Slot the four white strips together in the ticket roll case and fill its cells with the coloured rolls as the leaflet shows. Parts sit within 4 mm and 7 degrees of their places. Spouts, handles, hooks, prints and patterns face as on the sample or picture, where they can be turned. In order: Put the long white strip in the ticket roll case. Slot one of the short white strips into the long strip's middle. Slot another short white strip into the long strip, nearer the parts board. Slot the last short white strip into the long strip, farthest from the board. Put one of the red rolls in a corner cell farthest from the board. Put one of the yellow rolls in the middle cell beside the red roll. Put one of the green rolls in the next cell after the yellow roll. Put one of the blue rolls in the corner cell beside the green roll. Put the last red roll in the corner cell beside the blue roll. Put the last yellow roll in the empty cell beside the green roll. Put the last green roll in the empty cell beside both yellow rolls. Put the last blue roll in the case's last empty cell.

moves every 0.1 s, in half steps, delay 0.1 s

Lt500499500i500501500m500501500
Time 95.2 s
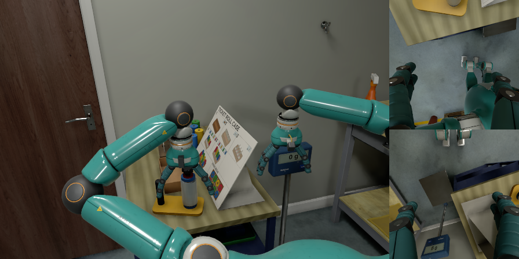C525 R563626441499600500400499506126t500425646i512574647m488574647e630585415 L485625417499600501600501494126t500575645i512426647m488426647e427603388

R515500493 L500500500500480500500t500491500i500509500m500509500
R539500483 L500500500500450500500t500488500i500512500m500512500
R563500473 L500500500500422500500t500489500i500511500m500511500e500494493
R576500468 L500500500500402500500t500492500i500511500m500511500
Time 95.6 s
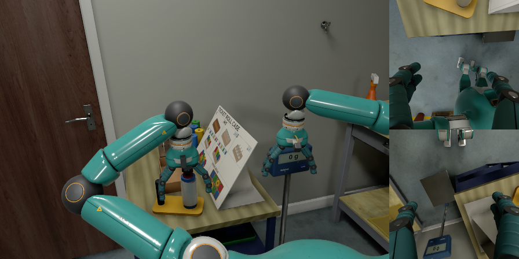C525 R568626438499600500400499506126t500425646i512574647m488574647e634585414 L485625417499600500598500518112t500565646i512436647m488436647e427603388

R581498464e578506464 L501498498500394500500t500493500i500511500m500511500
R582498462e578506457 L500500500500390500500t500494500i500511500m500511500
R584500463e577512456 L500500500500390500500t500494500i500511500m500511500
R585500462e574516454 L500500500500390500500t500494500i500511500m500511500
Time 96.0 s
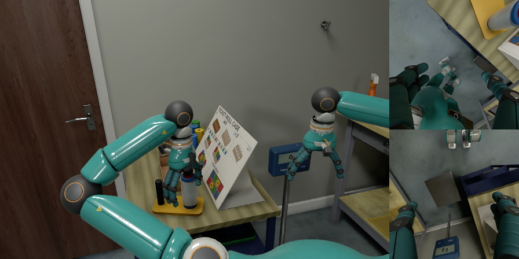C525 R586626430499600501400499506126t500425646i512574647m488574647e651586406 L485625417500600501556500583091t500557646i512449647m488449647e427602387

R574500466e562516456 L502500501500402500500t500493500i500511500m500511500
R560500473e549514461 L500500500499418502500t500492500i500511500m500511500
R537500485 L500500500499448502500t500491500i500512500m500512500
R515498493 L500500500500478500500t500491500i500512500m500512500
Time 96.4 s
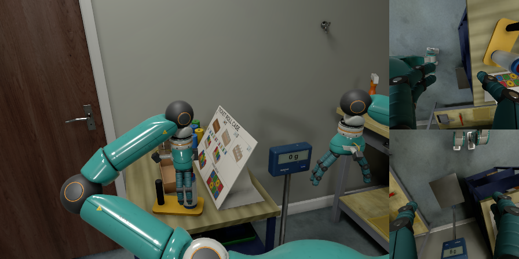C525 R600626424499600501400499506126t500425646i512574647m488574647e665590396 L485625417499600500493500600069t500548646i512462647m488462647e427602387

Lt500491500i500512500m500512500
Lt500490500i500513500m500513500
R500500500 Lt500489500i500513500m500513500
Lt500488500i500507500m500507500
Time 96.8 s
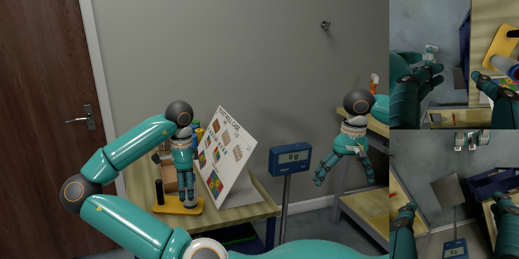C525 R601626423499600500400499506126t500425646i512574647m488574647e666590395 L485625417499600501488499599043t500537646i512476647m488476647e427602387

R500498500 L500496500t500487499i500506499m500506499
R498486499e500508517 L498486499t500487499i500504499m500504499e501492503
R498468499e498506528 L499470497t500497499e500476500
R500456500e495496525 L501456498503500499500t500491496i500510497m500510497e501462498
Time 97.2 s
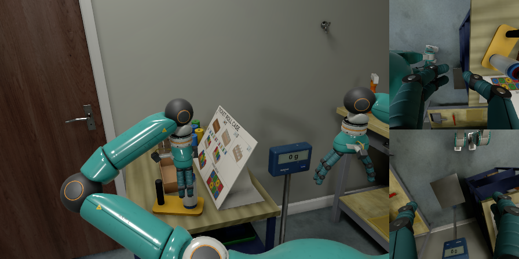C525 R601623423499600501400499506126t500425646i512574647m488574647e666591397 L485623417499600501488499599021t500522645i512484646m488484646e427601387

R501448498502500501500e491486520 L501448498t500495500i500501500m500501500e504458501
R499452497e494480513 L498452499t500497501e503460499
R499458497e493474507 L498458499t500499502e501460498
R500458500e492470504 L501458498t500497499i500502499m500502499e502460497
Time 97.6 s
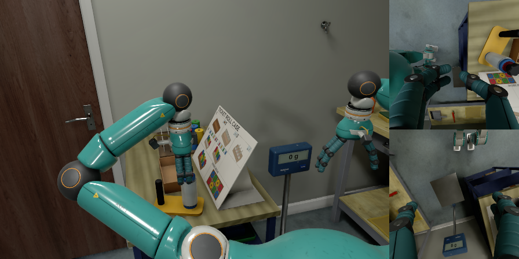C525 R601612423499600502400499506126t500425646i512574647m488574647e664588401 L485612417499600502488498599014t500518645i512486646m488486646e428592387

R500460500e493470503 L501460498t500488495i500510497m500510497e502462497
R499464497e494472501 L500464500t500483492i500514495m500514495e501464496
R499464497501500498500e496472499 L500466500t500501501i500498501m500498501e499462494
R500460500e493466495 L500460500t500509504i500491503m500491503e501460496
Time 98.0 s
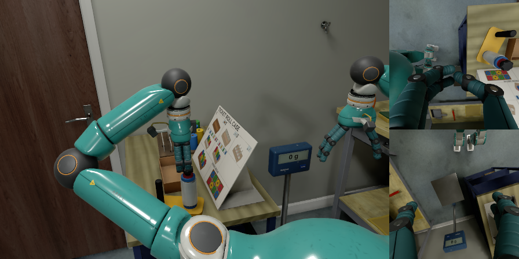C525 R601604422499600502400499506126t500425646i512574647m488574647e663582401 L485603416499600502488498599000t500505640i512495643m488495643e428584386

R501464503e494464491 L499462502t500510505e500458493
R499478504497500501500e499468484 L501478503e499458487
R500496507 L501496506497500501500e498478492
R501506506497500501500 L501506506
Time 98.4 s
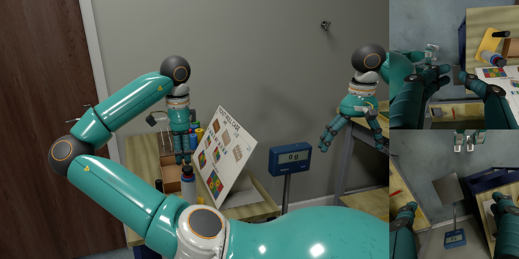C525 R601597423499600501400499506126t500425646i512574647m488574647e662575399 L485596417499600502488498599013t500516645i512485646m488485646e428575385

hold
hold
R499494497
hold
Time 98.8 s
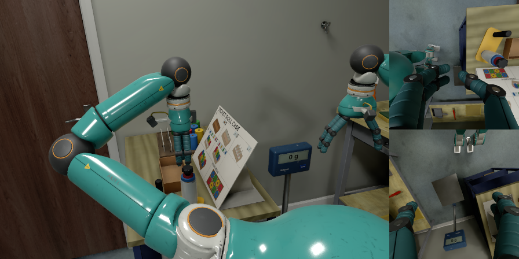C525 R601598423499600500400499506126t500425646i512574647m488574647e662575399 L485598417499600500488499599014t500516645i512485646m488485646e429575385

hold
hold
hold
hold
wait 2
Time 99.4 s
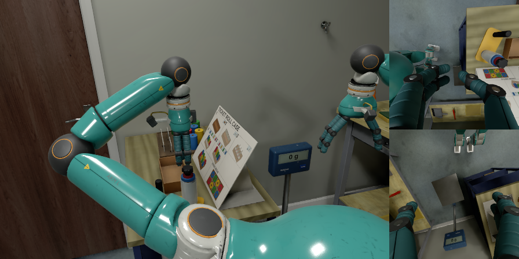C525 R601598423499600500400499506126t500425646i512574647m488574647e662575399 L485598417499600501488499599014t500516645i512485646m488485646e428575385

hold
B499502499
B499503497
B499504496
B498506495
B497508493
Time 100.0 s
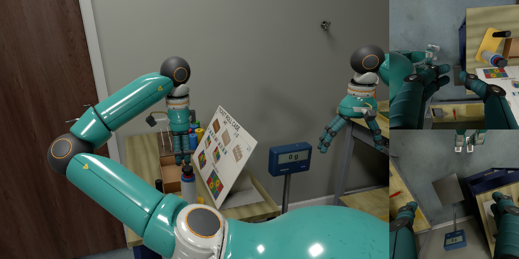C525 R601598423499600500400499507126t500425646i512574647m488574647e661575398 L484597417499600501489499599014t500516645i512485646m488485646e428575385

B497509492
B497510491
B496511490
B496513488
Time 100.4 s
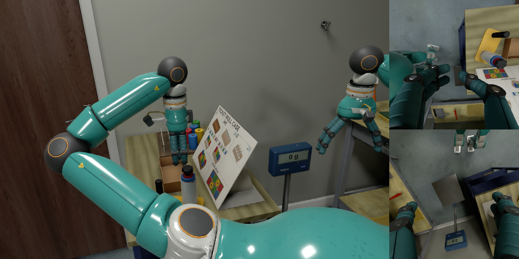C525 R599598420499600500400499509126t500425646i512574647m488574647e659575395 L482597418499600501491499600014t500516645i512485646m488485646e425575387

B495514487
B495515486
B494517485
B494518484
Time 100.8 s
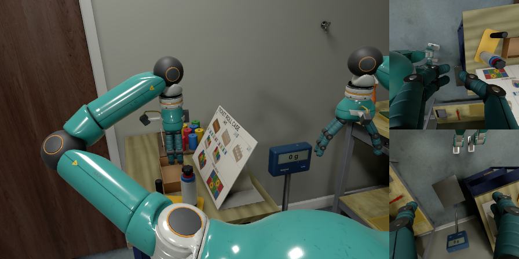C525 R596598417499600500401499513126t500425646i512574647m488574647e655575389 L480597419499600501495499600014t500516645i512485646m488485646e421575390

B494520482
B494521481
B493522480
B492523479
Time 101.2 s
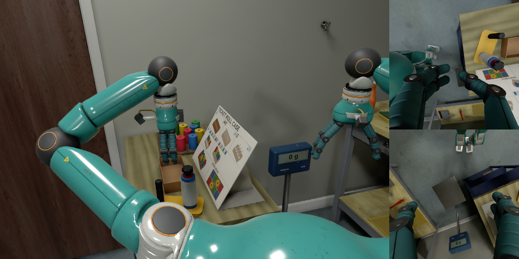C525 R592598413499600500402499518126t500425646i512574647m488574647e650575381 L476597421499600501500499600014t500516645i512485646m488485646e416575395

B492524478
B492525477
L499500502 B491527476
R499500502 B491528475
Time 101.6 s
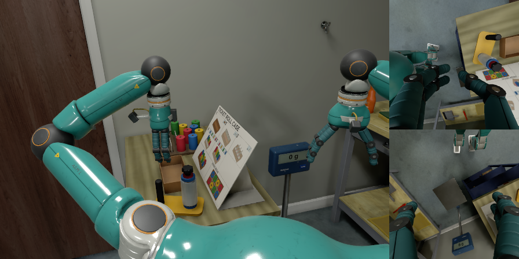C525 R587598407499600500403499525126t500425646i512574647m488574647e642575372 L472597423499600501507499600014t500516645i512485646m488485646e410575401

B491529474
B491530473
B490531472
B490532472
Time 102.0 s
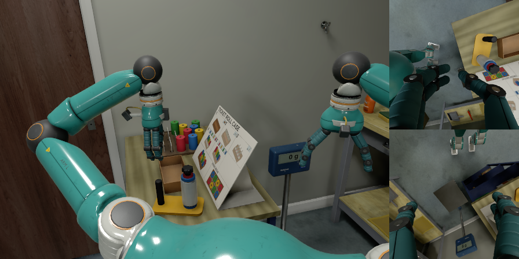C525 R580598401499600500405499532126t500425646i512574647m488574647e632575362 L466597426499600501515499599014t500516645i512485646m488485646e403575409

B489533471
B489534470
B489534469
B489535468
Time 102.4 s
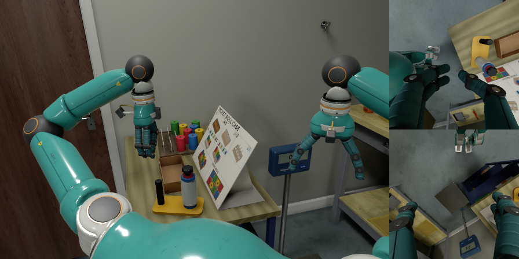C525 R571598395499600501409499540126t500425646i512574647m488574647e620575352 L460597430499600501523499597014t500516645i512485646m488485646e396575419

B489536467
B489537467
B489538467
B488538466
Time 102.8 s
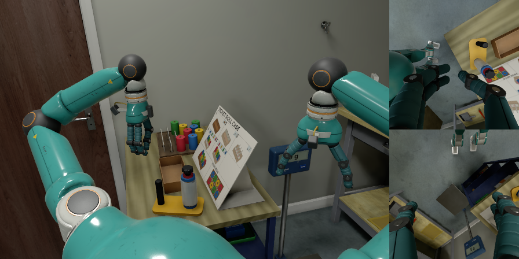C525 R562598389499600501413499549126t500425646i512574647m488574647e606575341 L454597435499600501533499594014t500516645i512485646m488485646e390575430

B488538465
B488539464
B488540464
B487541464
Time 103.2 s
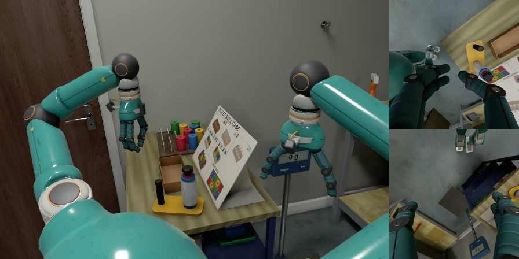C525 R551598384499600501419499558126t500425646i512574647m488574647e590575332 L449597441499600501543499590014t500516645i512485646m488485646e384575443

B487541464
B487541463
B487541463
B487542463
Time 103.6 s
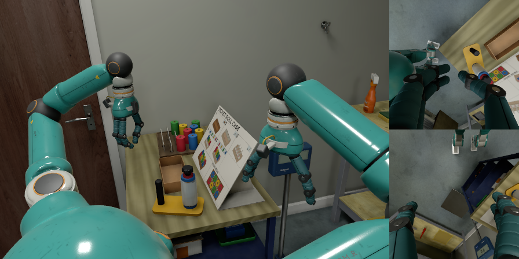C525 R538598380500600501425499567126t500425646i512574647m488574647e572575324 L443597448500600501552499585014t500516645i512485646m488485646e379575457

B488542463
B488542462
B487542462
B487542462
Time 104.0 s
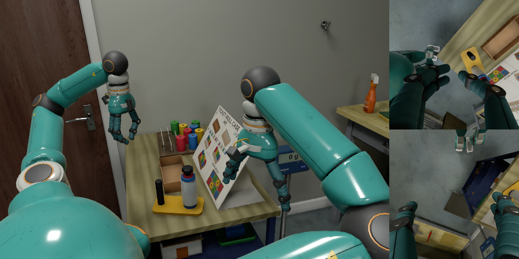C525 R526598378500600501433499575126t500425646i512574647m488574647e552575318 L439597456500600501561499579014t500516645i512485646m488485646e376575472

B487542462
B487542462
B487542463
B487542463
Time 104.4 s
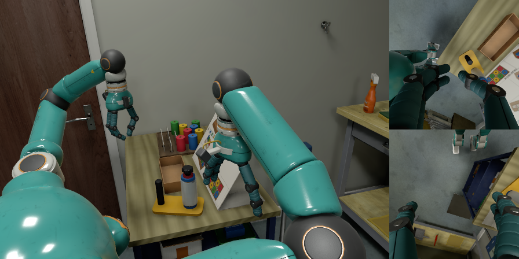C525 R512598376500600501442499582126t500425646i512574647m488574647e532575314 L435597464500600501570499571014t500516645i512485646m488485646e374575487

B487541463
B487541463
B487541463
B488541463
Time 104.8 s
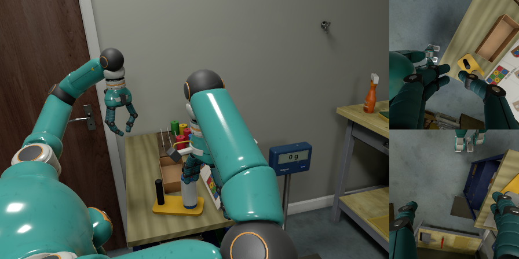C525 R499598377500600501452499588126t500425646i512574647m488574647e512575312 L432597472500600501578499563014t500516645i512485646m488485646e375575502

B488541463
B488540464
B487540465
B488539465
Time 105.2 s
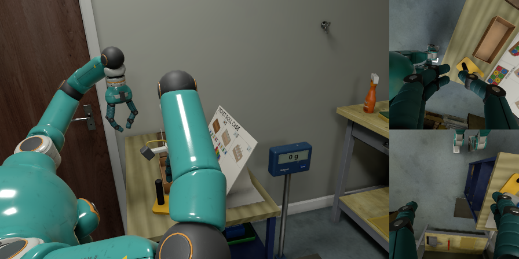C525 R487598378500600501462499592126t500425646i512574647m488574647e492575313 L431597481500600501584499554014t500516645i512485646m488485646e377575517

B488539465
B488538466
B488537467
B489536467
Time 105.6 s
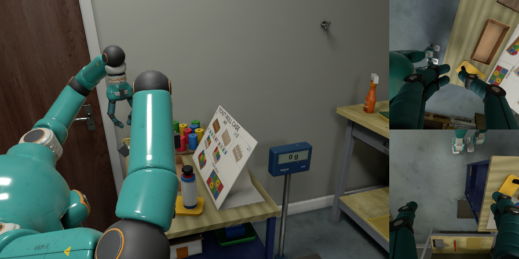C525 R475598381500600501472499596126t500425646i512574647m488574647e473575316 L430597489500600501589499545014t500516645i512485646m488485646e380575531

B489536468
B489535469
B489534469
B490533470
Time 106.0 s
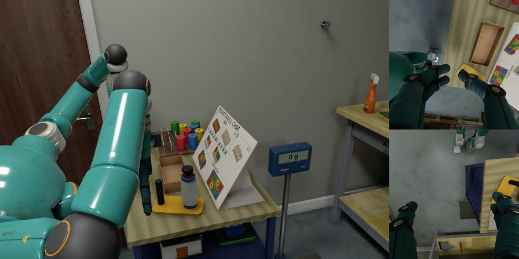C525 R464598385500600501481499598126t500425646i512574647m488574647e456575320 L430597496500600501593499536014t500516645i512485646m488485646e384575543

B490532471
B490531472
B490531472
B491530474
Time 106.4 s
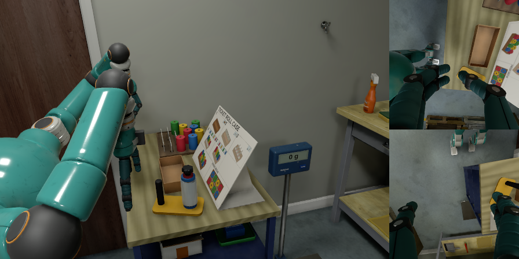C525 R455598389500600501490499600126t500425646i512574647m488574647e441575325 L430597503500600501596499528014t500516645i512485646m488485646e389575553

B491528475
B491527476
B492526476
B492525477
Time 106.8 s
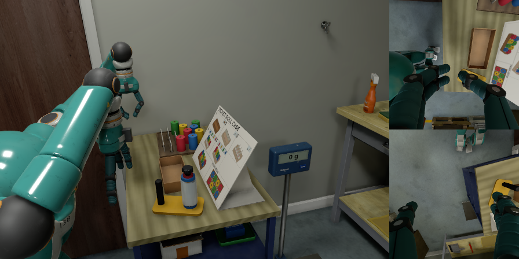C525 R447598394500600501498499600126t500425646i512574647m488574647e428575331 L431597509501600501598499520014t500516645i512485646m488485646e394575563

B492524478
B492523480
B493521481
B494520482
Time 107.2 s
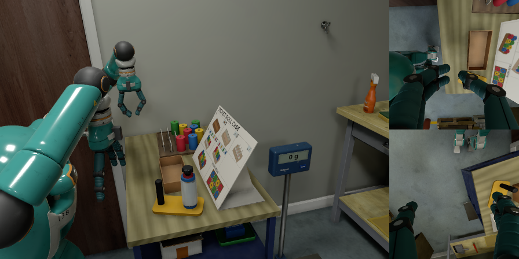C525 R441598398500600501504499600126t500425646i512574647m488574647e418575337 L433597514501600501599499514014t500516645i512485646m488485646e399575570

B494519483
B494517484
B495516485
B495515487
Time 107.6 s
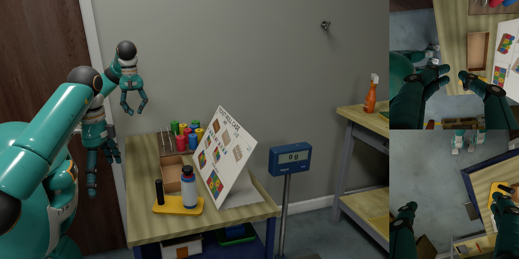C525 R436598402500600501510499600126t500425646i512574647m488574647e410575342 L434597518501600501600499508014t500516645i512485646m488485646e403575575

B495514488
B496512489
B497511490
B497509492
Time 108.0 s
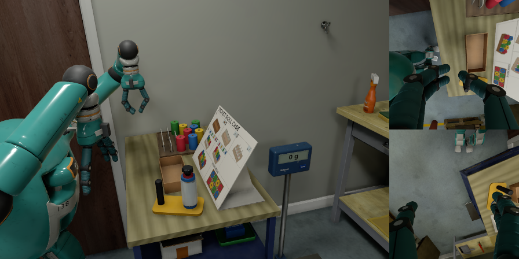C525 R433598405500600501513499599126t500425646i512574647m488574647e404575345 L435597521501600501600499505014t500516645i512485646m488485646e406575579

B497508493
B498506494
B498505495
B499504497
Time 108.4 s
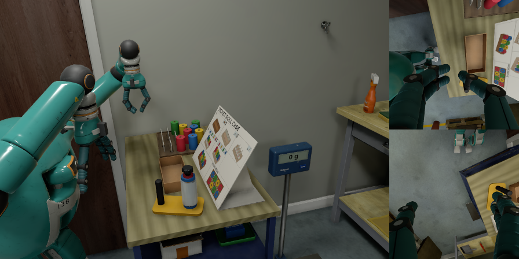C525 R431598406500600501516499599126t500425646i512574647m488574647e401575348 L436597523501600501600499502014t500516645i512485646m488485646e408575582

B499503498
hold
hold
hold
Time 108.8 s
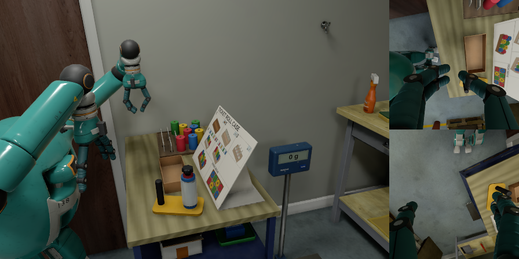C525 R430598407500600501516499599126t500425646i512574647m488574647e400575349 L436597523501600501600499502014t500516645i512485646m488485646e409575582

hold
hold
hold
L503512524
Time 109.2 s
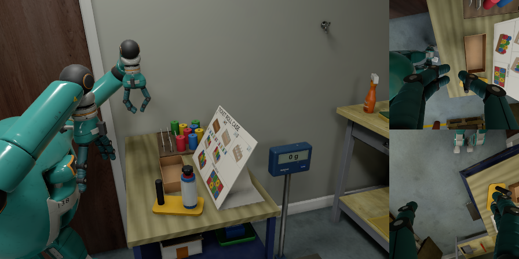C525 R430598407500600501516499599126t500425646i512574647m488574647e400575349 L436597523501600501600499502014t500516645i512485646m488485646e409575582

L506526551500498500500
L509536572500496500500
L511540583501496498500
L510544587501496498500
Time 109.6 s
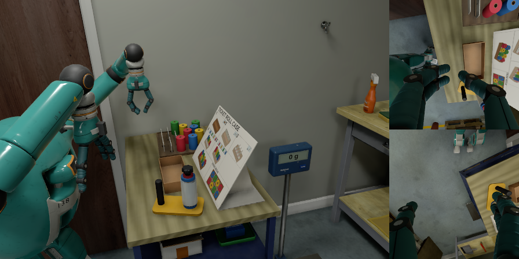C525 R430598407500600501516499599126t500425646i512574647m488574647e400575349 L437603535501600501600499504014t500516645i512485646m488485646e401577588

L512546588500496500500
L512550591500494500500
L512550591
L511550590501496498500
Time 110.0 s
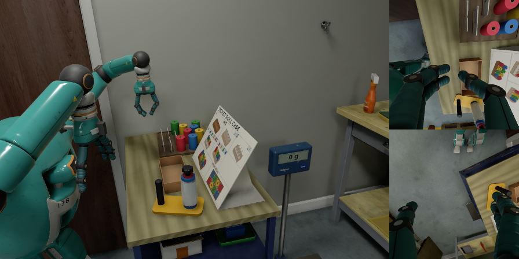C525 R430598407500600501516499599126t500425646i512574647m488574647e400575349 L440614554500600500600500507014t500516645i512485646m488485646e384577594

L510552587501496498500e452500506
L510554587501494498500
L511556586
L511558586501496498500
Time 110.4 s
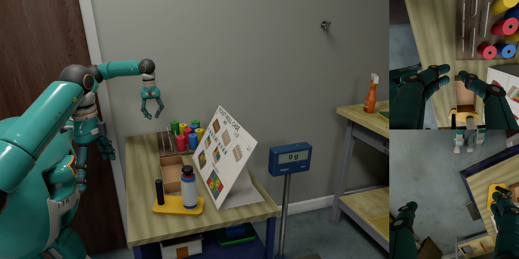C525 R430598407500600501516499599126t500425646i512574647m488574647e400575349 L442625573501600500599499511014t500516645i512485646m488485646e373577596

L510560584501494498500
L510564580
L508568576500496500500
L508576569500496500500
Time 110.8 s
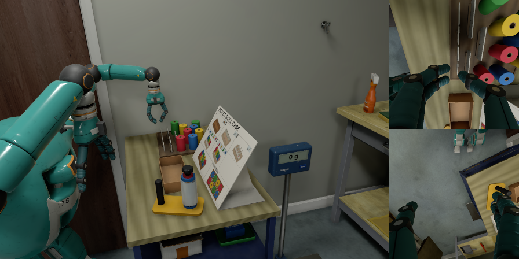C525 R430598407500600501516499599126t500425646i512574647m488574647e400575349 L444639590501600500599499513014t500516645i512485646m488485646e370576595

L508578559503496499500
L504572539503496499500
L502556521501496498500
L502532508
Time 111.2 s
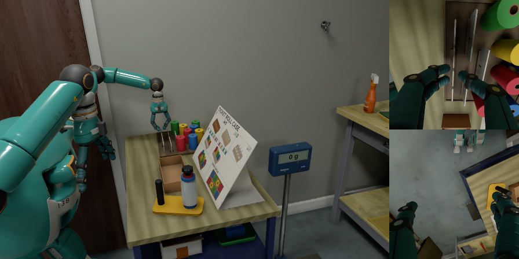C525 R430598407500600501516499599126t500425646i512574647m488574647e400575349 L446654601501600500599499517014t500516645i512485646m488485646e373577596

hold
hold
hold
hold
L498514492499500502500
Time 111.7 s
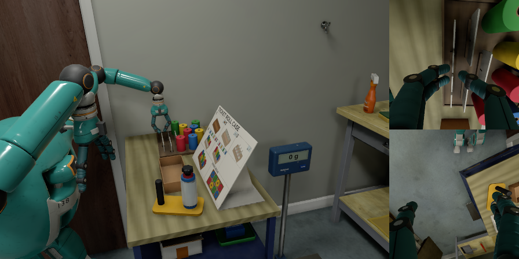C525 R430598407500600501516499599126t500425646i512574647m488574647e400575349 L446657602501600500599499517014t500516645i512485646m488485646e374578596

L497528486
L498530489
L499524497
L500522500
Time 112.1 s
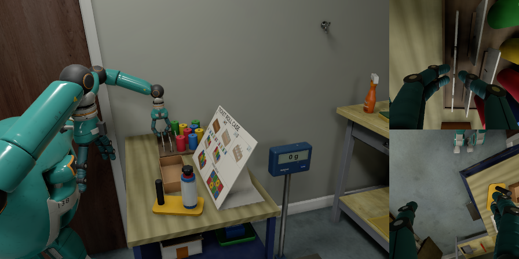C525 R430598407500600501516499599126t500425646i512574647m488574647e400575349 L446662600501600500599500517014t500516645i512485646m488485646e376578596

L500520500
L500512500
hold
hold
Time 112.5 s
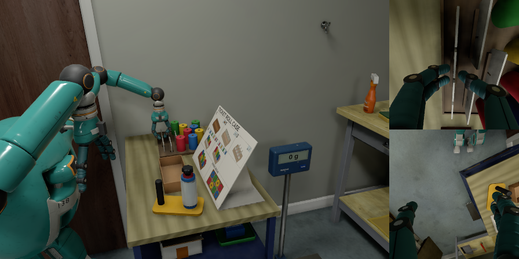C525 R430598407500600501516499599126t500425646i512574647m488574647e400575349 L446665600501600500599499517014t500516645i512485646m488485646e377579596

Lt500496500i500504500m500504500
Lt500495500i500505500m500505500
L500498500t500495500i500505500m500505500
Lt500495500i500505500m500505500
Lt500495500i500505500m500505500
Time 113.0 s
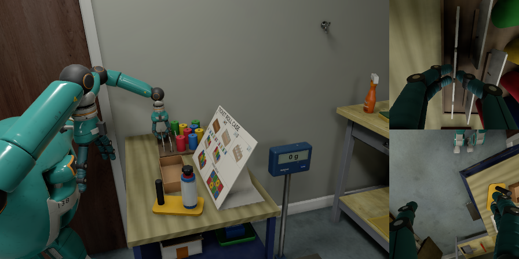C525 R430598407500600501516499599126t500425646i512574647m488574647e400575349 L446665600501600500599499517004t500511645i512490647m488490647e377579596

Lt500495500i500505500m500505500
Lt500498499i500502499m500502499
L500496500t500493496i500505497m500505497
L501474498t500489494i500508496m500508496
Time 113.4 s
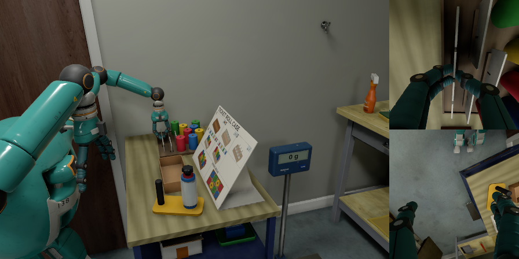C525 R430598407500600501516499599126t500425646i512574647m488574647e400575349 L446665600501600500599499517000t500509646i512492647m488492647e377579596

L502448494499498502500t500488494i500509496m500509496e486500503
L507430476t500488494i500509496m500509496
L512426455
L516442431501500503500
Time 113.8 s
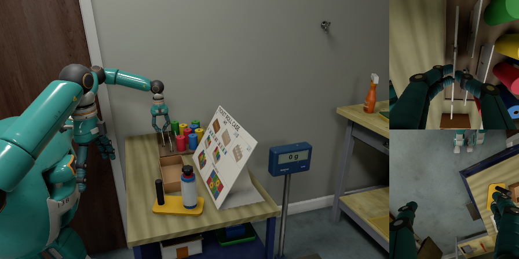C525 R430598407500600501516499599126t500425646i512574647m488574647e400574349 L447653596500600499598500518000t500508645i512492646m488493646e374578596

L523462414499500504500
L526482406
L526494403499498502500
L524500402499498502500
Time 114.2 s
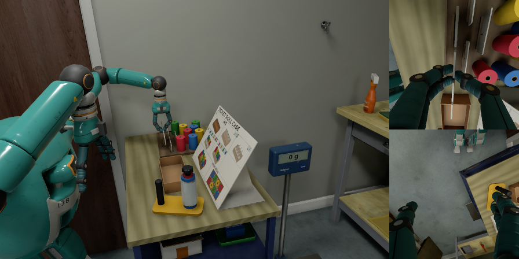C525 R430598407500600501516499599126t500425646i512574647m488574647e400575349 L451646578498600500598502518000t500507645i512493646m488493646e379579596

L525500401498498503500
L525500401
L525502401499500502500
L524502402499500502500
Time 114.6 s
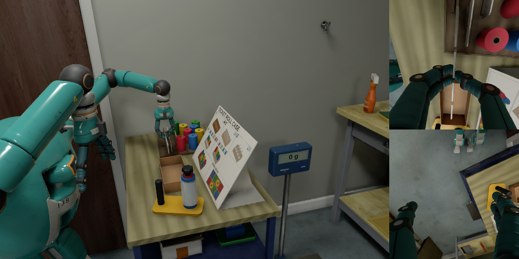C525 R430598407500600501516499599126t500425646i512574647m488574647e400575349 L456646557497600499598503519000t500507645i512493646m488493646e392582594

L524500402498498503500e573512468
L524498402
L527500402499498502500
L526506403498500503500
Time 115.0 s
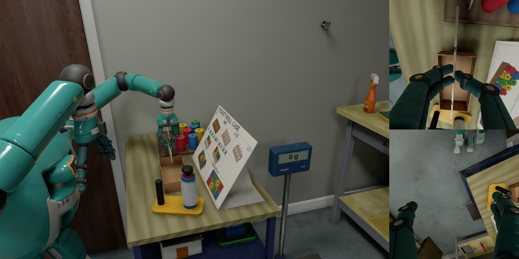C525 R430598407500600501516499599126t500425646i512574647m488574647e400575349 L462646536495600499598505520000t500507645i512493646m488493646e408585587

L521514410
L516528435499498502500
L508538467
L502530490
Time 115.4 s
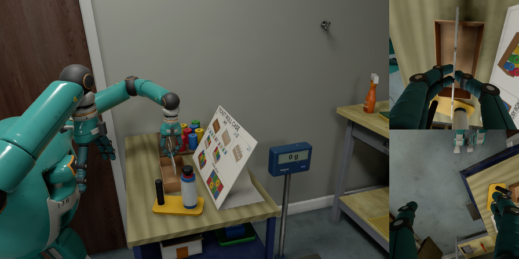C525 R430598407500600501516499599126t500425646i512574647m488574647e400575349 L466650519493600498597507521000t500507645i512493646m488493646e421589578

hold
hold
hold
L500504500
L503510499502502501500
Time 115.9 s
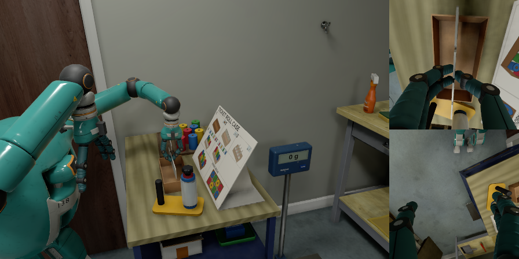C525 R430598407500600501516499599126t500425646i512574647m488574647e400575349 L466652519493600498597507521000t500507645i512493646m488493646e423591577

L501514498
L501516498501500498500
L500522500
L500528500
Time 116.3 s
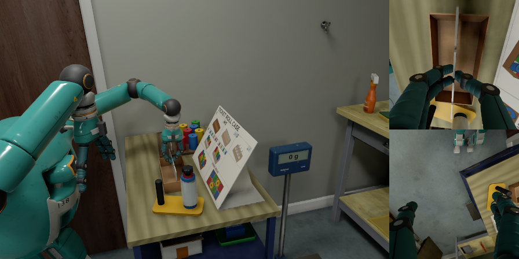C525 R430598407500600501516499599126t500425646i512574647m488574647e400575349 L467655518493600499598507521000t500507645i512493646m488493646e423592576

L500536500
L500538500
L500534500
L500526500
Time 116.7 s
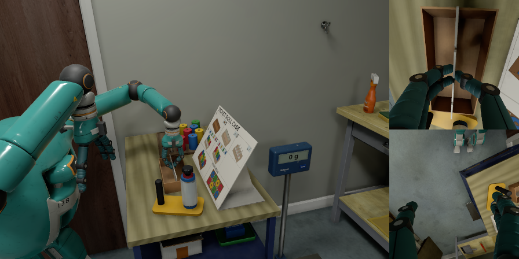C525 R430598407500600501516499599126t500425646i512574647m488574647e400575349 L467662518494600499598506521000t500507645i512493646m488493646e424595576

L500514500
L500506500
hold
hold
Lt500494498i500505498m500505498
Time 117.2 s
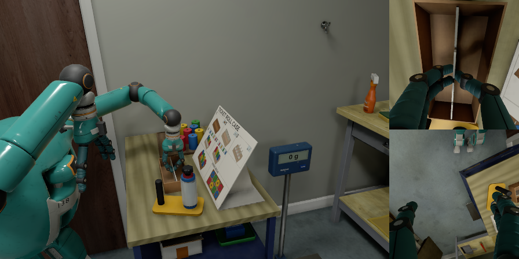C525 R430598407500600501516499599126t500425646i512574647m488574647e400575349 L467666518494600499598506521000t500507645i512493646m488493646e424596576

Lt500501500i500501500m500501500
Lt500502500i500498500m500498500
Lt500503500i500497500m500497500
Lt500503500i500496500m500496500
Lt500505500i500495500m500495500
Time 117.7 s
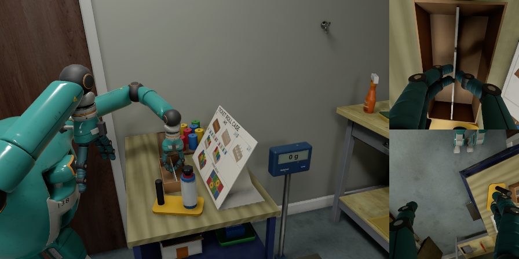C525 R430598407500600501516499599126t500425646i512574647m488574647e400575349 L467666518494600499598506521002t500510645i512491646m488491646e424596576

hold
Lt500503500i500497500m500497500
Lt500502500
hold
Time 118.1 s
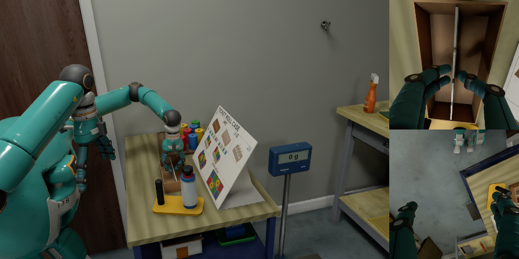C525 R430598407500600501516499599126t500425646i512574647m488574647e400575349 L467666518494600499598506521011t500515645i512486646m488486646e424596576

Lm500499500
hold
hold
L500472500
L501446506e489470505
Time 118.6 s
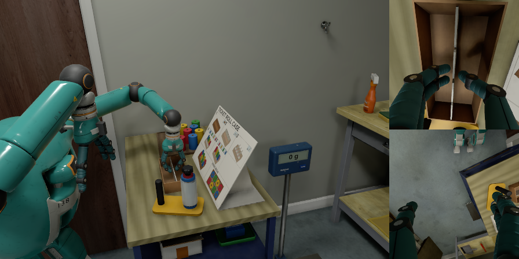C525 R430598407500600501516499599126t500425646i512574647m488574647e400575349 L467666518494600499598507521013t500516645i512486646m488485646e424596576

L497438532497500498500
L492450560494500498500
L488474584492502497500
L487490596493502495500
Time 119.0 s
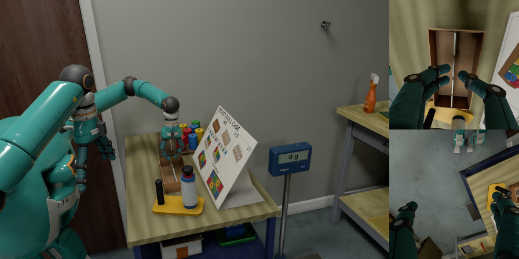C525 R430598407500600501516499599126t500425646i512574647m488574647e400574349 L465654527495600496598506520013t500516645i512486646m488485646e418590581

L487498600493502495500
L487500600491500496500
L488500601492500494500
L488500601493502495500
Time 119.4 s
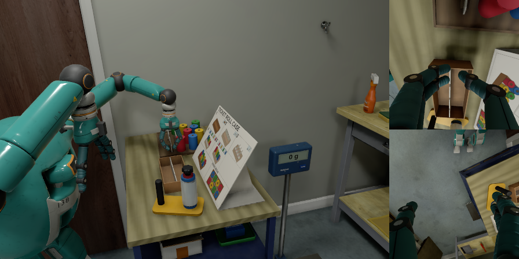C525 R430598407500600501516499599126t500425646i512574647m488574647e400574349 L463653548498599489598504519013t500516645i512486646m488485646e402586591

L487500600493502495500
L487500600493500495500
L487500600493500495500
L487502596492502497500
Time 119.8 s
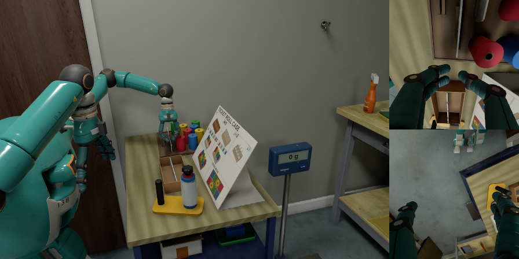C525 R430598407500600501516499599126t500425646i512574647m488574647e400574349 L460653570502599484598501518013t500516645i512486646m488485646e389582595

L492514572493502495500
L495524545
L497520522498500499500
hold
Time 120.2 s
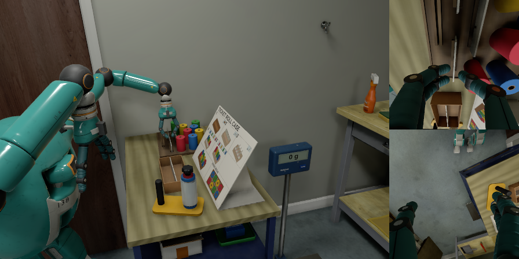C525 R430598407500600501516499599126t500425646i512574647m488574647e400574349 L458657583504598480598500517013t500516645i512486646m488485646e384581595

hold
hold
hold
L502512501
L502522501
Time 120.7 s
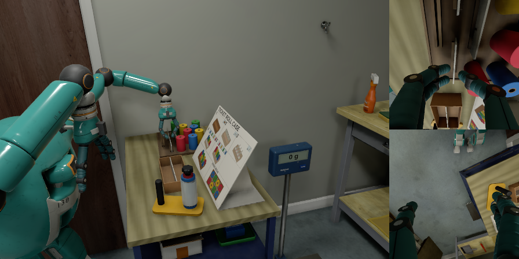C525 R430598407500600501516499599126t500425646i512574647m488574647e400574349 L458657584504598479598500517013t500516645i512486646m488485646e384581595

L500526500
L499522502
L499520502
L500518500
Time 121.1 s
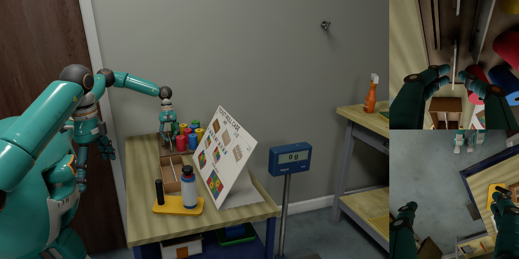C525 R430598407500600501516499599126t500425646i512574647m488574647e400574349 L458662584504598479598500517013t500516645i512486646m488485646e386582595

hold
L500504500
hold
hold
L500498500t500496500i500504500m500504500
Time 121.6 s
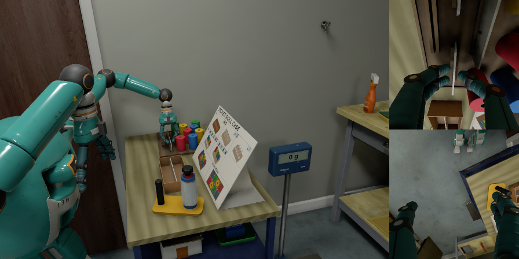C525 R430598407500600501516499599126t500425646i512574647m488574647e400574349 L458664584504598479598500517013t500516645i512486646m488485646e386582595

hold
Lt500496500i500505500m500505500
Lt500496500i500505500m500505500
Lt500496500i500505500m500505500
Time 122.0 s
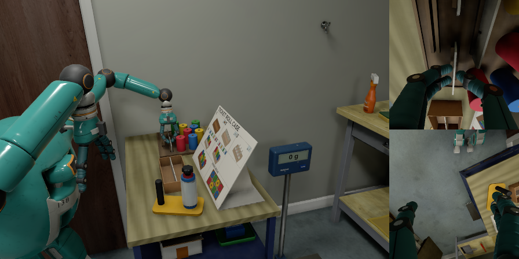C525 R430598407500600501516499599126t500425646i512574647m488574647e400574349 L458664584504598479598500517005t500512645i512490646m488489646e386582595

Lt500496500i500505500m500505500
Lt500499500i500501500m500501500
L501496498500502500500t500491496i500507497m500506497
L501476498500508500500t500482490i500513493m500513493
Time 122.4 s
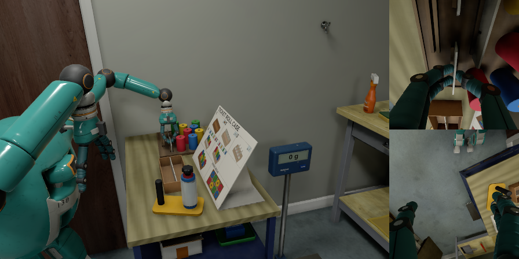C525 R430598407500600501516499599126t500425646i512574647m488574647e400574349 L458664584504598479598500517000t500510646i512492647m488492647e386582595

L501454498500516500500t500476486i500519490m500518491
L500440493500526500500t500478487m500517491
L503436482499532502500t500478487i500519490m500518491
L506438470501536503500
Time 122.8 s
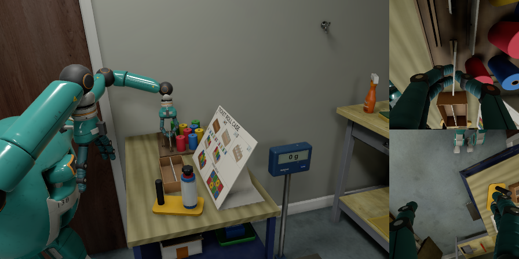C525 R430598407500600501516499599126t500425646i512574647m488574647e400574349 L458654582501598479600500503000t500507644i512493646m488494646e385581595

L508444457501538503500
L507458444501538503500
L508472435501538503500
L509484431501538503500
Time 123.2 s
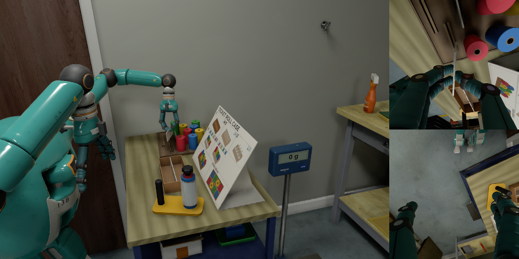C525 R430598407500600501516499599126t500425646i512574647m488574647e400574349 L459643573493598481597502475000t500507644i512493646m488494646e389582594

L510492429499536502500
L511498428499536502500e542510485
L511500428502538501500e547508481
L511500428502538501500e549508478
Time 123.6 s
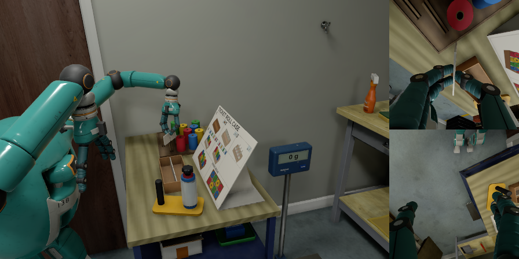C525 R430598407500600501516499599126t500425646i512574647m488574647e400575349 L462642558487598483586503449000t500507644i512493646m488494646e398584592

L510500426502536501500
L510500426501536503500
L510498426499538502500
L510502429500538500500
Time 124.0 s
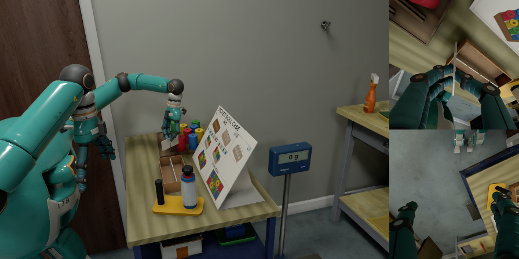C525 R430598407500600501516499599126t500425646i512574647m488574647e400575349 L464641542482598489569505427000t500507644i512493646m488494646e409587587

L510502426502536501500
L510502426502536501500
L510508429500538500500
L509526438500538500500
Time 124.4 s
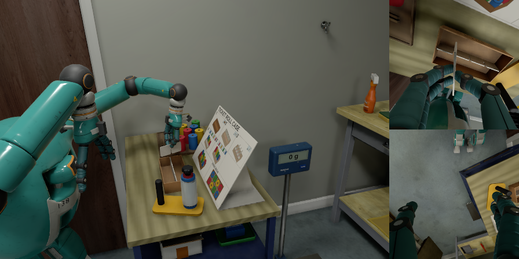C525 R430598407500600501516499599126t500425646i512574647m488574647e400575349 L466642527479598496546506411000t500507644i512493646m488494646e421589579

L506542449502536501500
L504548469502530501500e525516474
L502542487501522498500
L499524497501512498500
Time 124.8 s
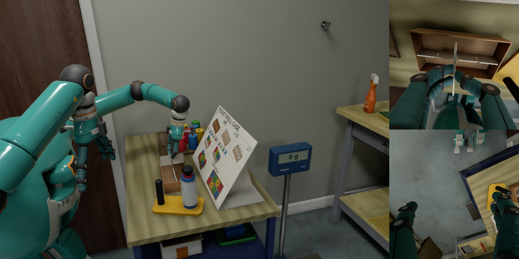C525 R430598407500600501516499599126t500425646i512574647m488574647e400575349 L467650517479598502523507403000t500507644i512493646m488494646e429593571

hold
hold
hold
hold
L501504498
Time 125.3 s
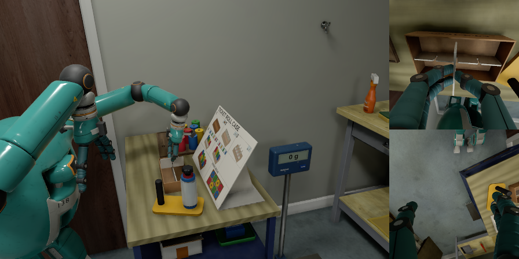C525 R430598407500600501516499599126t500425646i512574647m488574647e400575349 L467652517479598504519508402000t500507644i512493646m488494646e429594570

L501508498
L501512498
L501512498
L500516500
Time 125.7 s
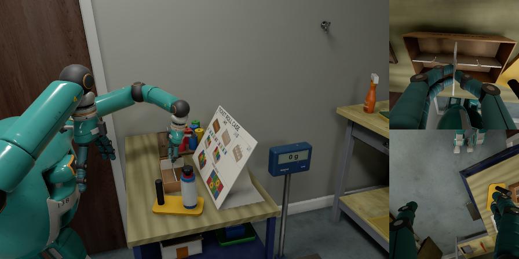C525 R430598407500600501516499599126t500425646i512574647m488574647e400575349 L467654517479598503519508402000t500507644i512493646m488494646e430595570

L502518501
L500524500
L500528500
L499528502
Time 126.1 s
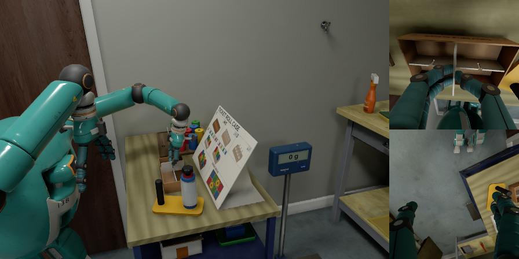C525 R430598407500600501516499599126t500425646i512574647m488574647e400575349 L468658517479598504519508402000t500507644i512493646m488494646e430596570

L499522502
L500514500
L500508500
hold
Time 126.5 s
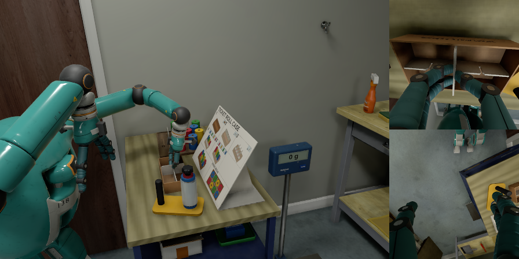C525 R430598407500600501516499599126t500425646i512574647m488574647e400575349 L468661517479598503519508402000t500507644i512493646m488494646e430598570

hold
L500502500t500484492i500515493m500513494
L500500500t500494497i500505498m500505498
Lt500501500i500499500m500499500
Lt500502500i500498500m500498500
Lt500503500i500497500m500497500
L500498500t500504500i500496500m500496500
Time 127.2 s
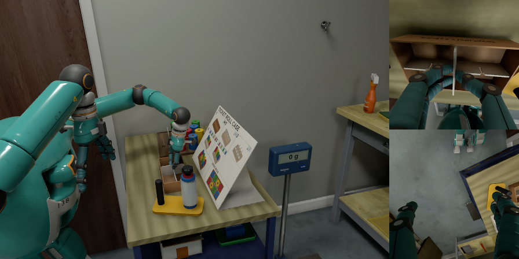C525 R430598407500600501516499599126t500425646i512574647m488574647e400575349 L468661517479598504519508402001t500509645i512491647m488491646e430598570

L500484500t500506500i500494500m500495500
L499470504t500505501
L495472514m500497500
L491486523
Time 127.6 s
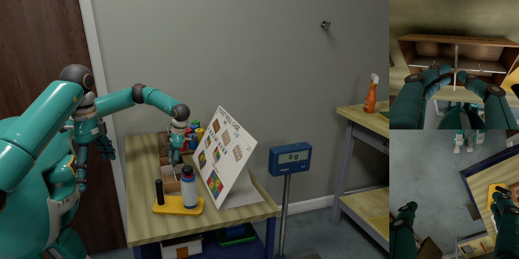C525 R430598407500600501516499599126t500425646i512574647m488574647e400575349 L468657518479598504519508402012t500515645i512486646m488487646e430597570

L495502518
L499514509
L501520503
L500522500
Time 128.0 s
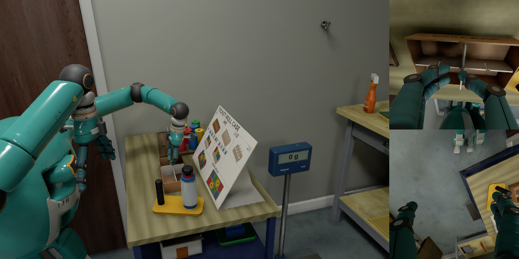C525 R430598407500600501516499599126t500425646i512574647m488574647e400575349 L467657521479598503519507402013t500515645i512485647m488486646e428596573

L500526500
L500524500
L499516502t500502501
hold
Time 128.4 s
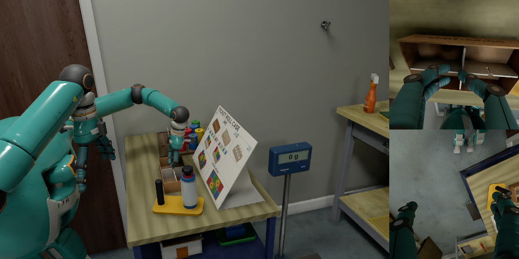C525 R430598407500600501516499599126t500425646i512574647m488574647e400575349 L467661521479598503519507402012t500514645i512485647m488486646e428598573

Lt500503501
hold
L501504503
L502480508501494498500t500504502
L506456519501484498500
L518448544501474496500t500501500
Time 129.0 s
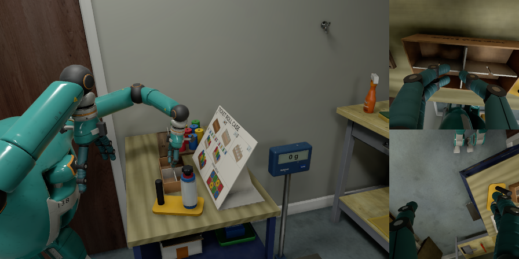C525 R430598407500600501516499599126t500425646i512574647m488574647e400575349 L467659522480598503523507403015t500517646i512485647m488486646e427597573

L526460571501468496500t500498499
L532476588501464496500
L535490590501462496500e471486524
L535498590501462496500e474488521
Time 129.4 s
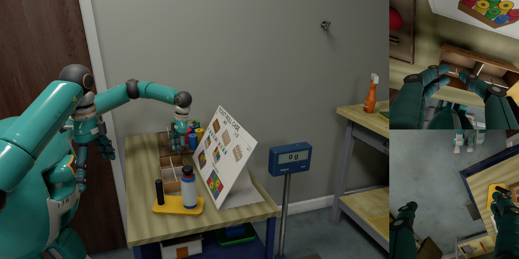C525 R430598407500600501516499599126t500425646i512574647m488574647e400575349 L473651537483598498546506411014t500517645i512485647m488486646e421593579

L532500590502464494500
L526502593503464495500
L519500596503462495500
L509500596503462495500
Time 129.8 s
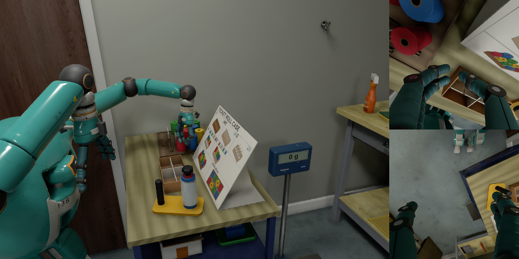C525 R430598407500600501516499599126t500425646i512574647m488574647e400575349 L479651557487599494569505428014t500516645i512485647m488486646e416592583

L500500595503464495500
L488500594503464495500
L479500593503464495500
L466500591505462496500
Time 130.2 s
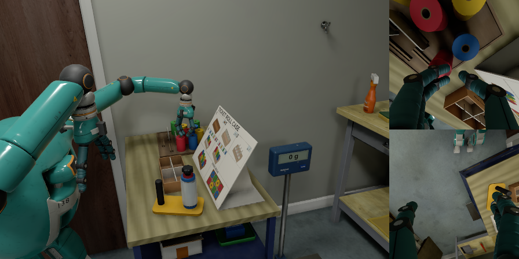C525 R430598407500600501516499599126t500425646i512574647m488574647e400575349 L478651577492599493586503449014t500516645i512485647m488486646e410591587

L458500588505462496500
L450500582505464496500
L445500579504464498500
L442500577504464498500
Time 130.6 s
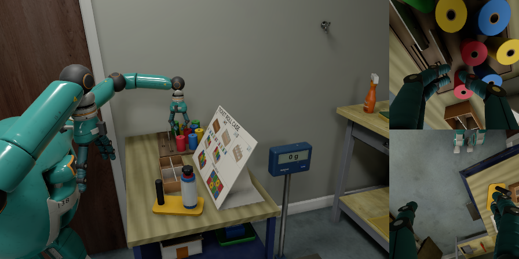C525 R430598407500600501516499599126t500425646i512574647m488574647e400575349 L469651596497600495597502475014t500516645i512485647m488486646e399587592

L440502575504464498500
L440504575506462499500
L444512571506464499500
L461528549504470498500
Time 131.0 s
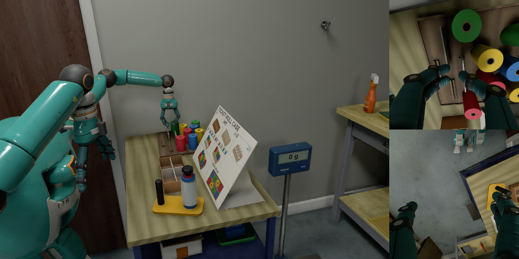C525 R430598407500600501516499599126t500425646i512574647m488574647e400575349 L456652612499600497600501503014t500516645i512485647m488486646e387582595

L479540527503476499500
L493528510
L499510502502496501500
hold
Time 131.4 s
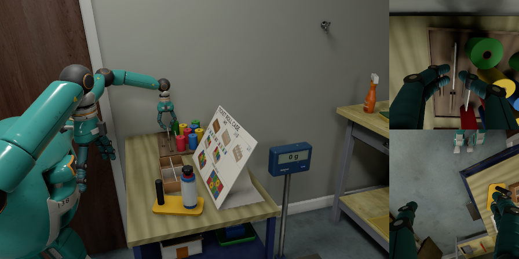C525 R430598407500600501516499599126t500425646i512574647m488574647e400575349 L452658617500600499599500517014t500516645i512485647m488486646e384581596

L500500500
L500502500
L500514500
L501526498
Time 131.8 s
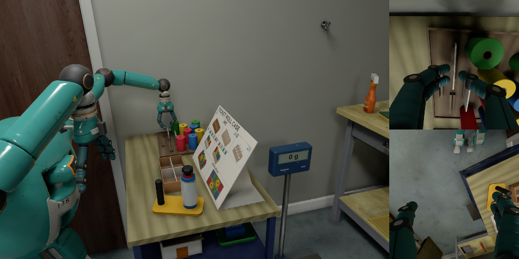C525 R430598407500600501516499599126t500425646i512574647m488574647e400575349 L452658617500600499598500517014t500516645i512485647m488486646e384581596

L501530498
L500528500
hold
L500504500
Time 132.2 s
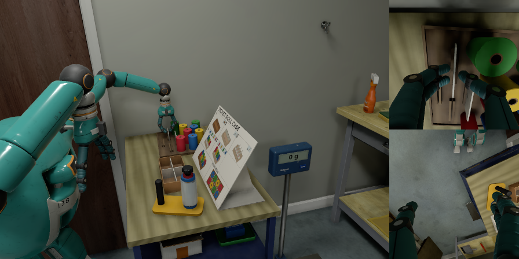C525 R430598407500600501516499599126t500425646i512574647m488574647e400575349 L452664617500600499598501517014t500516645i512485647m488486646e385583596

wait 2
Lt500496500i500504500m500503500
L500498500t500495500i500505500m500504500
Li500505500
Lt500495500i500505500m500504500
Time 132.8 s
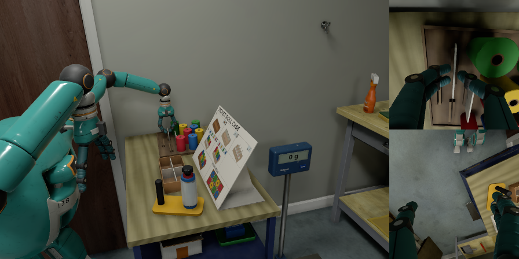C525 R430598407500600501516499599126t500425646i512574647m488574647e400575349 L452664617500600499598500517009t500513645i512488647m488487646e385583596

Lt500495500i500505500m500504500
Lt500495500i500505500m500504500
Lt500501500i500501500m500504500
L500496500t500496498i500504498m500503499
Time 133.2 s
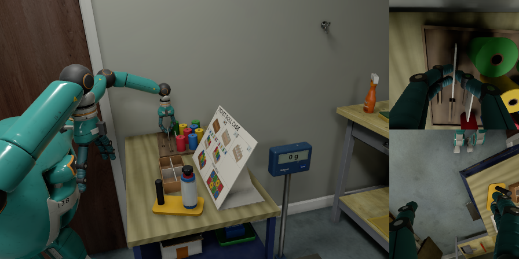C525 R430598407500600501516499599126t500425646i512574647m488574647e400575349 L452664617500600499598500517000t500509646i512492647m488491647e385583596

L501476498500508500500t500486493i500511495m500509496
L500454493500516500500t500477487i500517491m500515492
L498442472500526500500t500475485i500519490m500517491
L495446451499534502500t500477486i500519490
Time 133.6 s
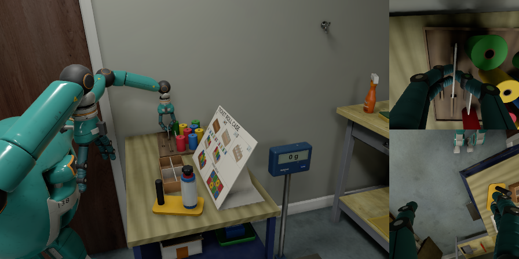C525 R430598407500600501516499599126t500425646i512574647m488574647e400575349 L452659616500600499599500512000t500507645i512493646m488493646e384581596

L494460435501536503500m500517491
L494476425501536503500e480494501
L493488419501536503500
L494496418499538502500
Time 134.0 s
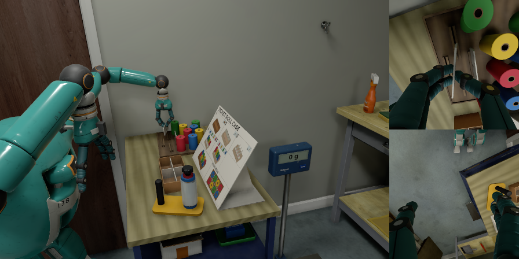C525 R430598407500600501516499599126t500425646i512574647m488574647e400575349 L451650603499600500599501486000t500507645i512493646m488493646e379578595

L494500418499538502500
L496500417499536502500
L502500416501536503500
L506500417501538503500
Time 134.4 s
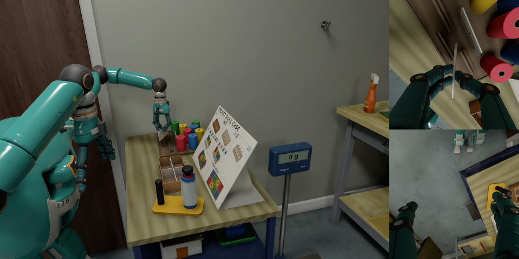C525 R430598407500600501516499599126t500425646i512574647m488574647e400575349 L449650586498600501591503459000t500507645i512493646m488493646e379578595

L508502418501538503500
L510500419499536502500
L515500418499536502500
L520500419500536500500
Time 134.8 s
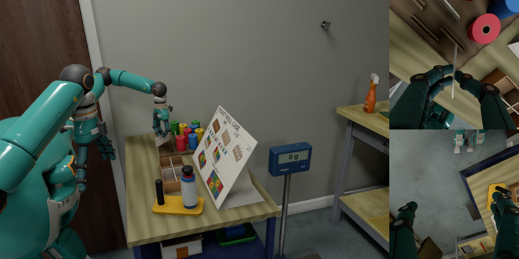C525 R430598407500600501516499599126t500425646i512574647m488574647e400575349 L451650568497600503576505436000t500507644i512493646m488493646e385580595

L523502421502536501500
L526500421502536501500e564520481
L527500422502538501500
L527498422500538500500
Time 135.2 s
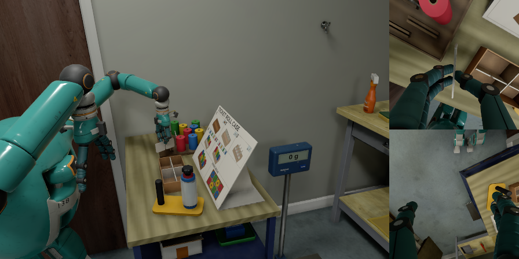C525 R430598407500600501516499599126t500425646i512574647m488574647e400575349 L456650551497600505556506417000t500507644i512493646m488493646e398585592

L527500422500536500500
L527502426502534501500
L521512442502530501500
L513520463500524500500
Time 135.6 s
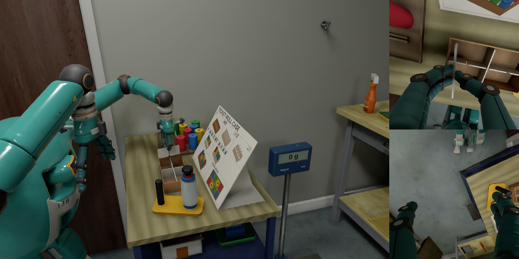C525 R430598407500600501516499599126t500425646i512574647m488574647e400575349 L462650535498600507531508405000t500507644i512493646m488493646e413590585

L507516483
L503506495500504500500
L500500500
hold
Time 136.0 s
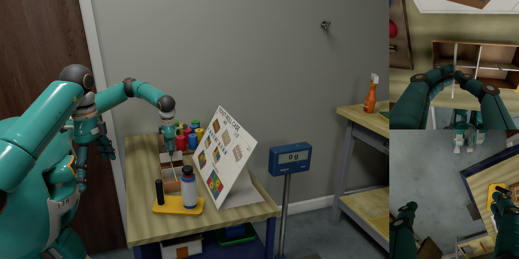C525 R430598407500600501516499599126t500425646i512574647m488574647e400575349 L464652530499600508520508402000t500507644i512493646m488493646e417592582

hold
L499504502
L497508501
L497510501
L500512500
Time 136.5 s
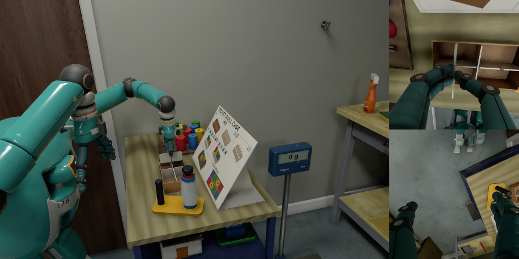C525 R430598407500600501516499599126t500425646i512574647m488574647e400575349 L464653530499600508520508402000t500507644i512493646m488493646e417592582

L500516500
L500520500
L500524500
L500528500
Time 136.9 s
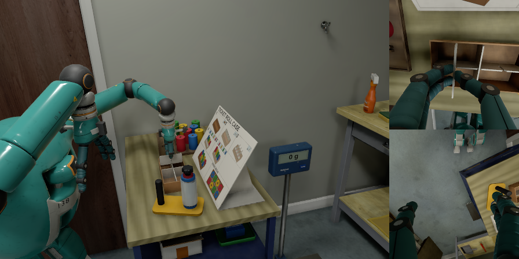C525 R430598407500600501516499599126t500425646i512574647m488574647e400575349 L464656530499600508520508402000t500507644i512493646m488493646e417593582

L500526500
L500522500
L500514500
Lt500478487m500518490
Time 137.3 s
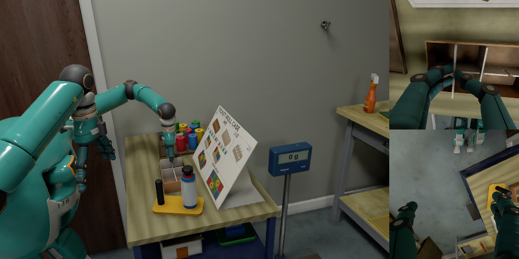C525 R430598407500600501516499599126t500425646i512574647m488574647e400575349 L464661530499600508521508402000t500507644i512493646m488493646e418595582

hold
hold
L499502502t500489495i500510496m500510496
Lt500501500i500501500m500500501
L500502500t500501500i500499500m500499500
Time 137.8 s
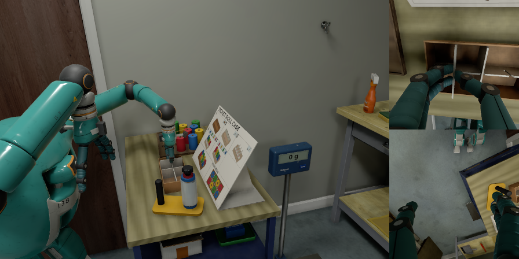C525 R430598407500600501516499599126t500425646i512574647m488574647e400575349 L464661530499600508520508402000t500507644i512493646m488493646e418595582

L500502500t500503500i500497500m500498500
Lt500503499i500496499m500497499
L500498500t500506500i500494499m500495499
L500484500t500508501i500495500m500495500
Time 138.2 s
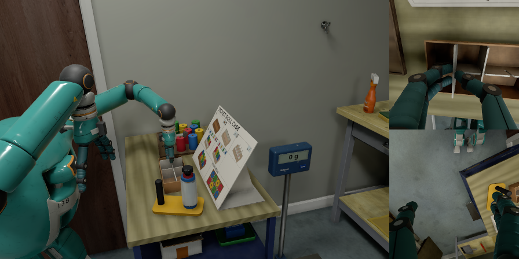C525 R430598407500600501516499599126t500425646i512574647m488574647e400575349 L464661530499600508520508402002t500509644i512490647m488490646e418595582

L501470503
L500472514t500503501
L497484525t500500501
L498500520
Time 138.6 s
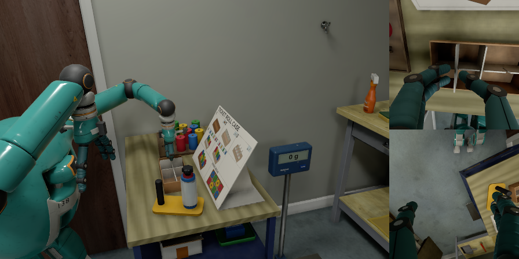C525 R430598407500600501516499599126t500425646i512574647m488574647e400575349 L464657531499600508520508402014t500517645i512486646m488486646e417593583

L499514509
L499522502
L498524499e500498500
L500526500e505502496
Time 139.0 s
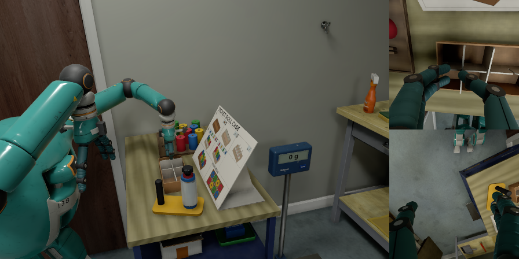C525 R430598407500600501516499599126t500425646i512574647m488574647e400575349 L463658534499600508520508402013t500515645i512485646m488486646e415593584

L500522500t500501500
L499518502
hold
Lt500503501
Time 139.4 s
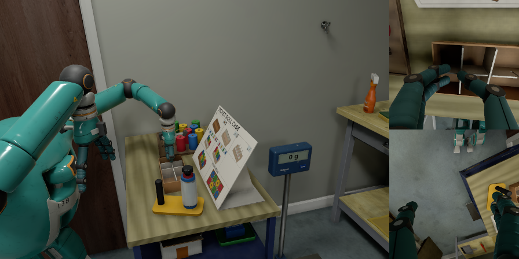C525 R430598407500600501516499599126t500425646i512574647m488574647e400575349 L463662533499600508520508402011t500514644i512485646m488486646e415594584

Lt500504501
L499502502502498501500t500505502
L499484504502492501500
L502464508499484502500
L502454526498474503500t500500501
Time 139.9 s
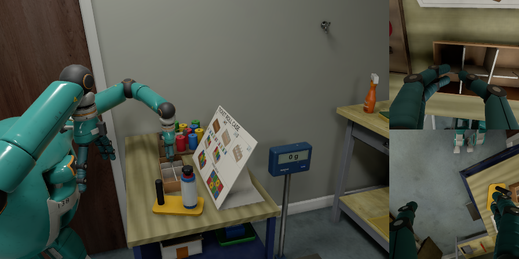C525 R430598407500600501516499599126t500425646i512574647m488574647e400575349 L463660534498600508523508403014t500517645i512485646m488486646e415593584

L501460544498466503500t500498499
L501472554498464503500t500498499
L501482562495464504500
L502490564495462504500
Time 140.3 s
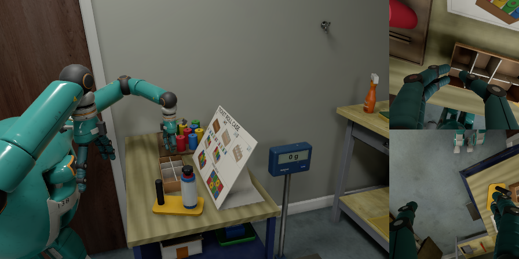C525 R430598407500600501516499599126t500425646i512574647m488574647e400575349 L463652542495600505544507410014t500517645i512485646m488486646e410590587

L502496567495462504500
L502500567496464502500
L500500566496464502500
L500500566496464502500
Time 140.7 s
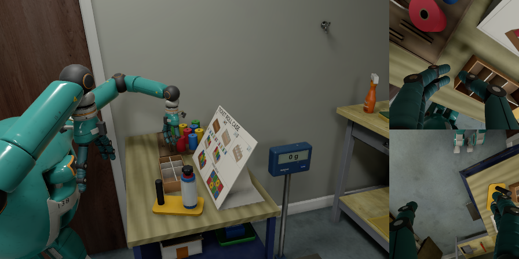C525 R430598407500600501516499599126t500425646i512574647m488574647e400575349 L464651556492600499567504426013t500516645i512485646m488486646e403588591

L500500566496464502500
L500500566496462502500
L500500566494462501500
L500500566494464501500
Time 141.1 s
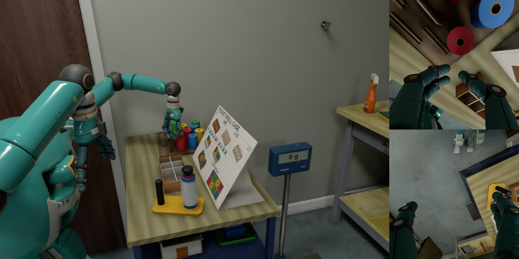C525 R430598407500600501516499599126t500425646i512574647m488574647e400575349 L464651570491599493585504447013t500516645i512485646m488486646e397586593

L502500564496464499500
L500500566496464499500
L500500566496464499500
L500502566496462499500
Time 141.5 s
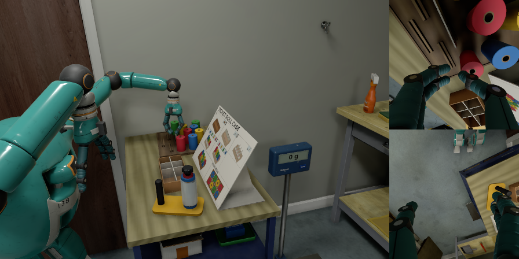C525 R430598407500600501516499599126t500425646i512574647m488574647e400575349 L464650584494599486596502472013t500516645i512485646m488486646e394585594

L500502566496462499500
L500510563494464498500
L501522554495464497500
L499530536497470498500
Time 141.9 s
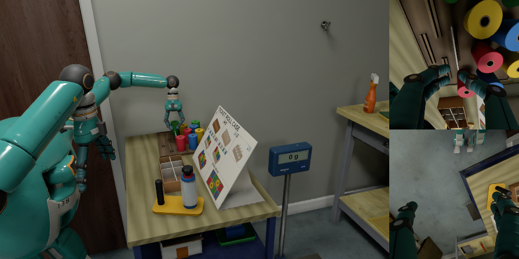C525 R430598407500600501516499599126t500425646i512574647m488574647e400575349 L464651598499598481600501499013t500516645i512485646m488486646e392586594

L500532517498478499500
L501522506500486500500
L500508500
hold
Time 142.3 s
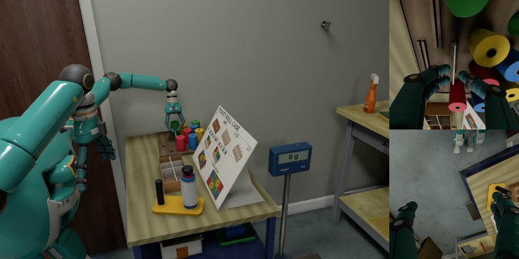C525 R430598407500600501516499599126t500425646i512574647m488574647e400575349 L465657603504598479599500517013t500516645i512485646m488486646e392587595

hold
L500510500
L500520500
L500524500
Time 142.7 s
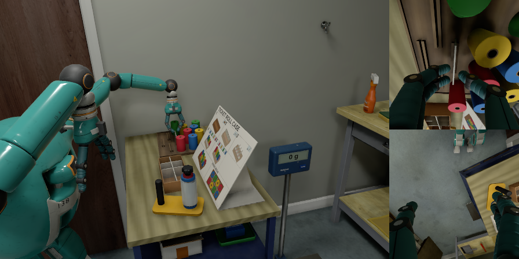C525 R430598407500600501516499599126t500425646i512574647m488574647e400575349 L464658603504598479598500517013t500516645i512485646m488486646e392587595

L500520500
L501520498
L499518497
L498512499
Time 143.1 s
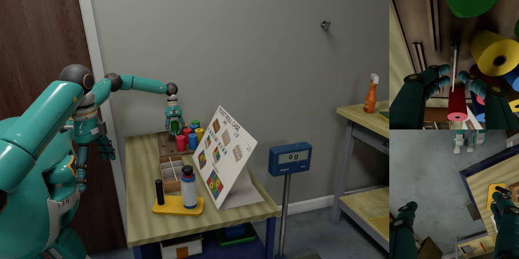C525 R430598407500600501516499599126t500425646i512574647m488574647e400575349 L465663602504598479598500517013t500516645i512485646m488486646e393588595

hold
hold
hold
L502498501t500496500i500505500m500504500
hold
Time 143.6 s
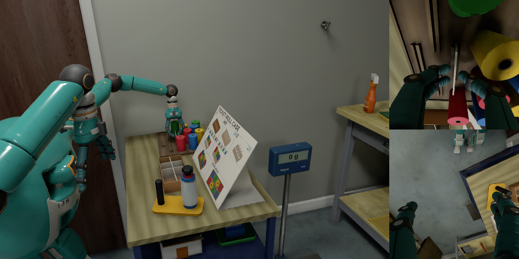C525 R430598407500600501516499599126t500425646i512574647m488574647e400575349 L464664602504598479598500517013t500516645i512485646m488486646e393588595

Lt500496500i500505500
Lt500496500i500505500m500504500
Lt500496500i500505500m500504500
Lt500496500i500505500m500504500
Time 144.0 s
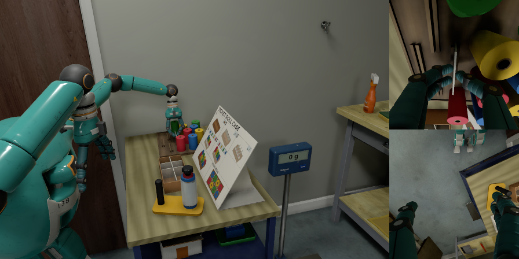C525 R430598407500600501516499599126t500425646i512574647m488574647e400575349 L465664602504598479598500517003t500511645i512491647m488490646e393588595

Lt500500501i500501500m500504500
L500494500500502500500t500496498i500504498m500502499
L501472498500508500500t500487493i500511495m500509496
L501444496500516500500t500478487i500517491m500515492
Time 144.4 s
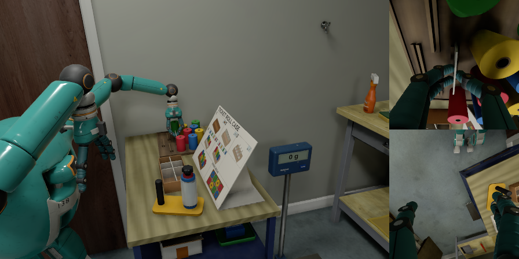C525 R430598407500600501516499599126t500425646i512574647m488574647e400575349 L464663602503598479599500516000t500510646i512493647m488493646e393588595

L501422484500526500500t500476486i500520490m500517491
L502414470499534502500t500478487
L503422446501536503500
L505438426501538503500
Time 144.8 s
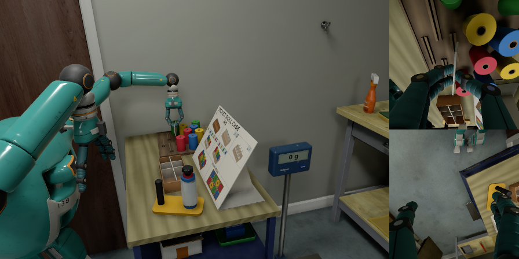C525 R430598407500600501516499599126t500425646i512574647m488574647e400575349 L465646598499598479600500496000t500508644i512494646m488494646e393586594

L505464411501538503500
L506484404501538503500e520498492
L506496400501536503500e527500489
L507498398499536502500e532506488
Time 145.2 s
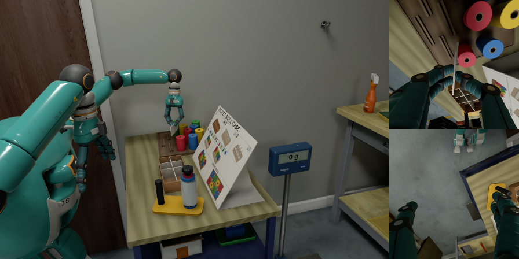C525 R430598407500600501516499599126t500425646i512574647m488574647e400575349 L465639579492598482595502468000t500508644i512494646m488494646e395585593

L507504398499538502500e540508484
L509498399499538502500e543506481
L507500398501536503500e550512476
L506502397501536503500
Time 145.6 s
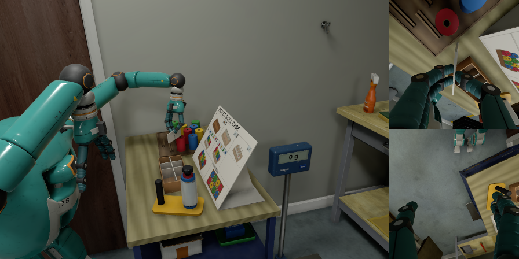C525 R430598407500600501516499599126t500425646i512574647m488574647e400575349 L467639557486598485582503443000t500508644i512494646m488494646e403586590

L506502400500538500500
L507498398500538500500
L507500398502536501500
L507500398502536501500
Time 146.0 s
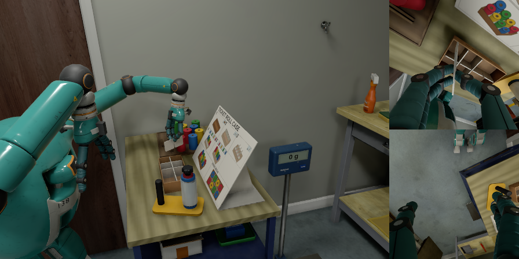C525 R430598407500600501516499599126t500425646i512574647m488574647e400575349 L468639535482598491563505423000t500508644i512494646m488494646e416589583

L507502398499538502500
L506506400500538500500
L505526409502536501500
L503546422502536501500
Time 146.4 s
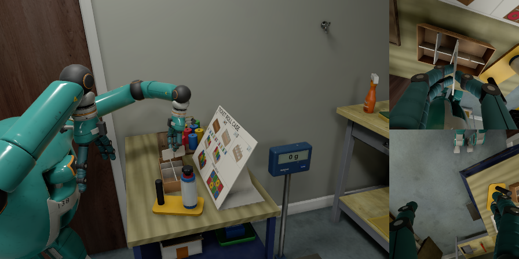C525 R430598407500600501516499599126t500425646i512574647m488574647e400575349 L470640514480598498539506408000t500508644i512494646m488494646e429592570

L503558451500530500500e529522462
L503554478500522500500
L502532494500512500500
L500512500
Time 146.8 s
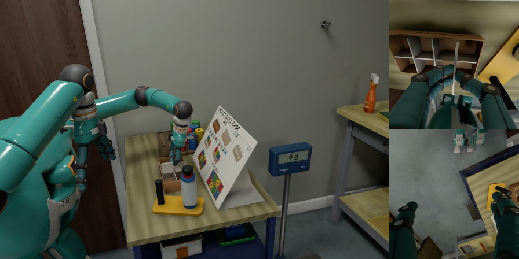C525 R430598407500600501516499599126t500425646i512574647m488574647e400575349 L470651505479598503520508402000t500508644i512494646m488494646e436597561

hold
hold
L500504500
L499508502501498498500
L499512502
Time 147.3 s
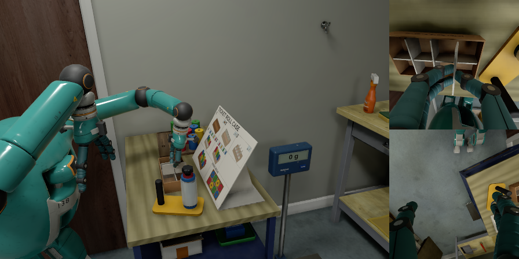C525 R430598407500600501516499599126t500425646i512574647m488574647e400575349 L470652505479598503519507402000t500508644i512494646m488494646e436598561

L500512500500498500500
L500516500
L500520500
L500524500
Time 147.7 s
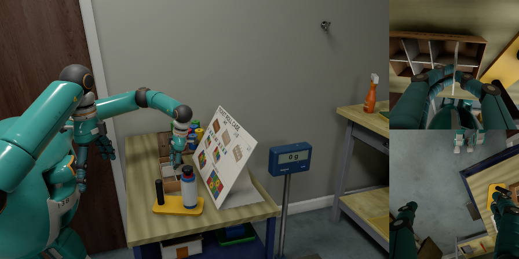C525 R430598407500600501516499599126t500425646i512574647m488574647e400575349 L470655505479598503521508402000t500508644i512494646m488494646e436599561

L500526500
L500524500
L500518500t500479489i500519490m500518491
L500510500
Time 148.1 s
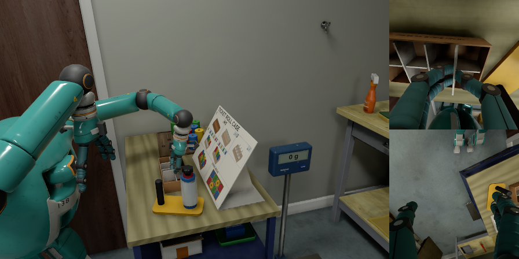C525 R430598407500600501516499599126t500425646i512574647m488574647e400575349 L470660505479598503521508402000t500508644i512494646m488494646e437602561

hold
hold
Lt500489495i500510496m500509496
Lt500500499i500501500m500501500
Lt500502500i500499500m500499500
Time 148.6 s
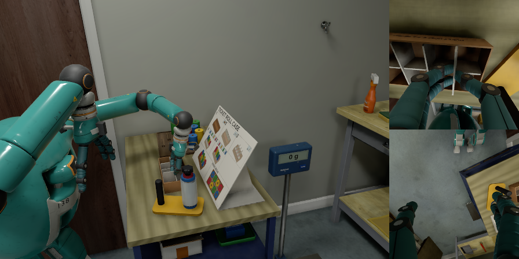C525 R430598407500600501516499599126t500425646i512574647m488574647e400575349 L470661505479598503521508402000t500508644i512494646m488493646e437602561

Lt500503500i500498500m500498500
Lt500504500i500497499m500496499
L499498502t500506501i500493500m500494500
L499480504t500508501
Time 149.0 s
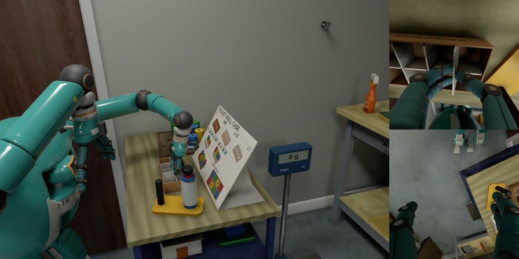C525 R430598407500600501516499599126t500425646i512574647m488574647e400575349 L470661505479598503521508402002t500510644i512491647m488491646e437602561

L498464506t500508502i500495500
L495474514t500503501
L492498522t500499501
L495514518t500498500
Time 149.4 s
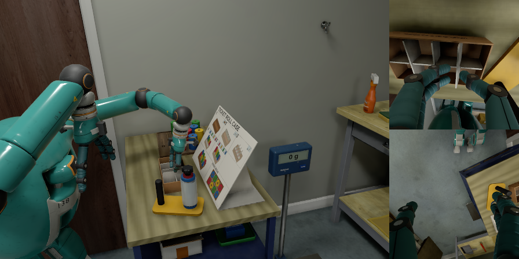C525 R430598407500600501516499599126t500425646i512574647m488574647e400575349 L470656507480598503521508402015t500518645i512485647m488486646e435600563

L500522507m500499500
L500526500
L498528499
L500518500
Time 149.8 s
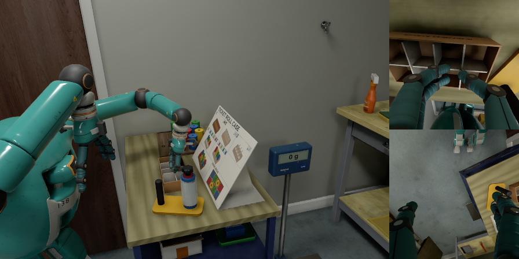C525 R430598407500600501516499599126t500425646i512574647m488574647e400575349 L469660509479598503521507402013t500516645i512485646m488485646e434601565

hold
Lt500502501
Lt500503501
L501502503t500508501i500495500m500495500
L500480507501500498500t500519501i500487500m500487500
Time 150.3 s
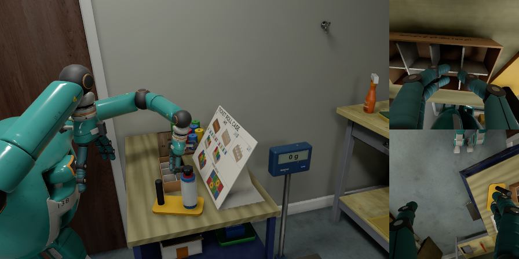C525 R430598407500600501516499599126t500425646i512574647m488574647e400575349 L469661508479598503520507402012t500514644i512485646m488485646e435602565

L501456516t500527500i500482500m500482500
L502446543499500494500t500518500
L503454573498500492500t500505500
L502472592500500493500
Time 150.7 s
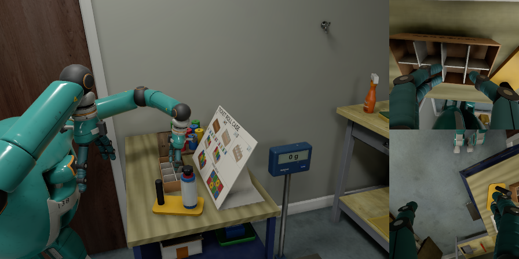C525 R430598407500600501516499599126t500425646i512574647m488574647e400575349 L470654513482598503521507402051t500538645i512470647m488469647e432598568

L503488597500500493500t500497500
L504496600500500493500t500498500e443476551
L504498600498500492500
L504498600498500492500
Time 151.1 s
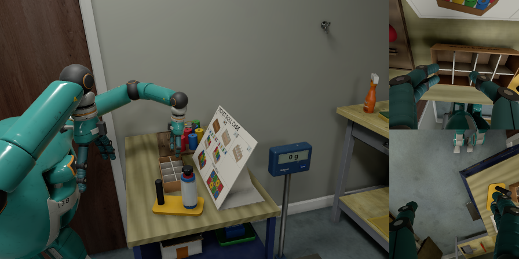C525 R430598407500600501516499599126t500425646i512574647m488574647e400575349 L470650534487599502521505402052t500536645i512466646m488466646e420593580

L504502600500500493500
L505500598500502490500
L505500598500502490500
L504500600500500493500
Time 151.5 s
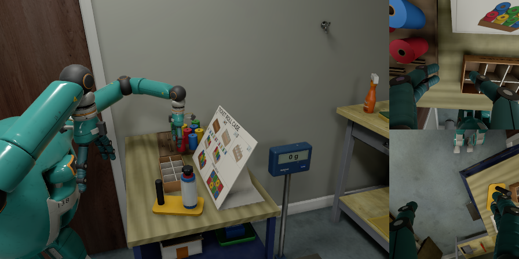C525 R430598407500600501516499599126t500425646i512574647m488574647e400575349 L471650555494600501521502402052t500535645i512466646m488466646e409590588

L504500596500500493500
L504504578500500493500
L502506557499500494500
L501504530
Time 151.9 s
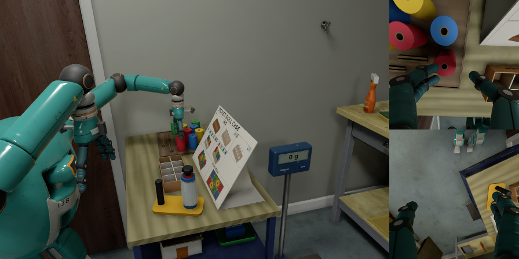C525 R430598407500600501516499599126t500425646i512574647m488574647e400575349 L472650574499600500521500402052t500535645i512466646m488466646e401588592

hold
hold
hold
hold
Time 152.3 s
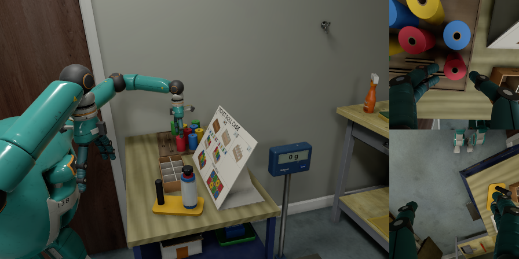C525 R430598407500600501516499599126t500425646i512574647m488574647e400575349 L472651578500600500521500402052t500535645i512466646m488466646e399588592

L499512497
L501522496
L501524498
L500522500
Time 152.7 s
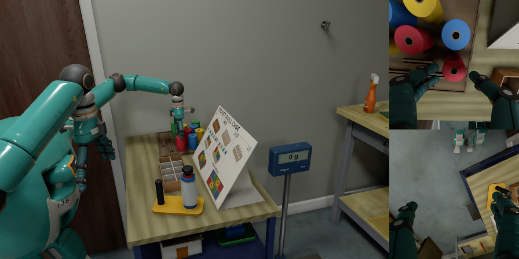C525 R430598407500600501516499599126t500425646i512574647m488574647e400575349 L472653578500600500521500402052t500535645i512466646m488466646e400588592

L500522500
L500518500
L500512500
hold
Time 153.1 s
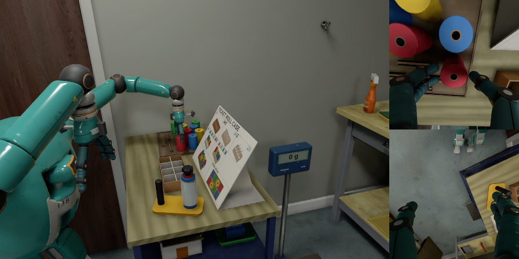C525 R430598407500600501516499599126t500425646i512574647m488574647e400575349 L472658578500600500521500402052t500535645i512466646m488466646e400589592

hold
hold
L500498500t500495500i500505500m500505500
hold
Lt500495500i500505500
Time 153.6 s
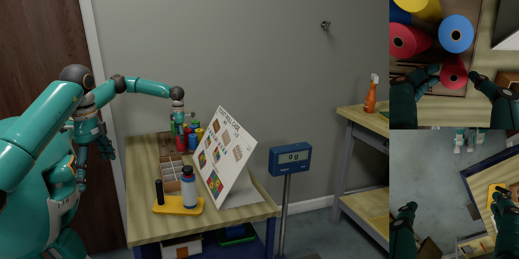C525 R430598407500600501516499599126t500425646i512574647m488574647e400575349 L472658578500600500521500402048t500533646i512468647m488468646e400590592

L500498500t500495500i500505500m500505500
Lt500499500i500505500m500505500
Lt500499500i500501500m500501500
Lt500493498i500503499m500503499
L500496500t500487497i500506498m500506498
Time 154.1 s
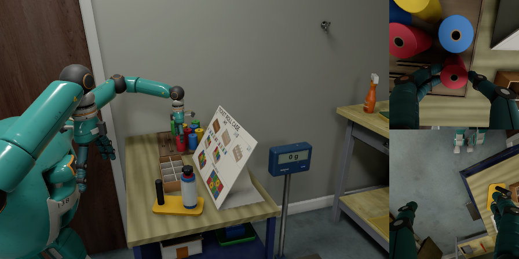C525 R430598407500600501516499599126t500425646i512574647m488574647e400575349 L472658578500600500521500402042t500531646i512472647m488471647e400589592

L501472498t500485496i500509498m500510498
L502446490i500510498m500510498
L502432465i500511497m500512497
L503434439
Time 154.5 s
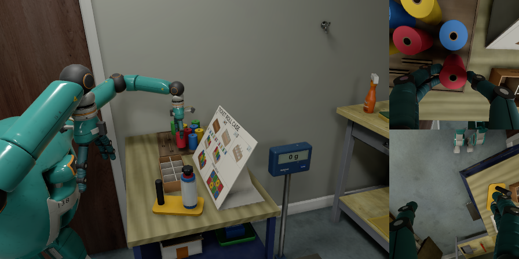C525 R430598407500600501516499599126t500425646i512574647m488574647e400575349 L473650576500600500521500402039t500528645i512472647m488471647e400588592

L505452416
L506474404e535500481
L506490397e544504479
L507496398e547508474
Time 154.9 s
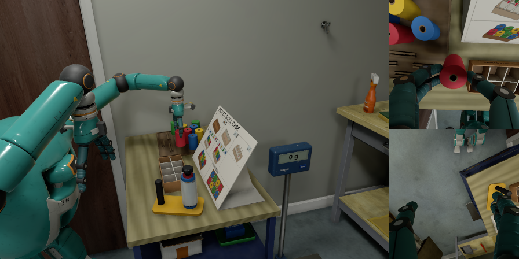C525 R430598407500600501516499599126t500425646i512574647m488574647e400575349 L474641558501600500521500402039t500528645i512472646m488472646e405588589

L506504397e549512471
L507498398
L506498397
L506500397
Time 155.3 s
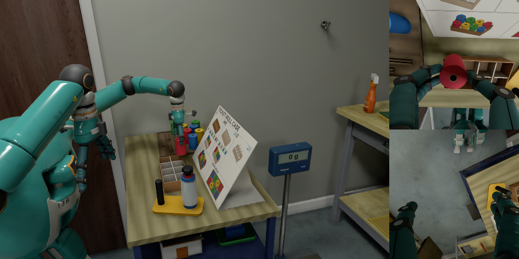C525 R430598407500600501516499599126t500425646i512574647m488574647e400575349 L475641536501600501521501402039t500528645i512472646m488472646e416590583

L506500397
L507500398
L507500398
L505504401
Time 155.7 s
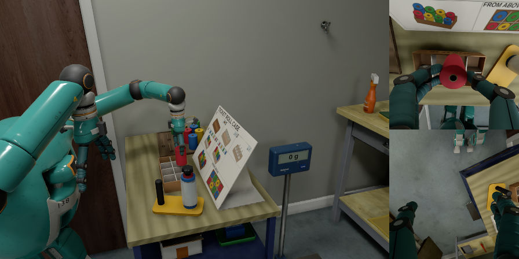C525 R430598407500600501516499599126t500425646i512574647m488574647e400575349 L477642514501600501521501402039t500528645i512472646m488472646e428592572

L504518427
L502530458e518510474
L500524483e507504490
L501508496
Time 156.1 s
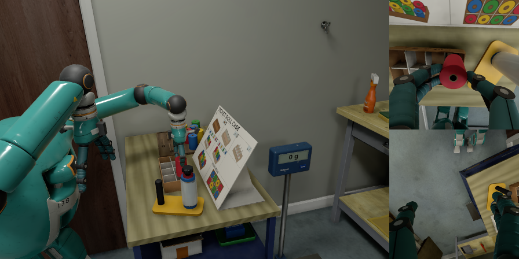C525 R430598407500600501516499599126t500425646i512574647m488574647e400575349 L477646500501600501521501402039t500528645i512472646m488472646e436595562

hold
hold
L500502500
L497504501499500502500
L497508501
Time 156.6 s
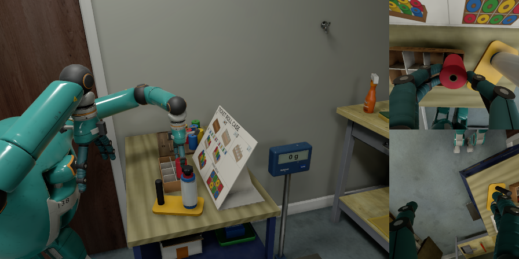C525 R430598407500600501516499599126t500425646i512574647m488574647e400575349 L478646500501600501521500402039t500528645i512472646m488472646e436595561

L500510500
hold
hold
hold
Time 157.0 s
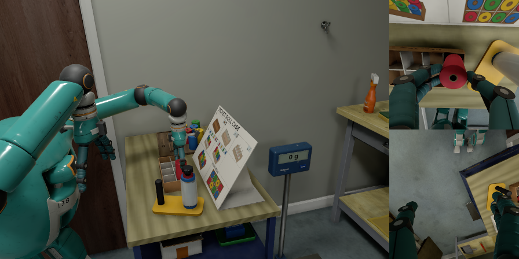C525 R430598407500600501516499599126t500425646i512574647m488574647e400575349 L477648500500600500521500402039t500528645i512472646m488472646e436596561

L500516500
L500534500
L500544500
L500540500
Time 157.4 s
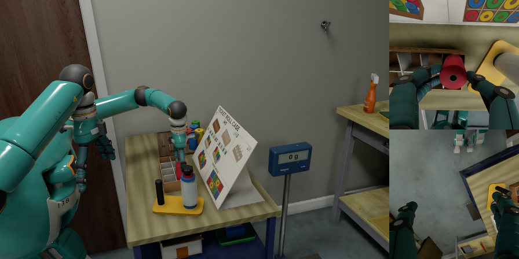C525 R430598407500600501516499599126t500425646i512574647m488574647e400575349 L477652500500600500521500402039t500528645i512472646m488472646e436598562

L500532500
L500524500
hold
hold
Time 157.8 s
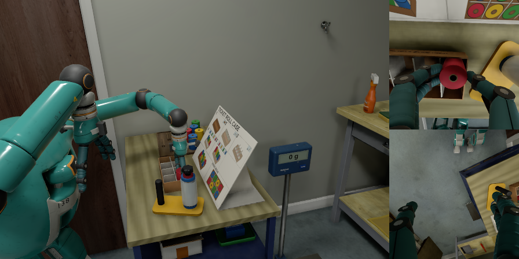C525 R430598407500600501516499599126t500425646i512574647m488574647e400575349 L478659500500600500521500402039t500528645i512472646m488472646e436601562

L500502500502500501500
hold
hold
Lt500490497i500508498m500508498
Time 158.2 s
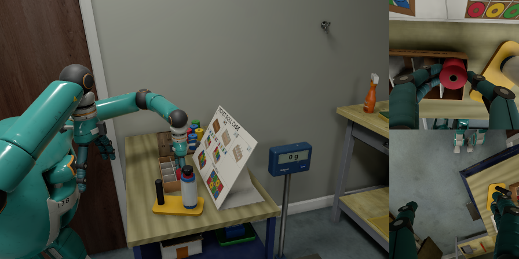C525 R430598407500600501516499599126t500425646i512574647m488574647e400575349 L478659500500600501521501402039t500528645i512473646m488472646e437601561

L499500502t500497500i500503500m500503500
Lt500501500i500499500m500499500
L500500500t500502500i500498500m500498500
Lt500503500i500497500m500497500
L500496500t500503500i500496500m500496500
L499472504500502500500
L500444514t500502500m500498500
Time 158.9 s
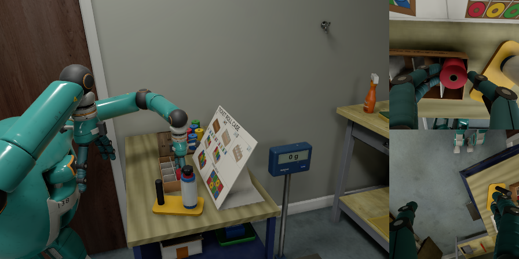C525 R430598407500600501516499599126t500425646i512574647m488574647e400575349 L477658500499600501520501402047t500533646i512469646m488468646e436601561

L500434542500504500500t500502500
L498442569500506500500i500499500
L497462593500506500500
L497482603500506500500
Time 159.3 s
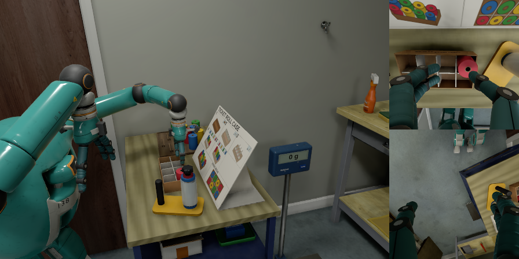C525 R430598407500600501516499599126t500425646i512574647m488574647e400575349 L477645511500600501517501401050t500534646i512467646m488467646e432595567

L498494608500506500500
L496500607500508500500
L496500607500508500500e444482546
L498500605500506500500
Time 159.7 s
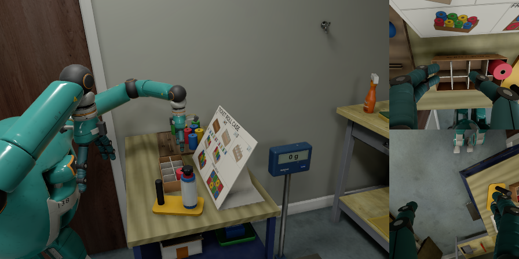C525 R430598407500600501516499599126t500425646i512574647m488574647e400575349 L476644534500600500512500401050t500535646i512467646m488467646e421593579

L499500607500506500500
L496502607502506501500
L498500608503506499500
L498500608501506498500
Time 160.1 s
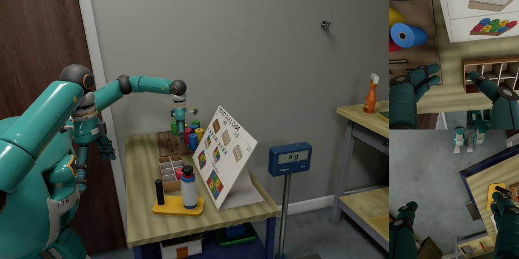C525 R430598407500600501516499599126t500425646i512574647m488574647e400575349 L475644557499600500507500400051t500535646i512467646m488467646e410590587

L498500605500506500500
L496498607500506500500
L498500605500506500500
L499500607503506499500
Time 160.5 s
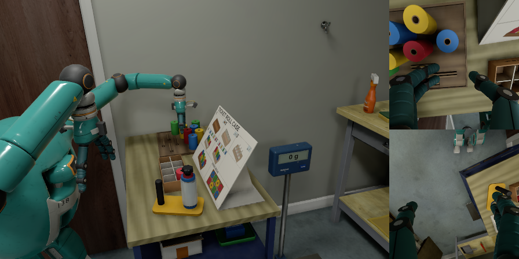C525 R430598407500600501516499599126t500425646i512574647m488574647e400575349 L475644580500600500503500400051t500535646i512467646m488467646e402588591

L498500605503506499500
L496500607501506498500
L496504607500506500500
L497512600502508501500
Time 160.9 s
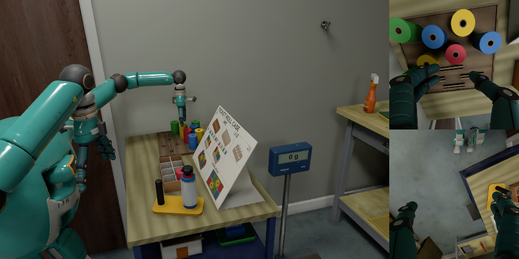C525 R430598407500600501516499599126t500425646i512574647m488574647e400575349 L475644603500600500498500400051t500535646i512467646m488467646e401589592

L500528570
L500540539501504498500
L500530514
L499510504
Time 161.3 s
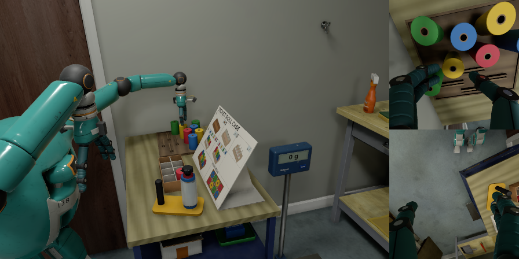C525 R430598407500600501516499599126t500425646i512574647m488574647e400575349 L474650616500600499494499400051t500535646i512467646m488467646e404593591

hold
hold
L501512498e500496500
L502522497
L503524499
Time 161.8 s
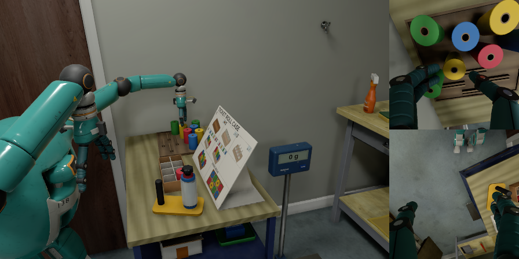C525 R430598407500600501516499599126t500425646i512574647m488574647e400575349 L474652616500600500494500400051t500535646i512467646m488467646e404593591

L501522498
L500520500
L500518500
L500510500
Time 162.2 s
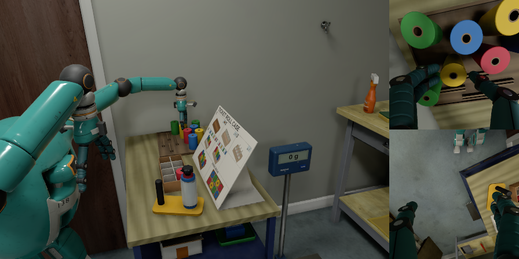C525 R430598407500600501516499599126t500425646i512574647m488574647e400575349 L475657615500600500494500400051t500535646i512467646m488467646e405594591

L500504500
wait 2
L500498500t500496500i500504500m500504500
Lt500495500i500505500m500505500
Lt500495500
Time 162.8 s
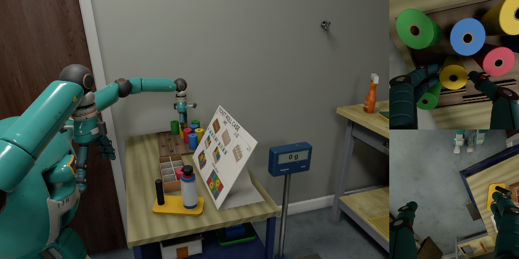C525 R430598407500600501516499599126t500425646i512574647m488574647e400575349 L475658616500600500494500400049t500534646i512467646m488467646e405594591

L500498500t500495500i500505500m500505500
Lt500499500i500500501m500500501
Lt500495498i500503499m500503499
Lt500489497i500507498m500507498
L500494500t500486496i500510497m500511497
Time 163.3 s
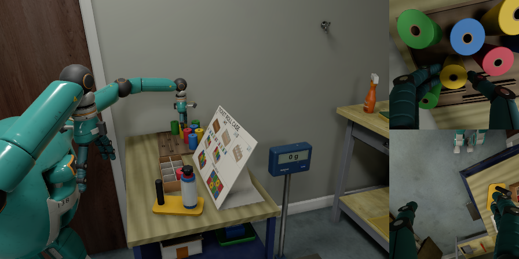C525 R430598407500600501516499599126t500425646i512574647m488574647e400575349 L475658616500600500494500400042t500530646i512471647m488471647e405594591

L500470500
L500438500i500511498m500511498
L500410500t500487497
L500400493500496500500i500510498
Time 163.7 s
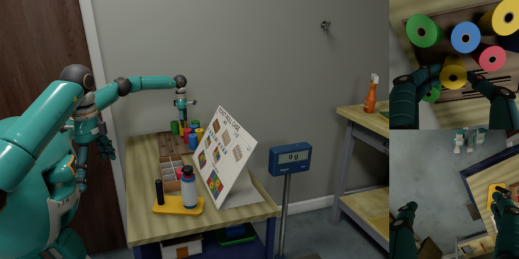C525 R430598407500600501516499599126t500425646i512574647m488574647e400575349 L475651616500600500494500400040t500529645i512472646m488472646e404592591

L500420461500486500500
L501448428500474500500
L500474405500470500500
L500492395499468502500
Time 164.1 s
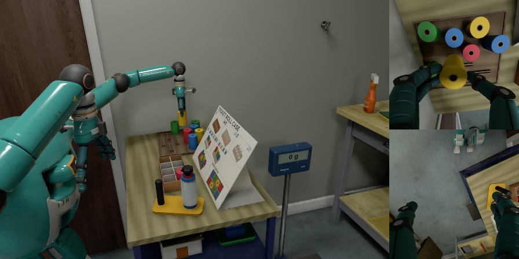C525 R430598407500600501516499599126t500425646i512574647m488574647e400575349 L475635608501600500505500400040t500529645i512472646m488472647e403587590

L499500390499468502500
L501500389500468500500
L501500389498468499500
L501500389497468501500
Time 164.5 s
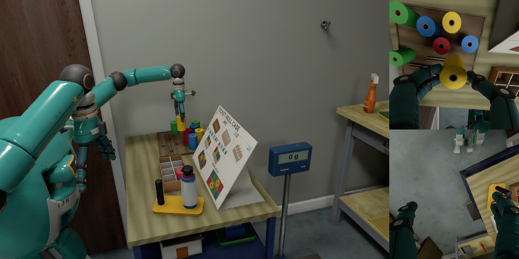C525 R430598407500600501516499599126t500425646i512574647m488574647e400575349 L474634585500600501528501404040t500529645i512472646m488472647e401586591

L499500390499468502500e525498485
L499500390500468500500
L500498391498468499500
L500500391497468501500
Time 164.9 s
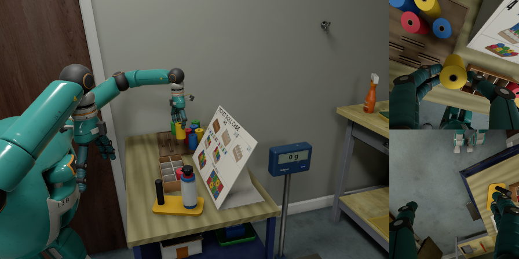C525 R430598407500600501516499599126t500425646i512574647m488574647e400574349 L474634561500600501549501413040t500529645i512472646m488472647e406586588

L500500391499468502500
L500500391500468500500
L500498391500468500500
L500502391498468499500e555504453
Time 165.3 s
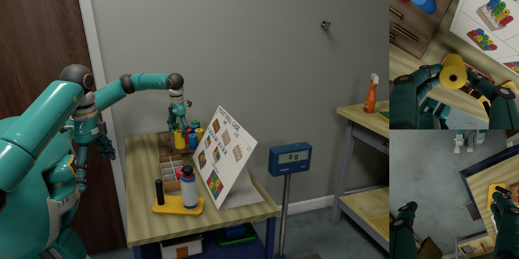C525 R430598407500600501516499599126t500425646i512574647m488574647e400575349 L474634538500600501568501427040t500529645i512472646m488472647e416588582

L500522398498468499500e549506454
L500544412499470502500e544516458
L502556445499474502500
L500560476500480500500
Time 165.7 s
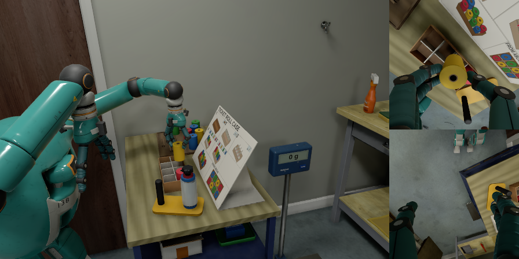C525 R430598407500600501516499599126t500425646i512574647m488574647e400574349 L474638516501600501583500444040t500529645i512472646m488472647e427590572

L500536493498488499500
hold
hold
hold
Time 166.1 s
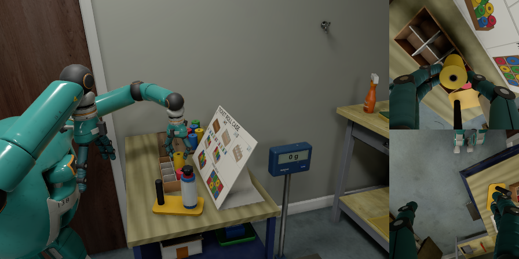C525 R430598407500600501516499599126t500425646i512574647m488574647e400575349 L475646513500600501588500453040t500529645i512472646m488472647e429593571

L500502500
L500504500501500503500
L500506500
L500508500
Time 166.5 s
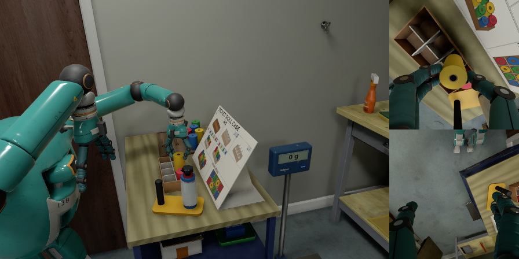C525 R430598407500600501516499599126t500425646i512574647m488574647e400575349 L475647513499600501588501453040t500529645i512472646m488472647e429594571

L499506502
L499504502
hold
hold
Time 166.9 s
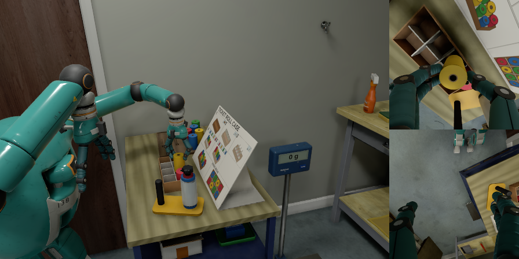C525 R430598407500600501516499599126t500425646i512574647m488574647e400575349 L475648513500600500588501453040t500529645i512472647m488472647e429594571

L500496500
L500492500
L500492500
hold
hold
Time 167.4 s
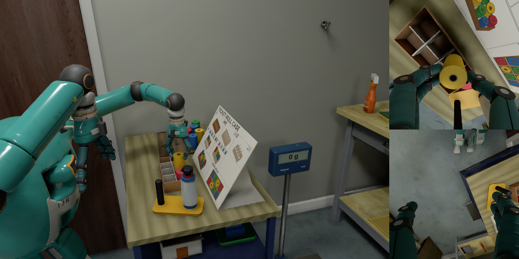C525 R430598407500600501516499599126t500425646i512574647m488574647e400575349 L475647513499600501588501453040t500529645i512472646m488472647e429594571

hold
L500500500
L500502500
L500506500
L498510499
hold
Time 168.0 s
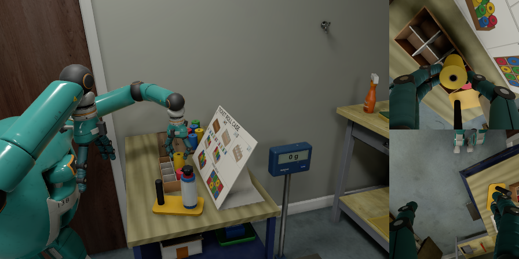C525 R430598407500600501516499599126t500425646i512574647m488574647e400575349 L475647513499600501588501453040t500529645i512472646m488472647e429594571

L500502500
hold
hold
L500516500
L500534500
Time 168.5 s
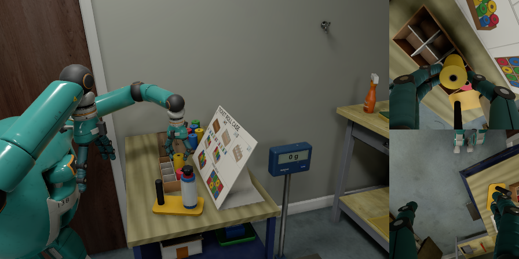C525 R430598407500600501516499599126t500425646i512574647m488574647e400575349 L475648513499600501588501453040t500529645i512472646m488472647e429594571

L499542502
L500540500
L500532500
L498522499
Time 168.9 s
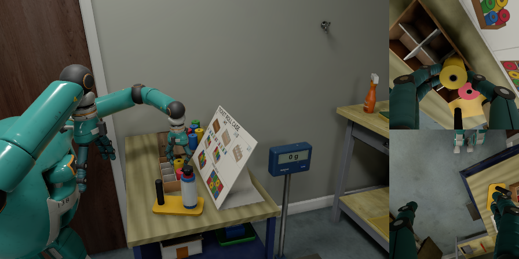C525 R430598407500600501516499599126t500425646i512574647m488574647e400575349 L475656513499600501588501453040t500529645i512472646m488472647e429598571

L500510500
hold
hold
Lt500491498i500508498m500508498
L500500500t500497499i500503499m500503499
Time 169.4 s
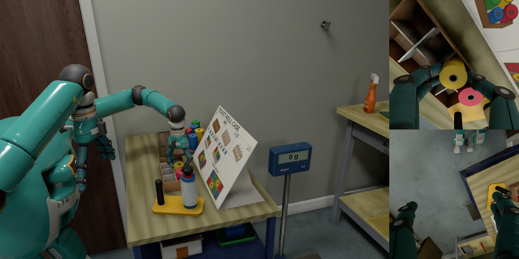C525 R430598407500600501516499599126t500425646i512574647m488574647e400575349 L475659513499600501588501453040t500529645i512472646m488472647e429599571

Lt500501500i500499500m500499500
Lt500502500i500498500m500498500
Lt500503500i500497500m500497500
L500496500t500504500i500496500m500496500
L502474508
L502450521500502500500
L505450552500504500500
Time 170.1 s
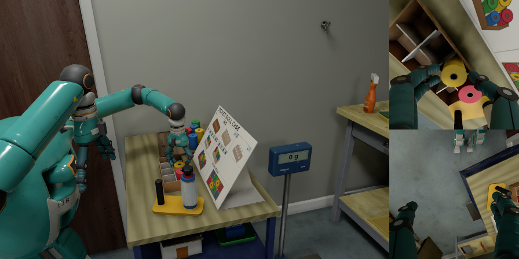C525 R430598407500600501516499599126t500425646i512574647m488574647e400575349 L475655514499600501588501453050t500534645i512467646m488467647e429598571

L508464583500504500500
L509480599500504500500
L510492604500504500500e453480540
L510498604500504500500
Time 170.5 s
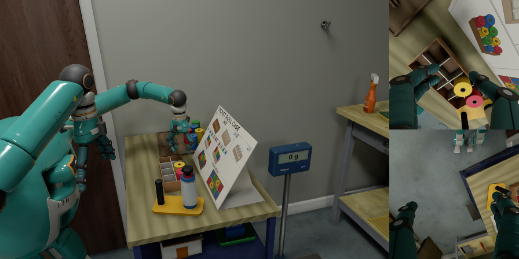C525 R430598407500600501516499599126t500425646i512574647m488574647e400575349 L476648532499600501587501450050t500534645i512467646m488467647e422594579

L509498603501504498500
L506498604501504498500
L503500604500504500500
L500500605500504500500
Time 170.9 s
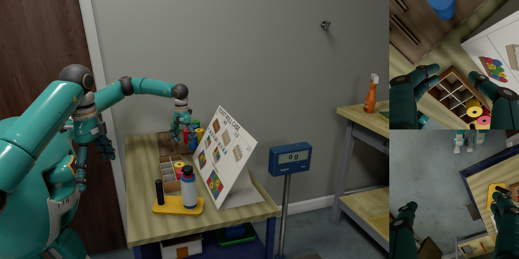C525 R430598407500600501516499599126t500425646i512574647m488574647e400575349 L478648554500600500585500447050t500534645i512467646m488467647e412591586

L496502604501504498500
L491500604501504498500
L486500605502504501500
L481500604502504501500
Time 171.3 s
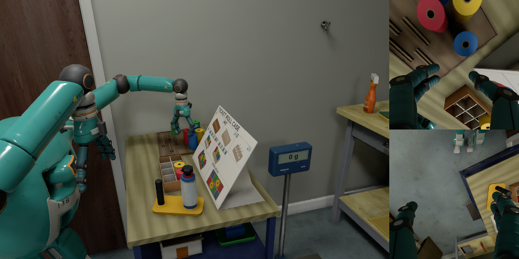C525 R430598407500600501516499599126t500425646i512574647m488574647e400575349 L477648577500600500583500445050t500534645i512467646m488467647e405589590

L478500602500504500500
L474500601501506498500
L471500602
L469500600500504500500
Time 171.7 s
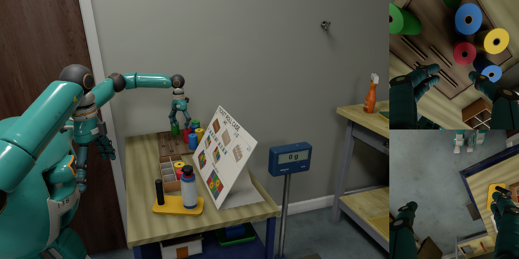C525 R430598407500600501516499599126t500425646i512574647m488574647e400575349 L472648598500600500581500442050t500534645i512467646m488467647e398588593

L469500598500504500500
L468500599501504498500
L468502595501504498500
L475510575500504500500
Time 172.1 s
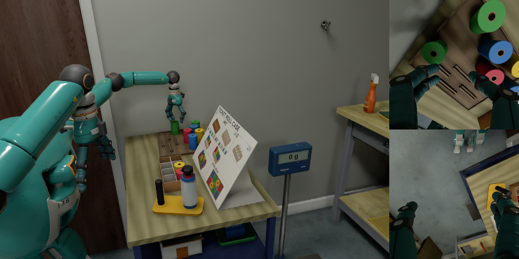C525 R430598407500600501516499599126t500425646i512574647m488574647e400575349 L465648620501600500580499440050t500534645i512467646m488467647e395587594

L485520550
L493516524502502501500
L497504508
hold
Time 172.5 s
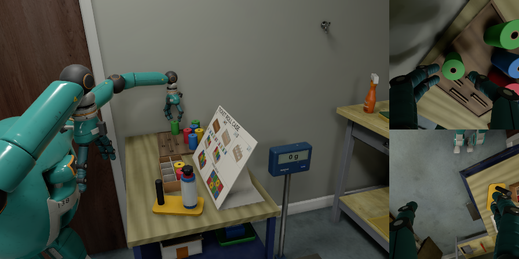C525 R430598407500600501516499599126t500425646i512574647m488574647e400575349 L462651629500600499578499438051t500534645i512467646m488467647e397590594

hold
L500512500
L500522500
L500526500
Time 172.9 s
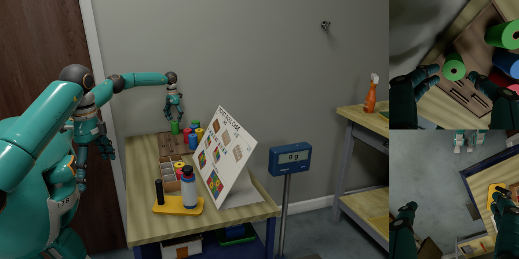C525 R430598407500600501516499599126t500425646i512574647m488574647e400575349 L462653629500600500578500438051t500534645i512467646m488467647e396590594

L500522500
L501520498
L501518498
L500512500
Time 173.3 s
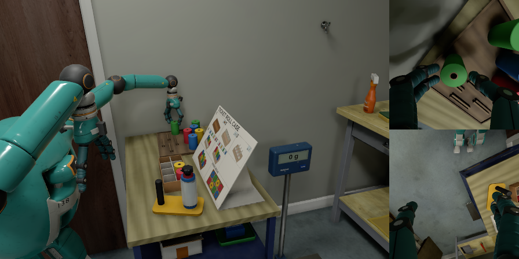C525 R430598407500600501516499599126t500425646i512574647m488574647e400575349 L462657629500600500578500438051t500534645i512467646m488467647e397591594

hold
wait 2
L500498500t500495500i500505500m500505500
hold
Lt500495500i500505500m500505500
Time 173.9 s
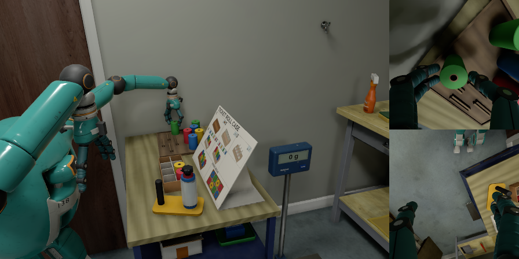C525 R430598407500600501516499599126t500425646i512574647m488574647e400575349 L462658629500600500578500438047t500532645i512469646m488469647e397591594

Lt500495500i500505500m500505500
Lt500499500i500501500m500501500
Lt500495499i500503499m500504499
Lt500489497i500507498m500508498
L500494500t500486496i500510498m500510498
L501470496m500510498
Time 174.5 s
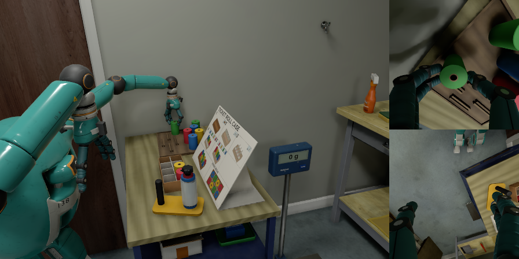C525 R430598407500600501516499599126t500425646i512574647m488574647e400575349 L462658629500600500578500438041t500529646i512472646m488472647e397591594

L501444488500498500500t500487497i500511498m500511498
L503432463500496500500
L506434436500496500500
L507454412500496500500t500487496
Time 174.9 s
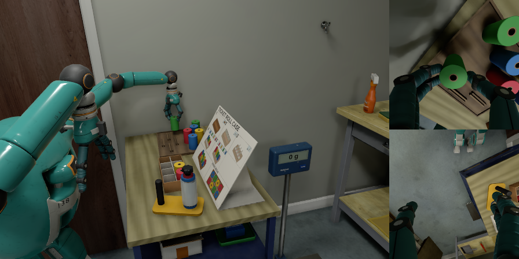C525 R430598407500600501516499599126t500425646i512574647m488574647e400575349 L462648625500600500579500439039t500529645i512472646m488472647e395588594

L508474401500494500500
L511490396
L511498393497496501500
L511500393497494501500
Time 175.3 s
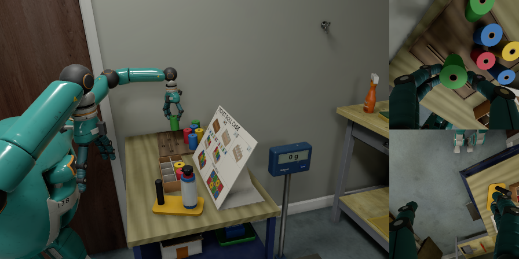C525 R430598407500600501516499599126t500425646i512574647m488574647e400575349 L464642605500600501581500442039t500528645i512472647m488472647e390583594

L511500393
L511500393500496500500
L511500393500494500500e526502491
L510500395e534506490
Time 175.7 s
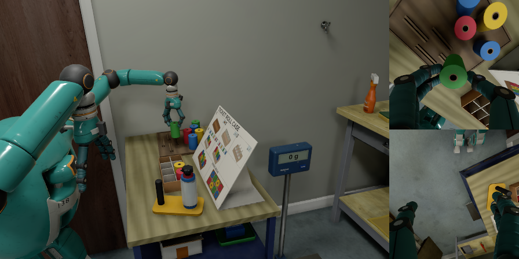C525 R430598407500600501516499599126t500425646i512574647m488574647e400575349 L466642582500600501583500445039t500528645i512472647m488472647e392584594

L511498393499496502500e541512487
L508502394499494502500
L511500393
L511500393500496500500
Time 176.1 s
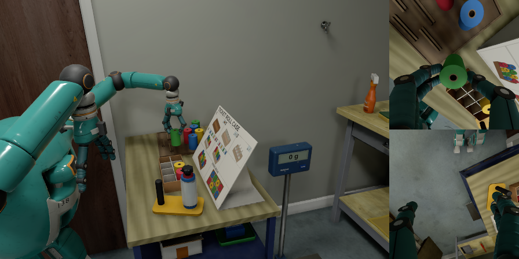C525 R430598407500600501516499599126t500425646i512574647m488574647e400575349 L468642560500600501585501448039t500528645i512472647m488472647e401586591

L511500393499494502500
L511500396
L511504400498496499500
L506518424498496499500
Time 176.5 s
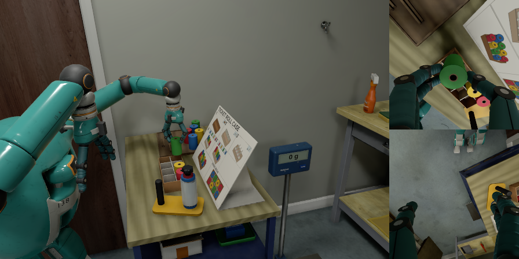C525 R430598407500600501516499599126t500425646i512574647m488574647e400575349 L470642537500600501587501451039t500528645i512472647m488472647e414590584

L503530453e526510479
L502524480500498500500
hold
L500502500
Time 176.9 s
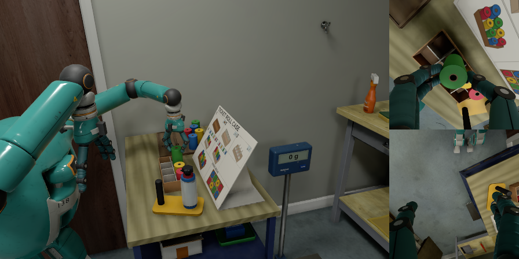C525 R430598407500600501516499599126t500425646i512574647m488574647e400575349 L472646525500600501588500453039t500528645i512472647m488472647e421593579

hold
hold
L500500500
L500504500501500503500
L498508499
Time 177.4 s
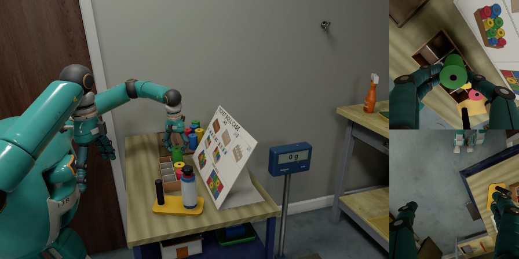C525 R430598407500600501516499599126t500425646i512574647m488574647e400575349 L472647525500600501588500453039t500528645i512472647m488472647e421593579

L498510499
L500506500
hold
hold
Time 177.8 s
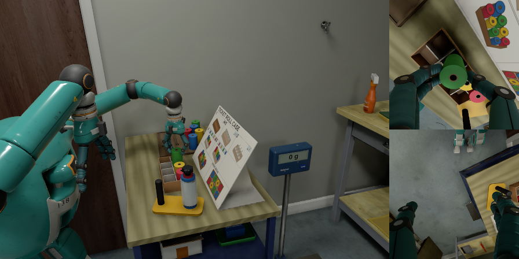C525 R430598407500600501516499599126t500425646i512574647m488574647e400575349 L471648525499600501588501453039t500528645i512472647m488472647e421594579

L500516500
L500532500
L500542500
L500542500
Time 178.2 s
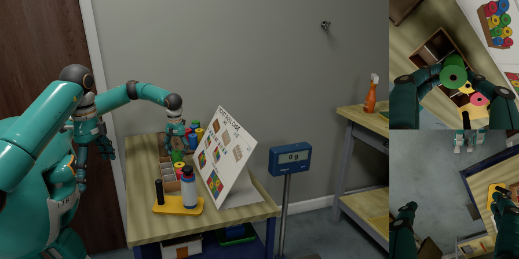C525 R430598407500600501516499599126t500425646i512574647m488574647e400575349 L472652525499600501588501453039t500528645i512472647m488472647e421595579

L500532500
L500522500
L500510500
hold
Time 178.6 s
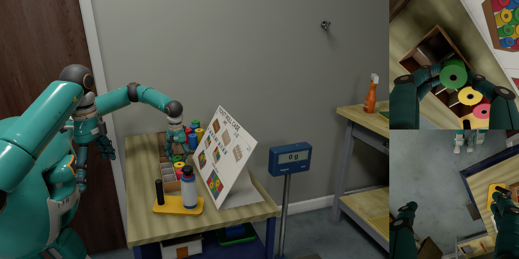C525 R430598407500600501516499599126t500425646i512574647m488574647e400575349 L472659525499600501588501453039t500528645i512472647m488472647e422598579

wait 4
Lt500492498i500507498m500507498
L500500500t500498500i500502500m500502500
Lt500501500i500499500m500499500
Lt500502500i500497500m500497500
Lt500503500i500496500m500496500
L502496501t500504500i500496500m500496500
L503478507t500503500
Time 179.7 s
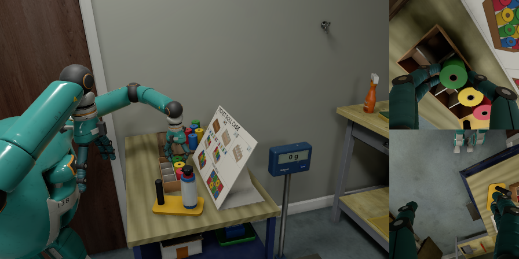C525 R430598407500600501516499599126t500425646i512574647m488574647e400575349 L472659525499600501588501453046t500532645i512469647m488469647e422598579

L506458519i500498500
L513458548
L522472576
L527486591
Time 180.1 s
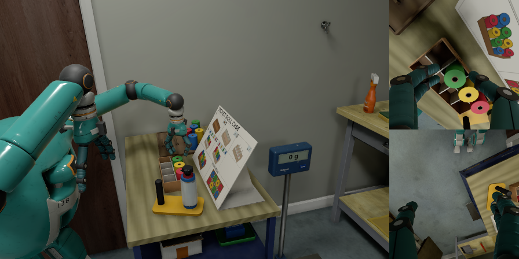C525 R430598407500600501516499599126t500425646i512574647m488574647e400575349 L474652532499600501588501453050t500534645i512467647m488467647e420595581

L528494593
L527498591501500498500
L526500593
L526500593
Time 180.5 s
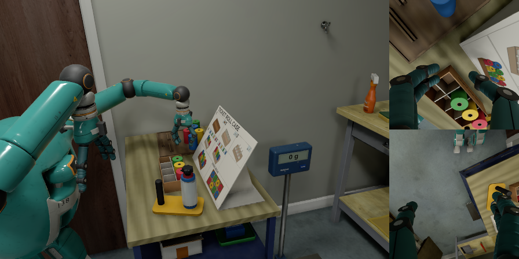C525 R430598407500600501516499599126t500425646i512574647m488574647e400575349 L480650552499600501588501453050t500534645i512467647m488467647e414593585

L527500594e492496504
L528500593499500497500e496496502
L527500587
L521504571
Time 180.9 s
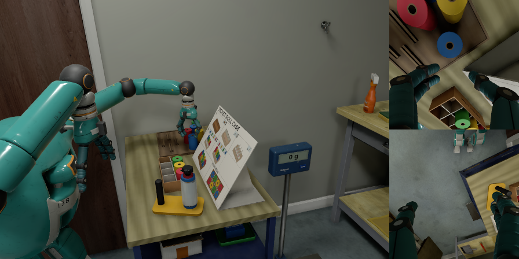C525 R430598407500600501516499599126t500425646i512574647m488574647e400575349 L485650572500600500588500453050t500534645i512467647m488467647e412593586

L515504552
L508504527
hold
hold
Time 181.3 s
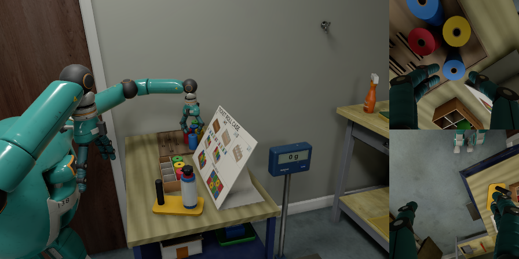C525 R430598407500600501516499599126t500425646i512574647m488574647e400575349 L488651582500600500588500453050t500534645i512467647m488467647e414594585

hold
L501510498
L501522498
L499526497
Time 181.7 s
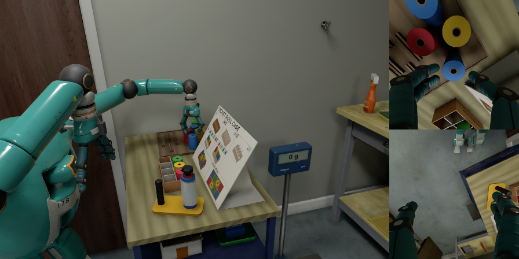C525 R430598407500600501516499599126t500425646i512574647m488574647e400575349 L488652581501600500588500453050t500534645i512467647m488467647e414595585

L498522499
L500520500
L500518500
L500512500
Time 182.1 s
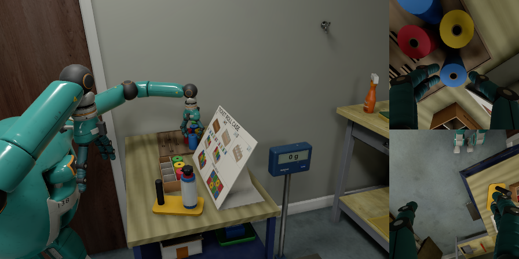C525 R430598407500600501516499599126t500425646i512574647m488574647e400575349 L488657581501600500588500453050t500534645i512467647m488467647e414596585

hold
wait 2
L500498500t500495500i500505500m500505500
hold
Lt500495500i500505500m500506500
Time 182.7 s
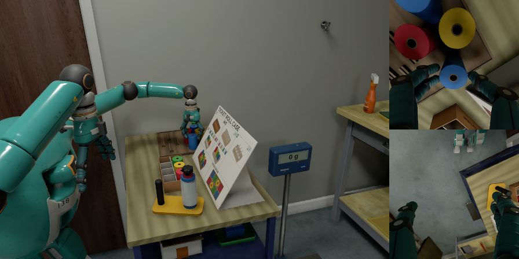C525 R430598407500600501516499599126t500425646i512574647m488574647e400575349 L488658581501600500588500453046t500532645i512469647m488469647e414597585

Lt500495500i500505500m500506500
Lt500499500i500501500m500501500
Lt500495499i500504499m500504499
Lt500490497i500507498m500508498
L500494500t500486496i500510497m500511497
L499470497m500510497
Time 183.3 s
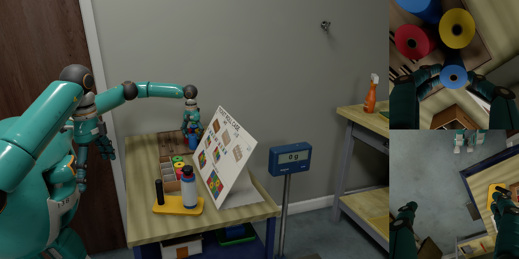C525 R430598407500600501516499599126t500425646i512574647m488574647e400575349 L488658581500600500588500453039t500529645i512472647m488472647e414597585

L495444489t500486496i500510497m500511497
L484430467i500510498
L472434442
L464454419
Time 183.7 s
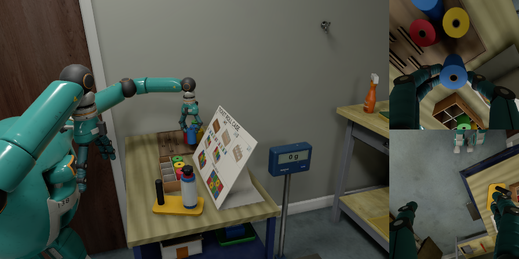C525 R430598407500600501516499599126t500425646i512574647m488574647e400575349 L486646576501600500588499453039t500529645i512473646m488473647e412593586

L459476408
L457490404
L455496403
L456500402e505494496
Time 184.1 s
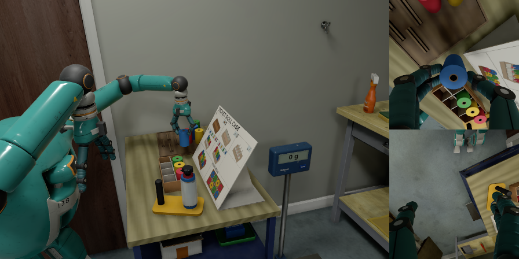C525 R430598407500600501516499599126t500425646i512574647m488574647e400575349 L477641557501600501588500453039t500528645i512473646m488473647e409590587

L458504405e510492492
L469518430
L481532457
L493526483
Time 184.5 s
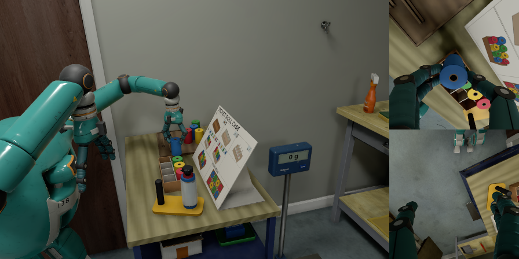C525 R430598407500600501516499599126t500425646i512574647m488574647e400575349 L469644540501600501588500453039t500528645i512473646m488473647e411589586

L499510494
hold
hold
L498502499
L498504499
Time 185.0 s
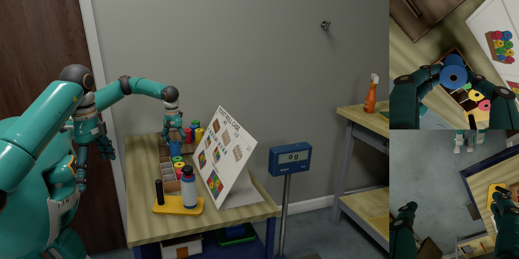C525 R430598407500600501516499599126t500425646i512574647m488574647e400575349 L469647538501600501588500453039t500528645i512473646m488473647e412590586

L500508500
L500510500
hold
L500502500
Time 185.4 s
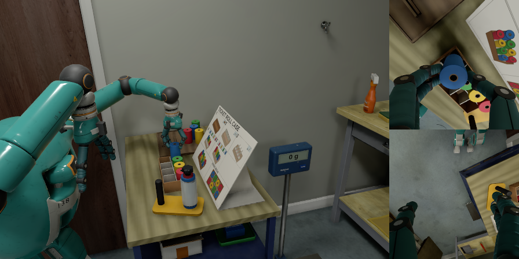C525 R430598407500600501516499599126t500425646i512574647m488574647e400575349 L468648538501600501588500453039t500528645i512473646m488473647e412590586

hold
hold
L500516500
L500534500
L500542500
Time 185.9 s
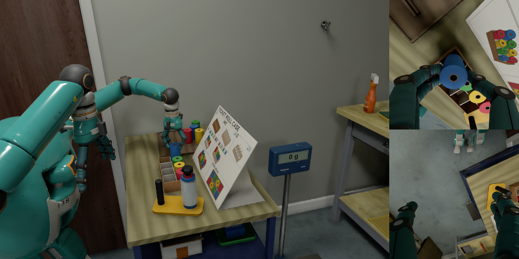C525 R430598407500600501516499599126t500425646i512574647m488574647e400575349 L469650538501600501588500453039t500528645i512473646m488473647e412591586

L500540500
L500532500
L500522500
L500510500
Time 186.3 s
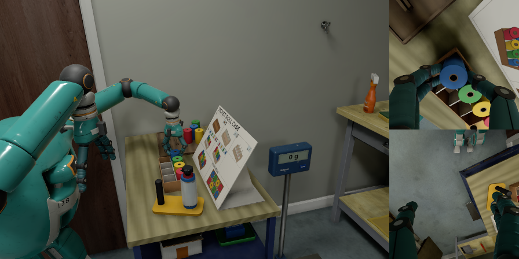C525 R430598407500600501516499599126t500425646i512574647m488574647e400575349 L469658538501600501588500453039t500528645i512473646m488473647e412594586

hold
hold
hold
hold
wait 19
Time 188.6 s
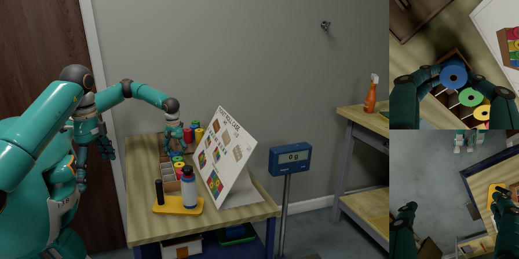C525 R430598407500600501516499599126t500425646i512574647m488574647e400575349 L469659538501600501588500453039t500528645i512473646m488473647e412594586

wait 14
Lt500488497i500509498m500509498
Lt500495499i500504499m500504499
L500498500t500501500i500499500m500499500
Lt500502500i500498500m500498500
Lt500503500i500497500m500497500
L502496501t500504500i500496500m500496500
L503476509500504500500
L504458522500506500500i500497500m500497500
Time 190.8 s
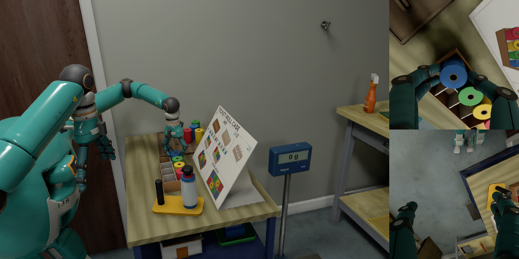C525 R430598407500600501516499599126t500425646i512574647m488574647e400575349 L469658538501600501588500453047t500533645i512469646m488469647e412594586

L510460553500510500500
L515472583500514500500
L519486599500516500500
L520494601500516500500
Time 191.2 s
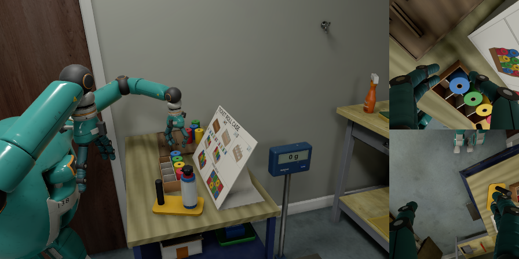C525 R430598407500600501516499599126t500425646i512574647m488574647e400575349 L471651551501600501584500445050t500534645i512467646m488467647e408591588

L521500600500514500500
L521500600500514500500
L519500599502516501500
L519500599503516499500
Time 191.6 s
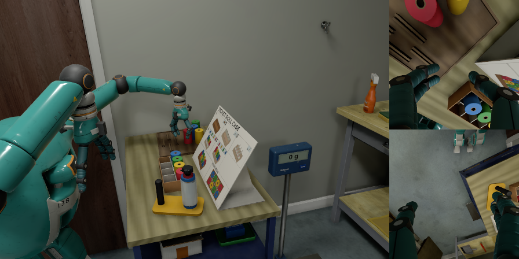C525 R430598407500600501516499599126t500425646i512574647m488574647e400575349 L476650573500600500577500436050t500534645i512467646m488467647e404590591

L521500600501516498500
L520500597500516500500
L516504579500514500500
L512506557501510498500e516506494
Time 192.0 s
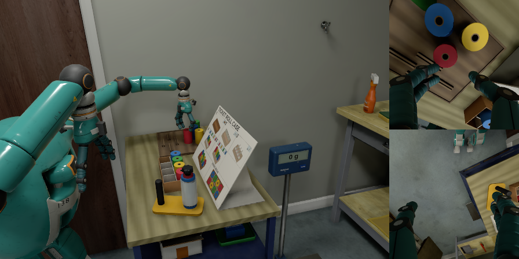C525 R430598407500600501516499599126t500425646i512574647m488574647e400575349 L480650594500600499569499428050t500534645i512467646m488467647e405592590

L506504531e509500497
Le503496499
hold
hold
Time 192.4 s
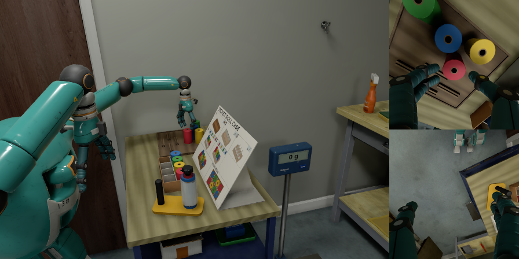C525 R430598407500600501516499599126t500425646i512574647m488574647e400575349 L481651599501600499567499426050t500534645i512467646m488467647e407593589

L501512498502500501500
L501522498
L501526498
L500522500
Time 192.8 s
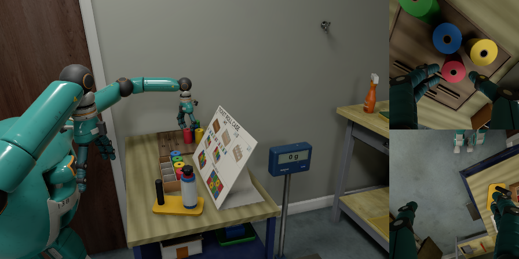C525 R430598407500600501516499599126t500425646i512574647m488574647e400575349 L481654599500600500567500426050t500534645i512467646m488467647e407593589

L500520500
L499518502
hold
L500504500
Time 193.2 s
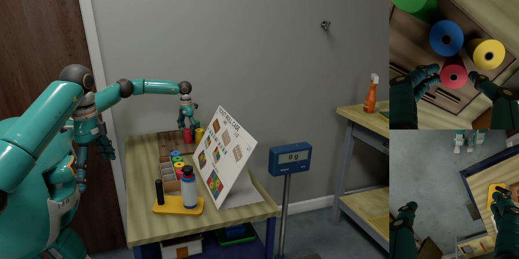C525 R430598407500600501516499599126t500425646i512574647m488574647e400575349 L481658599500600500567500426050t500534645i512467646m488467647e408595589

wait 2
L500498500t500496500i500504500m500504500
Lt500495500i500505500m500505500
Lm500505500
L502498501t500495500i500505500m500505500
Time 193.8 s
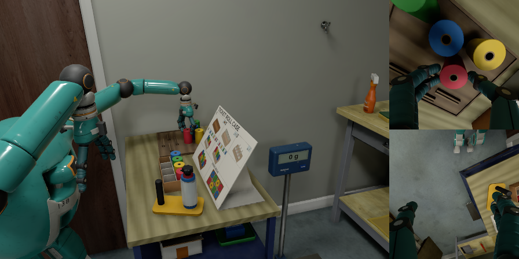C525 R430598407500600501516499599126t500425646i512574647m488574647e400575349 L481658599500600500567500426044t500531645i512470646m488470647e408595589

Lt500501500i500505500m500501500
Lt500498500i500501500m500502500
Lt500492498i500504499m500505499
L498494499t500486497i500507498m500509498
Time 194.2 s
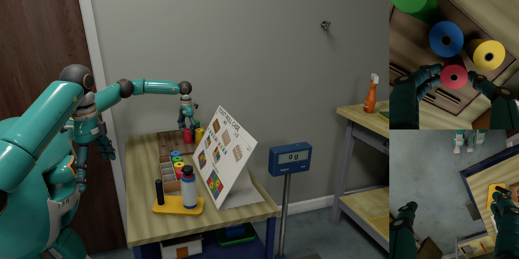C525 R430598407500600501516499599126t500425646i512574647m488574647e400575349 L481658599500600500567500426042t500531646i512472647m488471647e408595589

L499470497t500486496i500509497m500510497
L499442497500502500500t500486496i500511497m500512497
L496416492
L492402480500502500500
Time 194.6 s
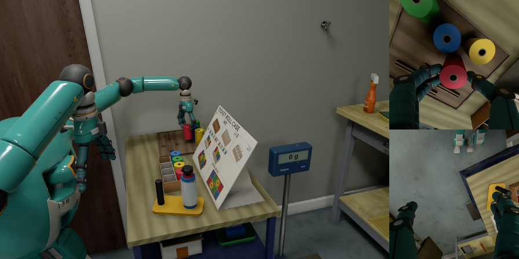C525 R430598407500600501516499599126t500425646i512574647m488574647e400575349 L481649599500600500566500425039t500528645i512472646m488472647e407593589

L486404461500504500500
L478418444
L469442425500502500500
L464466412500502500500
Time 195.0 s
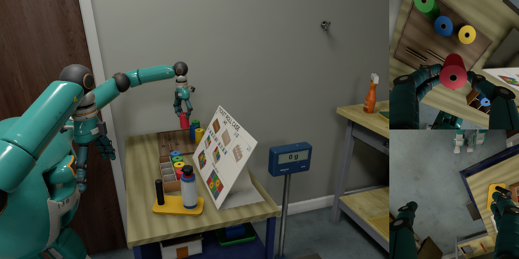C525 R430598407500600501516499599126t500425646i512574647m488574647e400575349 L477630589501600501565500424039t500528645i512472646m488472647e404587589

L461486402499504502500
L462496401499504502500
L460500399
L460500399499502502500
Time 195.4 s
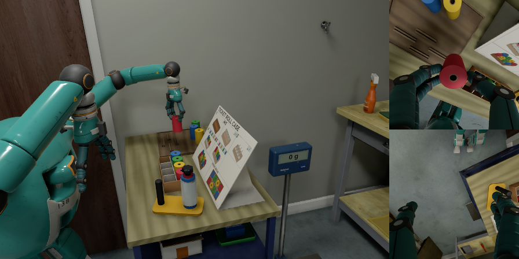C525 R430598407500600501516499599126t500425646i512574647m488574647e400575349 L469628569501600502563501422039t500528645i512472646m488472647e400584591

L460500399499504502500
L462502401e513492492
L462504401497502501500e520494489
L464512407497504501500
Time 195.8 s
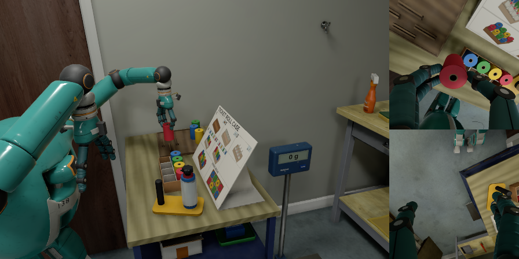C525 R430598407500600501516499599126t500425646i512574647m488574647e400575349 L460628547501600502562501421039t500528645i512472646m488472647e401583590

L474550436
L488580468
L497584491500500500500
L498566499
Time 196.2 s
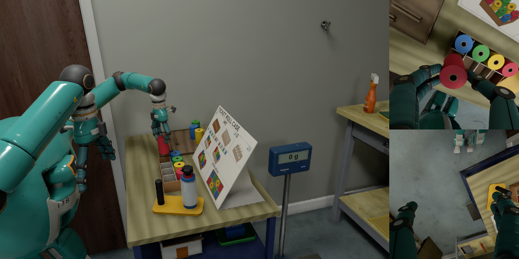C525 R430598407500600501516499599126t500425646i512574647m488574647e400575349 L456640535500600501560501420039t500528645i512472646m488472647e405585589

L500536500
L500512500
hold
hold
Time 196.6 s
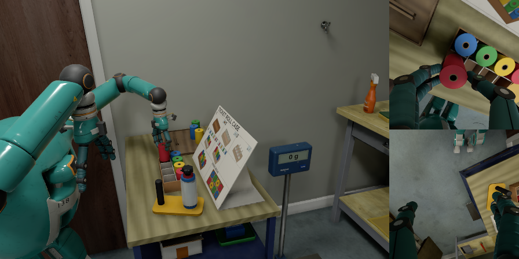C525 R430598407500600501516499599126t500425646i512574647m488574647e400575349 L456647535501600501560501420039t500528645i512472646m488472647e405588589

L500500500499500502500
L500504500498500503500
L500508500
L500510500
hold
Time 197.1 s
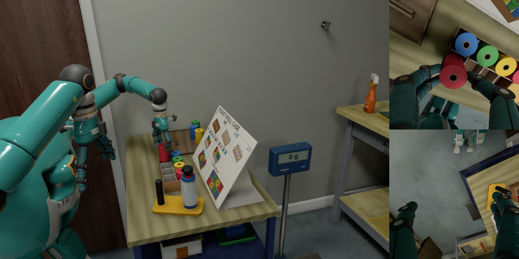C525 R430598407500600501516499599126t500425646i512574647m488574647e400575349 L456648535499600500560501420039t500528645i512472646m488472647e405588589

hold
hold
L500516500
L500532500
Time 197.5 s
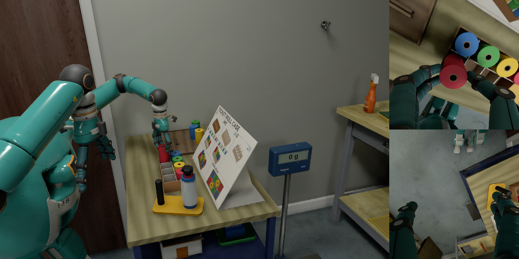C525 R430598407500600501516499599126t500425646i512574647m488574647e400575349 L456649535499600500560501420039t500528645i512472646m488472647e405588589

L500542500
L500540500
L500532500
L500522500
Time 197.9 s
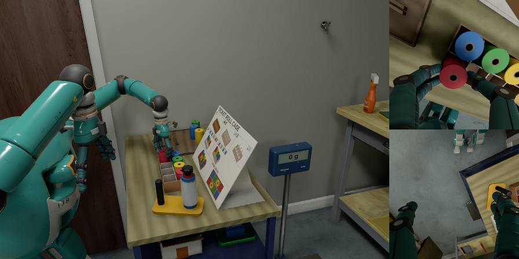C525 R430598407500600501516499599126t500425646i512574647m488574647e400575349 L456656535499600500560501420039t500528645i512472646m488472647e406590589

hold
L498504499
hold
L500500500
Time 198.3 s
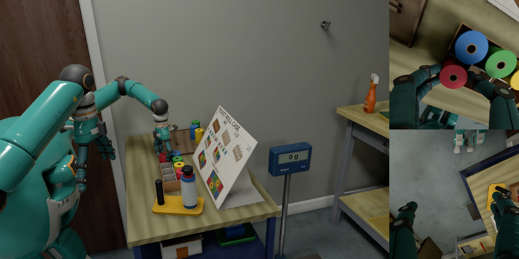C525 R430598407500600501516499599126t500425646i512574647m488574647e400575349 L456659535499600500560501420039t500528645i512472646m488472647e406591589

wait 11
Li500510498m500511498
Lt500494498i500505499m500505499
Lt500501500i500499500m500499500
L500498500t500502500i500498500m500498500
Lt500502500i500497500m500497500
Lt500503500i500496500m500496500
L500496500t500503500
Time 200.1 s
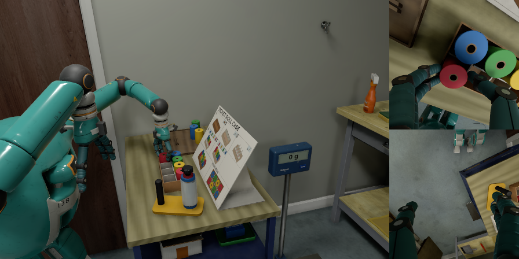C525 R430598407500600501516499599126t500425646i512574647m488574647e400575349 L456659535499600501560501420045t500531645i512470646m488469647e406591589

L500478500
L500454500t500502500
L500430500
L500420500i500499500
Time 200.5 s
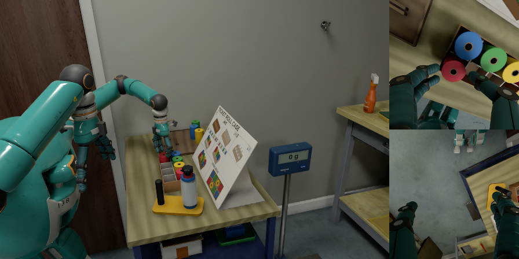C525 R430598407500600501516499599126t500425646i512574647m488574647e400575349 L456652535499600500560501420050t500534645i512467646m488467647e406590589

L500434500501500498500
L500460500
L500482500
hold
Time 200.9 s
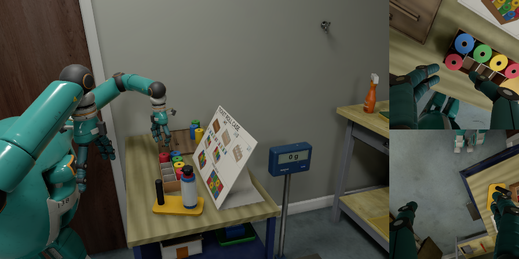C525 R430598407500600501516499599126t500425646i512574647m488574647e400575349 L455640535500600501560501420051t500535645i512467646m488467647e405587589

hold
hold
B499502498
B497507491
B494515480
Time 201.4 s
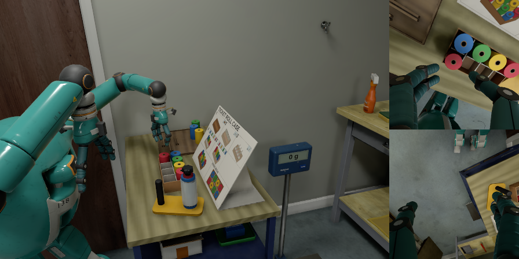C525 R430598407500600501517499599126t500425646i512574647m488574647e400575349 L456640535500600501560501420051t500535645i512467646m488467647e405587589

B490523471
B488529465
B487532462
B487532460
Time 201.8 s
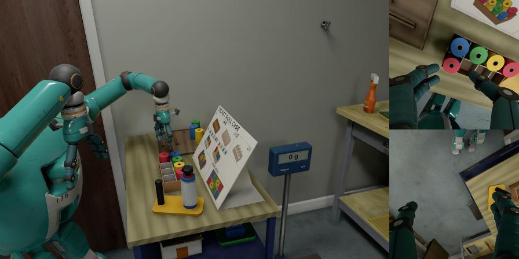C525 R422598410500600501525499597126t500425646i512574647m488574647e389575354 L459640536500600501552501415051t500535645i512467646m488467647e413587593

B488530463
B490525468
B492519476
B495511486
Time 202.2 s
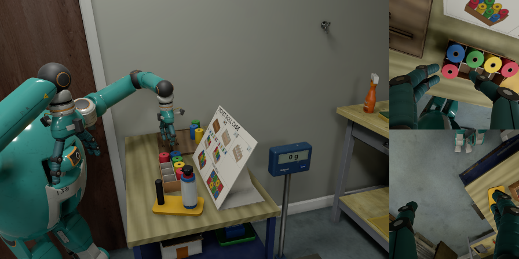C525 R413598416500600501536499593126t500425646i512574647m488574647e373575363 L463640537500600501543501410051t500535645i512467646m488467647e424587598

hold
hold
hold
hold
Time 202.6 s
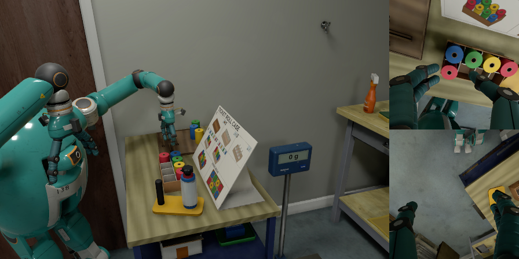C525 R412598416500600501537499593126t500425646i512574647m488574647e370575366 L464640536500600501542501409051t500535645i512467646m488467647e426587600

hold
hold
hold
L512502521500490500500
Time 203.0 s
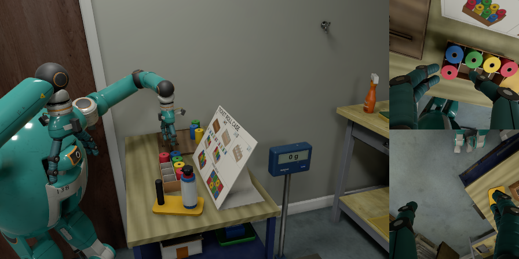C525 R412598416500600501537499593126t500425646i512574647m488574647e370575366 L464640536500600501542501409051t500535645i512467646m488467647e426587599

L524506546500480500500
L533508564500474500500
L538510572500470500500
L541510577500468500500
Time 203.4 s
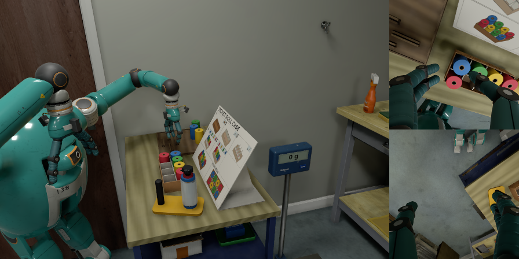C525 R412598416500600501537499593126t500425646i512574647m488574647e370575366 L469641546500600501555501416051t500535645i512467646m488467647e422586602

L543510578501466498500
L543510578501466498500
L542510580501466498500
L542512580500466500500
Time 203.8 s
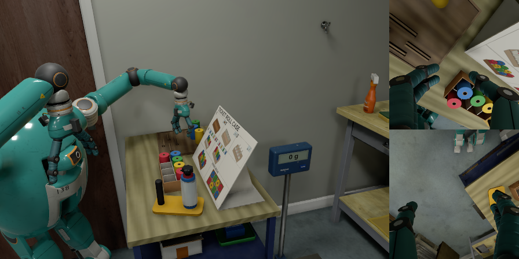C525 R412598416500600501537499593126t500425646i512574647m488574647e370575366 L479643563500600500574500433051t500535645i512467646m488467647e418585605

L543512578500466500500
L541514577501466498500
L541514577501466498500
L540516579501466498500
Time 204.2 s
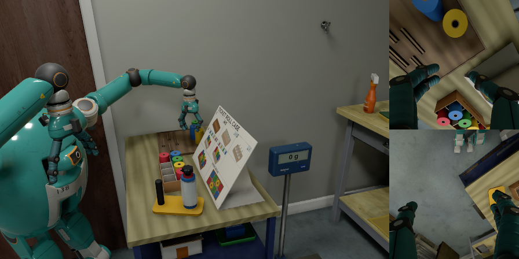C525 R412598416500600501537499593126t500425646i512574647m488574647e370575366 L488646580500600500589500454051t500535645i512467646m488467647e418586606

L540518576501468498500
L533520562501474498500
L524520543500480500500
L511512522500488500500
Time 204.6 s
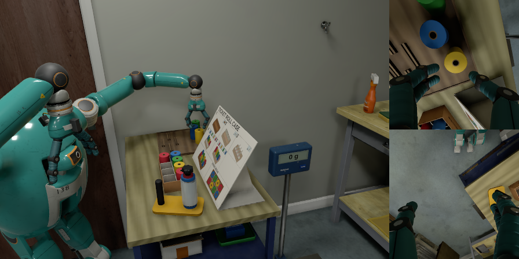C525 R412598416500600501537499593126t500425646i512574647m488574647e370575366 L495650595500600499597500474051t500535645i512467646m488467647e421589604

hold
L500500500
hold
hold
L502510501
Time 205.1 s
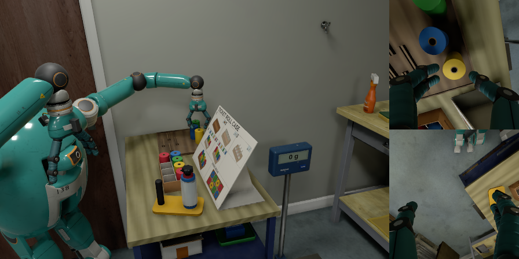C525 R412598416500600501537499593126t500425646i512574647m488574647e370575366 L496651596500600499597500478051t500535645i512467646m488467647e422590604

L502520501502500501500
L501524498
L501522498
L500520500
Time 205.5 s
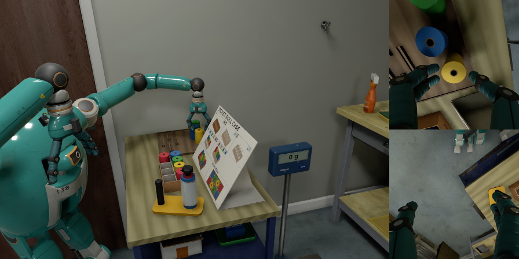C525 R412598416500600501537499593126t500425646i512574647m488574647e370575366 L497654596500600500597500478051t500535645i512467646m488467647e423592603

L500518500
L500512500
hold
hold
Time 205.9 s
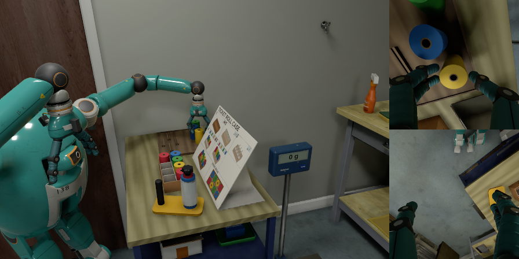C525 R412598416500600501537499593126t500425646i512574647m488574647e370575366 L497658596500600500597500478051t500535645i512467646m488467647e423593603

hold
L500498500t500495500i500505500m500505500
hold
Lt500495500m500505500
Lt500495500i500505500m500505500
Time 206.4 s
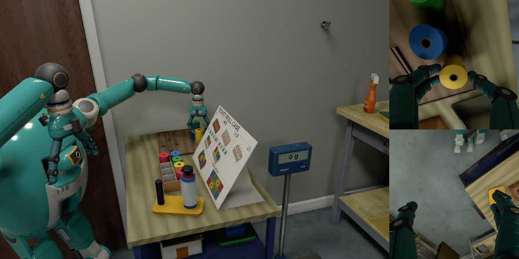C525 R412598416500600501537499593126t500425646i512574647m488574647e370575366 L497658596500600500597500477044t500531645i512470646m488470647e423593603

Lt500499500i500500501m500501500
Lt500495499i500503499m500504499
Lt500490497i500507498m500507498
L500494500t500486496i500510497m500510497
L501468498500494500500
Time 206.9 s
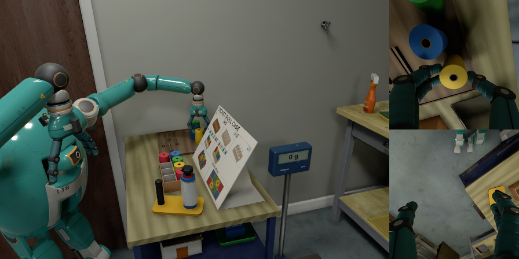C525 R412598416500600501537499593126t500425646i512574647m488574647e370575366 L497658596500600500597500477040t500529645i512471646m488472646e423593603

L501436496501486498500i500510498m500511498
L498412489501476498500m500510498e495472497
L494400477500470500500
L491402457499468502500
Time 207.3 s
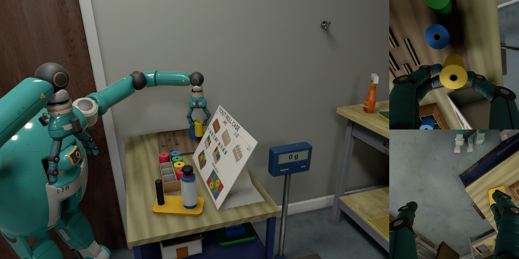C525 R412598416500600501537499593126t500425646i512574647m488574647e370575366 L496643595500600501600500490039t500529645i512472646m488472646e422589603

L487418435499468502500
L485446412500466500500
L482472400502466501500
L475490392500466500500
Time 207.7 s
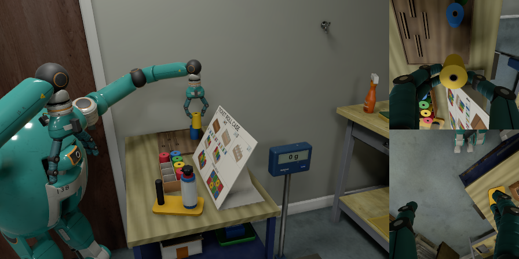C525 R412598416500600501537499593126t500425646i512574647m488574647e370575366 L493628580500600501599500515039t500529645i512472646m488472646e423585601

L470496392500466500500
L462500396499466502500
L454500398499466502500
L445500404499466502500e509494487
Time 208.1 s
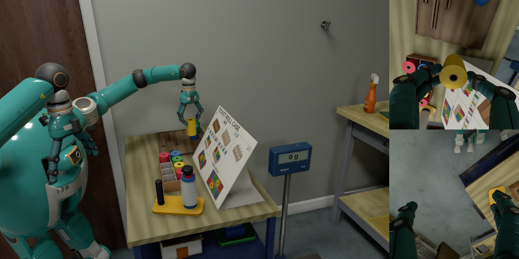C525 R412598416500600501537499593126t500425646i512574647m488574647e370575366 L486628557500600501592499539039t500529645i512472646m488472646e427586599

L437500408497466501500
L431500413498466499500
L426500417500466500500
L425500419499466502500
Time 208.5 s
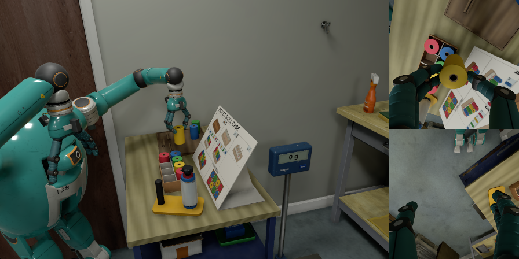C525 R412598416500600501537499593126t500425646i512574647m488574647e370575366 L472628537501600502580498560039t500529645i512472646m488472646e429585596

L429510424499466502500
L448546445499472502500
L472580471499478502500
L490586490
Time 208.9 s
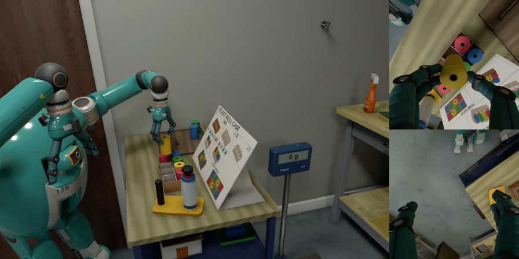C525 R412598416500600501537499593126t500425646i512574647m488574647e370575366 L459634524501600502565498576039t500529645i512472646m488472646e433586592

L497568498e501512503
L500538500e499502502
Le499502502
hold
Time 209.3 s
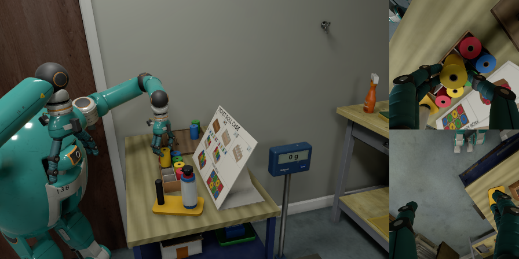C525 R412598416500600501537499593126t500425646i512574647m488574647e370574366 L459647523500600501562499578039t500529645i512472646m488472646e434589592

hold
hold
L500500500
L500502500
L500504500498498499500
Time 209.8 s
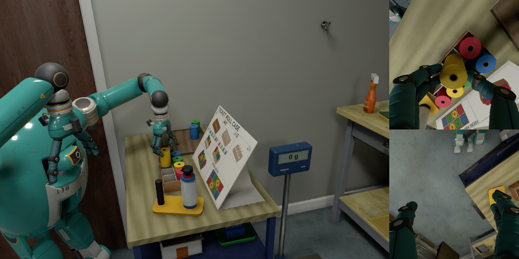C525 R412598416500600501537499593126t500425646i512574647m488574647e370575366 L459646523500600501562499578039t500529645i512472646m488472646e434590592

L500506500
L500508500
L500508500
hold
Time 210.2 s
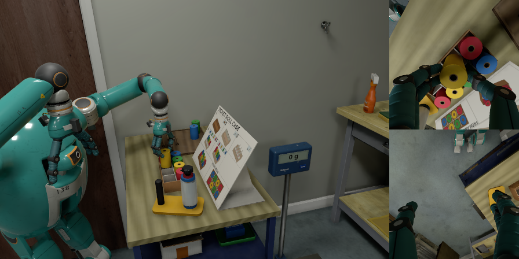C525 R412598416500600501537499593126t500425646i512574647m488574647e370575366 L459648523501600500561499579039t500529645i512472646m488472646e434590593

hold
hold
L500516500
L500534500
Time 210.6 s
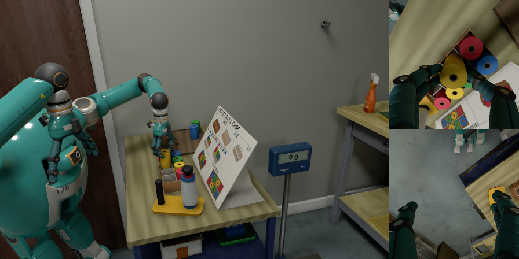C525 R412598416500600501537499593126t500425646i512574647m488574647e370575366 L459649523501600500561499579039t500529645i512472646m488472646e434590593

L500542500
L500540500
L498532499
L498522499
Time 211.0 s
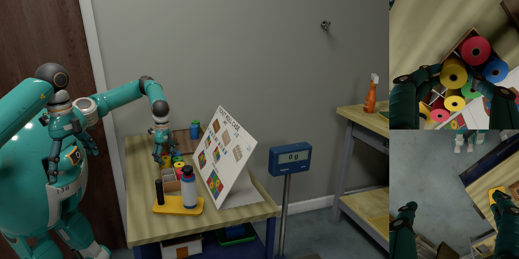C525 R412598416500600501537499593126t500425646i512574647m488574647e370575366 L459657523501600500561499579039t500529645i512472646m488472646e435593593

L500510500
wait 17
Lt500491498i500507499m500507499
Lt500497500i500502500m500502500
L500498500t500501500i500499500m500499500
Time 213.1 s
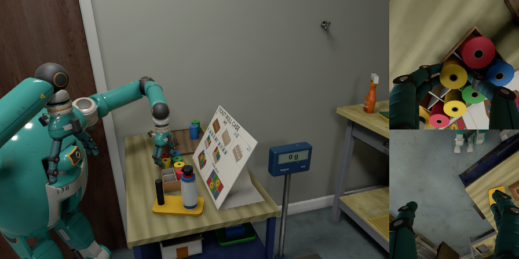C525 R412598416500600501537499593126t500425646i512574647m488574647e370575366 L459659523501600500561499579041t500530645i512471647m488472647e435594593

Lt500502500i500498500m500498500
Lt500503500i500497500m500497500
L500494500500502500500t500503500i500496500m500496500
L502470501i500497500
L506446509500502500500t500502500
L523448540500506500500
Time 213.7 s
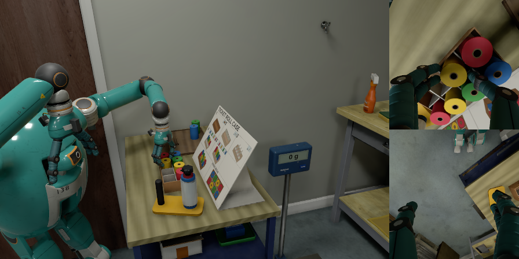C525 R412598416500600501537499593126t500425646i512574647m488574647e370575366 L459657523501600500562499578048t500533645i512468647m488468647e434593593

L542468573500508500500m500499500
L553486592500508500500
L555496596500510500500
L555500596500510500500
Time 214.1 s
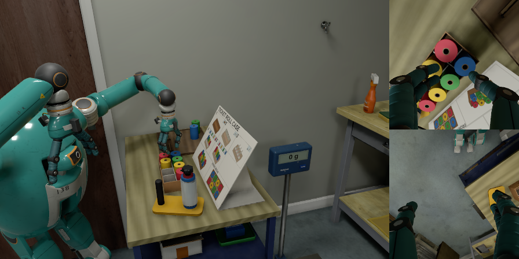C525 R412598416500600501537499593126t500425646i512574647m488574647e370575366 L466649536500600500566500575050t500534645i512467646m488467647e427589599

L554500598500510500500
L551500599501510498500
L545500600501510498500
L540500603501508498500
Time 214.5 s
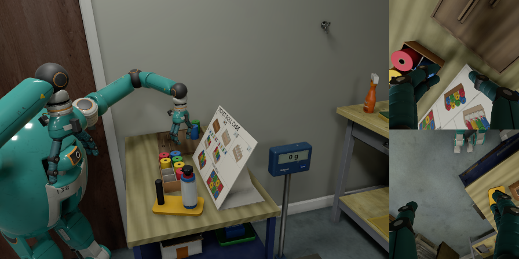C525 R412598416500600501537499593126t500425646i512574647m488574647e370575366 L478648557500600499571501570050t500534645i512467646m488467647e420587604

L536500603501508498500
L532500605503510499500
L528500607502510501500
L521500610500510500500
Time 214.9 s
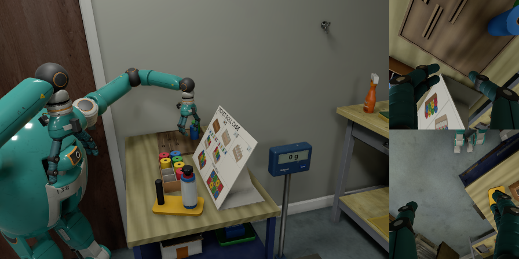C525 R412598416500600501537499593126t500425646i512574647m488574647e370575366 L486648579500600500576500565050t500534645i512467646m488467647e417586606

L515500608501510498500
L511500610501510498500
L510500609501510498500
L510502609503510499500
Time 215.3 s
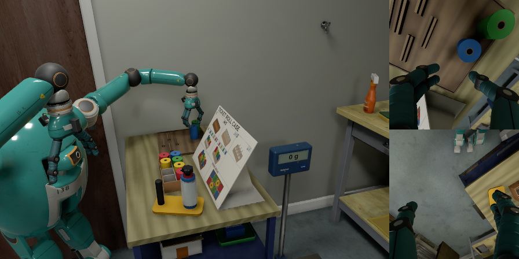C525 R412598416500600501537499593126t500425646i512574647m488574647e370575366 L490648603500600499580501560050t500534645i512467646m488467647e416586607

L510502604502510501500e524514487
L507510585500508500500
L506516558501506498500
L501520530
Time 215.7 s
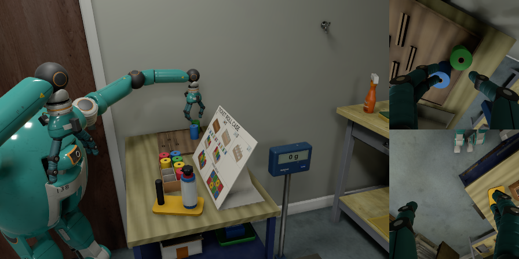C525 R412597416501600501537499593126t500425646i512574647m488574647e369574366 L492649624500600498584501554050t500534645i512467646m488467647e420589605

hold
L502498501
hold
hold
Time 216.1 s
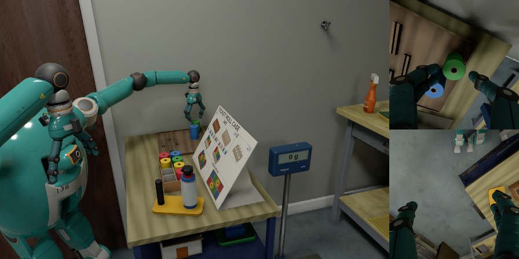C525 R412598416500600501537499593126t500425646i512574647m488574647e370574366 L492651628500600499585500553050t500534645i512467646m488467647e422591604

L500510500
L500520500
L500526500
L500524500
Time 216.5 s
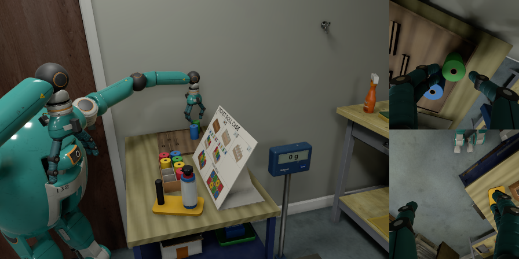C525 R412598416500600501537499593126t500425646i512574647m488574647e370574366 L492653628500600499585500553050t500534645i512467646m488467647e422591604

L500520500
L500518500
L500512500
hold
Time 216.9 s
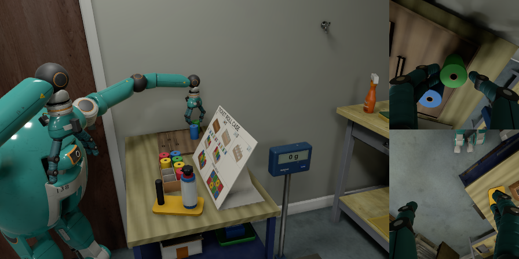C525 R412598416500600501537499593126t500425646i512574647m488574647e370574366 L492658628500600499585500553050t500534645i512467646m488467647e422593604

hold
hold
L500498500t500495500i500505500m500505500
hold
L500498500t500495500i500505500m500505500
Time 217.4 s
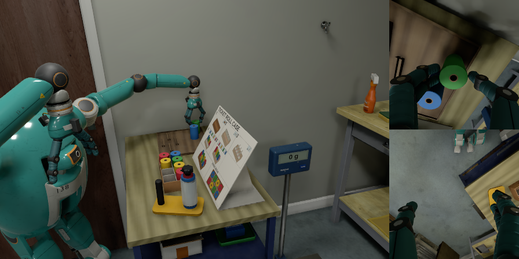C525 R412598416500600501537499593126t500425646i512574647m488574647e370574366 L492658628500600499585500553046t500532646i512469647m488469647e422593604

Lt500495500i500505500m500505500
Lt500500499i500501500m500501500
Lt500495499i500503499m500504499
Lt500490497i500507498m500507498
L500494500t500485496i500510497m500510497
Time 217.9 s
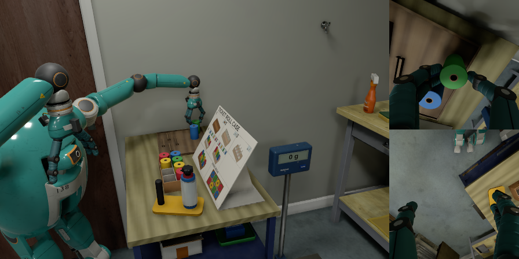C525 R412598416500600501537499593126t500425646i512574647m488574647e370574366 L492658628500600499585500553041t500530645i512472646m488472647e422593604

L500470500
L500438500i500510498m500510498
L500412500
L499396497
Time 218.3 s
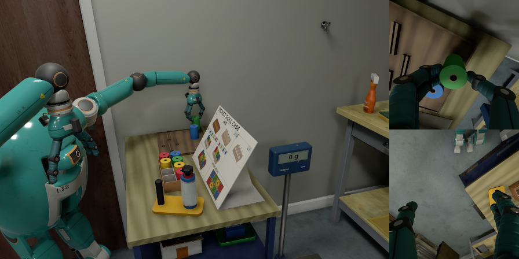C525 R412598416500600501537499593126t500425646i512574647m488574647e370574366 L492649628500600499585500553039t500529645i512473646m488472646e422591604

L499396487500498500500
L499408470500496500500
L496444436500494500500
L494480406502492501500
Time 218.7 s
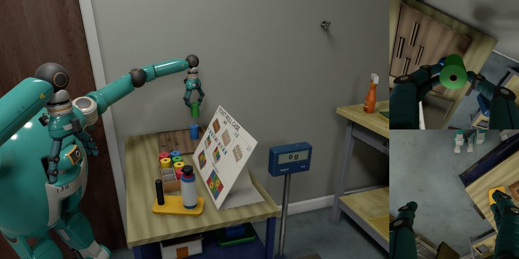C525 R412598416500600501537499593126t500425646i512574647m488574647e370574366 L492629623501600499584500555039t500529645i512473646m488472647e422586603

L493498391502492501500
L494500389499492502500
L493500391497492501500
L493500391497492501500
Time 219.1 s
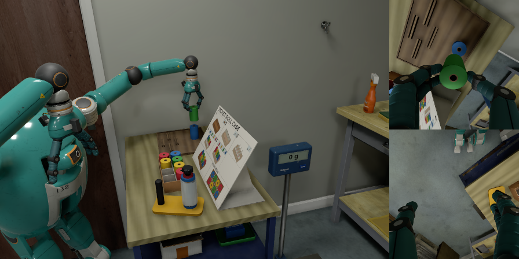C525 R412598416500600501537499593126t500425646i512574647m488574647e370574366 L490628601500600501580500560039t500529645i512473646m488472647e417583605

L490500391498492499500
L488500392500492500500
L483500391499490502500
L478500392497490501500
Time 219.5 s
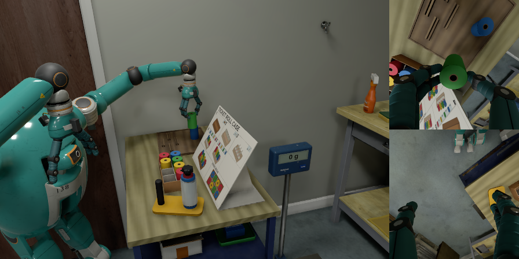C525 R412598416500600501537499593126t500425646i512574647m488574647e370574366 L488628577500600501577499564039t500529645i512473646m488472647e419583604

L472500393497492501500
L468498395500492500500e524500480
L464500397500492500500e525498478
L461500398499492502500
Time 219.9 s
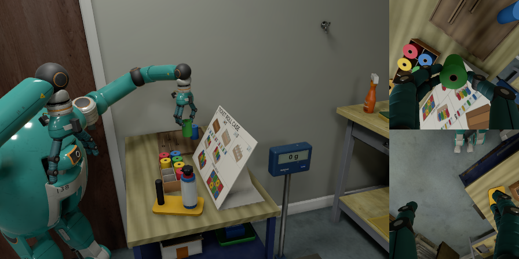C525 R412598416500600501537499593126t500425646i512574647m488574647e370574366 L481628554501600501572499569039t500529645i512473646m488472647e424584601

L457498400499492502500
L455500403499490502500
L453500402497490501500
L452500401498492499500
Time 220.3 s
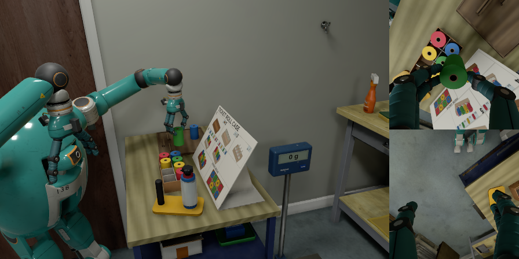C525 R412598416500600501537499593126t500425646i512574647m488574647e370574366 L472628533501600501567499574039t500529645i512473646m488472647e431585594

L452502401500492500500
L456512409499492502500e540502445
L470546435499492502500
L484580467
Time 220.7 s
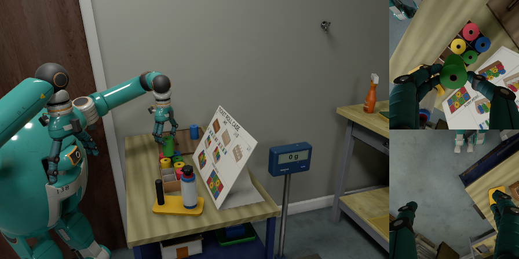C525 R412598416500600501537499593126t500425646i512574647m488574647e370575366 L463630513501600501563499577039t500529645i512473646m488472647e440586583

L494586488
L498568499
L500538500
hold
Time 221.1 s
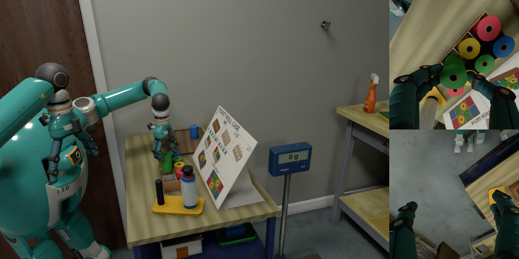C525 R412598416500600501537499593126t500425646i512574647m488574647e370575366 L461646510501600501562499578039t500529645i512473646m488472647e443592582

hold
hold
L502500501
L502504501497498501500
L500508500
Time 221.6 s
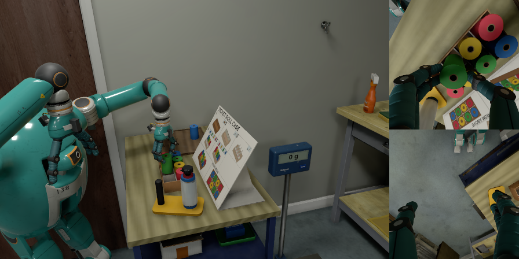C525 R412598416500600501537499593126t500425646i512574647m488574647e370575366 L462647510501600501562499578039t500529645i512473646m488472647e443593582

L500508500
L500506500
hold
hold
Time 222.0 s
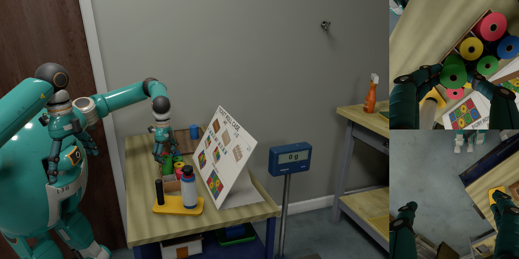C525 R412598416500600501537499593126t500425646i512574647m488574647e370575366 L462648510501600500561500579039t500529645i512473646m488472647e442593582

hold
L500516500
L500534500
L500542500
L500540500
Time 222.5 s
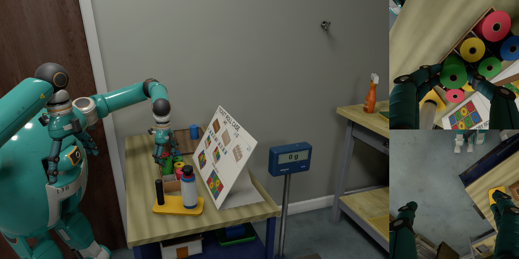C525 R412598416500600501537499593126t500425646i512574647m488574647e370575366 L462652510500600500561500579039t500529645i512473646m488472647e442595582

L498532499
L498522499
L500510500
hold
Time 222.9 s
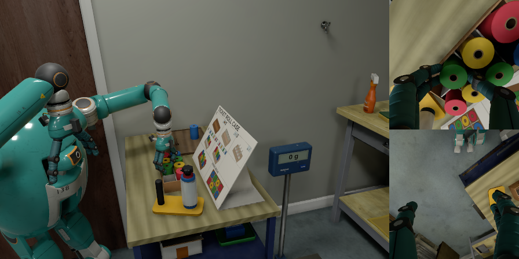C525 R412598416500600501537499593126t500425646i512574647m488574647e370575366 L462659510500600500561500579039t500529645i512473646m488472647e443598582

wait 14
Lt500493499i500506499m500506499
L500498500t500499500i500501500m500501500
Lt500501500i500499500m500499500
Lt500502500i500497500m500497500
Lt500503500i500496500m500496500
L500496500t500503500i500496500m500496500
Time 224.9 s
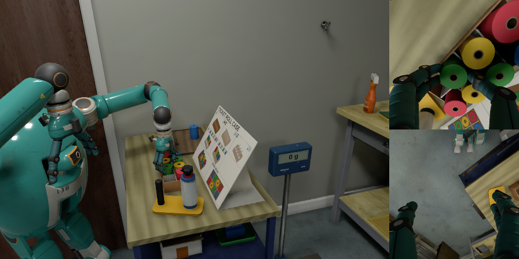C525 R412598416500600501537499593126t500425646i512574647m488574647e370575366 L462659510500600500562500579043t500531645i512471647m488471647e443598582

L501474503
L504452512t500502500
L513456545
L521476578i500499500e457470551
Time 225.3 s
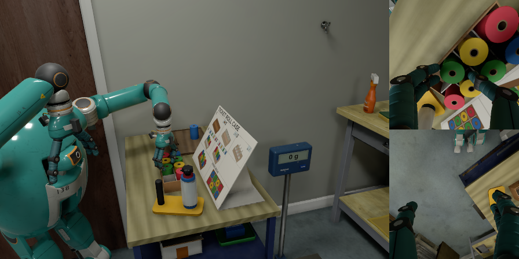C525 R412598416500600501537499593126t500425646i512574647m488574647e370575366 L462654511501600499562500579049t500533645i512467647m488467647e442595583

L526490596t500501500
L527498599
L527502599
L527500599
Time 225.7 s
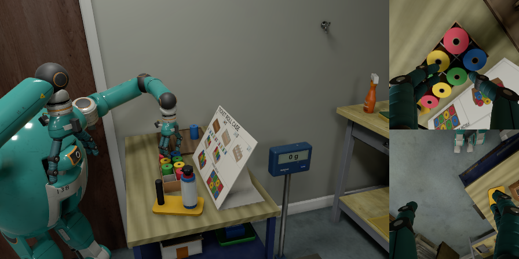C525 R412598416500600501537499593126t500425646i512574647m488574647e370575366 L467651530500600499561500579050t500534645i512467647m488467647e431590595

L527500599
L528500600
L528500597503500499500
L527500599
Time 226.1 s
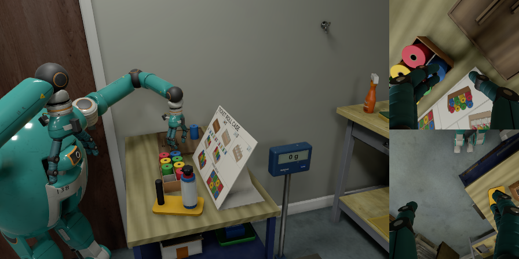C525 R412598416500600501537499593126t500425646i512574647m488574647e370575366 L473651551500600499562501579051t500535645i512467647m488467647e420586604

L528500600
L528500600
L527500599
L528500597
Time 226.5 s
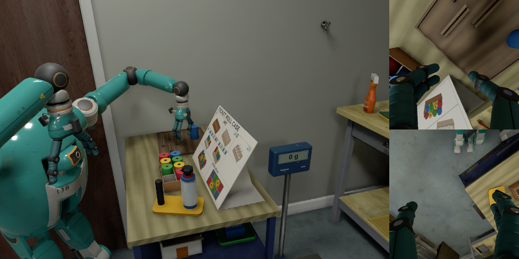C525 R412598416500600501537499593126t500425646i512574647m488574647e370575366 L479651572500600500562500579051t500535645i512467647m488467647e414583607

L528500597
L527500599
L527500599
L526502596
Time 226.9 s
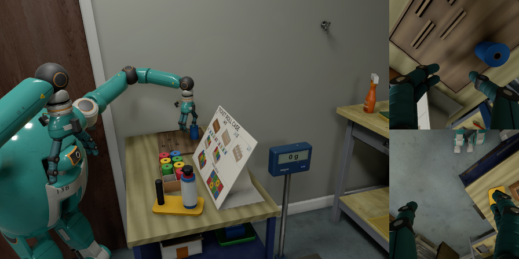C525 R412598416500600501537499593126t500425646i512574647m488574647e370575366 L484650593500600499562501579051t500535645i512467647m488467647e412583608

L522504576
L516504555
L508504530
hold
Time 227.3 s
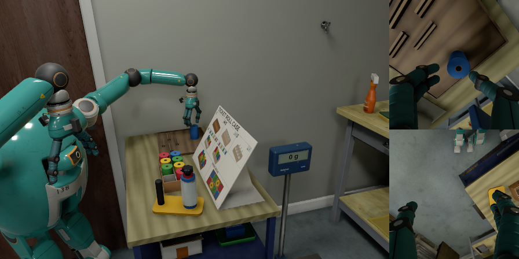C525 R412598416500600501537499593126t500425646i512574647m488574647e370575366 L489651610500600499562501579051t500535645i512467647m488467647e416586607

L500500500
hold
L500500500
L501510498
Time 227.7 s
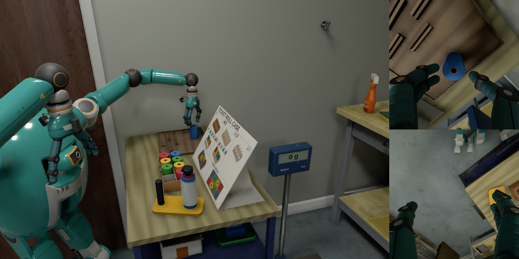C525 R412598416500600501537499593126t500425646i512574647m488574647e370575366 L489651611500600499562501579051t500535645i512467647m488467647e416586607

L501522498
L501526498
L500522500
L499520502
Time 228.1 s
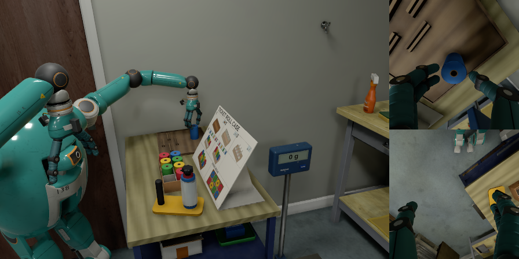C525 R412598416500600501537499593126t500425646i512574647m488574647e370575366 L490655611500600499562501579051t500535645i512467647m488467647e416587607

L500518500
L500512500
hold
hold
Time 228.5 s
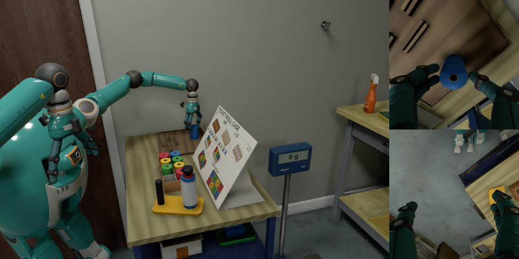C525 R412598416500600501537499593126t500425646i512574647m488574647e370575366 L490658611500600499562501579051t500535645i512467647m488467647e417588607

hold
L500498500t500495500i500505500m500505500
hold
L500498500t500495500i500505500m500505500
Lt500495500i500505500m500506500
Lt500501500i500505500m500501500
Lt500495499i500503499m500504499
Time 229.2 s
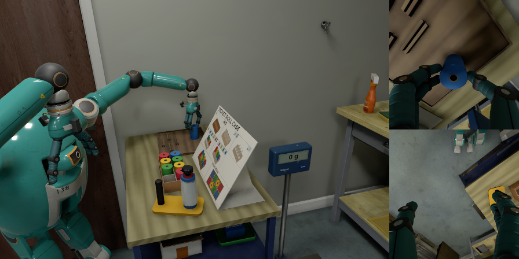C525 R412598416500600501537499593126t500425646i512574647m488574647e370575366 L490658611500600499562501579042t500530646i512471647m488471647e417588607

Lt500490497i500506498m500507498
L500494500t500485496i500508498m500510497
L499470497i500509498
L499440497t500486497i500510498m500511498
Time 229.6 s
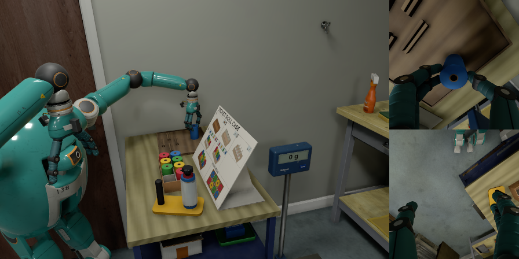C525 R412598416500600501537499593126t500425646i512574647m488574647e370575366 L490658611500600499562501579040t500530645i512472646m488472647e417588607

L497414491
L495400479
L491404457
L486416439
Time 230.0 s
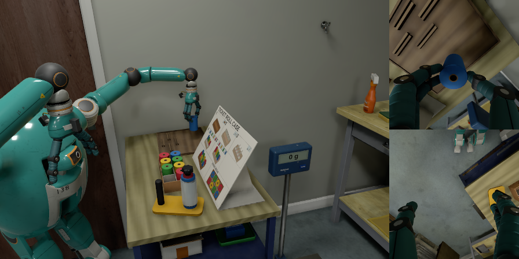C525 R412598416500600501537499593126t500425646i512574647m488574647e370575366 L489641609500600499562500579040t500529645i512472647m488472647e415584607

L483442420
L478468405
L477486396
L476496394
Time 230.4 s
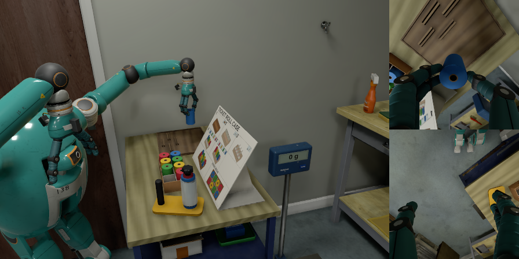C525 R412598416500600501537499593126t500425646i512574647m488574647e370575366 L485628593500600500562500579040t500529645i512472647m488472647e413582607

L476500394
L478500392e522500486
L476500394
L478498392
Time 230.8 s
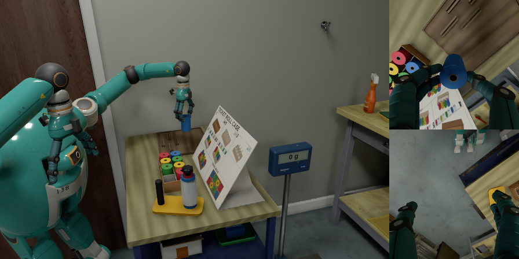C525 R412598416500600501537499593126t500425646i512574647m488574647e370575366 L480628570500600501561499579040t500529645i512472647m488472647e416582606

L475502395
L476500394
L478498395
L478498395
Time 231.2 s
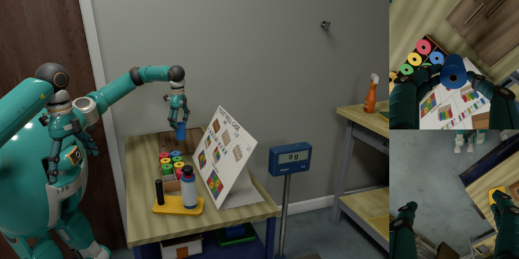C525 R412598416500600501537499593126t500425646i512574647m488574647e370575366 L475628547500600501562499579040t500529645i512472647m488472647e425584600

L476500394
L476500394
L476500394
L478500395e550504428
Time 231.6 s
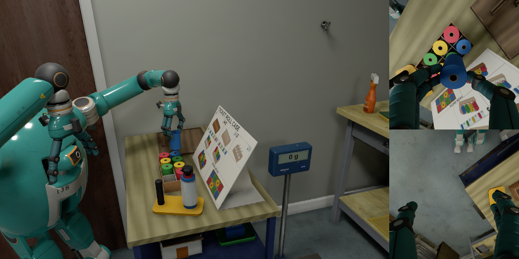C525 R412598416500600501537499593126t500425646i512574647m488574647e370575366 L470628525501600501562499579040t500529645i512472647m488472647e437587588

L478504395e545502424
L478512402e540506425
L485546431e527518451
L491580464
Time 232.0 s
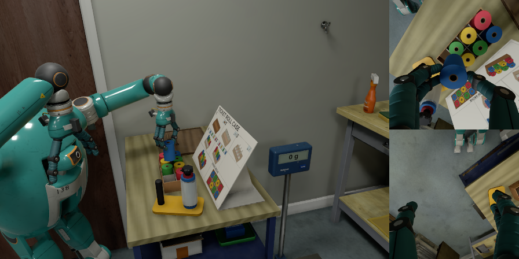C525 R412598416501600501537499593126t500425646i512574647m488574647e370574366 L465629502501600501561499579040t500529645i512472647m488472647e447588572

L498584489
L500566500
L499538502
hold
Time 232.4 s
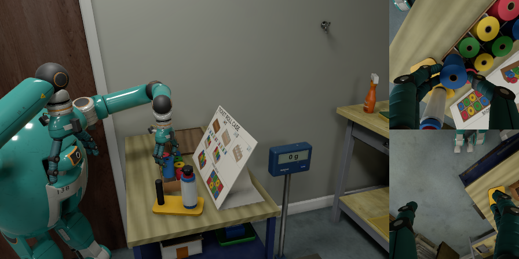C525 R412598416500600501537499593126t500425646i512574647m488574647e370575366 L465645498501600501561499579040t500529645i512472647m488472647e449595570

hold
hold
L500502500498500499500
L501504498
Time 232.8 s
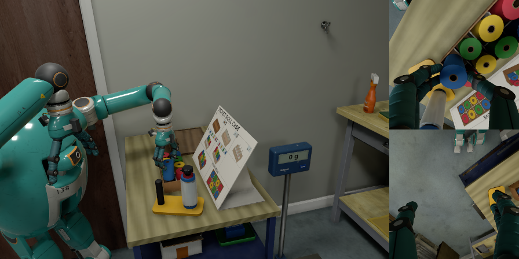C525 R412598416500600501537499593126t500425646i512574647m488574647e370575366 L464647498501600500562499579040t500529645i512472647m488472647e449595570

L501506498498500499500
L500508500
hold
L500504500
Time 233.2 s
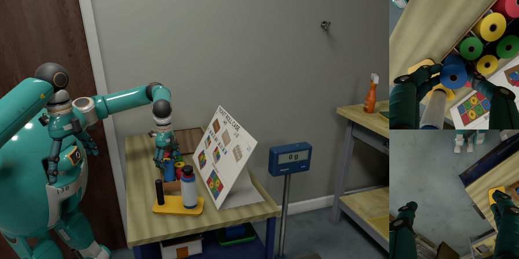C525 R412598416500600501537499593126t500425646i512574647m488574647e370575366 L465648497502600499562500579040t500529645i512472647m488472647e449596570

hold
hold
L500496500
L500492500
L501492498
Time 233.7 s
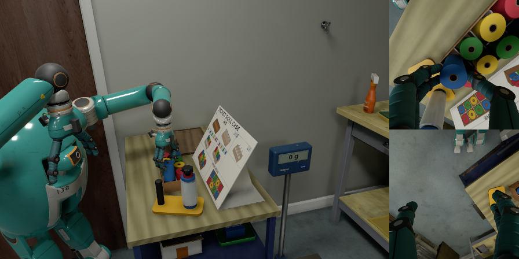C525 R412598416500600501537499593126t500425646i512574647m488574647e370575366 L465648498501600499562500579040t500529645i512472647m488472647e449596571

hold
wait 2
L500500500
L499502502502502501500
L499506502
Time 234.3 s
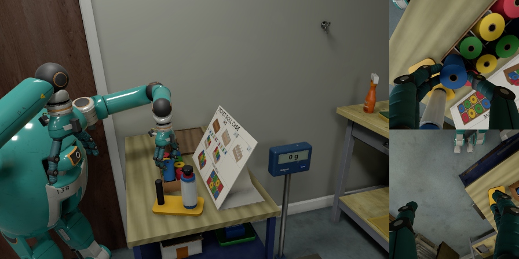C525 R412598416500600501537499593126t500425646i512574647m488574647e370575366 L465647497501600499562500579040t500529645i512472647m488472647e449596570

L500510500
hold
L500502500
hold
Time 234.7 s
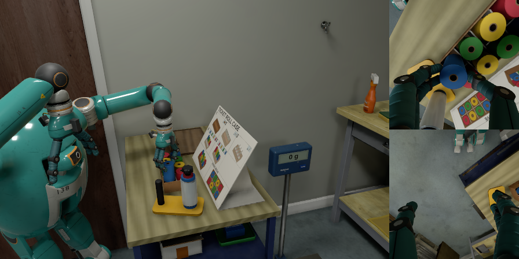C525 R412598416500600501537499593126t500425646i512574647m488574647e370575366 L465648497501600500562499578040t500529645i512472647m488472647e449596570

hold
L500516500
L500532500
L500542500
L500540500
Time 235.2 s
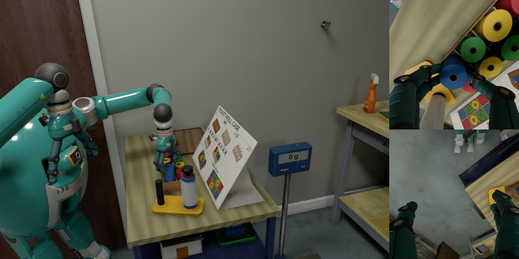C525 R412598416500600501537499593126t500425646i512574647m488574647e370575366 L465653497501600500562499578040t500529645i512472647m488472647e449598570

L500532500
L500522500
hold
hold
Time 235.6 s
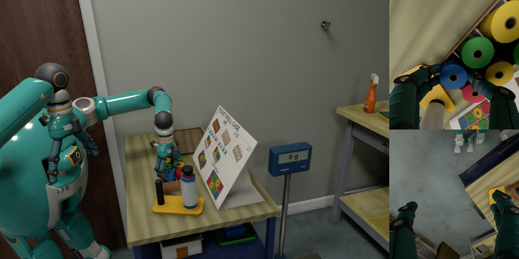C525 R412598416500600501537499593126t500425646i512574647m488574647e370575366 L465659497501600500562499578040t500529645i512472647m488472647e449601570

L500500500
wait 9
Lm500512497
hold
hold
Lt500490497i500507498m500509497
L500498500t500497499i500503499m500503499
Lt500501500i500499500m500499500
Lt500502500i500498500m500498500
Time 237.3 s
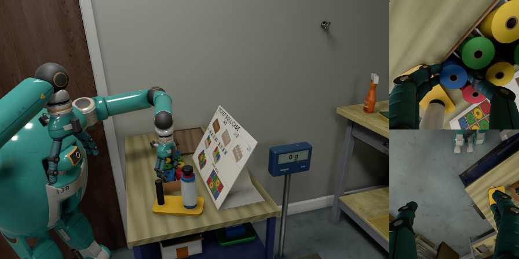C525 R412598416500600501537499593126t500425646i512574647m488574647e370575366 L465659497501600500562499578040t500530645i512472646m488472647e449601570

Lt500503500i500496500m500497500
L500494500t500504500i500496500m500496500
L501472503t500504500i500496500m500496500
L502446508t500502500
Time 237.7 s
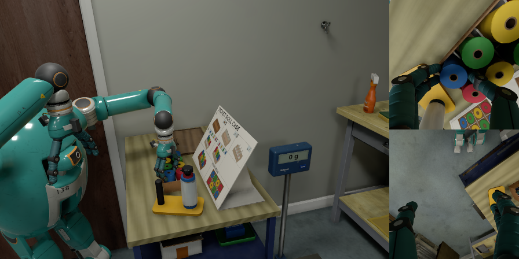C525 R412598416500600501537499593126t500425646i512574647m488574647e370575366 L465659497501600500562499578047t500533645i512469647m488469647e449601570

L502428528
L502424553
L503442577
L504466596
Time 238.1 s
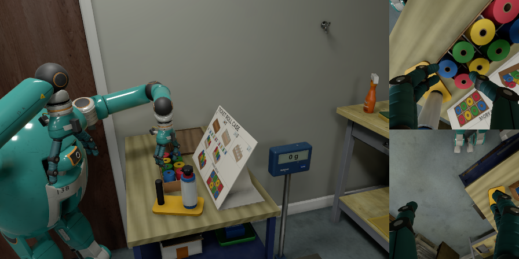C525 R412598416500600501537499593126t500425646i512574647m488574647e370575366 L465645503501600500562499578051t500535645i512466646m488466647e446595575

L506486604
L506494604e435472577
L505500605
L505500605503498499500
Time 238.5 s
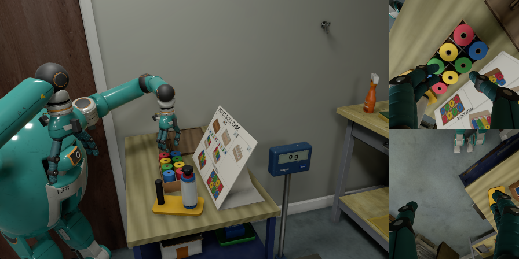C525 R412598416500600501537499593126t500425646i512574647m488574647e370575366 L466640525501600500562500578051t500535645i512466646m488466647e434589592

L505502605
L506500604
L508500605
L505500601
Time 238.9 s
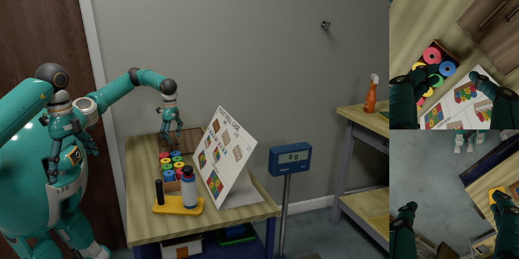C525 R412598416500600501537499593126t500425646i512574647m488574647e370575366 L467640547501600500562499579051t500535645i512466646m488466647e419584604

L504502586
L503504563
L502504533
hold
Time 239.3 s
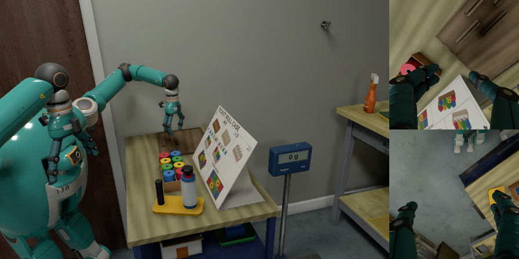C525 R412598416500600501537499593126t500425646i512574647m488574647e370575366 L468641566501600500562500579051t500535645i512466646m488466647e408579609

hold
hold
hold
hold
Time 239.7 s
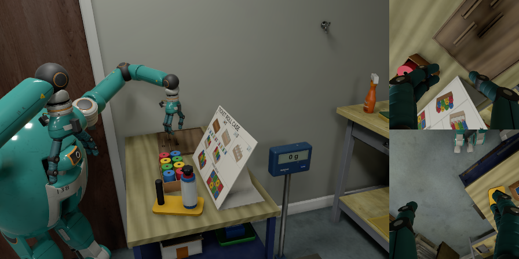C525 R412598416500600501537499593126t500425646i512574647m488574647e370575366 L468641567501600500561499579051t500535645i512466646m488466647e407579609

hold
hold
hold
hold
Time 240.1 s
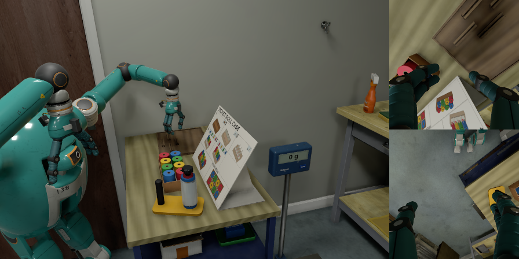C525 R412598416500600501537499593126t500425646i512574647m488574647e370575366 L468641567501600501561499579051t500535645i512466646m488466647e407579609

hold
hold
hold
hold
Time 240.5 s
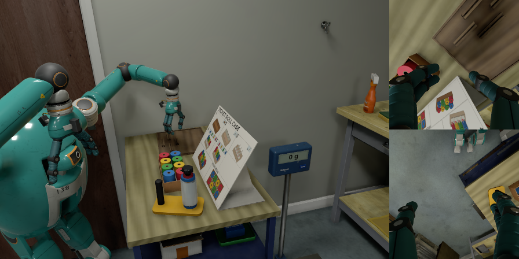C525 R412598416500600501537499593126t500425646i512574647m488574647e370575366 L468641567501600501561499579051t500535645i512466646m488466647e407579609

done
